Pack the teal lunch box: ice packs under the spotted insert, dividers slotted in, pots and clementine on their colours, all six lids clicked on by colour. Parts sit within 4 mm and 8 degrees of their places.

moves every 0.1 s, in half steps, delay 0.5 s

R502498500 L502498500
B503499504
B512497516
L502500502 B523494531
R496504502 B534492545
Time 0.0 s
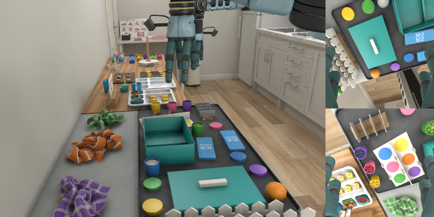C521 R532558533500600500473500404112t519434631i519566631m481566631r481434631e599500571 L510541416500600500527500596112t519566631i519434631m481434631r481566631e564500362

B542490555
B547489562
B548489564
R506496499 B545490561
L509496496 B540491554
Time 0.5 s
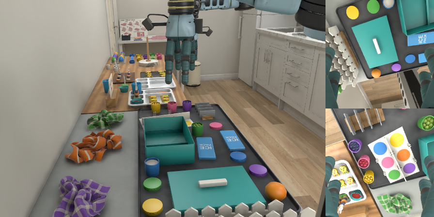C521 R520558527500600500481500402112t519434631i519566631m481566631r481434631e582500570 L508540409500600500519500598112t519566631i519434631m481434631r481566631e564500361

B532492543
B522494530
B511497515
hold
hold
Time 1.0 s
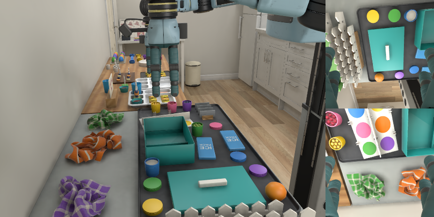C521 R483559507500600500505500400112t519434631i519566631m481566631r481434631e538500564 L498541389500600500495500600112t519566631i519434631m481434631r481566631e566500355

hold
hold
hold
hold
hold
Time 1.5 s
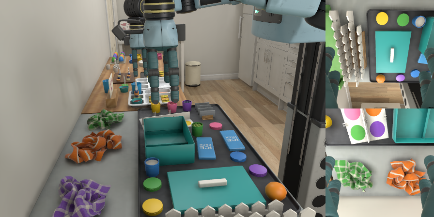C521 R478558502500600500509500400112t519434631i519566631m481566631r481434631e527500561 L498540385500600500491500600112t519566631i519434631m481434631r481566631e567500353

hold
E499500
E486500
E462499
E437498
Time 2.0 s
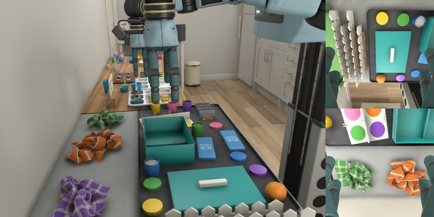C521 R477559502500600500509500400112t519434631i519566631m481566631r481434631e527500561 L498541385500600500491500600112t519566631i519434631m481434631r481566631e567500354

E428498
E441498
hold
hold
hold
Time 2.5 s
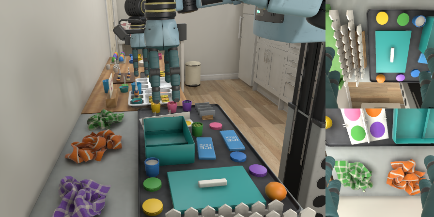C521 R477558502500600500509500400112t519434631i519566631m481566631r481434631e527500561 L498541385500600500491500600112t519566631i519434631m481434631r481566631e567500354

hold
hold
hold
R508502499500498500500t500501500i500499500m500499500r500501500 L504502504500496500500t500499500i500501500m500501500r500499500
R531516487500484500500t500512500i500488500m500488500r500512500 L512518519500476500500t500488500i500512500m500512500r500488500
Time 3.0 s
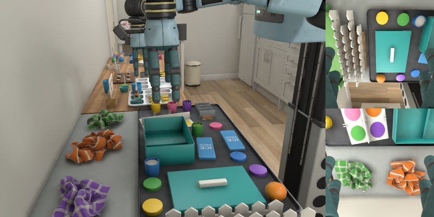C521 R477558502500600500509500400112t519434631i519566631m481566631r481434631e527500561 L498541385500600500491500600112t519566631i519434631m481434631r481566631e567500354

R561534473500468500500 L525538538500452500500
R596552454498450500500t500511500i500489500m500489500r500511500 L537560559500424500500t500489500i500511500m500511500r500489500
R621566442498436500500t500511499i500490499m500490499r500510499 L548576574500402500500t500489500i500511500m500511500r500489500
R638576433498428500500t500511500i500489500m500489500r500511500 L553586585500388502500t500489500i500511500m500511500r500489500
R646580430498424500500t500503500i500495500m500495500r500505500 L557594589500382502500t500497500i500505500m500505500r500495500
R649582428498422498500t500515500i500476499m500476499r500524499 L556604591500380500500t500486499i500524499m500524499r500476499
R649582428498422498500t500504500i500494500m500494500r500506500 L557616589502382500500t500499500i500501500m500501500r500499500
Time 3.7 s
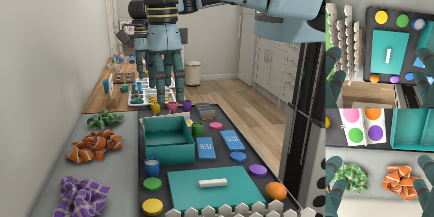C521 R487564497500600500526500403090t519447631i519554632m481554632r481446632e528502562 L501547391500600500466500594091t519553631i519446631m481446631r481554631e568502354

R649582426498422498500t500519497i500474496m500474496r500526496 L551634583502392500500t500484498i500522497m500522497r500478497
R649582426498422498500t500495500i500507500m500507500r500493500e491546435 L544646570502408500500t500504500i500494499m500494499r500506499
R649582426498422498500i500509500m500509500r500491500e492546423 L532640551500434500500t500504500
R649582428498422498500 L521622532500460500500
R649580428498422498500t500496500 L513582517500480502500i500494500m500494500r500506500
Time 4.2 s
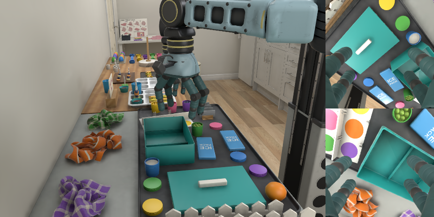C521 R511578485500600500566500425057t519462631i519536632m481536632r481464632e528510559 L510564406500600499413500550060t519540631i519463632m481463632r481537632e568510355

R646578430498424498500
R632570437498432498500 L504516502
R609558449498444498500
R571536466498462500500
R540518483
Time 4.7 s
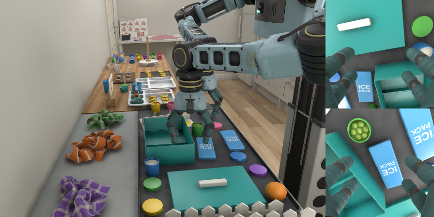C521 R539595471501600500595499468068t519457631i519542631m481542631r481458631e527520544 L516589415501600499400501508068t519543631i519458631m481458631r481542631e567521361

hold
R506502501
hold
hold
hold
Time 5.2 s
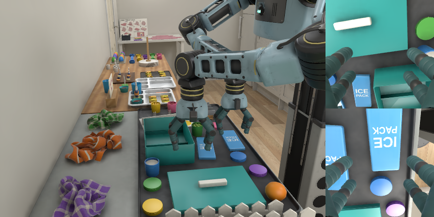C521 R559605461502600500600498503069t519457631i519543631m481543631r481457631e530528529 L516592415500600500400500507070t519543631i519457631m481457631r481543631e568522361

hold
L504498502
R504500504 L504498504
hold
hold
R502498502
L502498502
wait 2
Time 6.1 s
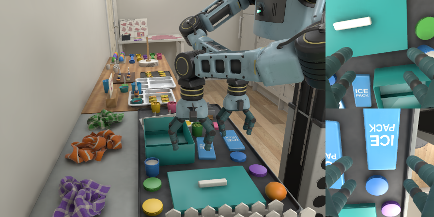C521 R559605461502600500600498504069t519457631i519543631m481543631r481457631e530528529 L516592415500600500400500507070t519543631i519457631m481457631r481543631e568522361

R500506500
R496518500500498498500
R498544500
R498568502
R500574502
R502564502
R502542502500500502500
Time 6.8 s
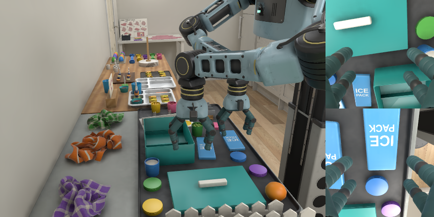C521 R559606461502600500600498504069t519457631i519543631m481543631r481457631e531528528 L517591416500600500400500507070t519543631i519457631m481457631r481543631e568522361

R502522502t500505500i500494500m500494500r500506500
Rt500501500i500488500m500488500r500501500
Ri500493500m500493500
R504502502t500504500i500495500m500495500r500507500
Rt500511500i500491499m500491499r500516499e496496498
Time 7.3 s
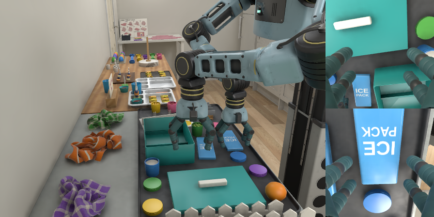C521 R558618461503600500600497505070t519456631i519543631m481543631r481457631e534533527 L517591415500600500400500507070t519543631i519457631m481457631r481543631e568522361

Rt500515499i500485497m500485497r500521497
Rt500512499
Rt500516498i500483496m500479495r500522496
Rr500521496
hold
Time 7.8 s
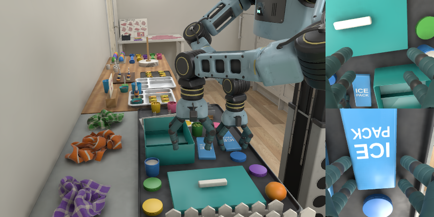C521 R558619461502600500600498505057t519459631i519533631m481533631r481461631e534534527 L517592416500600500400500507070t519543631i519457631m481457631r481543631e568522361

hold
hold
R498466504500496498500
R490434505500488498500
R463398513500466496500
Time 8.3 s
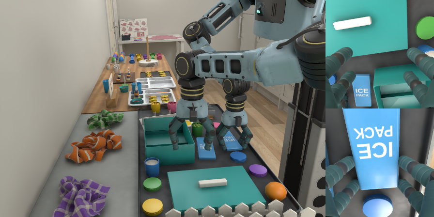C521 R559619461502600500600498505052t519462631i519531631m481533631r481464631e534533526 L517591415500600500400500507070t519543631i519457631m481457631r481543631e568522361

R438384523501442494500
R411392533503418492500
R394414537505400492500
R386438540505390492500
R382456540507386493500
R380468540509386493500
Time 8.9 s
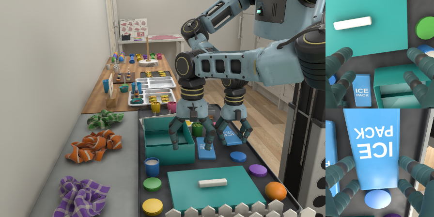C521 R556609462503600500599497514052t519462631i519531631m481533631r481464631e529526530 L517591415500600500400500507070t519543631i519457631m481457631r481543631e568522361

R380474540508386495500
R380478542510386495500
R386488540510390497500
R407512534508408499500
R434534524506432501500
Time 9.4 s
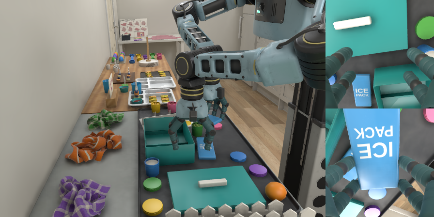C521 R535595469506600507569491572052t519462631i519531631m481533631r481464631e522511535 L516591416500600500400500507070t519543631i519457631m481457631r481543631e568522361

R460536517504458502500
hold
hold
hold
hold
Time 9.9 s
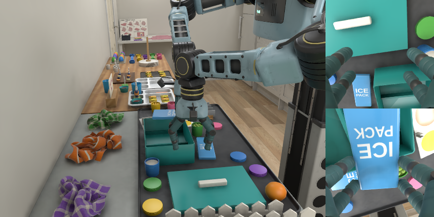C521 R513594476502599516505484599052t519462631i519531631m481533631r481464631e521506535 L516591416500600500400500507070t519543631i519457631m481457631r481543631e568522361

hold
R504502504500506502500
R503510506502512504500
R503534506502512504500
R502558504
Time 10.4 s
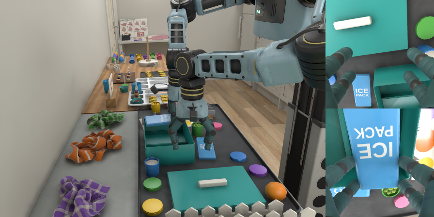C521 R509598477499598517492483598052t519462631i519531631m481533631r481464631e521507534 L517591416500600500400500507070t519543631i519457631m481457631r481543631e568522361

R502580502
R502588502
R502578500
R502560502
R502536500
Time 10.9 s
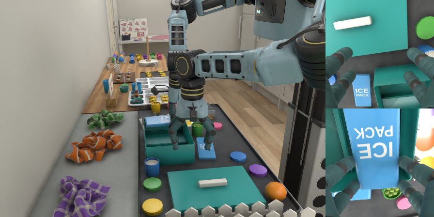C521 R510602478498598518498482598052t519462631i519531631m481533631r481464631e522509533 L517591416500600500400500507070t519543631i519457631m481457631r481543631e568522361

R502518502
hold
hold
hold
Rt500511499i500487497m500485497r500516498
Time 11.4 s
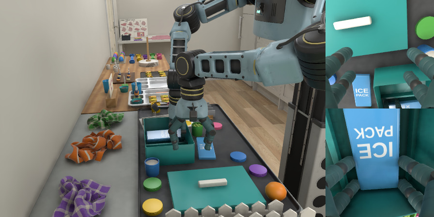C521 R510616478498598518498482598052t519462631i519531631m481533631r481464631e525517529 L517591416500600500400500507070t519543631i519457631m481457631r481543631e568522361

Rt500504500i500496500m500495500r500505500
Rt500499500i500501500m500501500r500499500
Rt500497500i500502500m500502500r500497500
hold
hold
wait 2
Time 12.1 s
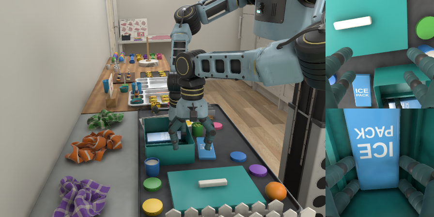C521 R510617478498598518498482598055t519461631i519532631m481535631r481464631e525518529 L517591416500600500400500507070t519543631i519457631m481457631r481543631e568522361

R502494502r500498500
R502470502
R501438506t500501500i500503500m500503500r500499500e484458521 L503498506
R498400518498498500500t500502500i500505500e478432544 L512502529
R495376534496494500500 L523504558500500498500
R488378565492490497500 L536510595
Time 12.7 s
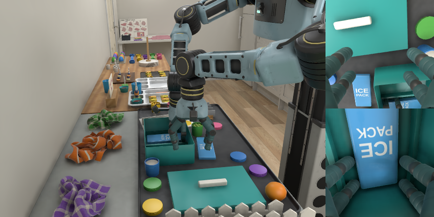C521 R510616478498598518498482598058t519459631i519533631m481536631r481462631e525518529 L517592416500600500400500507070t519543631i519457631m481457631r481543631e568522361

R480398597488486497500t500506500i500494500m500494500r500506500 L546512624
R475442626484482497500t500512500i500488500m500488500r500512500 L552516643
R470484644482478494500t500512500i500488500m500488500r500512500 L555516651500500498500
R469518652482476494500t500512500i500488500m500488500r500512500 L557516653
R470538646482476494500t500512500i500488500m500488500r500512500 L557516653e457548607
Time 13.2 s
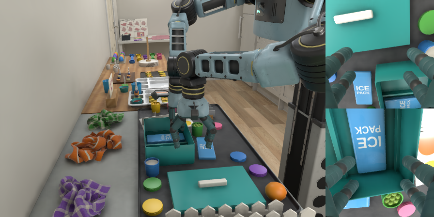C521 R509600482497599516496484599060t519461631i519538631m481538631r481461631e522506538 L519592422500600500400500507070t519543631i519457631m481457631r481543631e566524363

R478550621486480497500t500501500i500498500m500497500r500502500 L558520649502498498500
R484554589490486497500t500506498i500491497m500491497r500509498 L554526641
R492540551t500501500i500498500m500498500r500501500 L541544606
R496524526t500507499i500491498m500491498r500509498 L527556564
Rt500502501i500499501m500499501r500502501 L514548527
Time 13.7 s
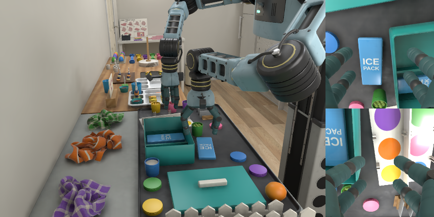C521 R502596510499600503480497598025t519479631i519521631m481522631r481478631e529500565 L530596453502600499400502507070t519543631i519457631m481457631r481543631e557535380

Rt500503499i500495499m500495499r500505499
Rt500500501i500502501m500502501r500499501 L504512500
Rr500499501
Rt500499501
hold
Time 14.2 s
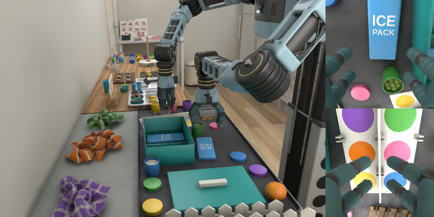C521 R500603519500600500476500597015t519483630i519515630m481515630r481484630e533502571 L536604470502600500400502506070t519543631i519457631m481457631r481543631e555541397

hold
hold
R502496496
R503496494 L502500496
hold
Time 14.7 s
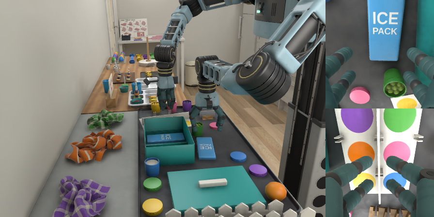C521 R500603519500600500476500597017t519483631i519517631m481517631r481483631e533502571 L536605470502600500400502506070t519543631i519457631m481457631r481543631e555542397

L502500496
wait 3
L502522498
L502544498498502500500
L502562498
L502564498
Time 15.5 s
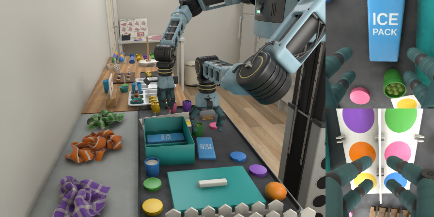C521 R500603518500600500476500597017t519483631i519517631m481517631r481483631e533502571 L536606470502600500400502506070t519543631i519457631m481457631r481543631e555542397

L502556498
L504544498
L502528498
Li500506500m500506500r500499500
Lt500498500i500504500m500504500r500496500
Lt500492500i500512500m500512500r500488500
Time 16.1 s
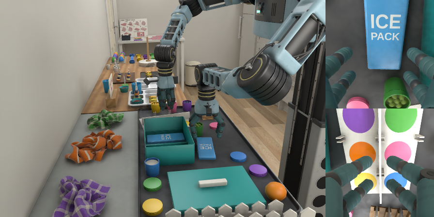C521 R500603518500600500476500597017t519483631i519517631m481517631r481483631e533502571 L536615470503600499400503507070t519543631i519457631m481457631r481543631e557544399

Lt500486499i500518498m500518498r500479498
Lt500484498i500521497m500521497r500476497
Lt500484498i500519496m500521496r500478496
Lt500485498i500519496
hold
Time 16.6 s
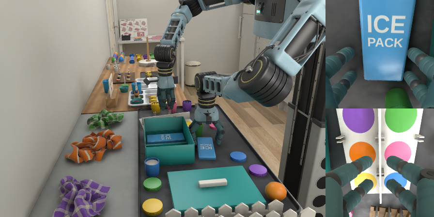C521 R500603518500600500476500597017t519483631i519517631m481517631r481483631e533502571 L536619470502600499400502507066t519542631i519461631m481461631r481542631e558545400

Lt500486498r500479496
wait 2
L502468498
L502430498
L498386498500504500500
L493358493500514498500
L477362482498540496500
L459384468497568492500
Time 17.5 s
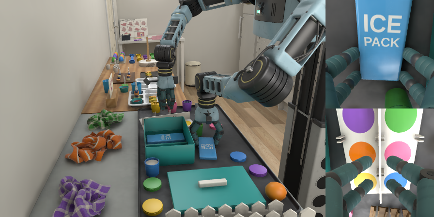C521 R500603518500600500476500597017t519483631i519517631m481517631r481483631e533502571 L536619470502600499400502507053t519536631i519467631m481466631r481535631e558545399

L445430457495592490500
L438470453495606490500
L434502450493612489500
L434516450491614489500
L434522450489614491500
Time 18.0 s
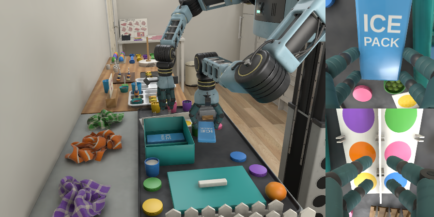C521 R500603518500600500476500597017t519483631i519517631m481517631r481483631e533502571 L534598468503600499402503517053t519536631i519467631m481466631r481535631e551537395

L436522450489612493500
L443520457490600497500
L453516464492582499500
L470510475494554499500
hold
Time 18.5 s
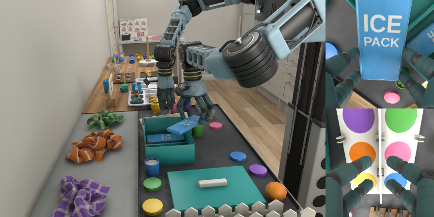C521 R500603518500600500476500597017t519483631i519517631m481517631r481483631e533502571 L522594459507599491437512577053t519536631i519467631m481466631r481535631e544528394

L495500494
L500498498500504502500
hold
hold
L502506496500498502500
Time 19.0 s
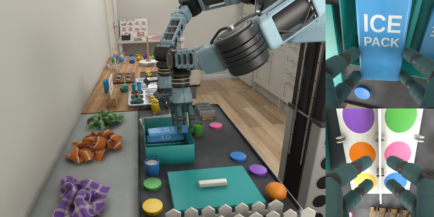C521 R500603518500600500476500597017t519483631i519517631m481517631r481483631e533502571 L512597452502598482490518598053t519536631i519467631m481466631r481535631e541524394

L503516494500496502500
L503538494
L502560496
L502578496
L502584498
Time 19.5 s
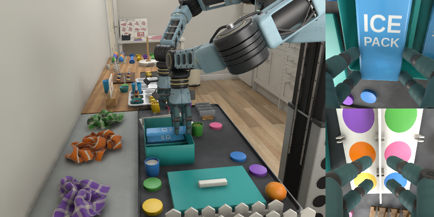C521 R500603518500600500476500597017t519483631i519517631m481517631r481483631e533502571 L512597452501598482492518598053t519536631i519467631m481466631r481535631e541523394

L504574498
L504556498
L504534498
hold
L502506498
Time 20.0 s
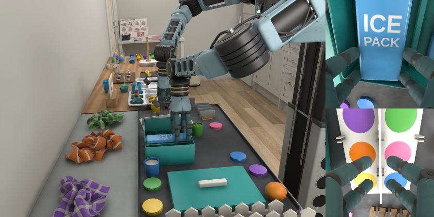C521 R500603518500600500476500597017t519483631i519517631m481517631r481483631e533502571 L512609451501598482490518598053t519536631i519467631m481466631r481535631e543528397

hold
hold
hold
R502528498 Lt500493499i500510498m500511498r500489498
R502556498e488528473 Lt500501500i500501500m500501500r500501500
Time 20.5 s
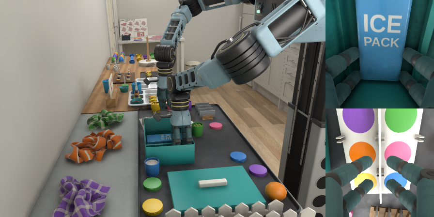C521 R500603518500600500476500597017t519483631i519517631m481517631r481483631e533502571 L512616451501598482490518598053t519536631i519467631m481466631r481535631e544531400

R504572498e487538467 Lt500502500i500498500m500498500r500502500
R504568500e490534471 L500492498t500503500i500497500m500497500r500503500
R504546500 L502462500
Rt500506500i500496500m500495500r500505500 L502422498
R502510500 L506380495t500499500i500497500m500498500
Rt500506500i500495500m500495500r500505500 L518360481t500499500
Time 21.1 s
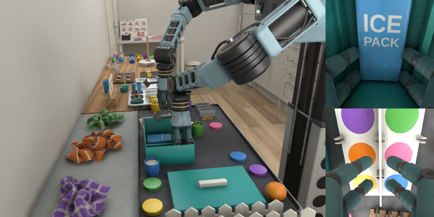C521 R500607518500600500476500597017t519483631i519517631m481517631r481483631e532505568 L512617451501598482490518598055t519537631i519466631m481465631r481536631e544531400

Rt500506500i500495500m500495500r500505500 L550390450504500498500
Rt500506500i500495500m500495500r500505500 L586440413506500499500t500495500i500505500m500505500r500495500
Rt500506500i500495500m500495500r500505500 L614488385510500499500i500505500
Rt500500499i500495500m500495500r500505500 L629514371510502499500t500495500i500505500r500495500
Rt500503499i500498499m500498499r500502499 L636526367512502499500i500503500m500503500r500497500
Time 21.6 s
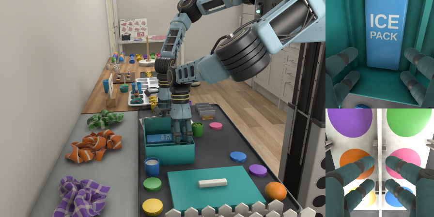C521 R500615519500600500476500597008t519489631i519513631m481513631r481487631e531508566 L512602451500598482490518598060t519539631i519463631m481462631r481538631e542525394

Rt500511495i500486493m500486493r500513493 L638530367512502497500t500490499i500515498m500515498r500485498
Rt500520490i500475485m500475485r500525485 L638532369510502497500t500495499i500508499m500508499r500492499
Rt500523486i500467478m500468478r500532478 L636532369510500499500t500500501i500499500m500499500r500501500
Ri500468478 L636532369510500499500t500504501r500506501
L633530373510500499500
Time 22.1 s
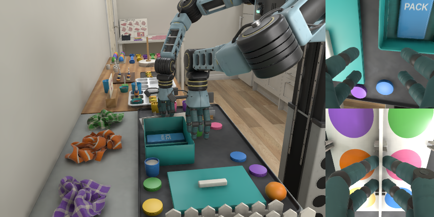C521 R500615518500600500476500597001t519492632i519509632m481509632r481491632e531508566 L531597431499599488491512599050t519533631i519467631m481467631r481534631e556520368

Rr500530480 L620526388510502499500
R502498500 L598522406508502499500
L566514437
hold
hold
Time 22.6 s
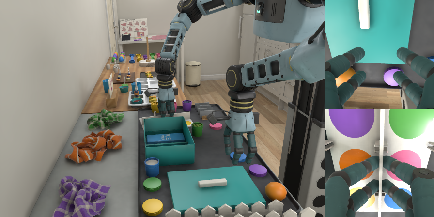C521 R500615518500600500476500597000t519495631i519508631m481507631r481494630e531509566 L557603406500600496491504600045t519531631i519470631m481470631r481530631e585509349

hold
hold
hold
hold
hold
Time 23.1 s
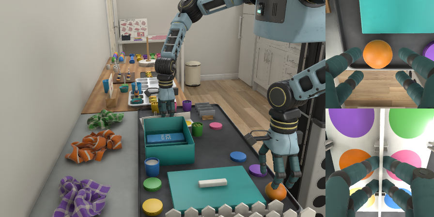C521 R500615518500600500476500597000t519495631i519508631m481507631r481494630e531509566 L569606394500600500492500600046t519531631i519469631m481469631r481531631e599499346

R502498504 L502500502
L502500504
hold
hold
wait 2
R502462500i500467477
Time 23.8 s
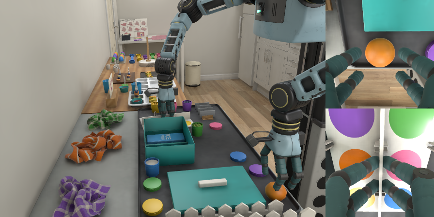C521 R500615518500600500476500597000t519495631i519508631m481507631r481494630e531509566 L569606393500600500492500600046t519531631i519469631m481469631r481531631e599500346

R502422502
R502374502
R503348494500494500500
R499356460500472500500
R495388417500444500500
R491438373502416498500e445478415
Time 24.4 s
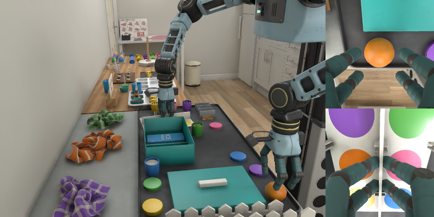C521 R500611518500600500476500597000t519495631i519508631m481507631r481494630e532506568 L569606394500600500492500600046t519531631i519469631m481469631r481531631e599500346

R487480340502398498500e432500376
R487508324500386500500e434520350 L500500498
R488522316498382500500e448530337
R490526314498380500500
R491526319498382502500
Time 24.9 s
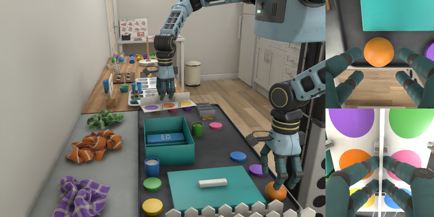C521 R500588509500600500454500589000t519495631i519508631m481507631r481494630e531496569 L570606394500600500492500600046t519531631i519469631m481469631r481531631e599500346

R492524337498394502500
R493520365498412502500t500520488r500529480
R497512411498442502500
R500506454498468502500
hold
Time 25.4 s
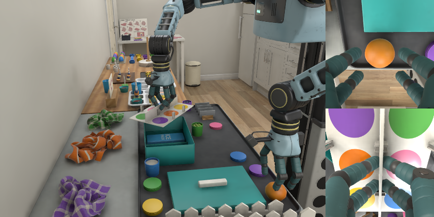C521 R496591478501600501408500539000t519495631i519508631m481507631r481494630e521501538 L569606393500600500492500600046t519531631i519469631m481469631r481531631e599500346

hold
hold
hold
R516500523496498506500
R532502543493496509500
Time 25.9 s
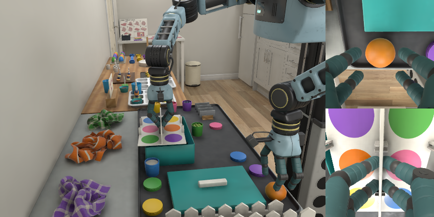C521 R495594457500600501400501493000t519495631i519508631m481507631r481494630e522506521 L570606393500600500492500600046t519531631i519469631m481469631r481531631e599500346

R534506545491496509500
R527512532491496507500
R517512517
R509510509
R509506509
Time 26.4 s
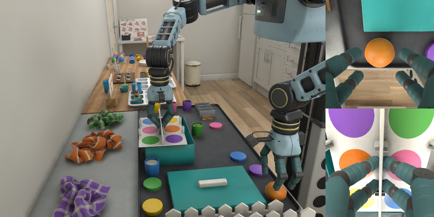C521 R497594459498600499400498491000t519495631i519508631m481507631r481494630e521505524 L569606393500600500492500600046t519531631i519469631m481469631r481531631e599500346

R511506511
R509510511502500498500
R505514508504500496500
R500518502507500493500
R498518498509500491500
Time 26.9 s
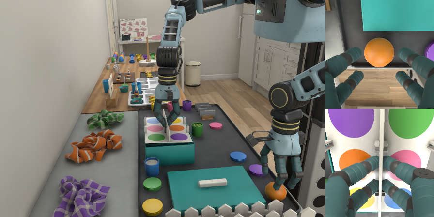C521 R500596463495600495401494490000t519495631i519508631m481507631r481494630e521504530 L570606393500600500492500600046t519531631i519469631m481469631r481531631e599500346

R498512496
hold
Ri500467476
hold
hold
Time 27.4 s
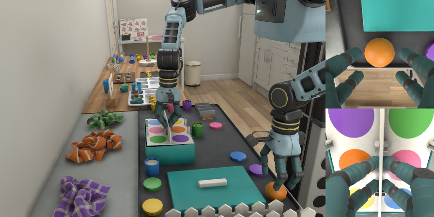C521 R501599464498600498401498489000t519495631i519508631m481507631r481494630e521506528 L569606393500600500492500600046t519531631i519469631m481469631r481531631e599500346

hold
R502524502
R502548502
R502560504
R502556502
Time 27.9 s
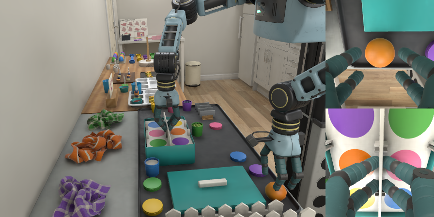C521 R500600463500600500401500489000t519495631i519508631m481507631r481494630e522507527 L570606393500600500492500600046t519531631i519469631m481469631r481531631e599500346

R502538504
hold
hold
hold
hold
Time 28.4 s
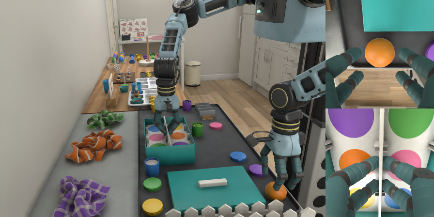C521 R500608463500600500401500490000t519495631i519508631m481507631r481494630e523512524 L569606393500600500492500600046t519531631i519469631m481469631r481531631e599500346

hold
hold
Rt500510495i500482490m500483491r500516492
Rt500501500i500501500m500501500r500501500
Rt500498500i500502500m500502500r500498500
Rt500496500i500504500m500504500r500496500
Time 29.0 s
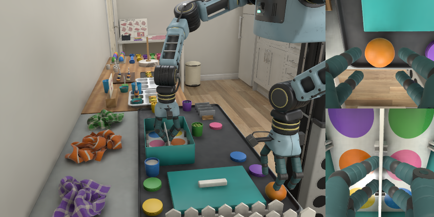C521 R500611464500600500401500489000t519494631i519509631m481508631r481493631e524514524 L570606393500600500492500600046t519531631i519469631m481469631r481531631e599500346

Rt500492500i500506500m500506500r500493500
Rt500492500i500506500m500506500r500493500
Rt500495500i500502500m500503500r500495500
Rr500498500
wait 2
R502480502
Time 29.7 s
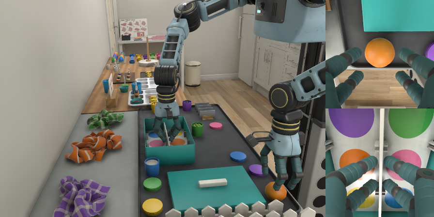C521 R500611463500600500401500489012t519487631i519515631m481514631r481487631e524514524 L570606393500600500492500600046t519531631i519469631m481469631r481531631e599500346

R502446502
R512422519500512500500
R532416549500530500500
R555434587500554500500m500499500
R574462619500574498500
R588488640500588498500
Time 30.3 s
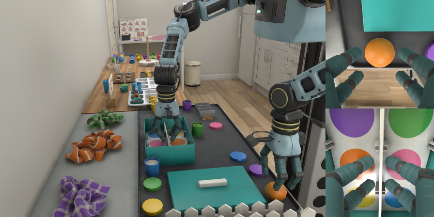C521 R500608464499600500401499490014t519485631i519515631m481515631r481485631e523512525 L569606393500600500492500600046t519531631i519469631m481469631r481531631e599500346

R598502649500596498500
R601510653500598498500
R603510653500600498500e560494644
R603510653498600498500e585506652
R603512655498600498500e613516656
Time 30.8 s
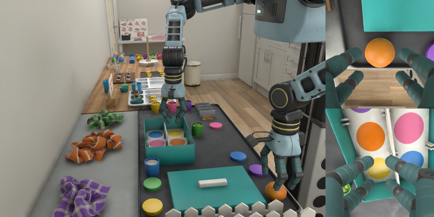C521 R509597479499600500403499523014t519485631i519515631m481515631r481485631e522502544 L570606393500600500492500600046t519531631i519469631m481469631r481531631e599500346

R603512655500600498500e643524655
R603512655500600498500
R591518638502588498500
R573528609502570498500e618498572
R548532570502546498500e573502538
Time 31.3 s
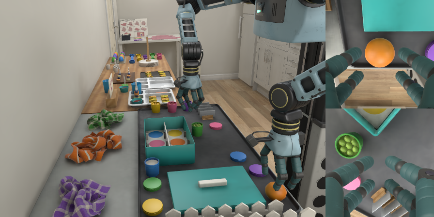C521 R528599508499600499437500578014t519485631i519515631m481514631r481485631e534502573 L570606393500600500492500600046t519531631i519469631m481469631r481531631e599500346

Re540504520
R511512517
hold
hold
hold
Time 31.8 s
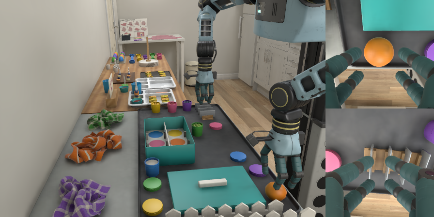C521 R544603533500600499487501599014t519485631i519515631m481514631r481485631e560504593 L570606394500600500492500600046t519531631i519469631m481469631r481531631e599500346

hold
hold
hold
R500500498
hold
hold
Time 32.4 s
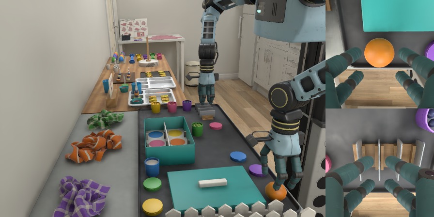C521 R545605535500600500492500600014t519485631i519515631m481514631r481485631e562504594 L570606394500600500492500600046t519531631i519469631m481469631r481531631e599500346

R502500500
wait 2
R502522500
R502542500
R502554500
R502552500
R502536500
Rt500505500i500495500m500495500r500505500
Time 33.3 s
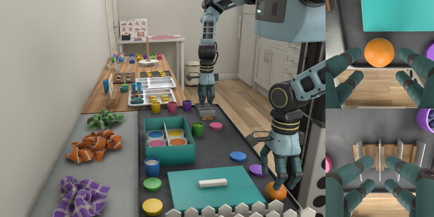C521 R545605535500600500491500600014t519485631i519515631m481514631r481485631e562505594 L570606394500600500492500600046t519531631i519469631m481469631r481531631e599500346

R504508500
Rt500505500i500495500m500495500
Rt500505500i500495500m500495500r500505500
Rt500505500i500495500m500495500r500505500
Rt500505500i500495500m500495500r500505500
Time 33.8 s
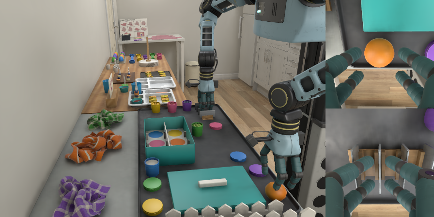C521 R545614535500600500491500600013t519485631i519515631m481514631r481485631e558509591 L569606394500600500492500600046t519531631i519469631m481469631r481531631e599500346

Rt500504498i500494497m500494497r500506497
Rt500512493i500481489m500481489r500518490
Rt500519488i500470480m500471480r500529481
Rt500521487i500468478m500468478r500531479
hold
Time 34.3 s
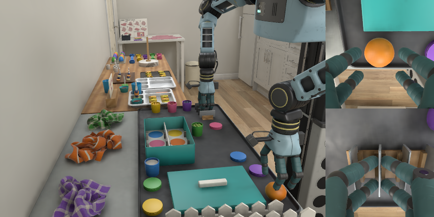C521 R545614535500600500491500600000t519493632i519509632m481508632r481492632e558509591 L570606394500600500492500600046t519531631i519469631m481469631r481531631e599500346

Rm500470479r500530479
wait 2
R500462498
R497428492
R483404458
R465404417e452488478
R448424377e403510440
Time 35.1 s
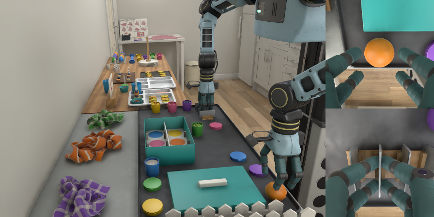C521 R545615535500600500491500600000t519494630i519507631m481506630r481493630e558509591 L569606394500600500492500600046t519531631i519469631m481469631r481531631e599500346

R436444352e374522405
R430460337
R428468331
R430470329
R430472327
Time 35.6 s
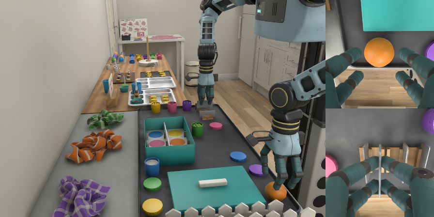C521 R542601527500600500492500600000t519494630i519507631m481506630r481493630e554506589 L570606394500600500492500600046t519531631i519469631m481469631r481531631e599500346

R430472327
R428472327
R428472329
R432478336
R447508371
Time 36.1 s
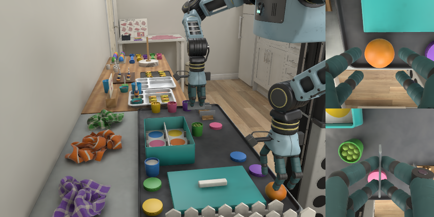C521 R528594496501600501491499600000t519494630i519507631m481506630r481493630e531512564 L569606393500600500492500600046t519531631i519469631m481469631r481531631e599500346

R463536413
R480542456
hold
hold
hold
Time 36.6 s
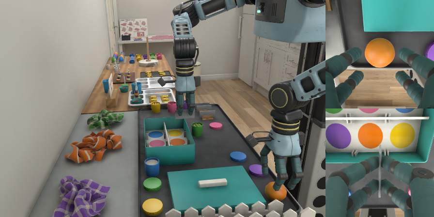C521 R513590461501600501491499600000t519494630i519507631m481506630r481493630e524514534 L569606393500600500492500600046t519531631i519469631m481469631r481531631e599500346

Rt500519489i500469478m500469478
hold
hold
hold
R502500504
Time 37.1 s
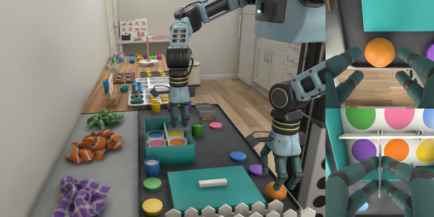C521 R510595455500600500491500600000t519494630i519507631m481506630r481493630e525517527 L570606393500600500492500600046t519531631i519469631m481469631r481531631e599500346

R503500506
hold
hold
R502498502
hold
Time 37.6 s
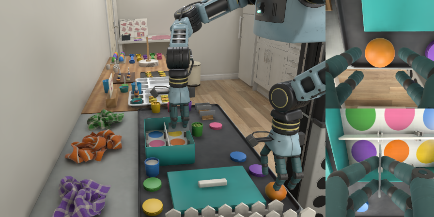C521 R510595455500600500491500600000t519494630i519507630m481506630r481493630e525517527 L570606393500600500492500600046t519531631i519469631m481469631r481531631e599500346

hold
R502526502500498500500
R502550502500496500500
R502566502
R500564502
R502558500500498502500
R502550502
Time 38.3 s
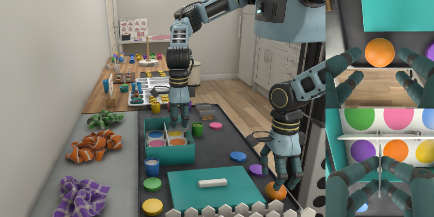C521 R510597455500600500491500600000t519494630i519507630m481506630r481493630e525517527 L570606393500600500492500600046t519531631i519469631m481469631r481531631e599500346

R504536502
hold
hold
hold
hold
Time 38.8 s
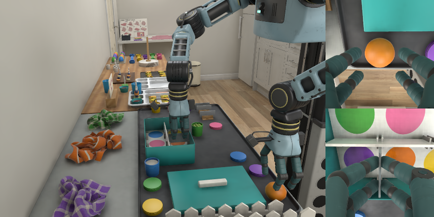C521 R510608455500600500489500599000t519494630i519507630m481506630r481493630e528523524 L570606393500600500492500600046t519531631i519469631m481469631r481531631e599500346

hold
Rt500510495i500483491m500483491r500517491
Rt500501500i500501500m500501500r500501500
Rt500498500i500502500m500502500r500498500
R500498502t500496500i500504500m500504500r500496500
Rt500494500i500505500m500506500r500494500
Rt500494500i500505500m500506500r500494500
R502498502m500504500r500496500
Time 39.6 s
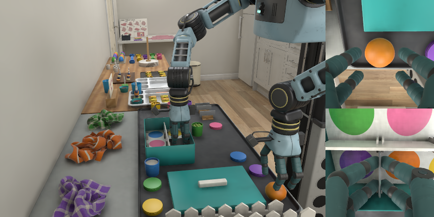C521 R510610455500600500489500599000t519493630i519508631m481507631r481493631e529524523 L570606393500600500492500600046t519531631i519469631m481469631r481531631e599500346

hold
R502482502
R502450502
R511426517
R524414544
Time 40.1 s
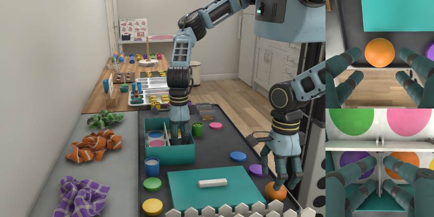C521 R510610455500600500489500599010t519487631i519514631m481514631r481487631e529524523 L570606393500600500492500600046t519531631i519469631m481469631r481531631e599500346

R541432584
R558460617500502498500
R570488640
R579504651e524480641
R581510655500502498500
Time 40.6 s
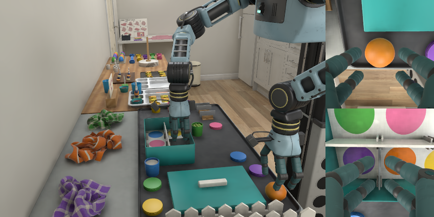C521 R511602457499600500489500599013t519486630i519515631m481514631r481486631e526520528 L569606393500600500492500600046t519531631i519469631m481469631r481531631e599500346

R583512658
R583512658
R583512658502502498500
R585512658
R585512658502502498500
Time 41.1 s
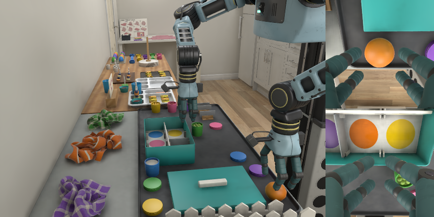C521 R522597479499600499490500599013t519486630i519515631m481514631r481485631e528515554 L570606394500600500492500600046t519531631i519469631m481469631r481531631e599500346

R576518639500502498500
R559530607
R538532567
R521524536
hold
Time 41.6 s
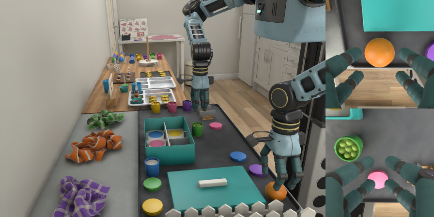C521 R537600509499600500491500600013t519486630i519515631m481514631r481485631e544510580 L570606393500600500492500600046t519531631i519469631m481469631r481531631e599500346

hold
hold
hold
hold
hold
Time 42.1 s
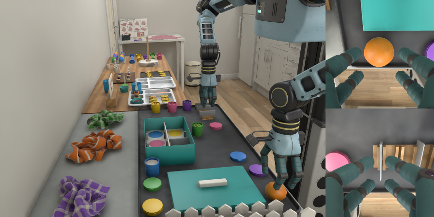C521 R546604526500600499492501600013t519486630i519515631m481514631r481486631e555508590 L570606394500600500492500600046t519531631i519469631m481469631r481531631e599500346

hold
R500500498
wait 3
R502522498
R502542496500502500500e477518482
R502554496
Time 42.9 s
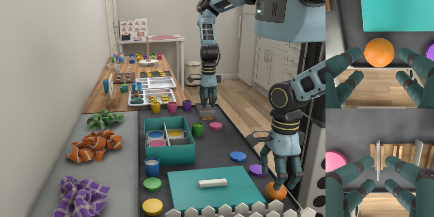C521 R546605526500600500492500600013t519486630i519515631m481514631r481486631e555508590 L569606394500600500492500600046t519531631i519469631m481469631r481531631e599500346

R502552498
R502536500
Rt500504500i500495500m500495500r500504500
hold
Rr500504500
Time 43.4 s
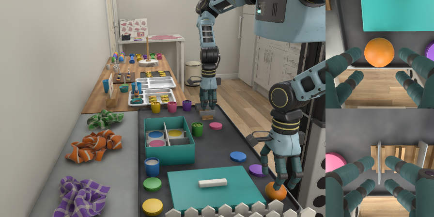C521 R546610526500600500492500600013t519486630i519515631m481514631r481485631e553510587 L570606394500600500492500600046t519531631i519469631m481469631r481531631e599500346

R502502500t500504500i500495500m500495500r500504500
Ri500495500m500495500r500504500
Rt500504500i500495500m500495500r500504500
Rt500499500i500499500m500499500r500501500
Rt500507496i500487493m500487493r500512494
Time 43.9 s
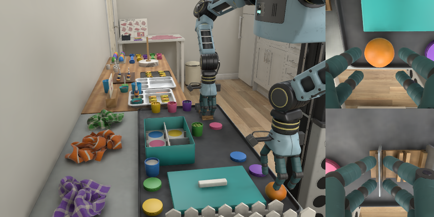C521 R546614526500600500493500600005t519489631i519511631m481510631r481489631e551512586 L570606394500600500492500600046t519531631i519469631m481469631r481531631e599500346

Rt500516492i500475485m500475485r500524486
Rt500521487i500469477m500468477r500532478
Rt500520488i500470479m500469478
Rt500519489m500470479
Rr500530480
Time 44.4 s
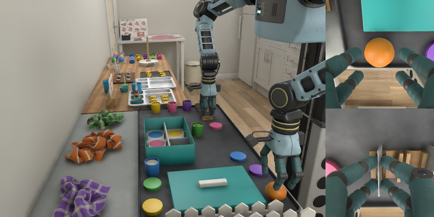C521 R546615526500600500493500600000t519491630i519507631m481507631r481492631e551512586 L570606394500600500492500600046t519531631i519469631m481469631r481531631e599500346

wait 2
R502466500
R498434496
R480406470
R459400440
R436416408
R418438383e403500417
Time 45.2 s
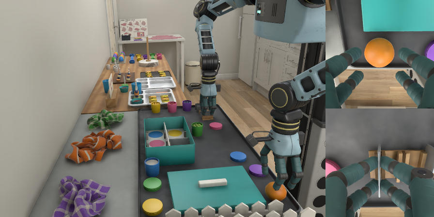C521 R546614526500600500493500600000t519493629i519506630m481506630r481493630e552512586 L570606394500600500492500600046t519531631i519469631m481469631r481531631e599500346

R409454370500498500500e397506395
R405462361e400504381
R406464359
R406466359
R406466359
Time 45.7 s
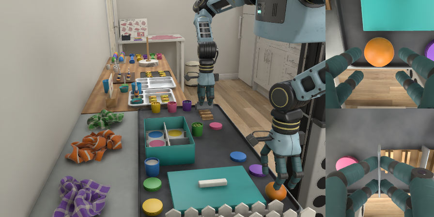C521 R539599516500600500493500600000t519493629i519506630m481506630r481493630e545509582 L570606394500600500492500600046t519531631i519469631m481469631r481531631e599500346

R409474366
R431504396
R456534432
R479540468
hold
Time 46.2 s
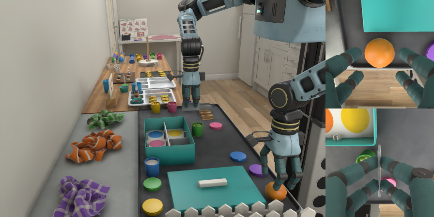C521 R519591487500600500492500600000t519493629i519506630m481506630r481493630e528510558 L570606393500600500492500600046t519531631i519469631m481469631r481531631e599500346

hold
hold
hold
hold
hold
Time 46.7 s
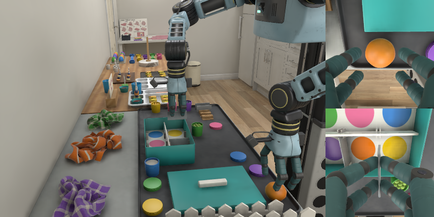C521 R509594473501600500492500600000t519493629i519506630m481506630r481493630e524513543 L569606393500600500492500600046t519531631i519469631m481469631r481531631e599500346

R502500502
R502514502
R502540504498500500500
R500560504496500500500
R500566504
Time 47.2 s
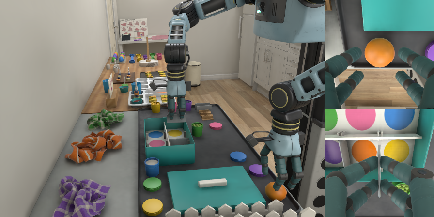C521 R509595473500600500492500600000t519493629i519506630m481506630r481493630e524513543 L570606393500600500492500600046t519531631i519469631m481469631r481531631e599500346

R502562502
R502556502
R502544502
hold
R502512502
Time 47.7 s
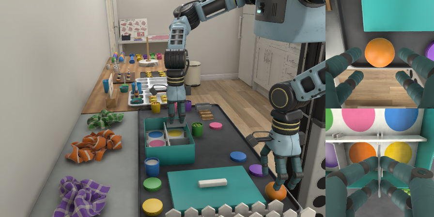C521 R509602473500600499492502600000t519493629i519506630m481506630r481493630e525517542 L570606393500600500492500600046t519531631i519469631m481469631r481531631e599500346

hold
Rt500518490m500470478r500530479
hold
hold
hold
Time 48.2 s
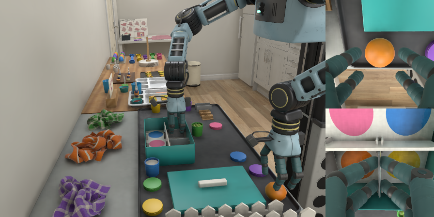C521 R509610473500600498492502600000t519493629i519506630m481506630r481493630e527521540 L570606393500600500492500600046t519531631i519469631m481469631r481531631e599500346

hold
R502500504
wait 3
Rt500514493i500477486m500476485r500524485
Rt500505498i500492496m500491496r500509496
Rt500499500i500501500m500501500r500499500
Rt500497500i500503500m500503500r500497500
R502500502t500496500i500504500m500504500r500496500
hold
Ri500503500m500503500
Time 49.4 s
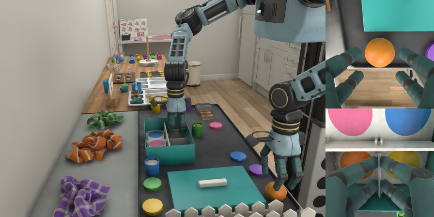C521 R509610473500600498492502600000t519493630i519506630m481506630r481493630e527521540 L570606393500600500492500600046t519531631i519469631m481469631r481531631e599500346

Ri500503500m500504500r500498500
R502492502t500498501i500503500r500498500
R502466502
R503436506t500498501i500502501r500498501
R516420529
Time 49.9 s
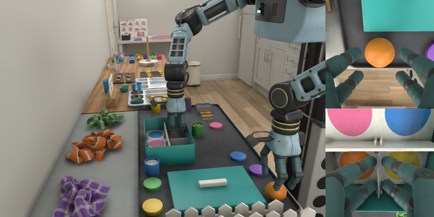C521 R509611473500600498492502600006t519488630i519511630m481511631r481488630e527521540 L569606393500600500492500600046t519531631i519469631m481469631r481531631e599500346

R533420559m500501500
R552446597
R566474626502500500500
R574496645
R579506651
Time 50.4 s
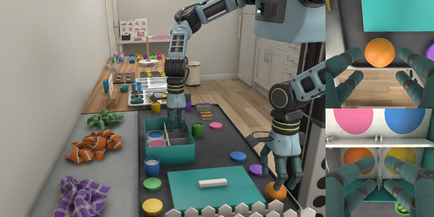C521 R509603474500600498492502600012t519486631i519514631m481514631r481486631e526517544 L569606393500600500492500600046t519531631i519469631m481469631r481531631e599500346

R581510653502500498500e578470625
R583512654
R583512654
R585514654502500498500
R583514652
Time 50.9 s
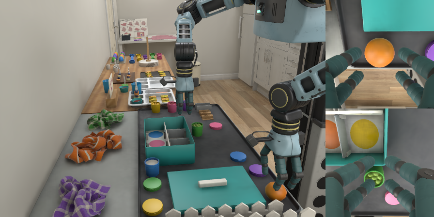C521 R520597497499600498492502600012t519486631i519515631m481514631r481485631e533511567 L570606394500600500492500600046t519531631i519469631m481469631r481531631e599500346

R580514647
R566524620
R549532586
R530528549
R514518523
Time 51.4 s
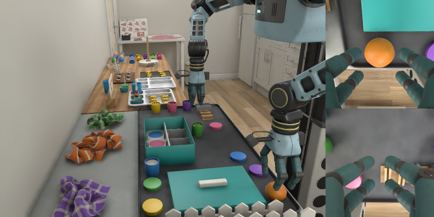C521 R536600526499600499492501600012t519486631i519515631m481515631r481485631e554505590 L570606394500600500492500600046t519531631i519469631m481469631r481531631e599500346

R505508508502500498500
hold
hold
hold
hold
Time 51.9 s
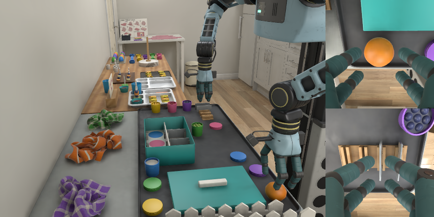C521 R545605543499600499492501600012t519486631i519515631m481515631r481485631e569501597 L570606394500600500492500600046t519531631i519469631m481469631r481531631e599500346

hold
hold
R502500498
hold
R502500498
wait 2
R502506498
R502514496500502502500
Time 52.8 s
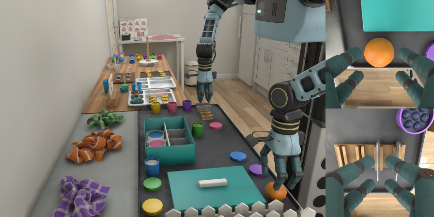C521 R545605543500600500492500600012t519486631i519515631m481515631r481485631e568501597 L570606394500600500492500600046t519531631i519469631m481469631r481531631e599500346

R502528496
R502540498
R502546498
R502542500500500500500
R502530500
Rt500505500i500494499m500496500r500506499
hold
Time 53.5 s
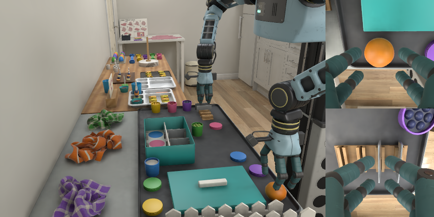C521 R545609542500600500492500600012t519486631i519515631m481515631r481485631e566503596 L570606394500600500492500600046t519531631i519469631m481469631r481531631e599500346

R502502500t500505500i500494500m500496500r500505500
Rt500505500i500495500m500496500r500504500
Rt500505500i500496500m500496500r500504500
Rt499500500i500501500m500496500r500505500
Rt500501499i500498499m500499500r500501500
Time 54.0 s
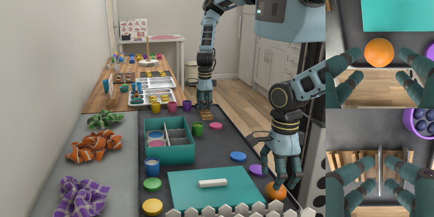C521 R545614542500600500492500600005t519489631i519511631m481512631r481489631e563506594 L569606394500600500492500600046t519531631i519469631m481469631r481531631e599500346

Rt500509495i500485493m500487494r500512494
Rt500518490i500473484m500476485r500524485
Rt500523487i500467477m500468478r500531478
hold
Rt500521488i500468478m500470480
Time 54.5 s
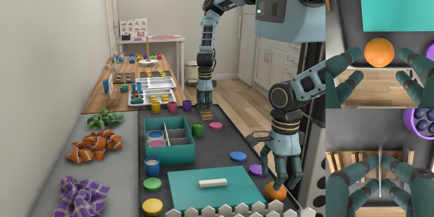C521 R545614542500600500492500600001t518492632i519509632m481509631r481493632e563506594 L570606394500600500492500600046t519531631i519469631m481469631r481531631e599500346

hold
hold
R500464500
R497428492
R473406464
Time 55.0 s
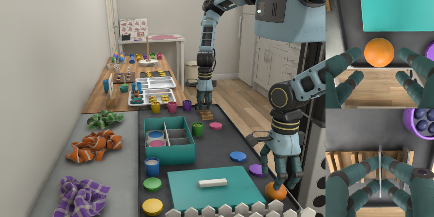C521 R545614542500600500492500600000t518494630i519507631m481507630r481494630e563506594 L570606394500600500492500600046t519531631i519469631m481469631r481531631e599500346

R448408427
R419430393
R401452371
R392468358
R390476352
R390478350
R390480350
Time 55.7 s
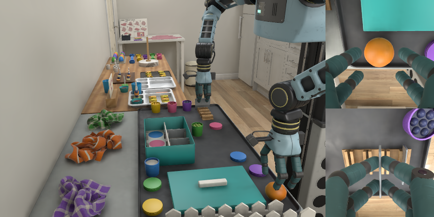C521 R538600534499600500493500600000t518494630i519507631m481507630r481494630e561503593 L570606394500600500492500600046t519531631i519469631m481469631r481531631e599500346

R390480352
R390480352498498502500e422510357
R390480352
R392482356
R408498380
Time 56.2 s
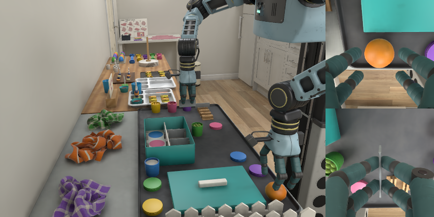C521 R516596506500600501492499600000t518494630i519507631m481507630r481494630e536509573 L569606394500600500492500600046t519531631i519469631m481469631r481531631e599500346

R431512410
R460518448
R480512476
hold
hold
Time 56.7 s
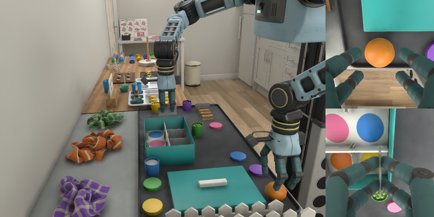C521 R495593478501600501492499600000t518494630i519507631m481507630r481494630e524512544 L569606393500600500492500600046t519531631i519469631m481469631r481531631e599500346

hold
hold
hold
hold
R501500506
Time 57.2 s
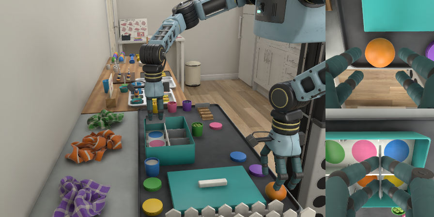C521 R490595471500600500492500600000t518494630i519507631m481507630r481494630e523514535 L570606393500600500492500600046t519531631i519469631m481469631r481531631e599500346

hold
hold
hold
Rt501520489m500470479
hold
hold
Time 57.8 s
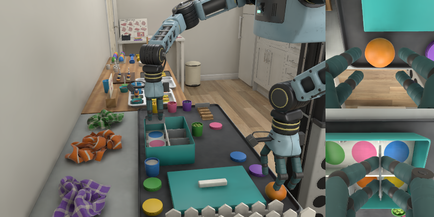C521 R490595471500600500492500600000t518494630i519507631m481507630r481494630e523514535 L570606393500600500492500600046t519531631i519469631m481469631r481531631e599500346

R502524502
R502550502
R502566502
R502566502
R502558502
R502550502
R502534502
R502520502
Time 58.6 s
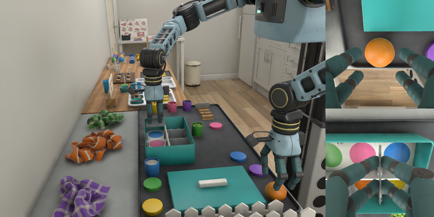C521 R490602472500600500492500600000t519494630i519507631m481507630r481494630e524516534 L570606393500600500492500600046t519531631i519469631m481469631r481531631e599500346

hold
hold
hold
hold
hold
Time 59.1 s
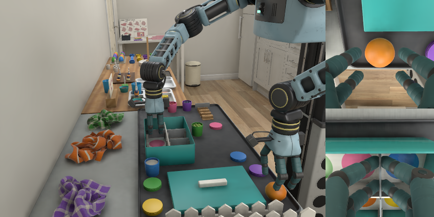C521 R490610472500600500492500600000t519494630i519507631m481507630r481494630e526521530 L570606393500600500492500600046t519531631i519469631m481469631r481531631e599500346

hold
Rt500513494i500478487m500479488r500521488 L502520502
R502492502t500503499i500494498m500495498r500505498 L502538502
R504464502t500499500i500502500m500502500r500498500 L502550500
R507434509t500497500i500504500m500503500r500497500 L502548502
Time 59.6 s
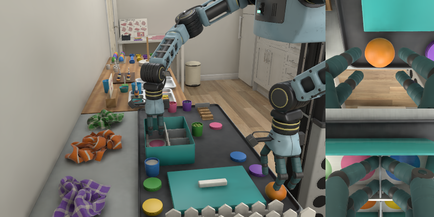C521 R490610472500600500492500600000t519494630i519507631m481507630r481494630e526521530 L570606393500600500492500600046t519531631i519469631m481469631r481531631e599500346

R525418536t500494500i500505500m500505500r500494500 L502534502
R548420572t500493500i500505500m500506500r500493500 Lt500494500i500505500m500506500r500494500
R571446606t500495500i500504500m500504500r500495500 Lt500488500i500512500m500512500r500488500
R587472630 Lt500488500m500512500r500488500
R598494641 L502500502t500496500i500505500m500502500r500494500
R602506643 Lt500497498i500505498m500506498r500495498
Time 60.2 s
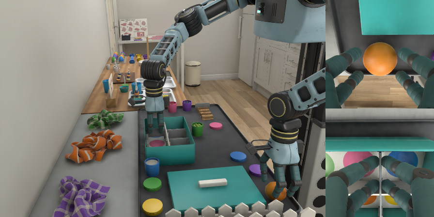C521 R490605472499600500492500600002t519492631i519510631m481510630r481491631e525517535 L570614393501600500492500600046t519531631i519469631m481469631r481531631e595505347

R604510645 Lt500495497i500511496m500512496r500491496
R604512645 Lt500493497i500513496m500514496r500489496
R604510645m500500501 Li500512497m500512497
R604510645 Li500510497
R604512645
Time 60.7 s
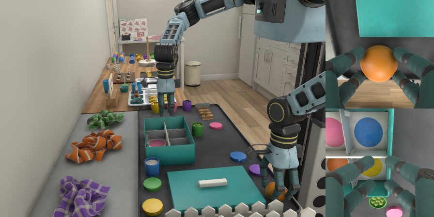C521 R505597495498600499491500600013t519486631i519515631m481514630r481486631e530511562 L570615393500600500492500600035t519525632i519473632m481473632r481525632e595505347

R604512645502502498500
R604510645
R601512639
R585522616
R561532583
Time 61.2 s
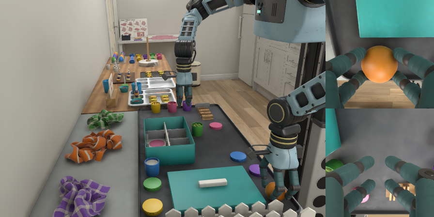C521 R525599523499600499491500600013t519486631i519515631m481515631r481486631e549507586 L570615393500600500492500600033t519524630i519475630m481475631r481525631e595505347

R536528549
hold
R507508509
hold
hold
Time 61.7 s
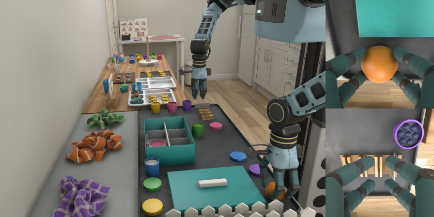C521 R542603548499600500492500600013t519486631i519515631m481515631r481486631e573499598 L570615394500600500492500600033t519524630i519475630m481475631r481525631e594505347

hold
hold
hold
hold
R500500498
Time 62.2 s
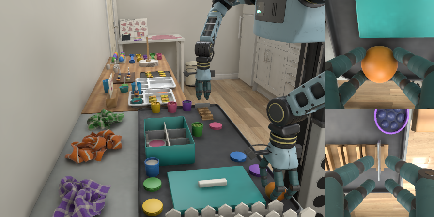C521 R544605551500600500492500600013t519486631i519515631m481515631r481486631e575499599 L569615393500600500492500600033t519524630i519475630m481475631r481525631e594505347

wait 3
R504520498
R504542498498502500500
R504554498
R502552500500502500500
R502536500
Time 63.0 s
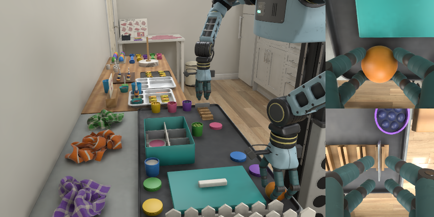C521 R544605551500600500492500600013t519486631i519515631m481515631r481486631e575499599 L569615393500600500492500600033t519524630i519475630m481475631r481525631e594505347

Rt500504501i500495500m500494500r500504501
hold
R504502500t500505500i500495500m500494500r500505500
Rt500506500i500495500m500494500r500506500
Rt500506500i500495500m500495500r500506500
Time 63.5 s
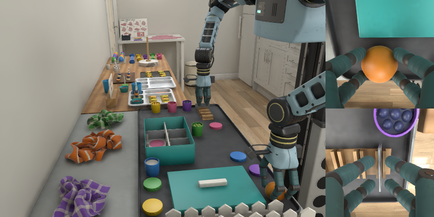C521 R544614551500600500493500600013t519486631i519515631m481514631r481486631e570503597 L569615393500600500492500600033t519524630i519475630m481475631r481525631e594505347

Rt500501500i500495500m500499500r500505500
Rt500505497i500492496m500490495r500508496
Rt500513492i500480488m500478487r500520488
Rt500521487i500470480m500468478r500530479
Rt500522487i500469478m500467476r500532477
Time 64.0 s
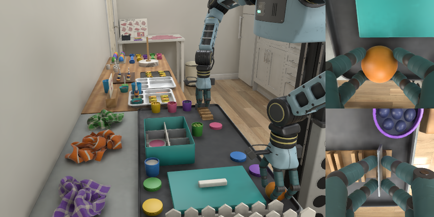C521 R544614550500600500493500600000t519492632i519509631m481508632r481492632e569504596 L569615393500600500492500600033t519524630i519475630m481475631r481525631e594505347

Rt500521488m500467477r500531478
R502494500t500520488m500468477
R500464500m500468478
R497432494
R481410462
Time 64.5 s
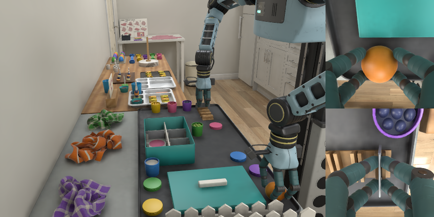C521 R544614551500600500493500600000t519494630i519507631m481506631r481494631e569504596 L569615394500600500492500600033t519524630i519475630m481475631r481525631e594505347

R462408427e474490494
R441426389e420512473
R427448363e376528447
R418466351500498500500e354534423
R417474344
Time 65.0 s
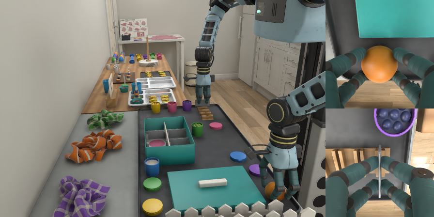C521 R543607549500600500494500600000t519494630i519507630m481506631r481494631e573500598 L569615394500600500492500600033t519524630i519475630m481475631r481525631e594505347

R417476342
R419476341
R419478341 Lt500494499
R419478339
R417478340
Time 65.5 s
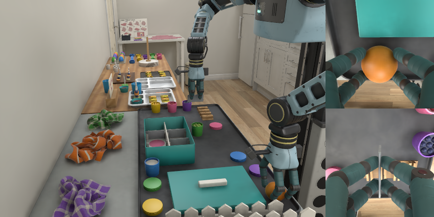C521 R530597525500600500493500600000t519494630i519507630m481506631r481494631e552505588 L569615393500600500492500600033t519524630i519475630m481475631r481525631e594505347

R417478340
R417478342498498502500
R417478342
R417480342
R421486349
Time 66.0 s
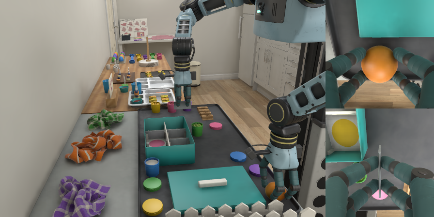C521 R513593494500600501493499600000t519494630i519507630m481506631r481494631e530510563 L569615393500600500492500600033t519524631i519475630m481475631r481525631e595505347

R438512382
R460540424
R479544464
hold
hold
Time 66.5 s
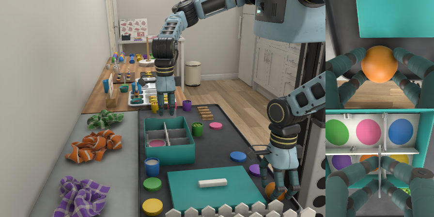C521 R497589463501600501492499600000t519494630i519507630m481506631r481494631e523512532 L569615393500600500492500600033t519524631i519475630m481475631r481525631e595505347

Rt500519489r500531477
hold
hold
hold
Li501510498m501512497
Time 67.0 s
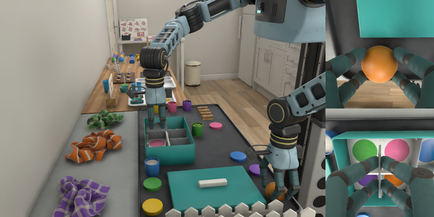C521 R492595453500600500492500600000t519494630i519507630m481506631r481494631e526516518 L569615393500600500492500600033t519524631i519475630m481475631r481525631e594505347

R502498504
R501498506
hold
hold
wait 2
R502526502
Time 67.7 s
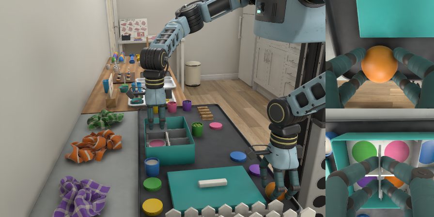C521 R491595453500600500492500600000t518494630i519506630m481506631r481494631e525516518 L569615393500600500492500600033t519524631i519475631m481475631r481525631e595505347

R502552504498498500500
R502566504
R502566504
R502558502
R502552502
R504534502
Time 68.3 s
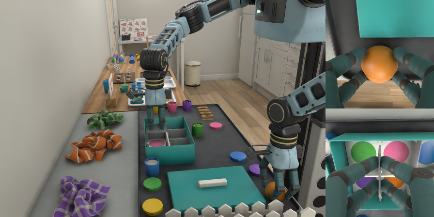C521 R491598454500600500492500600000t518494630i519506630m481506631r481494631e526517517 L569615393500600500492500600033t519524631i519475631m481475631r481525631e595505347

R502518502
hold
hold
hold
hold
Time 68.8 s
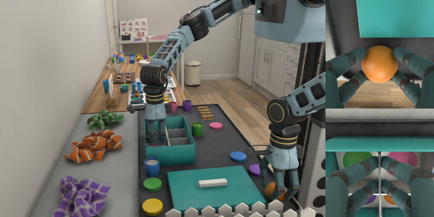C521 R491610454500600499491501600000t518494630i519506630m481506631r481494631e530522512 L569615393500600500492500600033t519524631i519475631m481475631r481525631e595505347

hold
hold
hold
hold
hold
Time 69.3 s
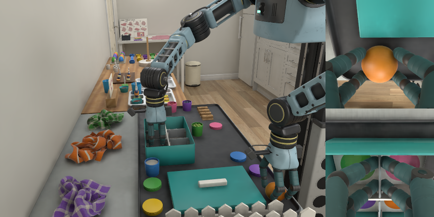C521 R491610454500600499491501600000t518494630i519506630m481506631r481494631e531523512 L569615393500600500492500600033t519524631i519475631m481475631r481525631e595505347

Li501510498m501512497r501490498
Li501510498m501512497r501490498
Li501510497m501512496r501490497
Li501510497m501511496r501489497
Rt501519490i499469478 Li501510497m501511496r501489497
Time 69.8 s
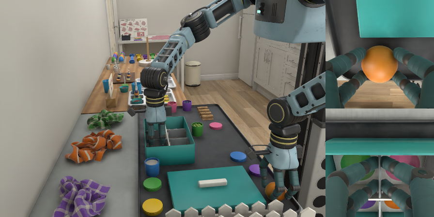C521 R491610454500600499491501600000t518494630i519506630m481506631r481494631e531523512 L569615393500600500492500600033t519524631i519475631m481475631r481525631e595505347

Ri499469478 Lt499494499i501510498m501511497r501489498
Ri499469478m499468478r499532476 Li501510498m501511497r501489497
Li501509498m501511497r501489497
Li501509497m501511497r501489497
Li501509497m501511497r501489497
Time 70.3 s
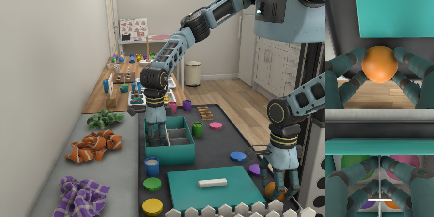C521 R491610454500600499491501600000t519494630i519506630m481506631r481494631e531523512 L569615393500600500492500600033t519525631i519475630m481475630r481525631e595505347

Li501509497m501511497r501489497
Li501509498m501511497r501489497
hold
hold
hold
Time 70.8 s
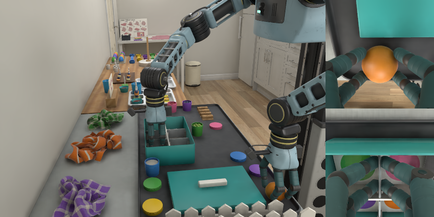C521 R491610454500600499491501600000t519494630i519506630m481506631r481494631e531523512 L569615393500600500492500600033t518525631i519475630m481475630r481525631e595505347

hold
hold
hold
hold
hold
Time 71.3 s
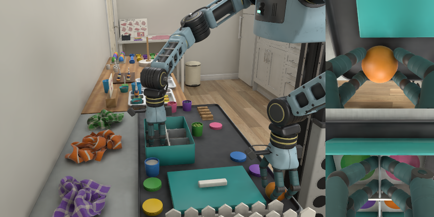C521 R491610454500600499491501600000t519494630i519506630m481506631r481494631e531523512 L569615393500600500492500600034t518525631i519475630m481475630r481525631e595505347

hold
hold
hold
hold
hold
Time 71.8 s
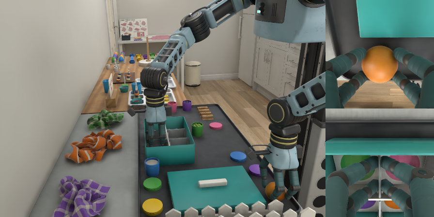C521 R491610454500600499491501600000t519494630i519506630m481506631r481494631e531523512 L569615393500600500492500600034t518525631i519475630m481475630r481525631e595505347

hold
Rt500510496i500483491m500482491r500518490 L495464510
R502494502t500501500i500501500m500501500r500501500 L484432523
R504464504t500498500i500502500m500502500r500498500 L457408553
R505434512500498500500t500496500i500504500m500504500r500496500 L433406585
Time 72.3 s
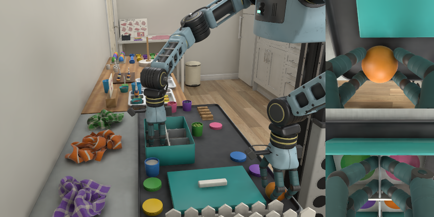C521 R491610454500600499491501600000t519494630i519506630m481506631r481494631e531523512 L569615393500600500492500600034t518525631i519475630m481475630r481525631e595505347

R508416547500490500500t500493499i500505499m500506499r500493499 L408424613
R515420588500478500500t500498500i500501500m500502500r500498500 L394446632e372564539
R521444630500468500500t500488500i500512500m500512500r500488500 L388464639e352570560
R529470657500462500500t500483500i500517500m500517500r500483500 L383472643e347566579
R534490671500458498500t500484500i500516500 L383476645e353558596
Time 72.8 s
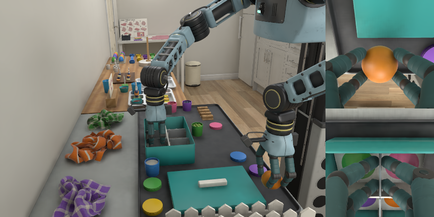C521 R491606454500600499491501600002t519491631i519510631m481509631r481491631e529521515 L564604399500600500492500600034t518525631i519475630m481475630r481525631e594503346

R537500676502456498500 L383478645e364550609
R537504678502454498500 L385478645502500502500e375538620
R535506678502454498500i500502500m500502500 L383478645
R535508678502454498500 L383478645
R535506678502454498500 L386482641
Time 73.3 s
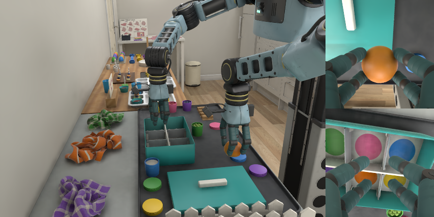C521 R495597480499600499469501595038t519472631i519526631m481527631r481473631e524514543 L540596427501600499492501600034t518525631i519475630m481475630r481525631e568516358

R535506678502454498500e581464615 L403496622
R535506678502454498500e586462604 L426512594
R535506676500456498500 L455516558
R534508667500458500500
R528520639502464500500
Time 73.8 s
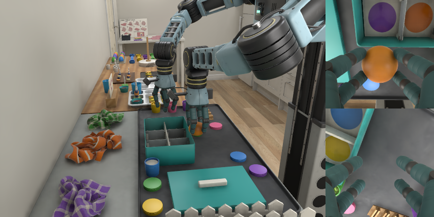C521 R500598510499600499445500583042t519470631i519529631m481529631r481471631e534508571 L519593452501600499492501600034t518525631i519475630m481475630r481525631e546522383

R523530602502472500500
R515528561
hold
hold
hold
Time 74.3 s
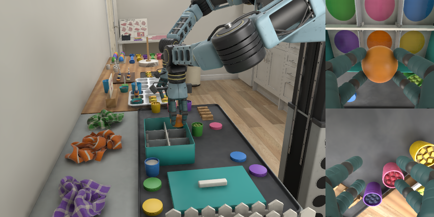C521 R507600546499600499422500562042t519470631i519529631m481529631r481471631e552502589 L510595465500600500492500600034t518525631i519475630m481475630r481525631e540523396

Lt500493498m501510498r501489497
hold
hold
hold
R500498496 L500500496
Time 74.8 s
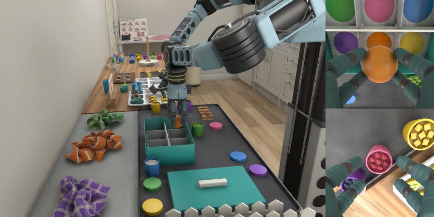C521 R508603551500600499419500558042t519470631i519529631m481529631r481471631e555502591 L509595465500600500492500600034t518525631i519475630m481475630r481525631e540524396

R503498492
hold
R503498494 L502498496
hold
hold
R502518498 L502534498
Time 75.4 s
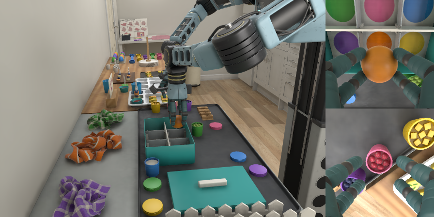C521 R508603551500600499419500558042t519470631i519529631m481529631r481471631e555502591 L509595465500600500492500600033t518524631i519475631m481475631r481525631e541524396

R502538498 L504566498
R502552498 L504582498
R502550498 L502572498
R502534498 L502548498
R502518498t500505500i500494500m500494500r500506500 Lt500496499i500508498m500509498r500492498
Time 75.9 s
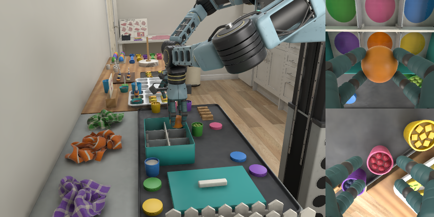C521 R508604551500600499419500558042t519470631i519529631m481529631r481471631e555502591 L509596464500600500492500600033t519524631i519475631m481475631r481525631e541524396

Rt500511500i500488500m500488500r500512500 Lt500499500i500503500m500503500r500497500
Rt500511500m500488500 Lt500501500i500499500m500499500r500501500
Rt500508500m500492500 Lt500503500i500497500m500497500r500503500
Rt500500499i500497498m500497498r500503498 Lt500503500i500497500m500497500r500503500
Rt500503498i500491496m500492496r500508496 Li500497500
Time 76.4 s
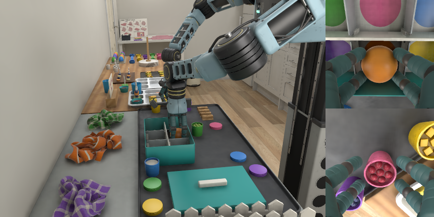C521 R508612551500600499419500558041t519471631i519528631m481528631r481472631e552506588 L509609464500600500492500600033t519524631i519475631m481475631r481525631e543528400

Rt500504498i500489496m500490496r500509496 L502498498m500497500r500503500
Ri500491497m500492497 Lt500503500i500496500m500496500r500503500
Li500496500m500496500r500504500
Lt500503500i500495500m500495500r500504500
Lt500504500
L502498498m500494500r500505500
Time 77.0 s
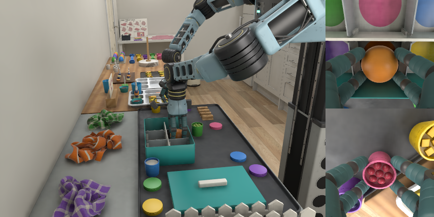C521 R508612551500600499419500558027t519478630i519521630m481520630r481478630e552506588 L509609464500600500492500600037t519526631i519473630m481473631r481526631e543529400

Li500494501m500494501
L502494498t499504501m500493501
L502494498t499504501i500493501r500505501
Lm500493501r500506501
Lt500504501
hold
Li500494501r500505501
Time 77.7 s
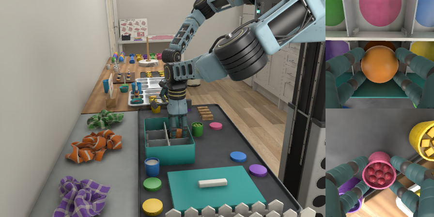C521 R508612551500600499419500558027t519478630i519521630m481520630r481478630e552506588 L509608464500600500492500600039t519527630i519473630m481473630r481527630e543528400

L502500498m500494501
hold
Lt501498500i500501501m500501501r500499501
L504502498i500503500m500503500r500497500
L504506496t500495499i500507499m500507499r500494499
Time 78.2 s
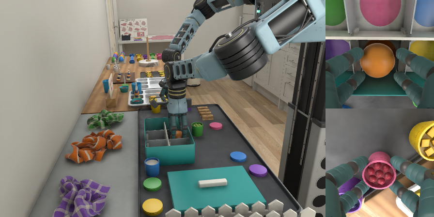C521 R508612551500600499419500558027t519478630i519521630m481520630r481478630e552506588 L509607464500600500492500600041t518528631i519471631m481471631r481528631e542528399

Lt500495499i500507499m500507499r500493499
L504504498t500495499i500506499m500506499r500494499
L502502498
hold
Li500503499m500504499
L502498498
Li500502500m500503500
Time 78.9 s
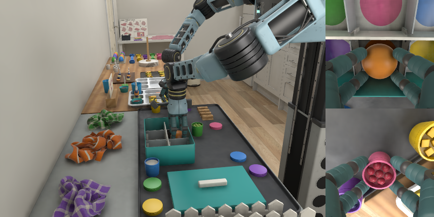C521 R508612551500600499419500558027t519478630i519521630m481520630r481478630e552506588 L510608464500600500492500600031t519523630i519477630m481477630r481523630e543528399

Lt500499500i500501500m500501500r500499500
Lt500501500i500499500m500499500r500501500
Lt500503500i500497500m500497500r500503500
Lm500497500
hold
R502494498 Lt500502500i500498500m500498500r500502500
R501468490500502500500 L502498498
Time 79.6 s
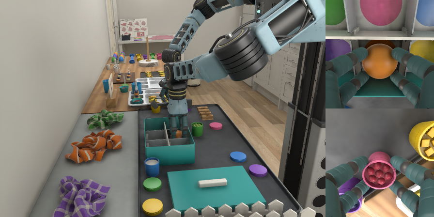C521 R508612551500600499419500558027t519478630i519521630m481520630r481478630e552506588 L510608464500600500492500600032t519524630i519476630m481476630r481524630e543528399

R498434476500506500500 L502494498t500502501
R491410441500516500500 L502468498
R484402400500528500500 L506438495i500499501r500501501
R475416363500538500500 L526416472m500499501
R471434341500546500500 L551412444
R471454327500548500500e405514412 L580432414
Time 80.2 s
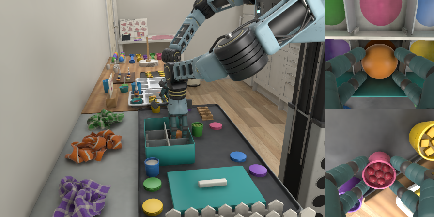C521 R508610550500600499419500559027t519478630i519521630m481520630r481478630e553505589 L510608464500600500492500600037t519527630i519474630m481473630r481527630e543528399

R469462321500550500500t500505498m500494498e403514395 L602456392t500501500i500498500m500498500r500502500
R469468319500550500500 L614478381
R471470319500552500500 L621488378
R469470319498552500500 L610492391t500501500
R469472319498552500500 L592494409
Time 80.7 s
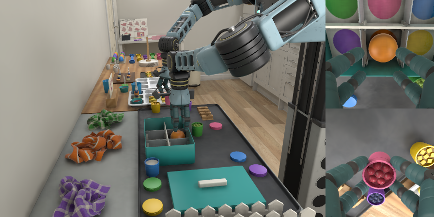C521 R503595529500600500433500574027t519478630i519521630m481520630r481479630e543504581 L514596460499600500492500600040t519528631i519472631m481472631r481528631e543523388

R469474319498552502500 L563498441
R471482325498550502500 L537500467
R476506353498542502500 L517500487
R483532390498532502500
R489536435
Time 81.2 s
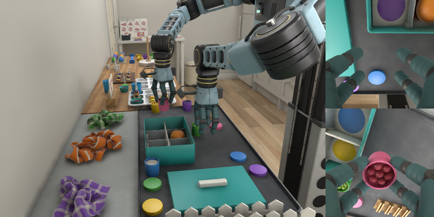C521 R497589494500600500462500592027t519479630i519522630m481521630r481479630e526508556 L534592438499600501492499600043t519529631i519471631m481470631r481529631e558518365

R497526470498510502500
hold
hold
hold
hold
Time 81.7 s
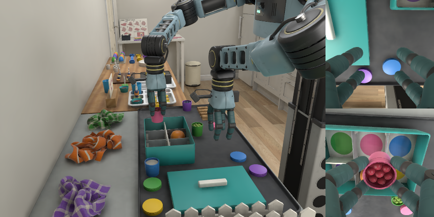C521 R491589465501600500490500599027t519479630i519522630m481521630r481479630e523512530 L540592432500600500492500600043t519529631i519470631m481470631r481530631e562517362

hold
hold
R502498504
R501500506 L502500504
hold
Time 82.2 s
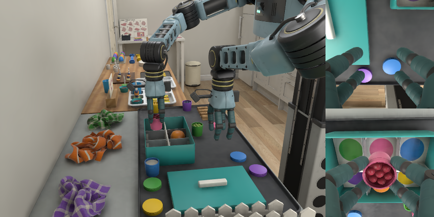C521 R491592462500600499492501600027t519479630i519522630m481521630r481479630e523513528 L540592432500600500492500600043t519529631i519470631m481470631r481530631e562517362

R501500506
R502498504
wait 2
R502522502
R502548502 L502498502
R502568502
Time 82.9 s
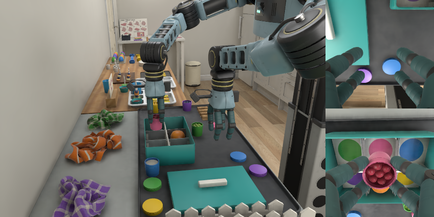C521 R491592463500600499492501600027t519479630i519522630m481521630r481479630e523513529 L540592433500600500492500600043t519529631i519470631m481470631r481530631e562517362

R502572502
R502564502t499504499i501490497m501493498r501508498
R502550502
R502530502
hold
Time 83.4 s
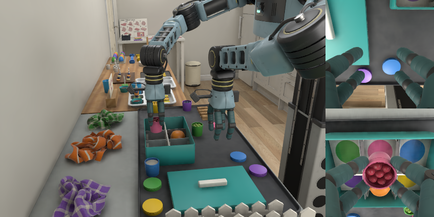C521 R491599463500600500493500600027t519479630i519522630m481521630r481479630e524516527 L540592433500600500492500600043t519529631i519470631m481470631r481530631e562517362

hold
hold
hold
Rt500503499i501493498m501495499r501506498
Rt500501500i500498500m500498500r500502500
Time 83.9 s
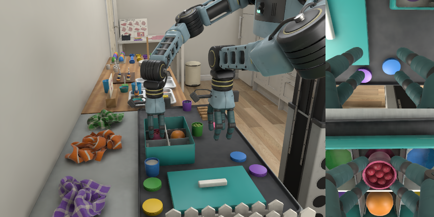C521 R491607463500600499492501600027t518478630i519521630m481521630r481479630e527520524 L540592433500600500492500600043t519529631i519470631m481470631r481530631e562517362

Rt500499500i500501500m500501500r500499500
Rt500498500i500503500m500502500r500497500
Rt500498500r500498500
hold
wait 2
R502490502
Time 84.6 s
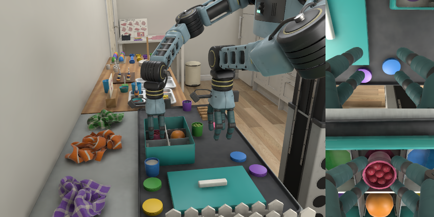C521 R491607463500600499492501600030t518477630i519523631m481522631r481477631e527521524 L540592433500600500492500600043t519529631i519470631m481470631r481530631e562517362

R502462502i500501500m500502500r500499500
R501434512500504500500t500499500m500503500r500498500 L501500508
R501434556500522500500t500498501 L497508534
R499452608500542500500t500495501i500504501m500505501r500495501 L492516570
R499476652500558500500 L485528611
R497490674500568498500m500503500 L478534645
R499498683500572498500i500502500m500502500 L474540664
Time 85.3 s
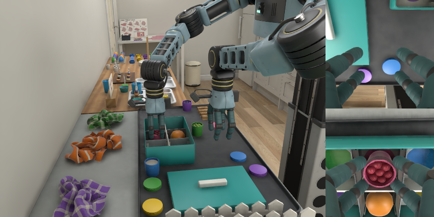C521 R490603463499600499493501600033t518475630i519525631m481524631r481475631e526518526 L540592433500600500492500600043t519529631i519470631m481470631r481530631e562517362

R499500683500572498500r500499500 L473540670
R501502683500572498500 L475542673
R501502683500572498500e558478617 L478540669
R501502683502572498500e563476606 L479536651
R498500683502572498500e564474594 L483528625
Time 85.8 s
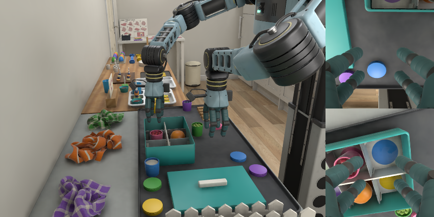C521 R490597485499600499523501597041t518471631i519528631m481529631r481471631e526514551 L537596449501600500492500600043t519529631i519470631m481470631r481530631e551526379

R499500681502572498500e565478582 L489518581502500502500
R499502673500570498500e562480570
R500514641500558500500 L499502514
R499526604502542500500
R501524560502524500500
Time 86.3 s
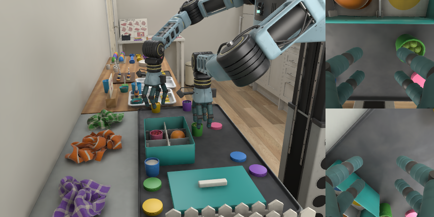C521 R489597521499600499565501576042t518471631i519529631m481529631r481470631e538510574 L532604481501600499492501600043t519529631i519470631m481470631r481530631e544533410

R501516530502512500500
hold
L502500498
hold
R502498498
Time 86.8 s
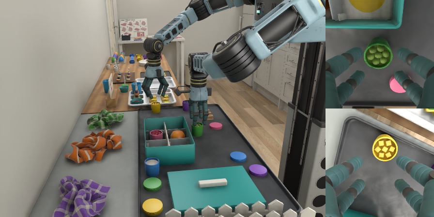C521 R488601550500600499590501543042t518471631i519529631m481529631r481470631e547508584 L531606489500600500492500600043t519529631i519470631m481470631r481530631e545534415

hold
hold
R500498496
R501496492 L502498496
hold
hold
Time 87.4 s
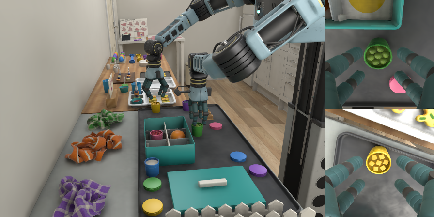C521 R488602552500600500591500541042t518471631i519529631m481529631r481470631e547508584 L530606489500600500492500600043t519529631i519470631m481470631r481530631e545534415

hold
hold
R502524498 L500524496
R504548496 L500544496
R504562496 L500544496
R502558498 Lt500494500i500506500m500506500r500494500
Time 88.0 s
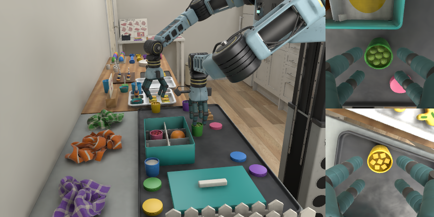C521 R488601551500600500591500541042t518471631i519529631m481529631r481470631e547508584 L530606489500600500492500600043t519529631i519470631m481470631r481530631e545534415

R502540498 L502512498t500488500i500512500m500512500r500488500
Lt500488500i500512500m500512500r500488500
Lt500495500i500506500m500506500r500494500
Lt500498498i500504498m500504498r500497498
Lt500496498i500509497m500508497r500494497
Rt500506500i500494500m500494500r500507500 Lt500495498r500493497
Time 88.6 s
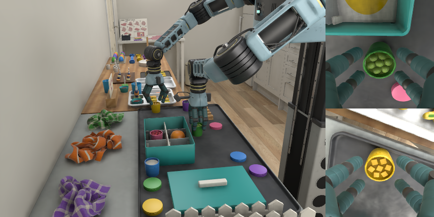C521 R488610551500600500591500541042t518471631i519529631m481529631r481470631e545513580 L530612488500600500492500600038t519527631i519473631m481473631r481527631e546536416

Rt500512500i500488500m500488500r500513500 Lt500496499i500506498m500505498r500495498
Rt500512500i500488500m500488500r500513500
Rt500501499i500497499m500497499r500503499
Rt500502498i500494497m500495497r500505497
Rt500504498i500492497m500493497r500507497
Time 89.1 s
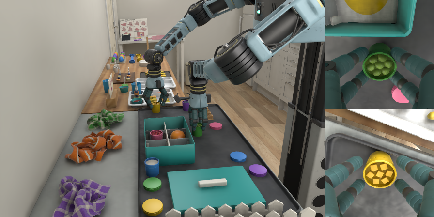C521 R488612551500600500591500541041t518472631i519529631m481529631r481471631e545513580 L530613488500600500492500600027t519521631i519478631m481479631r481521631e546536416

Rm500494498r500507498
Rt500504499
hold
R502498498
hold
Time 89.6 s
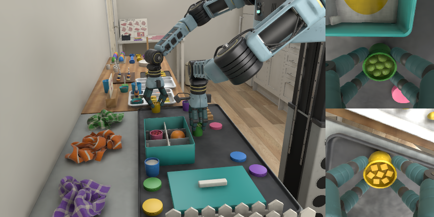C521 R488612551500600500591500541028t519478630i519522631m481522631r481478631e545513580 L530613488500600500492500600027t519521631i519478631m481479630r481521630e546536416

hold
L502468498
L502434498
L500390498
L497368492
L473382464t499495498i500508497m500506498r500494498
L444414431t499494498i500509497m500508498r500493498
L416454401r500492498
L402484383
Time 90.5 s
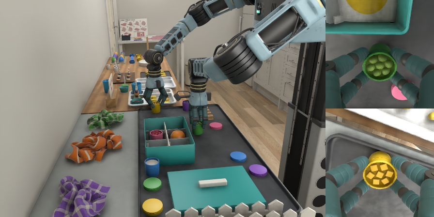C521 R488612551500600500591500541027t519478630i519522631m481521630r481479631e545513580 L530607488500600500492500600027t519521631i519478631m481479630r481521630e544533415

L394500377
L394508373i500509497
L392510372
L394510375
L407510390
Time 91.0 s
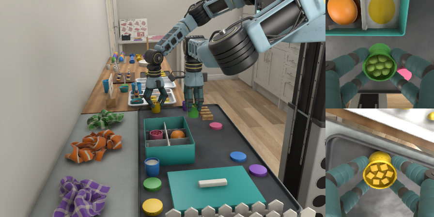C521 R488612551500600500591500541027t519478630i519522631m481521630r481479631e545513580 L521589478500600500492500600026t518521630i519479630m481479630r481521630e540526402

L425508409
L453504440
hold
L491500485
hold
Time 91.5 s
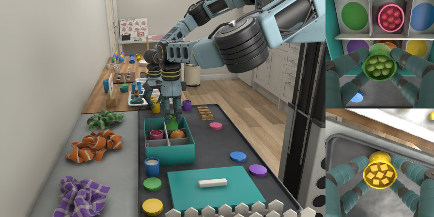C521 R488612551500600500591500541027t519478630i519522631m481521630r481479631e545513580 L500591455501600500492500600026t518521630i519479630m481479630r481521630e541521391

hold
hold
L502522500
L504546500
L504566498
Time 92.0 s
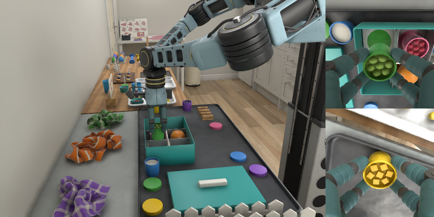C521 R488612551500600500591500541027t519478630i519522631m481521630r481479631e545513580 L492592445500600500492500600026t518521630i519479630m481479630r481521630e542520389

L502572498
L502564498
L502550498
L504530498
hold
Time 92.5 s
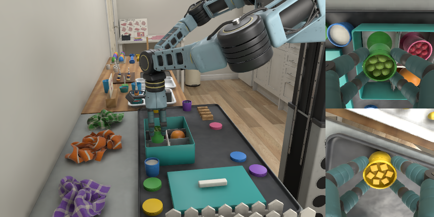C521 R488612551500600500591500541027t519478630i519522631m481521630r481479631e545513580 L492598445500600500492500600026t518521630i519479630m481479630r481521630e542522390

L502504498
hold
hold
hold
R505464490500496500500 Lt500497499i500504499m500504499r500496499
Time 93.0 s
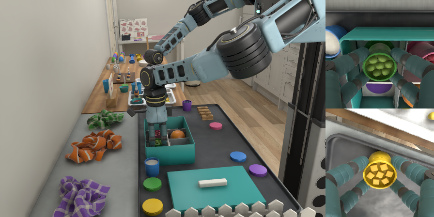C521 R488612551500600500591500541027t519478630i519522631m481521630r481479631e545513580 L492607445500600500492500600026t518521630i519479630m481479630r481521630e543526393

R508432477500490500500 Lt500501500i500501500m500501500r500501500
R517406441500472500500 Lt500502500i500498500m500498500r500502500
R530400406500454500500t500504499i500492498m500494499r500507498 L502490498t500503500i500497500m500497500r500503500
R539412371500436500500t500505498i500491497m500493498r500509497 L502462498m500497500
R545430349500424500500t500506499i500489497m500491498r500510497e461486469 L501434494500494500500
R548448335500418500500 L498434480500464500500
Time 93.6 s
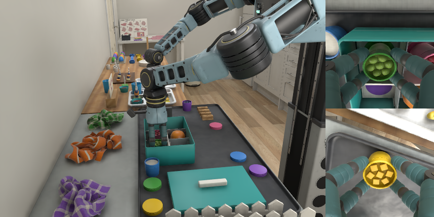C521 R489607549500600500590500544027t519478630i519522631m481521630r481479631e545512581 L492607445500600500492500600028t519522631i519478631m481478631r481522630e543526394

R551458330500414500500 L495452463500430500500t500504500i500496500m500496500r500504500
R551464328500414500500 L492476449500402500500m500496500r500505500
R551466328500414500500 L491490443500388500500t500504500i500496500m500496500
R553472328500414500500 L491498441500382500500
R550480334500416500500 L489500441500380500500
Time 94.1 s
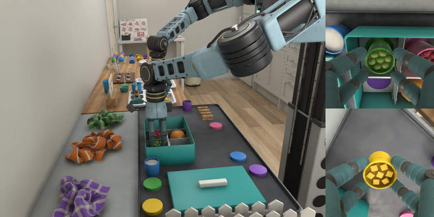C521 R495593527499600500567501575027t519479631i519522631m481521631r481479631e542507580 L492600445500600500488500599033t519525631i519475631m481475631r481524631e542523391

R542504363500432500500 L489502441500380500500
R531528400500450500500 L489504443500386500500
R519534443 L492516453498406500500
R510524475498486500500 L495526467498430500500
R507510493 L498524482498458500500
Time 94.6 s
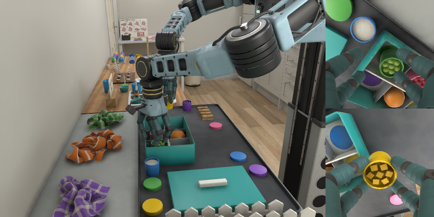C521 R504587494500600500515500599027t519479631i519522631m481521631r481479631e530509563 L490597434500600500426500567042t519529631i519471631m481471631r481529631e545523385

Rt500505498i500491497m500494498r500507498 L501516492500478502500
Rt500503499i501493498m501496499r501505499
hold
hold
Rr501506498 L502498500
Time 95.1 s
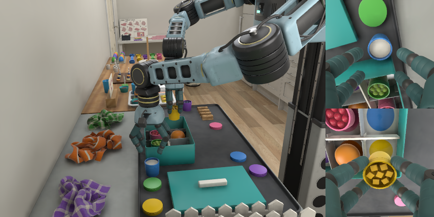C521 R508592481500600500493500600027t519479631i519522631m481521631r481479631e526513552 L488601426500600500401501514042t519529631i519471631m481471631r481529631e548525383

hold
hold
R502500502 L502498502
R504500504 L502496504
hold
hold
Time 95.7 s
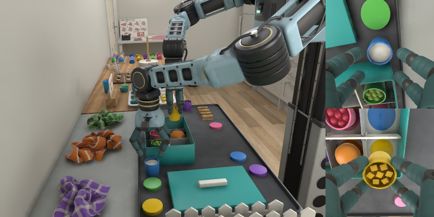C521 R508592481500600500493500600027t519478631i519522631m481521631r481479631e526513552 L488602425500600500400500510042t519529631i519471631m481471631r481529631e548526382

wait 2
R502522500e499504490 L502524500
R502546502 L502548500
R502566502 L502562500
R502572502t499505499i501492498m501494498r501507498 L502558500
R502564500i501491497m501493498r501508497 L504540500
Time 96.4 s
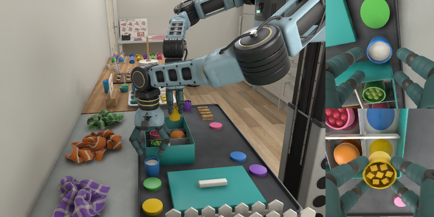C521 R508592482500600500493500600027t519478631i519522631m481521631r481479631e526513552 L488601426500600500401500510042t519529631i519471631m481471631r481529631e548526383

R502550500t500506498i501490497m501492498r501510497 L504522500t500495500i500505500m500505500r500495500
R504530500t500506498i501490497m501492498r501509497 Lt500489500i500511500m500511500r500489500
Ri501490497m501492498r501509498 Lt500489500i500511500m500511500
Ri501490497m501492498r501509498 L502500500t500490500i500511500m500511500r500489500
R502502502 Lt500500499i500503499m500501499r500499499
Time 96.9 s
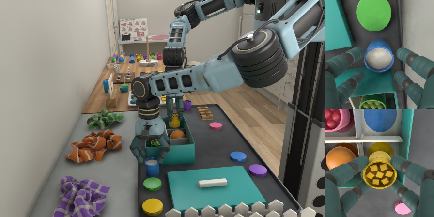C521 R508602482500600500493500600027t519478631i519522631m481521631r481479631e527517549 L487610426500600500400500510042t519529631i519471631m481471631r481529631e548529387

Lt500498498i500507497m500505498r500495498
Lt500497498i500509496m500506497r500494497
Lt500497499i500506498m500504498r500496498
hold
Lm500503499r500496499
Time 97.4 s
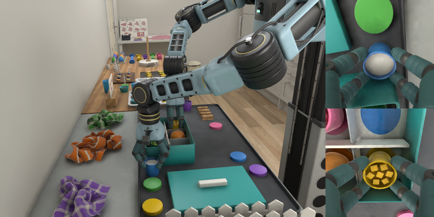C521 R508607482500600500493500600026t519479630i519522631m481521631r481479631e528519548 L488612426500600500401500510028t519521632i519477632m481479632r481521631e548529387

hold
hold
Rt500503500i500495499m500496499r500505499
Rt500501500i500501500m500501500r500501500
Rt500498500i500502500m500502500r500498500
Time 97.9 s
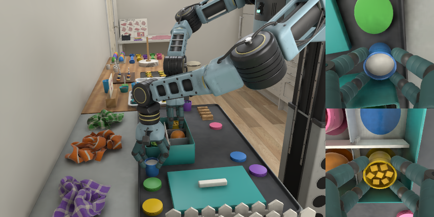C521 R508607482500600500493500600026t519479630i519522631m481521631r481479631e528519548 L488612426500600500401500510028t519522630i519478631m481479630r481521630e548529387

Rt500497500i500504500m500503500r500497500
R502498502i500503500
hold
Ri500503500m500503500
Ri500504500
L502480500
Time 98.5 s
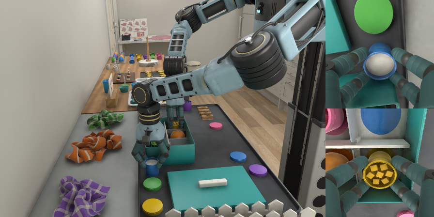C521 R508607482500600500493500600030t519476631i519523631m481523631r481477631e528519548 L488612425500600500401500510028t519522630i519478631m481479630r481521630e548529387

R502498502i500504501 L502446500
R502478502i500504501m500503501 L502400502
R502446504i500505501 L502360502
R508426527500512500500i500503500m500502500 L502352522500514498500t500496499i500506498m500504499r500494498
R518424566500532500500i500499500r500498500 L503368554500538498500i500508498m500505499r500493498
R531450611500554500500t500496500i500502500m500503500r500495500 L506410595500568498500t500495498i500509497m500506498r500492497
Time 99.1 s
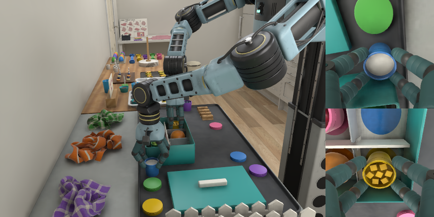C521 R508607482500600500493500600032t519475631i519524630m481524630r481476631e528519548 L487611425500600500400500510028t519522630i519478631m481479630r481521630e548528386

R538482644500568500500 L507458631500592498500r500493498
R542510662500578498500t500496500 L509496653498608500500t500495499
R546526670500582498500 L508520663500616500500
R546530670500584498500m500501500 L508528665500620500500
R548532671500584498500 L510530663500622500500
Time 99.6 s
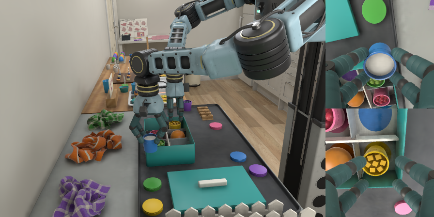C521 R509597487499600500501500600036t519475631i519527631m481527631r481475631e529513559 L487587429500600500402500520028t519522630i519478630m481479630r481521630e545520382

R548532669502584500500 L509528651502614500500
R548532669502584500500 L509522633502598502500
R543530656502578500500 L508516599502572502500
R537526636502566500500 L505510559502544502500
R528518601502550500500
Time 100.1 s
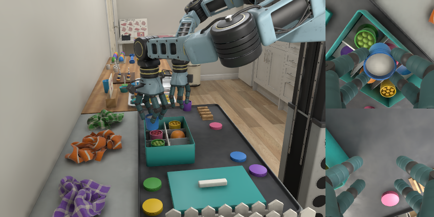C521 R517599518500600499551501586042t519471631i519529631m481529631r481471631e547510583 L488588459501600499440501580027t519522630i519479630m481480630r481521630e537520405

R519510558
Lt500498500i500505499m500502500r500497500
R505500508
Lt500497499
Lr500496499
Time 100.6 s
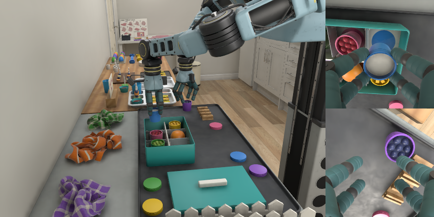C521 R525605549500600499587501549042t519471631i519529631m481529631r481471631e566504595 L489592481501600499490501600027t519522630i519479630m481480630r481521630e536519423

hold
hold
hold
R501498494 L503498494
L503500494
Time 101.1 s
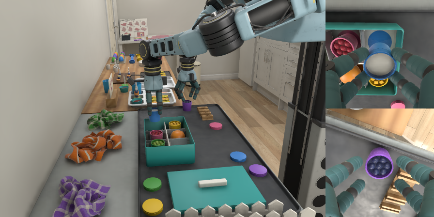C521 R526606554500600500591500541042t519471631i519529631m481529631r481471631e568503596 L489592481500600500492500600028t519522630i519478631m481479630r481521631e536519423

R503498494
hold
L504498496
hold
hold
R502522498 L504522496
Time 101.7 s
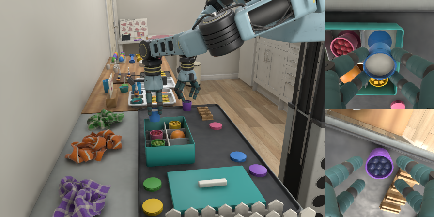C521 R526606554500600500591500541042t519471631i519529631m481529631r481471631e568503596 L489592481500600500492500600028t519522630i519478631m481479630r481521630e536519423

R502542498 L504544496
R502544498 L504564496
R502528498500500500500t500505500i500494500m500494500r500506500 L502568498i501506498m501504499r501495499
Rt500511500i500488500m500488500r500512500 L502560498t499496499i501508498m501505499r501494498
R502502498t500511500i500488500m500488500r500512500e490498497 L502548496i501509497m501506498r501493498
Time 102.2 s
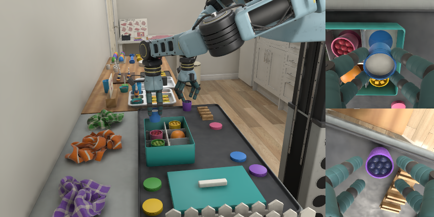C521 R526606553500600500591500541042t519471631i519529631m481529631r481471631e567503596 L489592480500600500492500600028t519522630i519478631m481479630r481521630e537519422

Rt500506500i500495500m500495500r500505500 L504530496t500495499i501509497m501507498r501492498
Rt500501499i500496498m500496498r500505498 Li501509497m501506498r501493498
Rt500504498i500490496m500491496r500509496 Lt500496499i501507498m501504499r501495499
Lt500498499i501505498m501502499r501497499
Ri500491497m500492497 Lm501502499r501497499
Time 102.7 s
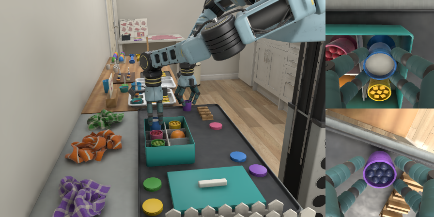C521 R526612553500600500591500541029t519477631i519523631m481523631r481477631e565506595 L489604480501600500492500600028t519522630i519478631m481479630r481521630e540524428

Rt500503499i500494498m500496499r500506498 Li501505499r501496499
Li501504499m501502500r501497499
Lt500499500i500501500m500501500r500499500
Lt500501500i500499500m500499500r500501500
Lt500503500i500498500m500498500r500503500
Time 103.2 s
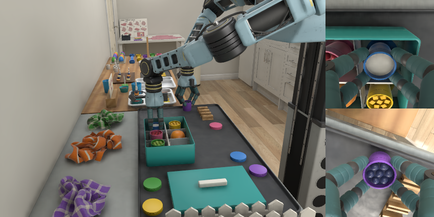C521 R526612553500600500591500541027t519478631i519521630m481520630r481479631e564505594 L490607480500600500492500600028t519522630i519478630m481479630r481521630e540524429

Lm500498500
Li500499500
R502494496
R501468490500498500500 L502496500
R498438478500494500500 L502490500
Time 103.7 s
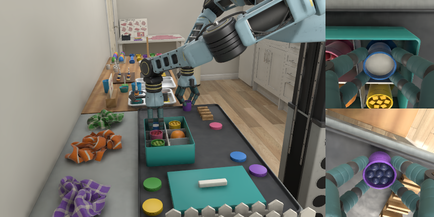C521 R526612553500600500591500541027t519478630i519522630m481521631r481478631e564505594 L490607480500600500492500600031t519523630i519476630m481478630r481522631e540524429

R495414445500482500500 L504462498
R490408409500470500500 L503438490t500502501
R485420374500458500500t500504499i500492498m500493498r500508498 L503436446t500500501m500499500r500501500
R481440350500452500500t500505498i500491497r500509497 L501452398t500506500i500493500m500492500r500507500e488496381
R480458338500448500500i500490497m500492497r500510497 L500474356t500507500i500492500m500491500r500508500
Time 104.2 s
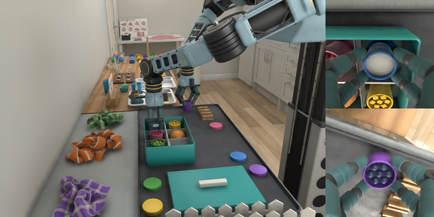C521 R526609552500600500591500542027t519478630i519522630m481521631r481478631e565504595 L489607480500600500492500600032t519524630i519476630m481477630r481524630e540524429

R478468332500446500500e383534414 L502490334
R480474332500444500500 L503498326i500496501r500504501
R480476332500444500500m500492498 L503502324
R480478332500444500500 L503502324m500499501
R480478330498446500500 L503502326r500501500
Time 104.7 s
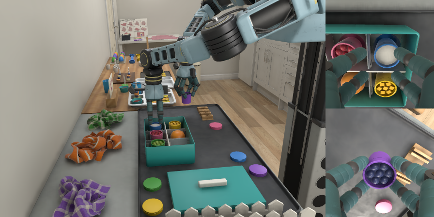C521 R523596533500600500579500561026t519479630i519522630m481521631r481479631e555506590 L489598472500600500492500600039t519528631i519473630m481473631r481527630e537522412

R480478330498446502500 L503504326
R480476330498446502500 L503504326
R480476330498444502500 L503504326
R480478330498444502500 L503502326
R480482332498444502500 L503504326
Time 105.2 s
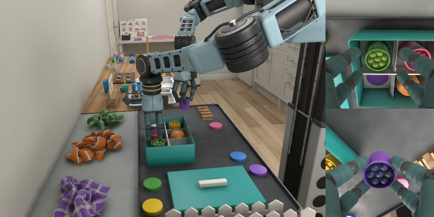C521 R518591501500600501552499586026t519479630i519522630m481520630r481479630e534512568 L489597439500600500492500600049t519532631i519467631m481468631r481533631e543521386

R480492338498448502500 L502508336
R483514370498458502500 L502532378
R488534409498470502500 L502552426
R494536451498482502500 L503548468
hold
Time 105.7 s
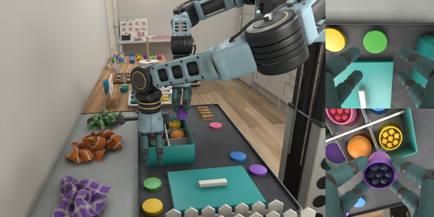C521 R514587468500600501517499599026t519479630i519522630m481520630r481479630e524514538 L489598405500600500492500600049t519532631i519467631m481467631r481533631e554517369

hold
L502502502
hold
R502500500
R502504502 L502504502
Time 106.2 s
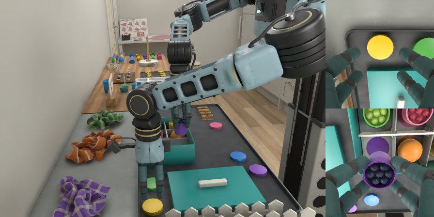C521 R511591446500600501493499600026t519479630i519522630m481520630r481479630e526516519 L489605386500600500492500600049t519532631i519467631m481467631r481533631e556519367

R500524504 L504528504
R499548506 L506556504
R501566506 L508572505
R502574504 L506568504
R502564504 L504548502
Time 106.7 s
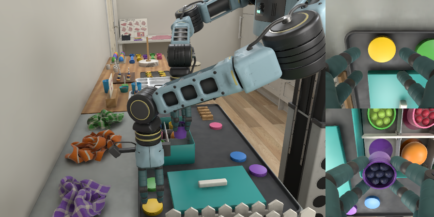C521 R511592446500600500492500600026t519479630i519522630m481520630r481479630e526516518 L489606386500600500492500600049t519532631i519467631m481467631r481533631e556519367

R504552502 Lt500494501i500506500m500506500r500494500
Lt500488501i500512500m500512500r500488500
R502516502 L504502502t500488500i500512500m500513500r500488500
Lt500491500i500513500m500513500r500488500
Lt500497499i500504499m500504499r500497499
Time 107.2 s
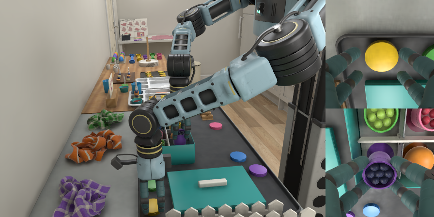C521 R510602446500600500492500600026t519479630i519522630m481520630r481479630e529521516 L489617386501600500492500600049t519532631i519467631m481467631r481533631e555524373

R502500502 Lt500494497i500510496m500509496r500492497
Lt499491497i500513495m500513495r500488496
hold
hold
Rt499503499i501493498m501494498r501507498 L502496502
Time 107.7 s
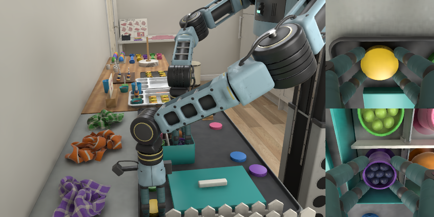C521 R510607446500600500492500600026t519479630i519521630m481520630r481479630e530523515 L489619386500600500492500600035t519525632i519474633m481474633r481526632e554525373

R502498502t500501500i500498500m500498500r500502500
Rt500499500i500501500m500501500r500499500 L502494502
R502490502t500497500i500503500m500503500r500497500 L502490502
R504460504 L503466508
R509430513 L504440518
R529428555 L510412547
R556446601t500494500i500506500m500507500r500493500 L517396580
R576466641t500492501i500508500m500509500r500492500 L524406616
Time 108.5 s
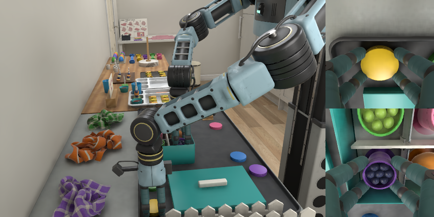C521 R510607447500600500492500600030t519477630i519523631m481522631r481478631e530523515 L489619386500600500492500600035t519525631i519475631m481475631r481526631e554525373

R589478660r500492500 L530424641
R594484669 L533450657
R596486667 L534468663
R596488667e543470654 L536482668
R596488667t500499500 L536486668
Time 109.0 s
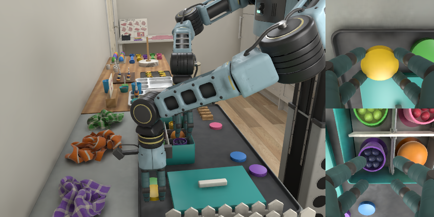C521 R516597457499600499492500600041t519471630i519528630m481528631r481472631e525518531 L491604396500600500492500600035t519525631i519475631m481475631r481526631e556519367

R596488667 L536490670
R596488665 L536490670
R586490646 L536490670
R572490621 L536490670
R550494576i500501501m500501501 L536490668
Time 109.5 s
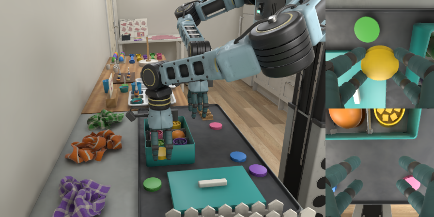C521 R532594486498600499492501600048t519468631i519532630m481532630r481467631e531513562 L497598423500600499492501600035t519525631i519475631m481475631r481526631e550521376

R529496541 L534492662
L530492641
L526494615
L518494576
hold
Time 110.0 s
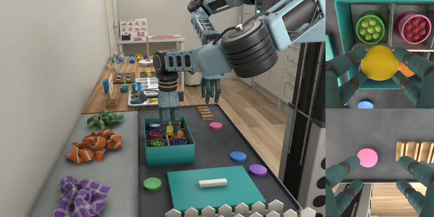C521 R548592515499600499492501600049t519467631i519532630m481532630r481467631e550507586 L503596457500600499492501600035t519525631i519475631m481475631r481526631e541525395

hold
hold
hold
hold
hold
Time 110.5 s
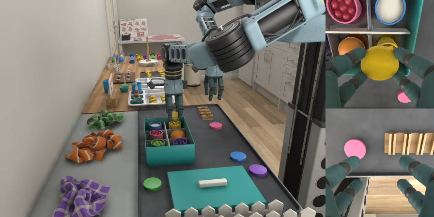C521 R550592518500600500492500600050t519467631i519533631m481533631r481467631e552506588 L508595481500600499492501600035t519525631i519475631m481475631r481526631e539526413

hold
hold
hold
hold
R502500500 L510520499498500518500
L516540499497500532500
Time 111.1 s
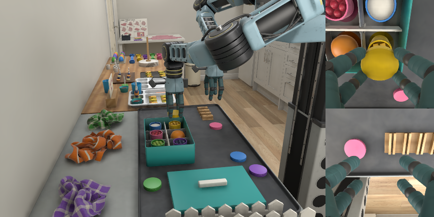C521 R550592518500600500492500600050t519467631i519533631m481533631r481467631e552506588 L508595482500600500492500600035t519525631i519475631m481475631r481526631e539526413

L520548500497500538500
L516540499499502532500
L510526499500502522500
L504514498
L496506498
L490504497
L490502497
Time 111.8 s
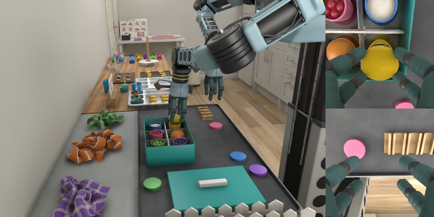C521 R550592519500600500492500600050t519467631i519533631m481533631r481467631e552506588 L509601482484599498492501600035t519525631i519475631m481475631r481526631e541528412

L492502497500500498500
L494502497501500494500
L496504498501500486500
L494506497502500472500
L494504497503500462500
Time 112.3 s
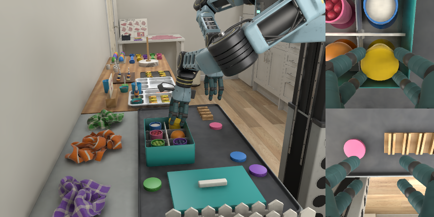C521 R550592519500600500492500600050t519467631i519533631m481533631r481467631e552506588 L509603482479598498493500600035t519525631i519475631m481475631r481526631e541529412

L498502500503500466500
L504500500
hold
L506498499
hold
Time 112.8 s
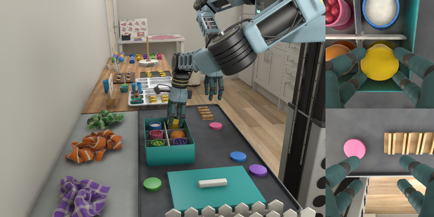C521 R550592519500600500492500600050t519467631i519533631m481533631r481467631e552506588 L507604481491600499493501600035t519525631i519475631m481475631r481526631e541529414

Lt500492498r500487496
hold
hold
L502506498t500486496i500520493m500520493r500480493
L502512498t500479492i500531487m500531487r500470487
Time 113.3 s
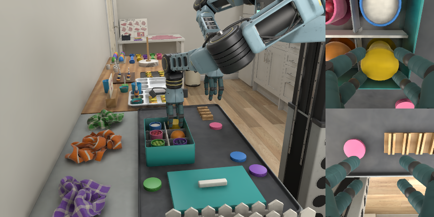C521 R550592519500600500492500600050t519467631i519533631m481533631r481467631e552506588 L508604482500600500493500600035t519525631i519475631m481475631r481526631e541529416

L502518498t500478492i500532486m500532486r500468486
L502522498i500532486
L502526498t499480493
L502528498
L502526498
hold
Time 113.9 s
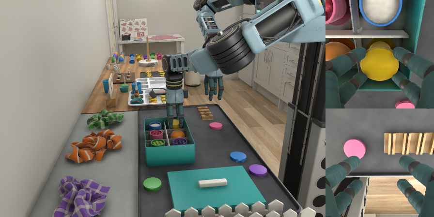C521 R550592519500600500492500600050t519467631i519533631m481533631r481467631e552506588 L508605482500600500493500600032t520523630i519475631m481475631r481524630e541529416

hold
hold
L502506496
L502492496
L502492496
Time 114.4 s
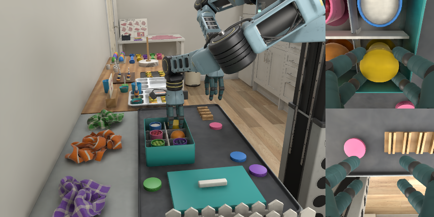C521 R551592518500600500492500600050t519467631i519533631m481533631r481467631e552506588 L508606482500600500493500600032t520523630i519475631m481475630r481524630e541529417

hold
L502498498
L504502498t499484495i500525491m500525491r500476492
L504502498t500495499i500509498m500509498r500492498
Lt500501500i500499500m500499500r500501500
Lt500503500i500497500m500497500r500503500
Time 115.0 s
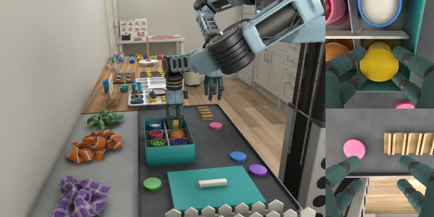C521 R550592519500600500492500600050t519467631i519533631m481533631r481467631e552506588 L508605482500600500493500600032t520523630i519475631m481475631r481524630e541529416

Lt500504500i500497500m500496500r500504500
hold
hold
hold
hold
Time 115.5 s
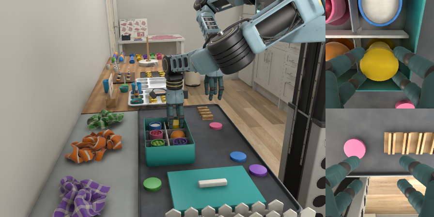C521 R550592519500600500492500600050t519467631i519533631m481533631r481467631e552506588 L508606482500600500493500600038t520526630i519472631m481472631r481527631e541529416

L502498500
L502492498
L504466496r500502500
L513442487
L542440457t499501500i500499500r500501500
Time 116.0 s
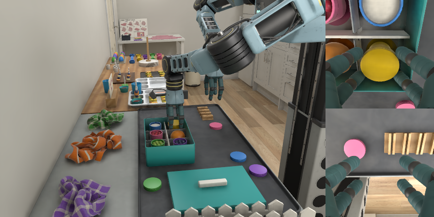C521 R550592518500600500492500600050t519467631i519533631m481533631r481467631e552506588 L508606482500600500493500600041t520528630i519471631m481470631r481528630e541529416

L575458424t499504500i500496500m500497500r500503500
L601482396t499504501
L618500384r500503501
L623508378m500498500
L627514378t499501500
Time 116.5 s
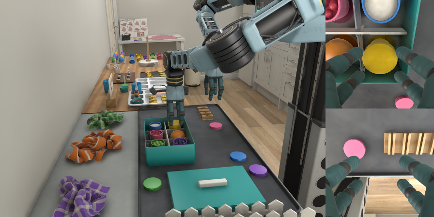C521 R550592519500600500492500600050t519467631i519533631m481533631r481467631e552506588 L511598479500600500493500600042t520529630i519470631m481470631r481530630e540527412

L627514378
L627514376
L627514376
L627514378
L627514378498498498500
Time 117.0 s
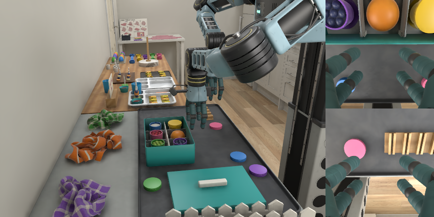C521 R550592518500600500492500600050t519467631i519533631m481533631r481467631e552506588 L532598457499600500493500600050t519533631i519467631m481467631r481533631e547527386

L622516384
L602526404
L576534430
L546530460
hold
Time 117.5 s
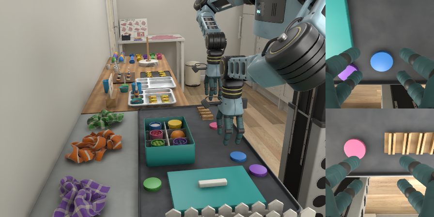C521 R550592518500600500492500600050t519467631i519533631m481533631r481467631e552506588 L553601436499600500493500600050t518533631i519467631m481467631r481533631e564523364

hold
hold
hold
hold
hold
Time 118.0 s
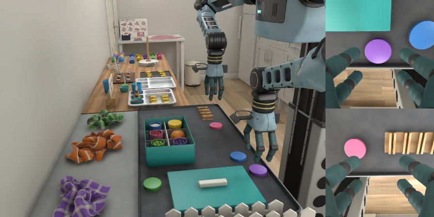C521 R550592518500600500492500600050t519467631i519533631m481533631r481467631e552506588 L567606423500600500492500600050t518533631i519467631m481467631r481533631e578519355

hold
L500500502
L500500504
hold
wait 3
L502530500
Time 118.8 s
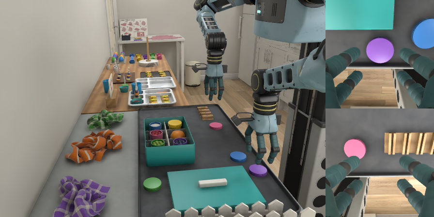C521 R550592518500600500492500600050t519467631i519533631m481533631r481467631e552506588 L568606423500600499492501600050t518533631i519467631m481467631r481533631e578519355

L502560500
L502576500
L502570500
L502548500
Lt500494500i500506500m500506500r500494500
Lt500488500i500512500m500512500r500488500
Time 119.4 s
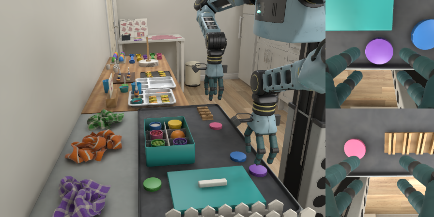C521 R550592518500600500492500600050t519467631i519533631m481533631r481467631e552506588 L567610423500600499492501600050t518533631i519467631m481467631r481533631e577521356

L502504498t500488500i500512500m500512500r500488500
Lt500488500i500512500m500508500r500491500
Lt500498499i500503499m500504499r500494498
Lt500496498i500508497m500510497r500489497
Lt500494497i500512496m500514496r500486496
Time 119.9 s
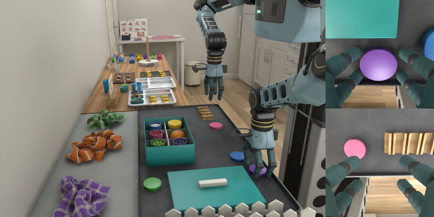C521 R550592518500600500492500600050t519467631i519533631m481533631r481467631e552506588 L567619423500600499492501600040t518528631i519471631m481471631r481529632e576525358

R502498498 Li500511496m500513496
Lt500493498i500510497m500512497r500487496
Lm500511497
hold
hold
L494466501
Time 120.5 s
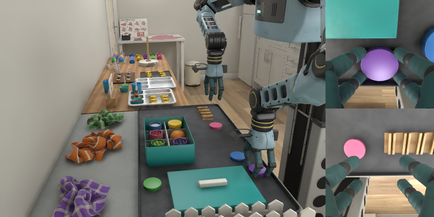C521 R550592518500600500492500600050t519467631i519533631m481533631r481467631e552506588 L568619423500600500492500600034t519525631i519475631m481474631r481527632e576525358

L483432507
L452400520
L419390535
L383404548
L360424560e408488544
L346448567
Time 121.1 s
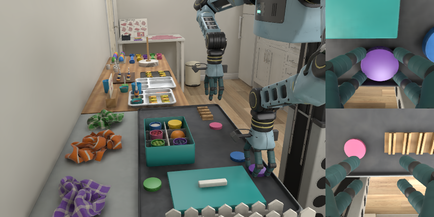C521 R550592518500600500492500600050t519467631i519533631m481533631r481467631e552506588 L567616423500600499492501600034t519525631i519475631m481474631r481526631e576523357

L337464570
L335474570
L337480570
L356484562502500502500
L381486552
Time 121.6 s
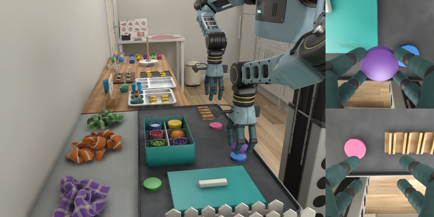C521 R550592518500600500492500600050t519467631i519533631m481533631r481467631e552506588 L545599432500600499492501600034t519525631i519475631m481474631r481526631e564520362

L421490533
hold
hold
hold
hold
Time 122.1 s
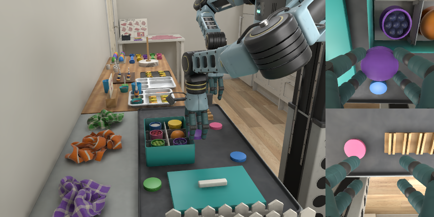C521 R550592518500600500492500600050t519467631i519533631m481533631r481467631e552506588 L515595444501600499492501600034t519525631i519475631m481474631r481526631e548521378

hold
hold
hold
hold
L502500496
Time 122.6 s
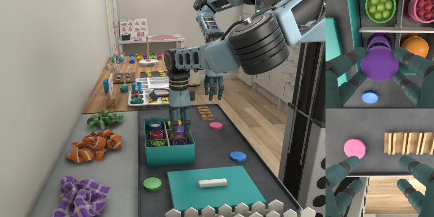C521 R550592518500600500492500600050t519467631i519533631m481533631r481467631e552506588 L510595447500600500492500600034t519525631i519475631m481474631r481526631e545520382

hold
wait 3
L512520499499500516500
L520540500497500532500
L522548500497500538500i501510497m501512497r501488497
L518540502499500532500
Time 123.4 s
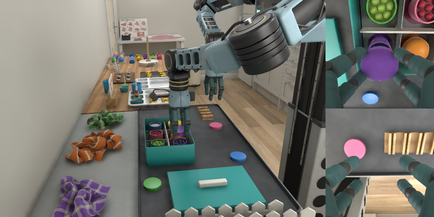C521 R550592518500600500492500600050t519467631i519533631m481533631r481467631e552506588 L510595446500600500492500600034t519525631i519475631m481474631r481526631e546520381

L510526503500500522500
L504514500
L494508499
L490502499i501510498m501512497r501488498
L490502499i501510498m501512497r501488498
L492500497500500500500i501510498m501512497r501488498
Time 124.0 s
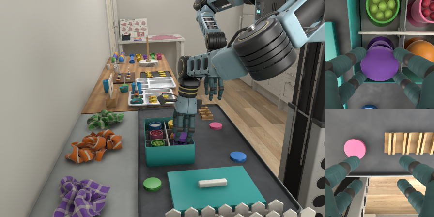C521 R550592518500600500492500600050t519467631i519533631m481533631r481467631e552506588 L512602446482598498492500600034t519525631i519475631m481474631r481526631e549524380

L494504497501500494500i501510498m501512497r501488497
L496506498501500486500i501511498m501512497r501488497
L496506500502500472500i501511498m501512497r501488497
L494504499503500462500i501511498m501512497r501488497
L500502500503500466500i501510497m501512497r501488497
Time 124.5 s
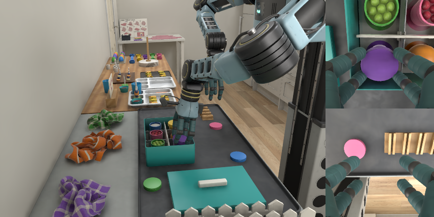C521 R550592518500600500492500600050t519467631i519533631m481533631r481467631e552506588 L511603446479598498492500600034t519525631i519475631m481474631r481526631e549524380

L504500502i502510497m501512497r502488497
L508498503i502510497m502512497r502488497
Li502510497m502512497r502488497
Li502510497m502512497r502488497
Li502510498m502512497r502488497
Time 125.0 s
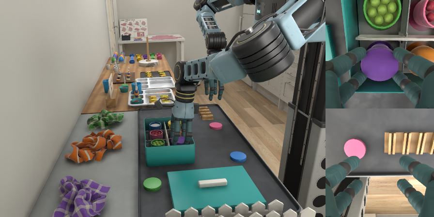C521 R550592518500600500492500600050t519467631i519533631m481533631r481467631e552506588 L510604446496600499492500600034t519525631i519475631m481474631r481526631e547524383

L502500498i502510498m502512497r502488497
Li502510498m502512497r502488497
L502502498t499491498i502514496m502516496r502484496
L502506498t499485495i502524491m502525490r502474490
L502512498t499480493i502531487m502532486r502467486
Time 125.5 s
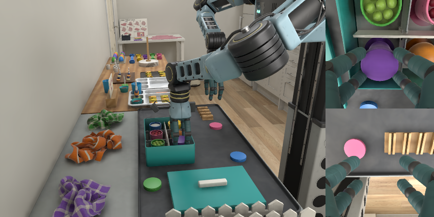C521 R550592518500600500492500600050t519467631i519533631m481533631r481467631e552506588 L510604447500600500492500600034t519525631i519475631m481474631r481526631e546524384

L502518498i502531487m502532486r502468486
L502522498i502530487m502532486r502468486
L502526498i502530487m502532486r502468486
L502530498i502530487m502532486r502469486
Lt500480493m500531487r500468486
hold
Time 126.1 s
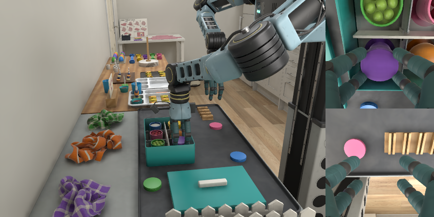C521 R550592518500600500492500600050t519467631i519533631m481533631r481467631e552506588 L510605446500600500492500600032t519524630i519476631m481475630r481525631e546524384

hold
L502524498
hold
hold
L502506498
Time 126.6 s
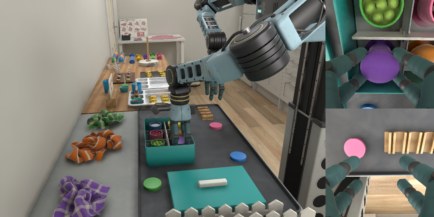C521 R551592518500600500492500600050t519467631i519533631m481533631r481467631e552506588 L510606446499600500492500600031t520523630i519476630m481475630r481525630e546525385

L502492498
L502492498
hold
L504498500
Lt499486496i500523492m500524492r500475491
L504502500t500495499i500508498m500509498r500491498
Lt500501500i500499500m500499500r500501500
Lt500503500i500497500m500497500r500503500
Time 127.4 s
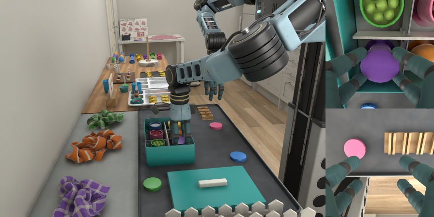C521 R550592518500600500492500600050t519467631i519533631m481533631r481467631e552506588 L510606446500600499492501600030t520523630i519476630m481475630r481525631e546525384

Lt500503500i500497500m500497500r500503500
hold
Lm500498500
Lr500501500
hold
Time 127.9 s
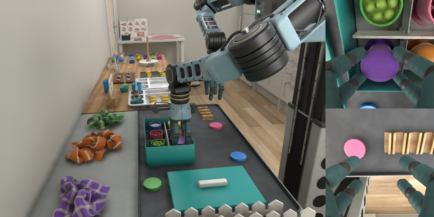C521 R550592518500600500492500600050t519467631i519533631m481533631r481467631e552506588 L511606447500600500492500600034t520525630i519474630m481473631r481527631e546525384

L502498498m500498500
L502492498m500497500
L504460498
L512432497
L553430494t499501500m500500499
L599450490t499505500i500496500m500498500r500503500
L642488488t499505501i500496501
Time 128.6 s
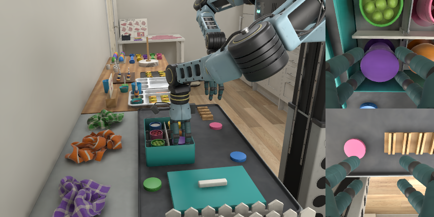C521 R550592518500600500492500600050t519467631i519533631m481533631r481467631e552506588 L511605447500600500492500600039t520527630i519472630m481471631r481530631e546525384

L664522486t499504501i500496501m500498501
L674544485t499502501
L676552485
L658548487t500501500i500499500e548530476
L631540491
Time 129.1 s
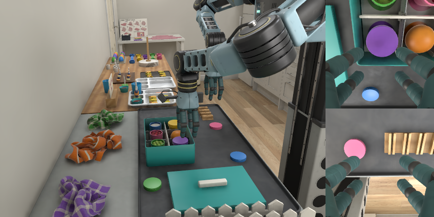C521 R550592518500600500492500600050t519467631i519533631m481533631r481467631e552506588 L522596445499600500492500600045t519531630i519470630m481468630r481531631e549521377

L587526493
L549514496
hold
hold
L504500500
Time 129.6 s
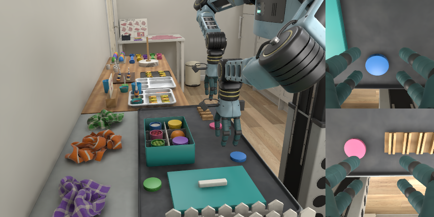C521 R550592518500600500492500600050t519467631i519533631m481533631r481467631e552506588 L555605443499600500492500600050t519533631i519467631m481467631r481532631e559527370

hold
L502504500
L502530500
L502558500
L502574500500502500500
L502570500
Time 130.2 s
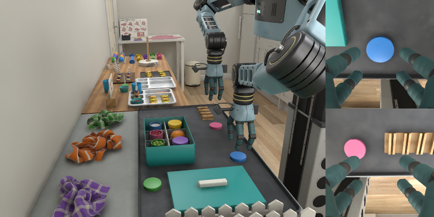C521 R550592518500600500492500600050t519467631i519533631m481533631r481467631e552506588 L558606443500600500492500600050t519533631i519467631m481467631r481532631e561529370

L502548498
Lt500494500i500506500m500506500r500494500
L502510498t500488500i500512500m500512500r500488500
L502504500t500488500i500512500m500512500
Lt500488500i500512500m500512500r500488500
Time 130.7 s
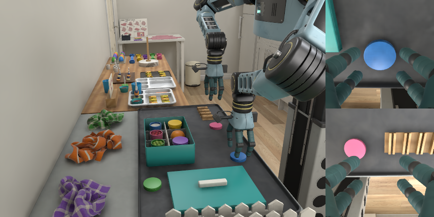C521 R550592518500600500492500600050t519467631i519533631m481533631r481467631e552506588 L558616443500600499493501600050t519533631i519467631m481467631r481532631e562532372

Lt500498499i500505499m500504499r500497499
Lt500495497i500511496m500510496r500492497
Lt500493497i500514495m500513495r500490496
Li500513496
Li500511497m500511497r500489497
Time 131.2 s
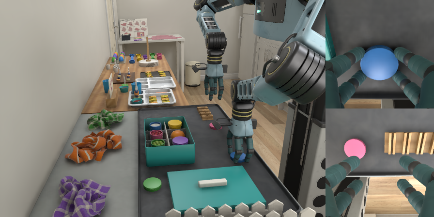C521 R550592518500600500492500600050t519467631i519533631m481533631r481467631e552506588 L559619443500600500493500600037t519525632i519473632m481473632r481525632e562533373

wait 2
L498470502
L489438507
L464406519
L437394535
L407402550
L386418565
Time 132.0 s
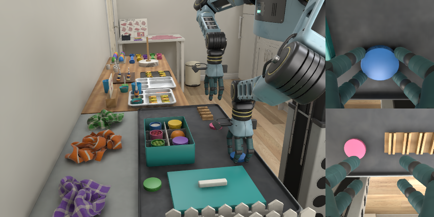C521 R550592518500600500492500600050t519467631i519533631m481533631r481467631e552506588 L559619443500600500493500600035t519526631i519474631m481475631r481526631e562533373

L369440573
L363456579
L359468580
L359474580
L357478580
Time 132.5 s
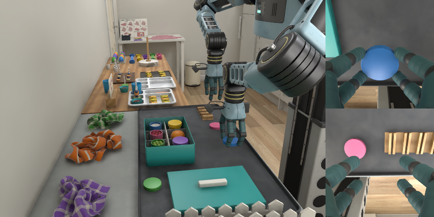C521 R550592518500600500492500600050t519467631i519533631m481533631r481467631e552506588 L546601449500600500493500600035t519526631i519474631m481475631r481526631e554528376

L357480580
L357480580
L361484576
L382498564
L412512549
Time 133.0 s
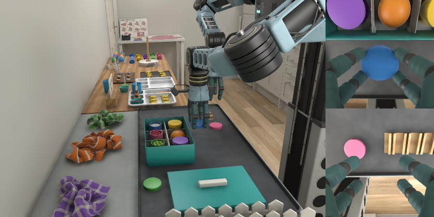C521 R550592518500600500492500600050t519467631i519533631m481533631r481467631e552506588 L518595465501600499493501600035t519526631i519474631m481475631r481526631e542525394

L447516528
L473512512
hold
hold
hold
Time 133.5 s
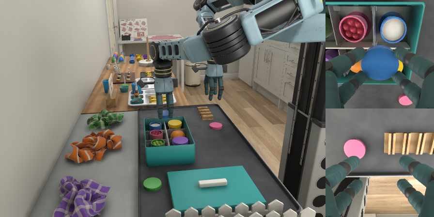C521 R550592519500600500492500600050t519467631i519533631m481533631r481467631e552506588 L493593479502600499493501600035t519526631i519474631m481475631r481526631e537521419

L502500498
L504504498500498504500
L510520499498498518500
L518538498497498532500
L520544498499500536500
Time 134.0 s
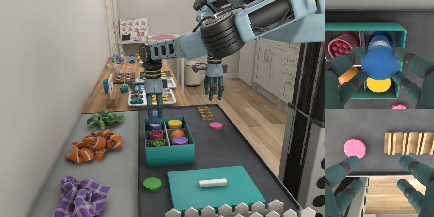C521 R550592518500600500492500600050t519467631i519533631m481533631r481467631e552506588 L489595481500600500493500600035t519526631i519474631m481475631r481526631e537521424

L518538500499500532500t499493498i501511497m501510498r501489497
L510526501
hold
L496508500
L490504497
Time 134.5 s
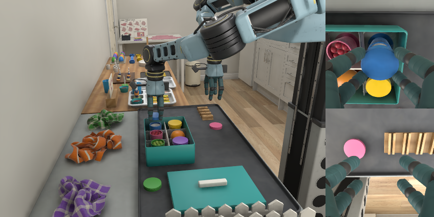C521 R550592518500600500492500600050t519467631i519533631m481533631r481467631e552506588 L491599481488599498492501600035t519526631i519474631m481475631r481526631e538523420

L490502497
L492500497
L496502498501500494500
L496504498501500486500
L494506497502500472500
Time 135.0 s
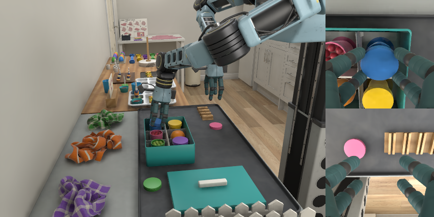C521 R550592519500600500492500600050t519467631i519533631m481533631r481467631e552506588 L491603481479598498492500600035t519526631i519474631m481474631r481525631e539525419

L494504497503500462500
L500502498503500468500
L506500499
hold
L506498497
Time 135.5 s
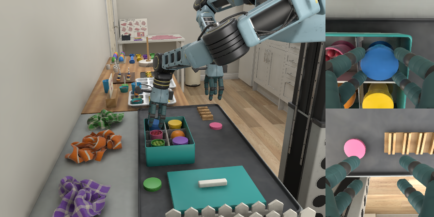C521 R550592518500600500492500600050t519467631i519533631m481533631r481467631e552506588 L489604481484599498492500600035t519526631i519474631m481474631r481525631e539524422

hold
hold
hold
Li501512497m501511497r501489497
hold
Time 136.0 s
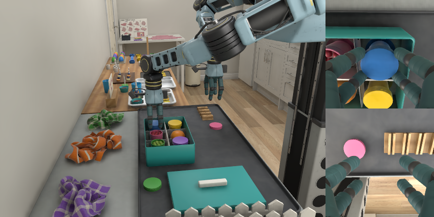C521 R550592519500600500492500600050t519467631i519533631m481533631r481467631e552506588 L489604481500600499492500600035t519526631i519474631m481474631r481525631e540524428

hold
L502496496
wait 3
L504504498t499491498i501515496m501514496r501486496
L504512498t499484495i501525491m501525491r501476491
L504518498t500479493i501532486m501531487r501469487
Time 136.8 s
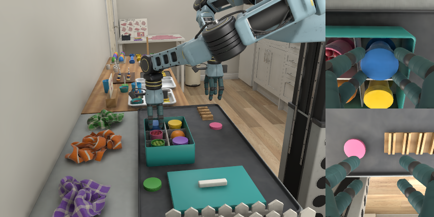C521 R550592518500600500492500600050t519467631i519533631m481533631r481467631e552506588 L489604480500600499492501600035t519526631i519474631m481474631r481525631e539524428

L502520498i501532486m501531487r501469487
L502522498i501532486m501531487r501469487
L502526498i501531486m501530487r501470487
L502524498i501531486m501530487r501470487
hold
hold
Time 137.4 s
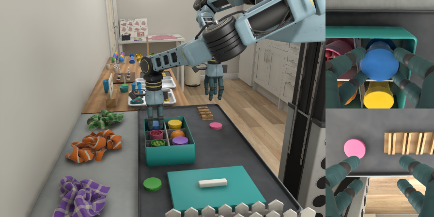C521 R550592518500600500492500600050t519467631i519533631m481533631r481467631e552506588 L489605480499600499492500600033t519524630i519475631m481475630r481524630e540524429

hold
hold
L502504496
L504490496
hold
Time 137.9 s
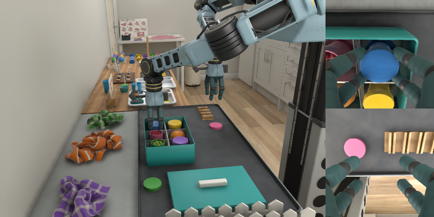C521 R551592518500600500492500600050t519467631i519533631m481533631r481467631e552506588 L489606480499600500492500600032t520523630i519475630m481476630r481524630e541524431

hold
L504496498
R506498499500500500500 Lt499485495i500524492m500523492r500477492
L504498498t500495499i500508498m500508498r500492498
Lt500501500i500499500m500499500r500501500
Lt500503500i500497500m500497500r500503500
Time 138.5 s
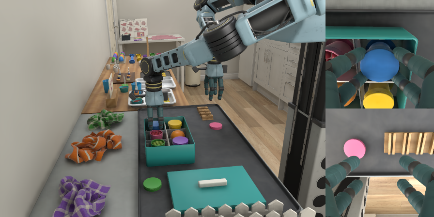C521 R550592519500600500492500600050t519467631i519533631m481533631r481467631e552506588 L489606480500600499492501600033t520524630i519475630m481476630r481524630e540524429

Lt500503500i500497500m500497500r500503500
Lr500502500
hold
Lt500501500r500502500
R502500498
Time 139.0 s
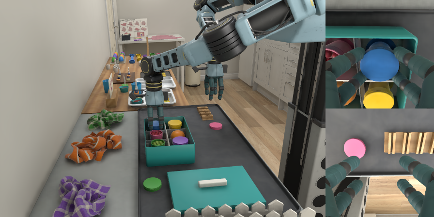C521 R550592519500600500492500600050t519467631i519533631m481533631r481467631e552506588 L489606480500600499492501600038t520526630i519472630m481473631r481526630e540524429

hold
L502492498t499501500i500501500
L502462498r500502500
L503434488t500501500
L501436444r500501500
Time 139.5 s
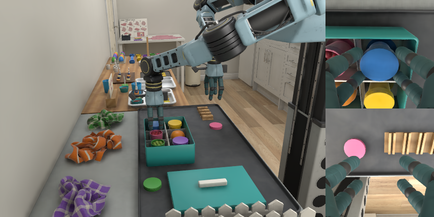C521 R550592519500600500492500600050t519467631i519533631m481533631r481467631e552506588 L489606480500600499492500600041t520528630i519471630m481472631r481527630e540524429

L501456392t500504500i500497500m500496500r500503500
L501480348t499504501r500503501
L501496325502500498500i500496501r500503501
L499504317r500502501
L499506317m500498500
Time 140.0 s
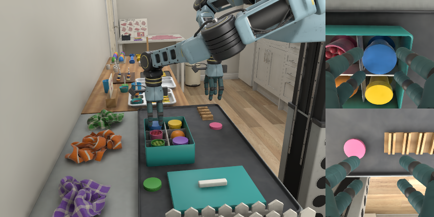C521 R550592519500600499492501600050t519467631i519533631m481533631r481467631e552506588 L489598477499600500492500600041t520529630i519471630m481472631r481529630e538522423

L499508317r500501500
L501508317
L499508317
L501512325
L501534368
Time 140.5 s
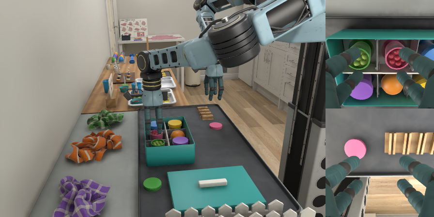C521 R550592518500600500492500600050t519467631i519533631m481533631r481467631e552506588 L489597448499600501492499600049t519533631i519467631m481468631r481533631e540520394

L503556418
L503552462
L501532486498500500500
hold
hold
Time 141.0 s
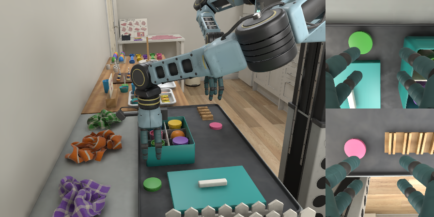C521 R550592518500600500492500600050t519467631i519533631m481533631r481467631e552506588 L488599414500600501492499600050t519533631i519467631m481467631r481533631e549518375

hold
hold
L502500500
hold
L502500502
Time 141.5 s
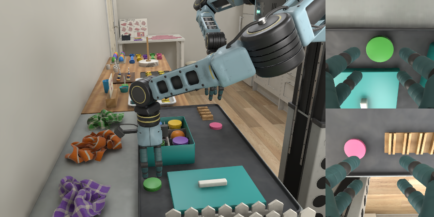C521 R550592518500600500492500600050t519467631i519533631m481533631r481467631e552506588 L488606410500600500492500600050t519533631i519467631m481467631r481533631e550520375

L502500502
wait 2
L502530500
L502558500
L502576500
L502570500
L502548500
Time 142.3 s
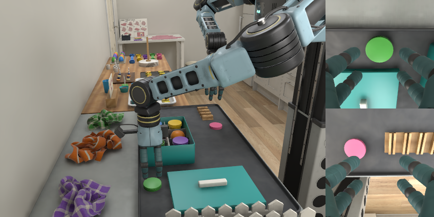C521 R550592518500600500492500600050t519467631i519533631m481533631r481467631e552506588 L488606410500600500492500600050t519533631i519467631m481467631r481533631e550520376

Lt500494500i500506500m500506501r500494500
Lt500488500i500512500m500512501r500488500
Lt500488500i500513500m500512500r500488500
Lt500491500i500513500m500512500r500488500
L502502500t500498499i500504498m500505498r500498499
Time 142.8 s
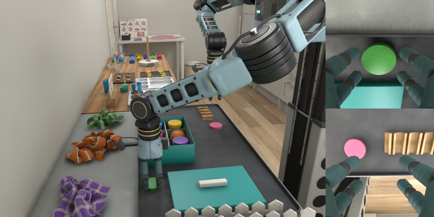C521 R550592518500600500492500600050t519467631i519533631m481533631r481467631e552506588 L488619410500600500492500600049t519532631i519467631m481467631r481533631e549526381

Lt500495498i500509497m500510497r500493498
Lt500491497i500514495m500514495r500489496
Li500513496
hold
Lt499492498
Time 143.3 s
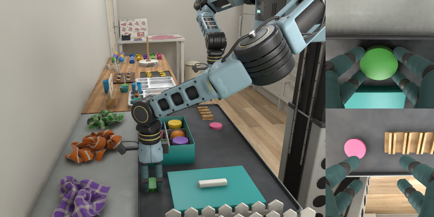C521 R550592518500600500492500600050t519467631i519533631m481533631r481467631e552506588 L488619410500600500492500600036t519525632i519473633m481473632r481525632e549526382

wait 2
R503514484 L504470502
R505532464 L505438508
R507554440 L506400529
R508568424e433562416 L508382553
R510566427e443560417 L513386587
R509556437 L516402616
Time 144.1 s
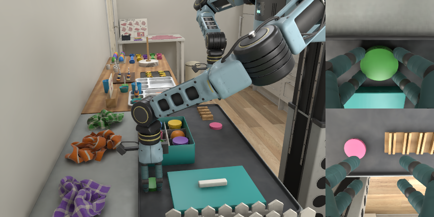C521 R550592518500600500492500600050t519467631i519533631m481533631r481467631e552506588 L488619410500600500492500600034t519524631i519474631m481474631r481525631e549526382

R508536458 L518426640
L520446648
L517476632
L515498604
L511510563
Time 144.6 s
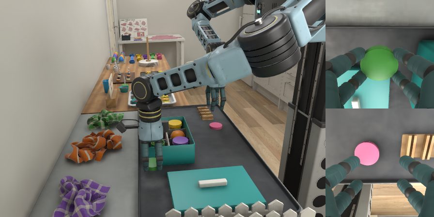C521 R551604506500600501492500600050t519467631i519533631m481533631r481467631e541517574 L489599421499600500492500600034t519525631i519474631m481474631r481525631e547519377

L507508531
hold
hold
hold
hold
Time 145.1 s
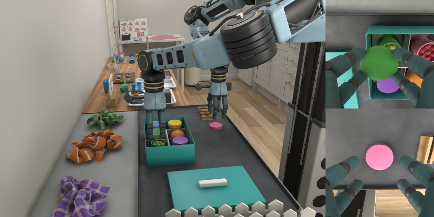C521 R552606503500600500492500600050t519467631i519533631m481533631r481467631e539519571 L492594444500600500492500600034t519525631i519474631m481474631r481525631e541519389

hold
hold
R500500502
hold
hold
hold
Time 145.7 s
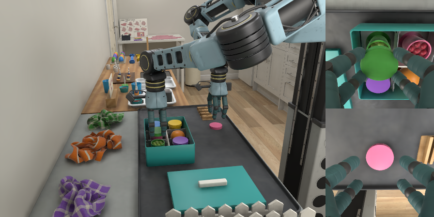C521 R552606503500600500492500600050t519467631i519533631m481533631r481467631e539519571 L492595446500600500492500600034t519525631i519474631m481474631r481525631e541520390

hold
R502530498 L508520499499500516500
R502560498 L516540497497500532500
R502576498 L520548498497500538500
R504570500 L518540500497500532500
R504548500 L510526501498500520500
Rt500506501i500494500m500494500r500506501 L504514502
Rt500512501i500488500m500488500r500512501 L496508502
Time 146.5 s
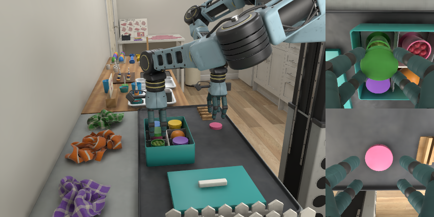C521 R551610503500600500492500600050t519467631i519533631m481533631r481467631e540521570 L492597446494600499492500600034t519525631i519474631m481474631r481525631e542521389

Rt500512500i500488500m500487500r500512500 L490502499
Rt500512500i500487500m500487500r500513500 L490502499
R500502500t500503499i500496499m500495499r500504499 L492500499
Rt499506498i500490497m500491497r500509497 L494504499501500494500
Rt499508496i500486495m500486495r500512495 L496506498501500486500
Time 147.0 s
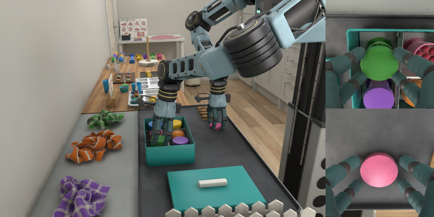C521 R551619503500600500492500600041t519472632i519529632m481529632r481472631e540525568 L494603446480598498492501600034t519525631i519474631m481474631r481525631e544523386

L494506497502500472500
Ri500487496m500487496 L494504497503500462500
Rr500511497 L498502500505500468500
L504500500
hold
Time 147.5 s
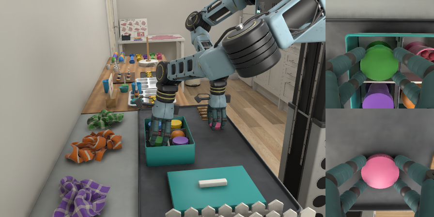C521 R551619503500600500492500600035t519475632i519527632m481527632r481475632e540525568 L492604446481598498492500600034t519525631i519474631m481474631r481525631e544523388

R502500498 L506498499
hold
hold
hold
hold
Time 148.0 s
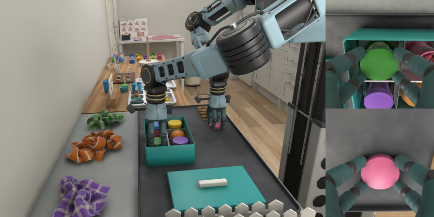C521 R551619503500600500493500600034t519476631i519526631m481526631r481475631e540525568 L492605445499600500492500600034t519525631i519474631m481474631r481525631e542523393

hold
L502498498i500511497m500512497r500488496
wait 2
L502504498t500486495i500520494m500521493r500480493
L502512498t500479492i500530489m500531488r500470488
L504518498t500478491i500532487m500533486r500469486
L502522500t499480492r500469486
L504526498
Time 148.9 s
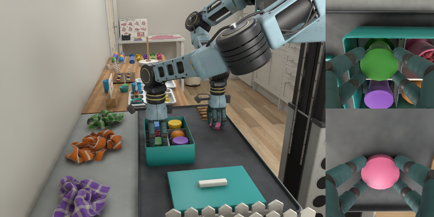C521 R551619503500600500492500600034t519476631i519526631m481527631r481475631e540525568 L492604445500600500492500600035t519524631i519474631m481474631r481525631e542523392

L502528498i500532486
hold
L502524498
hold
hold
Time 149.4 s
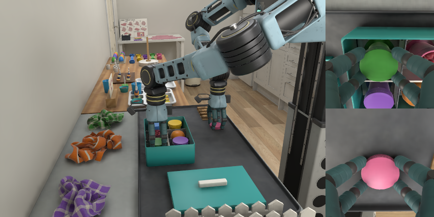C521 R552619503500600500492500600034t519476631i519526631m481526631r481475631e540525568 L492606445499600500492500600031t520522629i519475631m481474631r481523630e542524393

R498498500 L504506498
R498496500 L504492498
L502490498
L502494498
L504498498500500500500
L504500498t499486495i500525491m500526491r500477491
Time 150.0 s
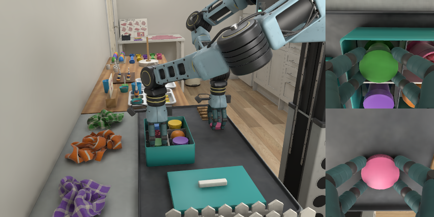C521 R552619503500600500492500600034t519476631i519526631m481526631r481475631e540525568 L492606445499600500492500600031t520522629i519475631m481474631r481523630e542524394

Lt500495499i500509498m500509498r500492498
Lt500501500i500499500m500499500r500501500
L502500500t500503500i500497500m500497500r500503500
Rt500507499 Lt500503500i500497500m500496500r500503500
hold
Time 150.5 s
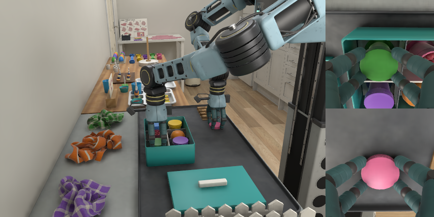C521 R551619503500600500492500600034t519476631i519526631m481526631r481475631e541525568 L492605445500600500492500600031t520522629i519475631m481474631r481523630e542524393

Li500498500
Lm500498500
R500494498 Lm500498500
R496468496 L502498498m500498500
R487436489 L502492498m500497500
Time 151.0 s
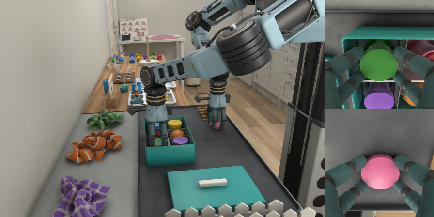C521 R551619503500600500492500600034t519476631i519526631m481526631r481475631e540525568 L492605445500600500492500600038t520526630i519471631m481471631r481527630e542524393

R460406473e472454498 L504468494
R432392452 L513442487i500499499
R399402433 L540440459t500501500m500499500r500501500
R379418417 L569454426t499497501i500505500m500505500r500496500
R365442408 L593476396i500504501m500510501r500496501
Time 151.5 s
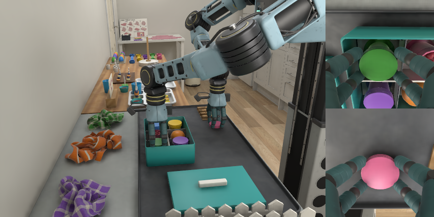C521 R550615503500600500492500600034t519476631i519526631m481526631r481475631e540523569 L492605445500600500492500600040t520526630i519470631m481470631r481528630e542524393

R360458402 L609492381t499497501m500506500
R356468399 L615502375500498498500t499498500i500504500m500505500r500496500
R354474399 L617506377t499500500i500502500r500498500
R352476401 L619508378t500494499i500510498m500510498r500490498
R356480405 L614510381t500499500i500503500m500502500r500499500
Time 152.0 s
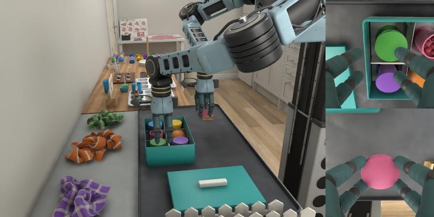C521 R529598489500600500492500600034t519476631i519526631m481526631r481475631e531515562 L502596434499600500492500600035t519524631i519473631m481474631r481525631e546519379

R376496419 L595520402t500493498i500512497m500511497r500488497
R405512438 L570532428t500502501i500499501m500498501r500503501
R441516463 L544528460m500497501
hold
hold
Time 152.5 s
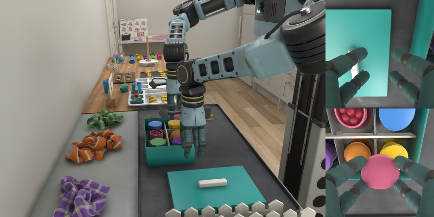C521 R503593472501600500492500600034t519476631i519526631m481526631r481475631e524513541 L521597413499600500491499600025t519520630i519479630m481480630r481519630e567514357

L504502500
Li500499500r500501500
L502500500
hold
R502500502
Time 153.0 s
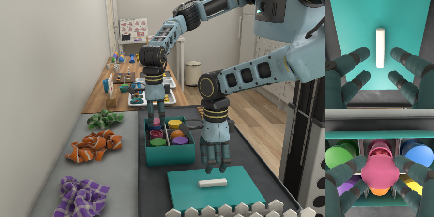C521 R491595463501600500492500600034t519476631i519526631m481526631r481475631e524515528 L530602403500600500491500600027t518522631i519479631m481479631r481521631e575511353

L502498504
L499498506
hold
hold
L502500502
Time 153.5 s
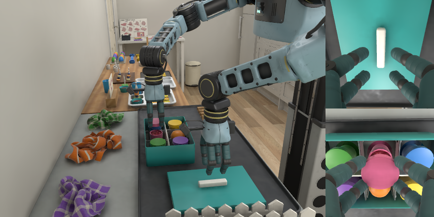C521 R490595463500600500492500600034t519476631i519526631m481526631r481475631e524515528 L530602403500600500491500600028t519522631i519478631m481478631r481522631e575511353

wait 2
R510522503499500516500
R516542503499500532500 L502498502
R520548504497500538500
R516540503497500532500
R512526501496500520500
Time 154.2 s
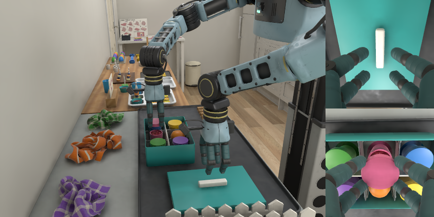C521 R490595463500600500492500600034t519476631i519526631m481526631r481475631e524515528 L530602404500600500491500600028t519522631i519478631m481478631r481522631e575512353

R504516502
R496506502
R490502501500500502500
R490500501
R492502501
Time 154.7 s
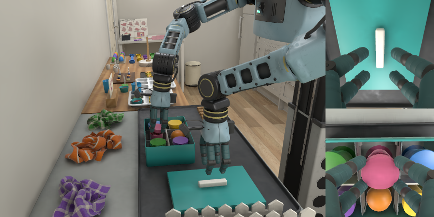C521 R492602464482598499493500600034t519476631i519526631m481526631r481475631e525517531 L530602404500600500491500600028t519522631i519478631m481478631r481522631e575512353

R496504502501500494500
R496506502501500486500
R496506502502500472500
R496504502503500462500
R502502500501500468500
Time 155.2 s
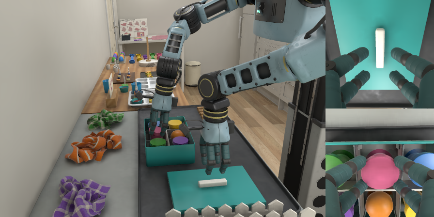C521 R491603463479598499493500600034t519476631i519526631m481526631r481475631e525518530 L530602404500600500491500600028t519522631i519478631m481478631r481522631e575512353

R506500497
R508498497
hold
hold
hold
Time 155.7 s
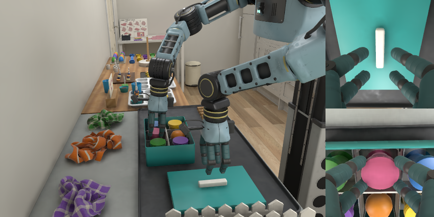C521 R490605463494600500493499600034t519476631i519526631m481526631r481475631e526519525 L530602404500600500491500600028t519522631i519478631m481478631r481522631e575512353

hold
hold
hold
R504498504
hold
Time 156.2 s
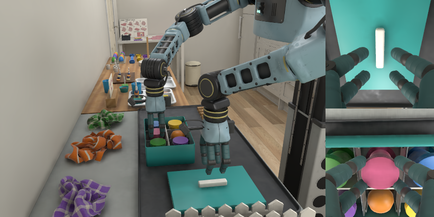C521 R491605463499600500493500600034t519476631i519526631m481526631r481475631e526519524 L530602404500600500491500600028t519522631i519478631m481478631r481522631e575512353

R504498504500500498500
hold
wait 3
R502506502t500513496i500479493m500479493r500519494
R502512502t500520493i500469487m500469487r500530488
R502518502t500521492i500467486m500467486r500532487
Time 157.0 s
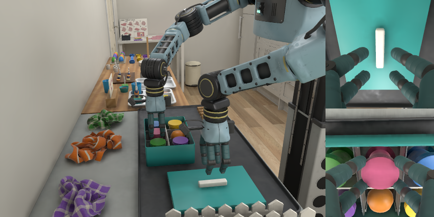C521 R491605463500600500493500600034t519476631i519526631m481526631r481475631e526519524 L530602404500600500491500600028t519522631i519478631m481478631r481522631e575512353

R502522502r500532486
R502526502
R502528502
R502528502t499520492
R502526504
hold
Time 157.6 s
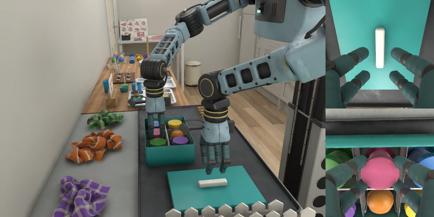C521 R491606463500600500493500600032t520477630i519525631m481525631r481476631e526520523 L530602404500600500491500600028t519522631i519478631m481478631r481522631e575512353

hold
R502506504t499521492i500466485m500466485r500532485 L498532502
R502492504i500465485r500533485 L498562502
R502490504i500465484 L500580502498498500500
R502494504m500465484 L502574502
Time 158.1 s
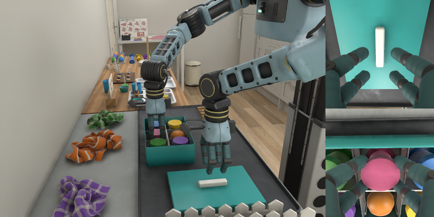C521 R491607463500600500493500600031t520478630i519525631m481525630r481477630e527520522 L530602404500600500491500600028t519522631i519478631m481478631r481522631e575512353

R504496502 L504550502
R506500503t499517495i500473490m500473490r500526490 Lt500495500i500505500m500505500r500495500
Rt500506499i500490498m500490498r500509498
Rt500499500i500501500m500501500r500499500 Lt500495500i500505500m500505500r500495500
Rt500497500i500503500m500503500r500497500 L502502502t500495500i500505500m500505500r500494500
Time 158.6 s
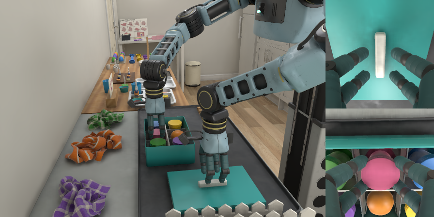C521 R490606463501600500493500600031t520478630i519525631m481525631r481477630e526520524 L530613404501600500490500600028t519522631i519478631m481478631r481522631e573516355

R500500502t500496500i500504500m500504500r500496500 Lt500495500i500505500m500505500r500495500
Lt500495500i500505500m500505500r500495500
Lt500499500i500501500m500500499r500494500
Rt499498500i500501500r500498500 Lt500495498i500508497m500507497r500493497
Rt499498500 Lt500487493i500521490m500521490r500480490
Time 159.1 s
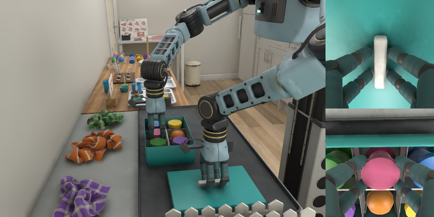C521 R491606463500600500493500600036t520475630i519528631m481528631r481474631e526520524 L530616404500600500490500600017t518516631i519483631m481484631r481517631e572518356

Rt499498500 Lt500479489i500532481m500532482r500470482
Rr500499500 Lt500478488i500534479m500534480r500468480
Rt499499500
R504490502
R504460504
R501430516r500499500
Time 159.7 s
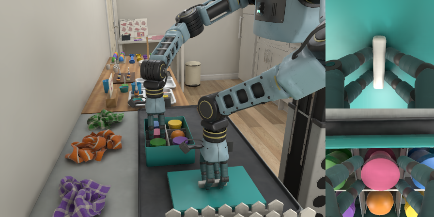C521 R491606463500600500493500600043t519471630i519530631m481530631r481470631e526520524 L530616404500600499490501600010t518512630i519486631m481486631r481512631e572518356

R497428564
R492446616
R488466660500500500500
R487480682
R486484689
R488488692
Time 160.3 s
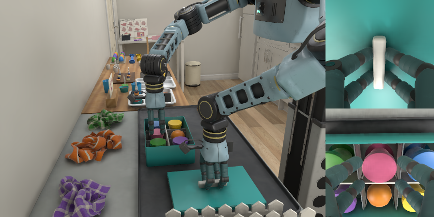C521 R491598465500600500493500600044t518470630i519530631m481530631r481470631e524516529 L530616404500600500490500600010t518512630i519486631m481486631r481512631e572518357

R488488692e549466627
R488488688
R488490668
R492492638
R494494592
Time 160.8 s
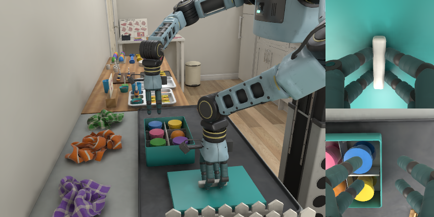C521 R488594498500600499492501600044t518470630i519530631m481530631r481470631e528510557 L530616404500600499490501600010t518512630i519486631m481486631r481512631e572518356

hold
R500498520
hold
hold
hold
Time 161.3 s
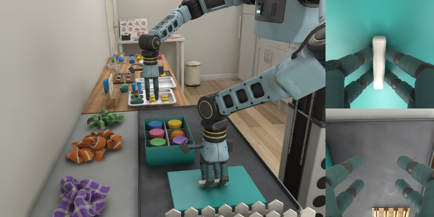C521 R485592528500600499492501600044t518470630i519530631m481530631r481470631e537506575 L530616404500600499490501600010t518512630i519486631m481486631r481512631e572518356

hold
hold
hold
R502498498
L502500498
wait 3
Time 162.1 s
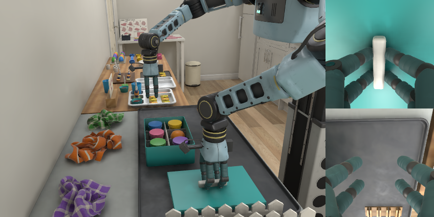C521 R485592530500600500493500600044t518470630i519530631m481530631r481470631e538505576 L530616404500600499490501600010t518512630i519486631m481486631r481512631e572518356

L502468502500498500500
L499434508500494500500
L492394523500478500500
L484374543500456500500
L476380566500432500500
R502500500 L467400585500410500500e448500526
L462432597500398500500e432518544
L459460603500392500500t500480490m500533480e425530558
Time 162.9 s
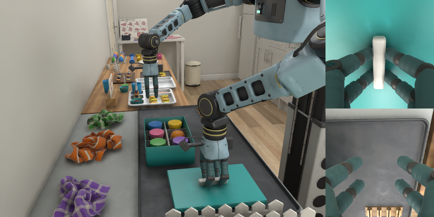C521 R485592530500600500493500600044t518470630i519530631m481530631r481470631e538505576 L530611404500600499488501599010t518512630i519486631m481486631r481512631e573515355

L459484605500390500500
L461500605500388500500
L461510605500388500500
L461514603500390502500
L466514591500404502500
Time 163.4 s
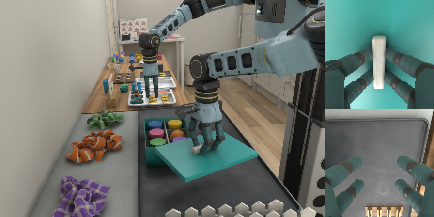C521 R485592530500600500493500600044t518470630i519530631m481530631r481470631e538505576 L524591418500600500442501581010t518512630i519486631m481486631r481512631e565515359

L474512574500422502500
L484508549502448502500
hold
hold
hold
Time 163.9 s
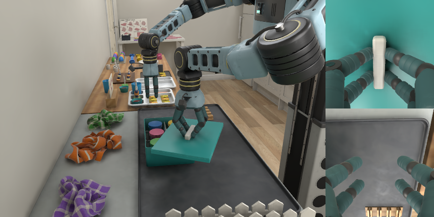C521 R485592530500600500493500600044t518470630i519530631m481530631r481470631e538505576 L515592440501600499401501515010t518512630i519486631m481486631r481512631e553525375

hold
hold
L488500519
L475502540502500502500
L459504563504500504500
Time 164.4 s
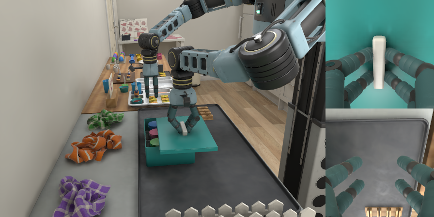C521 R485592530500600500493500600044t518470630i519530631m481530631r481470631e538505576 L513594446500600500400500492010t518512630i519486631m481486631r481512631e551528380

L452506574505500506500
L452506574505500506500
L456506565505500506500
L470508546
L482508527
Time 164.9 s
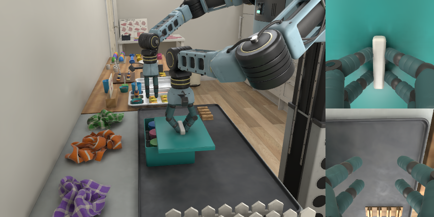C521 R485592530500600500493500600044t518470630i519530631m481530631r481470631e538505576 L509594452499600501400500492010t518512630i519486631m481486631r481512631e549529385

L489506515
L491502509
L493500507
L496502506
L498504504498498500500
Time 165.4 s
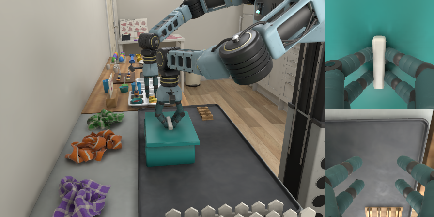C521 R485592530500600500493500600044t518470630i519530631m481530631r481470631e538505576 L501596462497600503400497492010t518512630i519486631m481486631r481512631e544529396

L500508504496500498500
L500512504497500494500
L500514502495500492500
L500510502
hold
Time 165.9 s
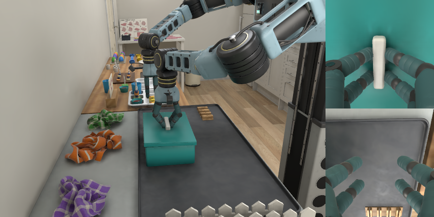C521 R485592530500600500493500600044t518470630i519530631m481530631r481470631e538505576 L500597463497600503400497492010t519512630i519486631m481486631r481512631e543530399

hold
hold
hold
L502504500t500475486i500540472m500540471r500462471
L502510500t500474485i500541470m500541469r500460469
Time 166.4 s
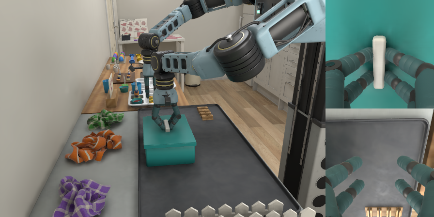C521 R485592530500600500493500600044t518470630i519530631m481530631r481470631e538505576 L499599464501600500400501492009t519512630i519486631m481486631r481512631e543530402

L502514500t500473485i500541469
L502516502
L502520500
L502524500
Lt500472483m500541470
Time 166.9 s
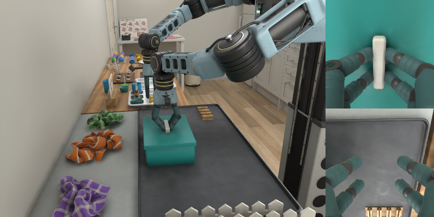C521 R485592530500600500493500600044t518470630i519530631m481530631r481470631e538505576 L500600464501600500400501492009t519512630i519487631m481486630r481512630e543530403

hold
L502524500
hold
hold
L502508500
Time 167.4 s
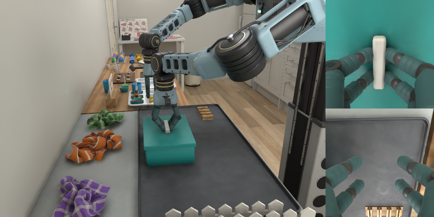C521 R486592530500600500493500600044t518470630i519530631m481530631r481470631e538505576 L500600464501600500400501492009t519512630i519487630m481486630r481511630e543530403

L502496500
L502494500
hold
L502498500
L502500500t500478488i500533479m500533479r500468479
Lt500492497i500513495m500512495r500488495
Lt500501500i500499500m500499500r500501500
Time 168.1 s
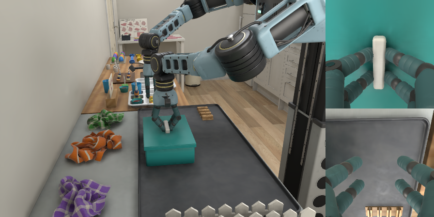C521 R485592530500600500493500600044t518470630i519530631m481530631r481470631e538506576 L499600464501600500400501492009t519512630i519486630m481486630r481511630e543530403

Lt500503500i500497500m500497500r500503500
Lt500505500i500495500m500495500r500505500
Lt500508500i500493500m500493500r500509500
Li500492500r500510500
Li500493500r500510500
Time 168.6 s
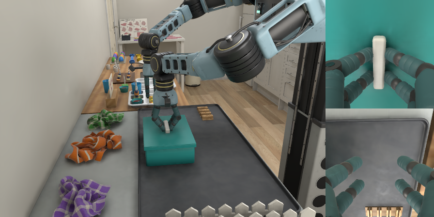C521 R485592530500600500493500600044t518470630i519530631m481530631r481470631e538505576 L499600464501600500400501492011t519513630i519485631m481485631r481512631e543530403

L504494496i500496500
L511468485t500501501i500501500r500505501
L520436472t500498500i500505499m500505499r500497500
L539404443t500491497i500516495m500516495r500484496
L557390421t500498499i500504499m500504499r500496499
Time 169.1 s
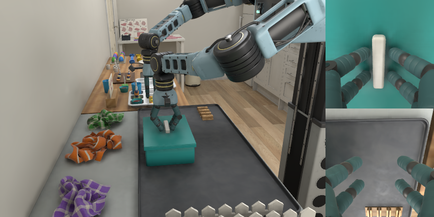C521 R485592530500600500493500600044t518470630i519530631m481530631r481470631e538505576 L499600464501600500400501492028t519521630i519477631m481478631r481522630e543530403

L562394413t500503501i500497501m500496501r500501501
L557410421
L539440445i500495502
L523466470
hold
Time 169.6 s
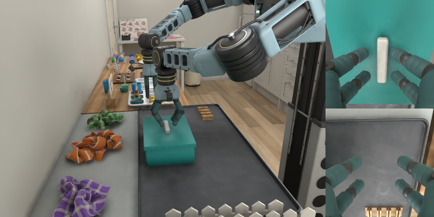C521 R485592530500600500493500600044t518470630i519530631m481530631r481470631e538505576 L504589458500600500400500492015t519516629i519485628m481486628r481517629e544527392

hold
L504498498
hold
hold
hold
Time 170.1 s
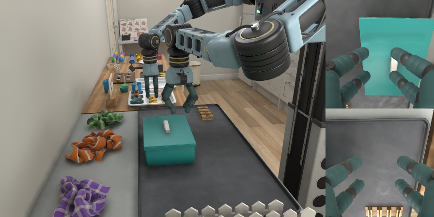C521 R485592530500600500493500600044t518470630i519530631m481530631r481470631e538505576 L511577448500600500400500492028t519522631i519478631m481478631r481522631e547523380

hold
hold
hold
hold
hold
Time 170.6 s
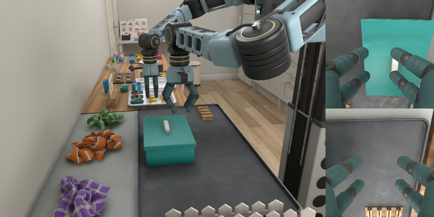C521 R485592530500600500493500600044t518470630i519530631m481530631r481470631e538505576 L511577447501600500400501492028t519522631i519478631m481478631r481522631e547523380

hold
hold
hold
hold
hold
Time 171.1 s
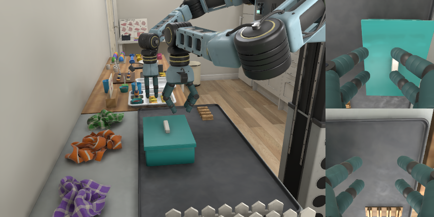C521 R485592530500600500493500600044t518470630i519530631m481530631r481470631e538505576 L511577447501600500400501492028t519522631i519478631m481478631r481522631e547523380

done
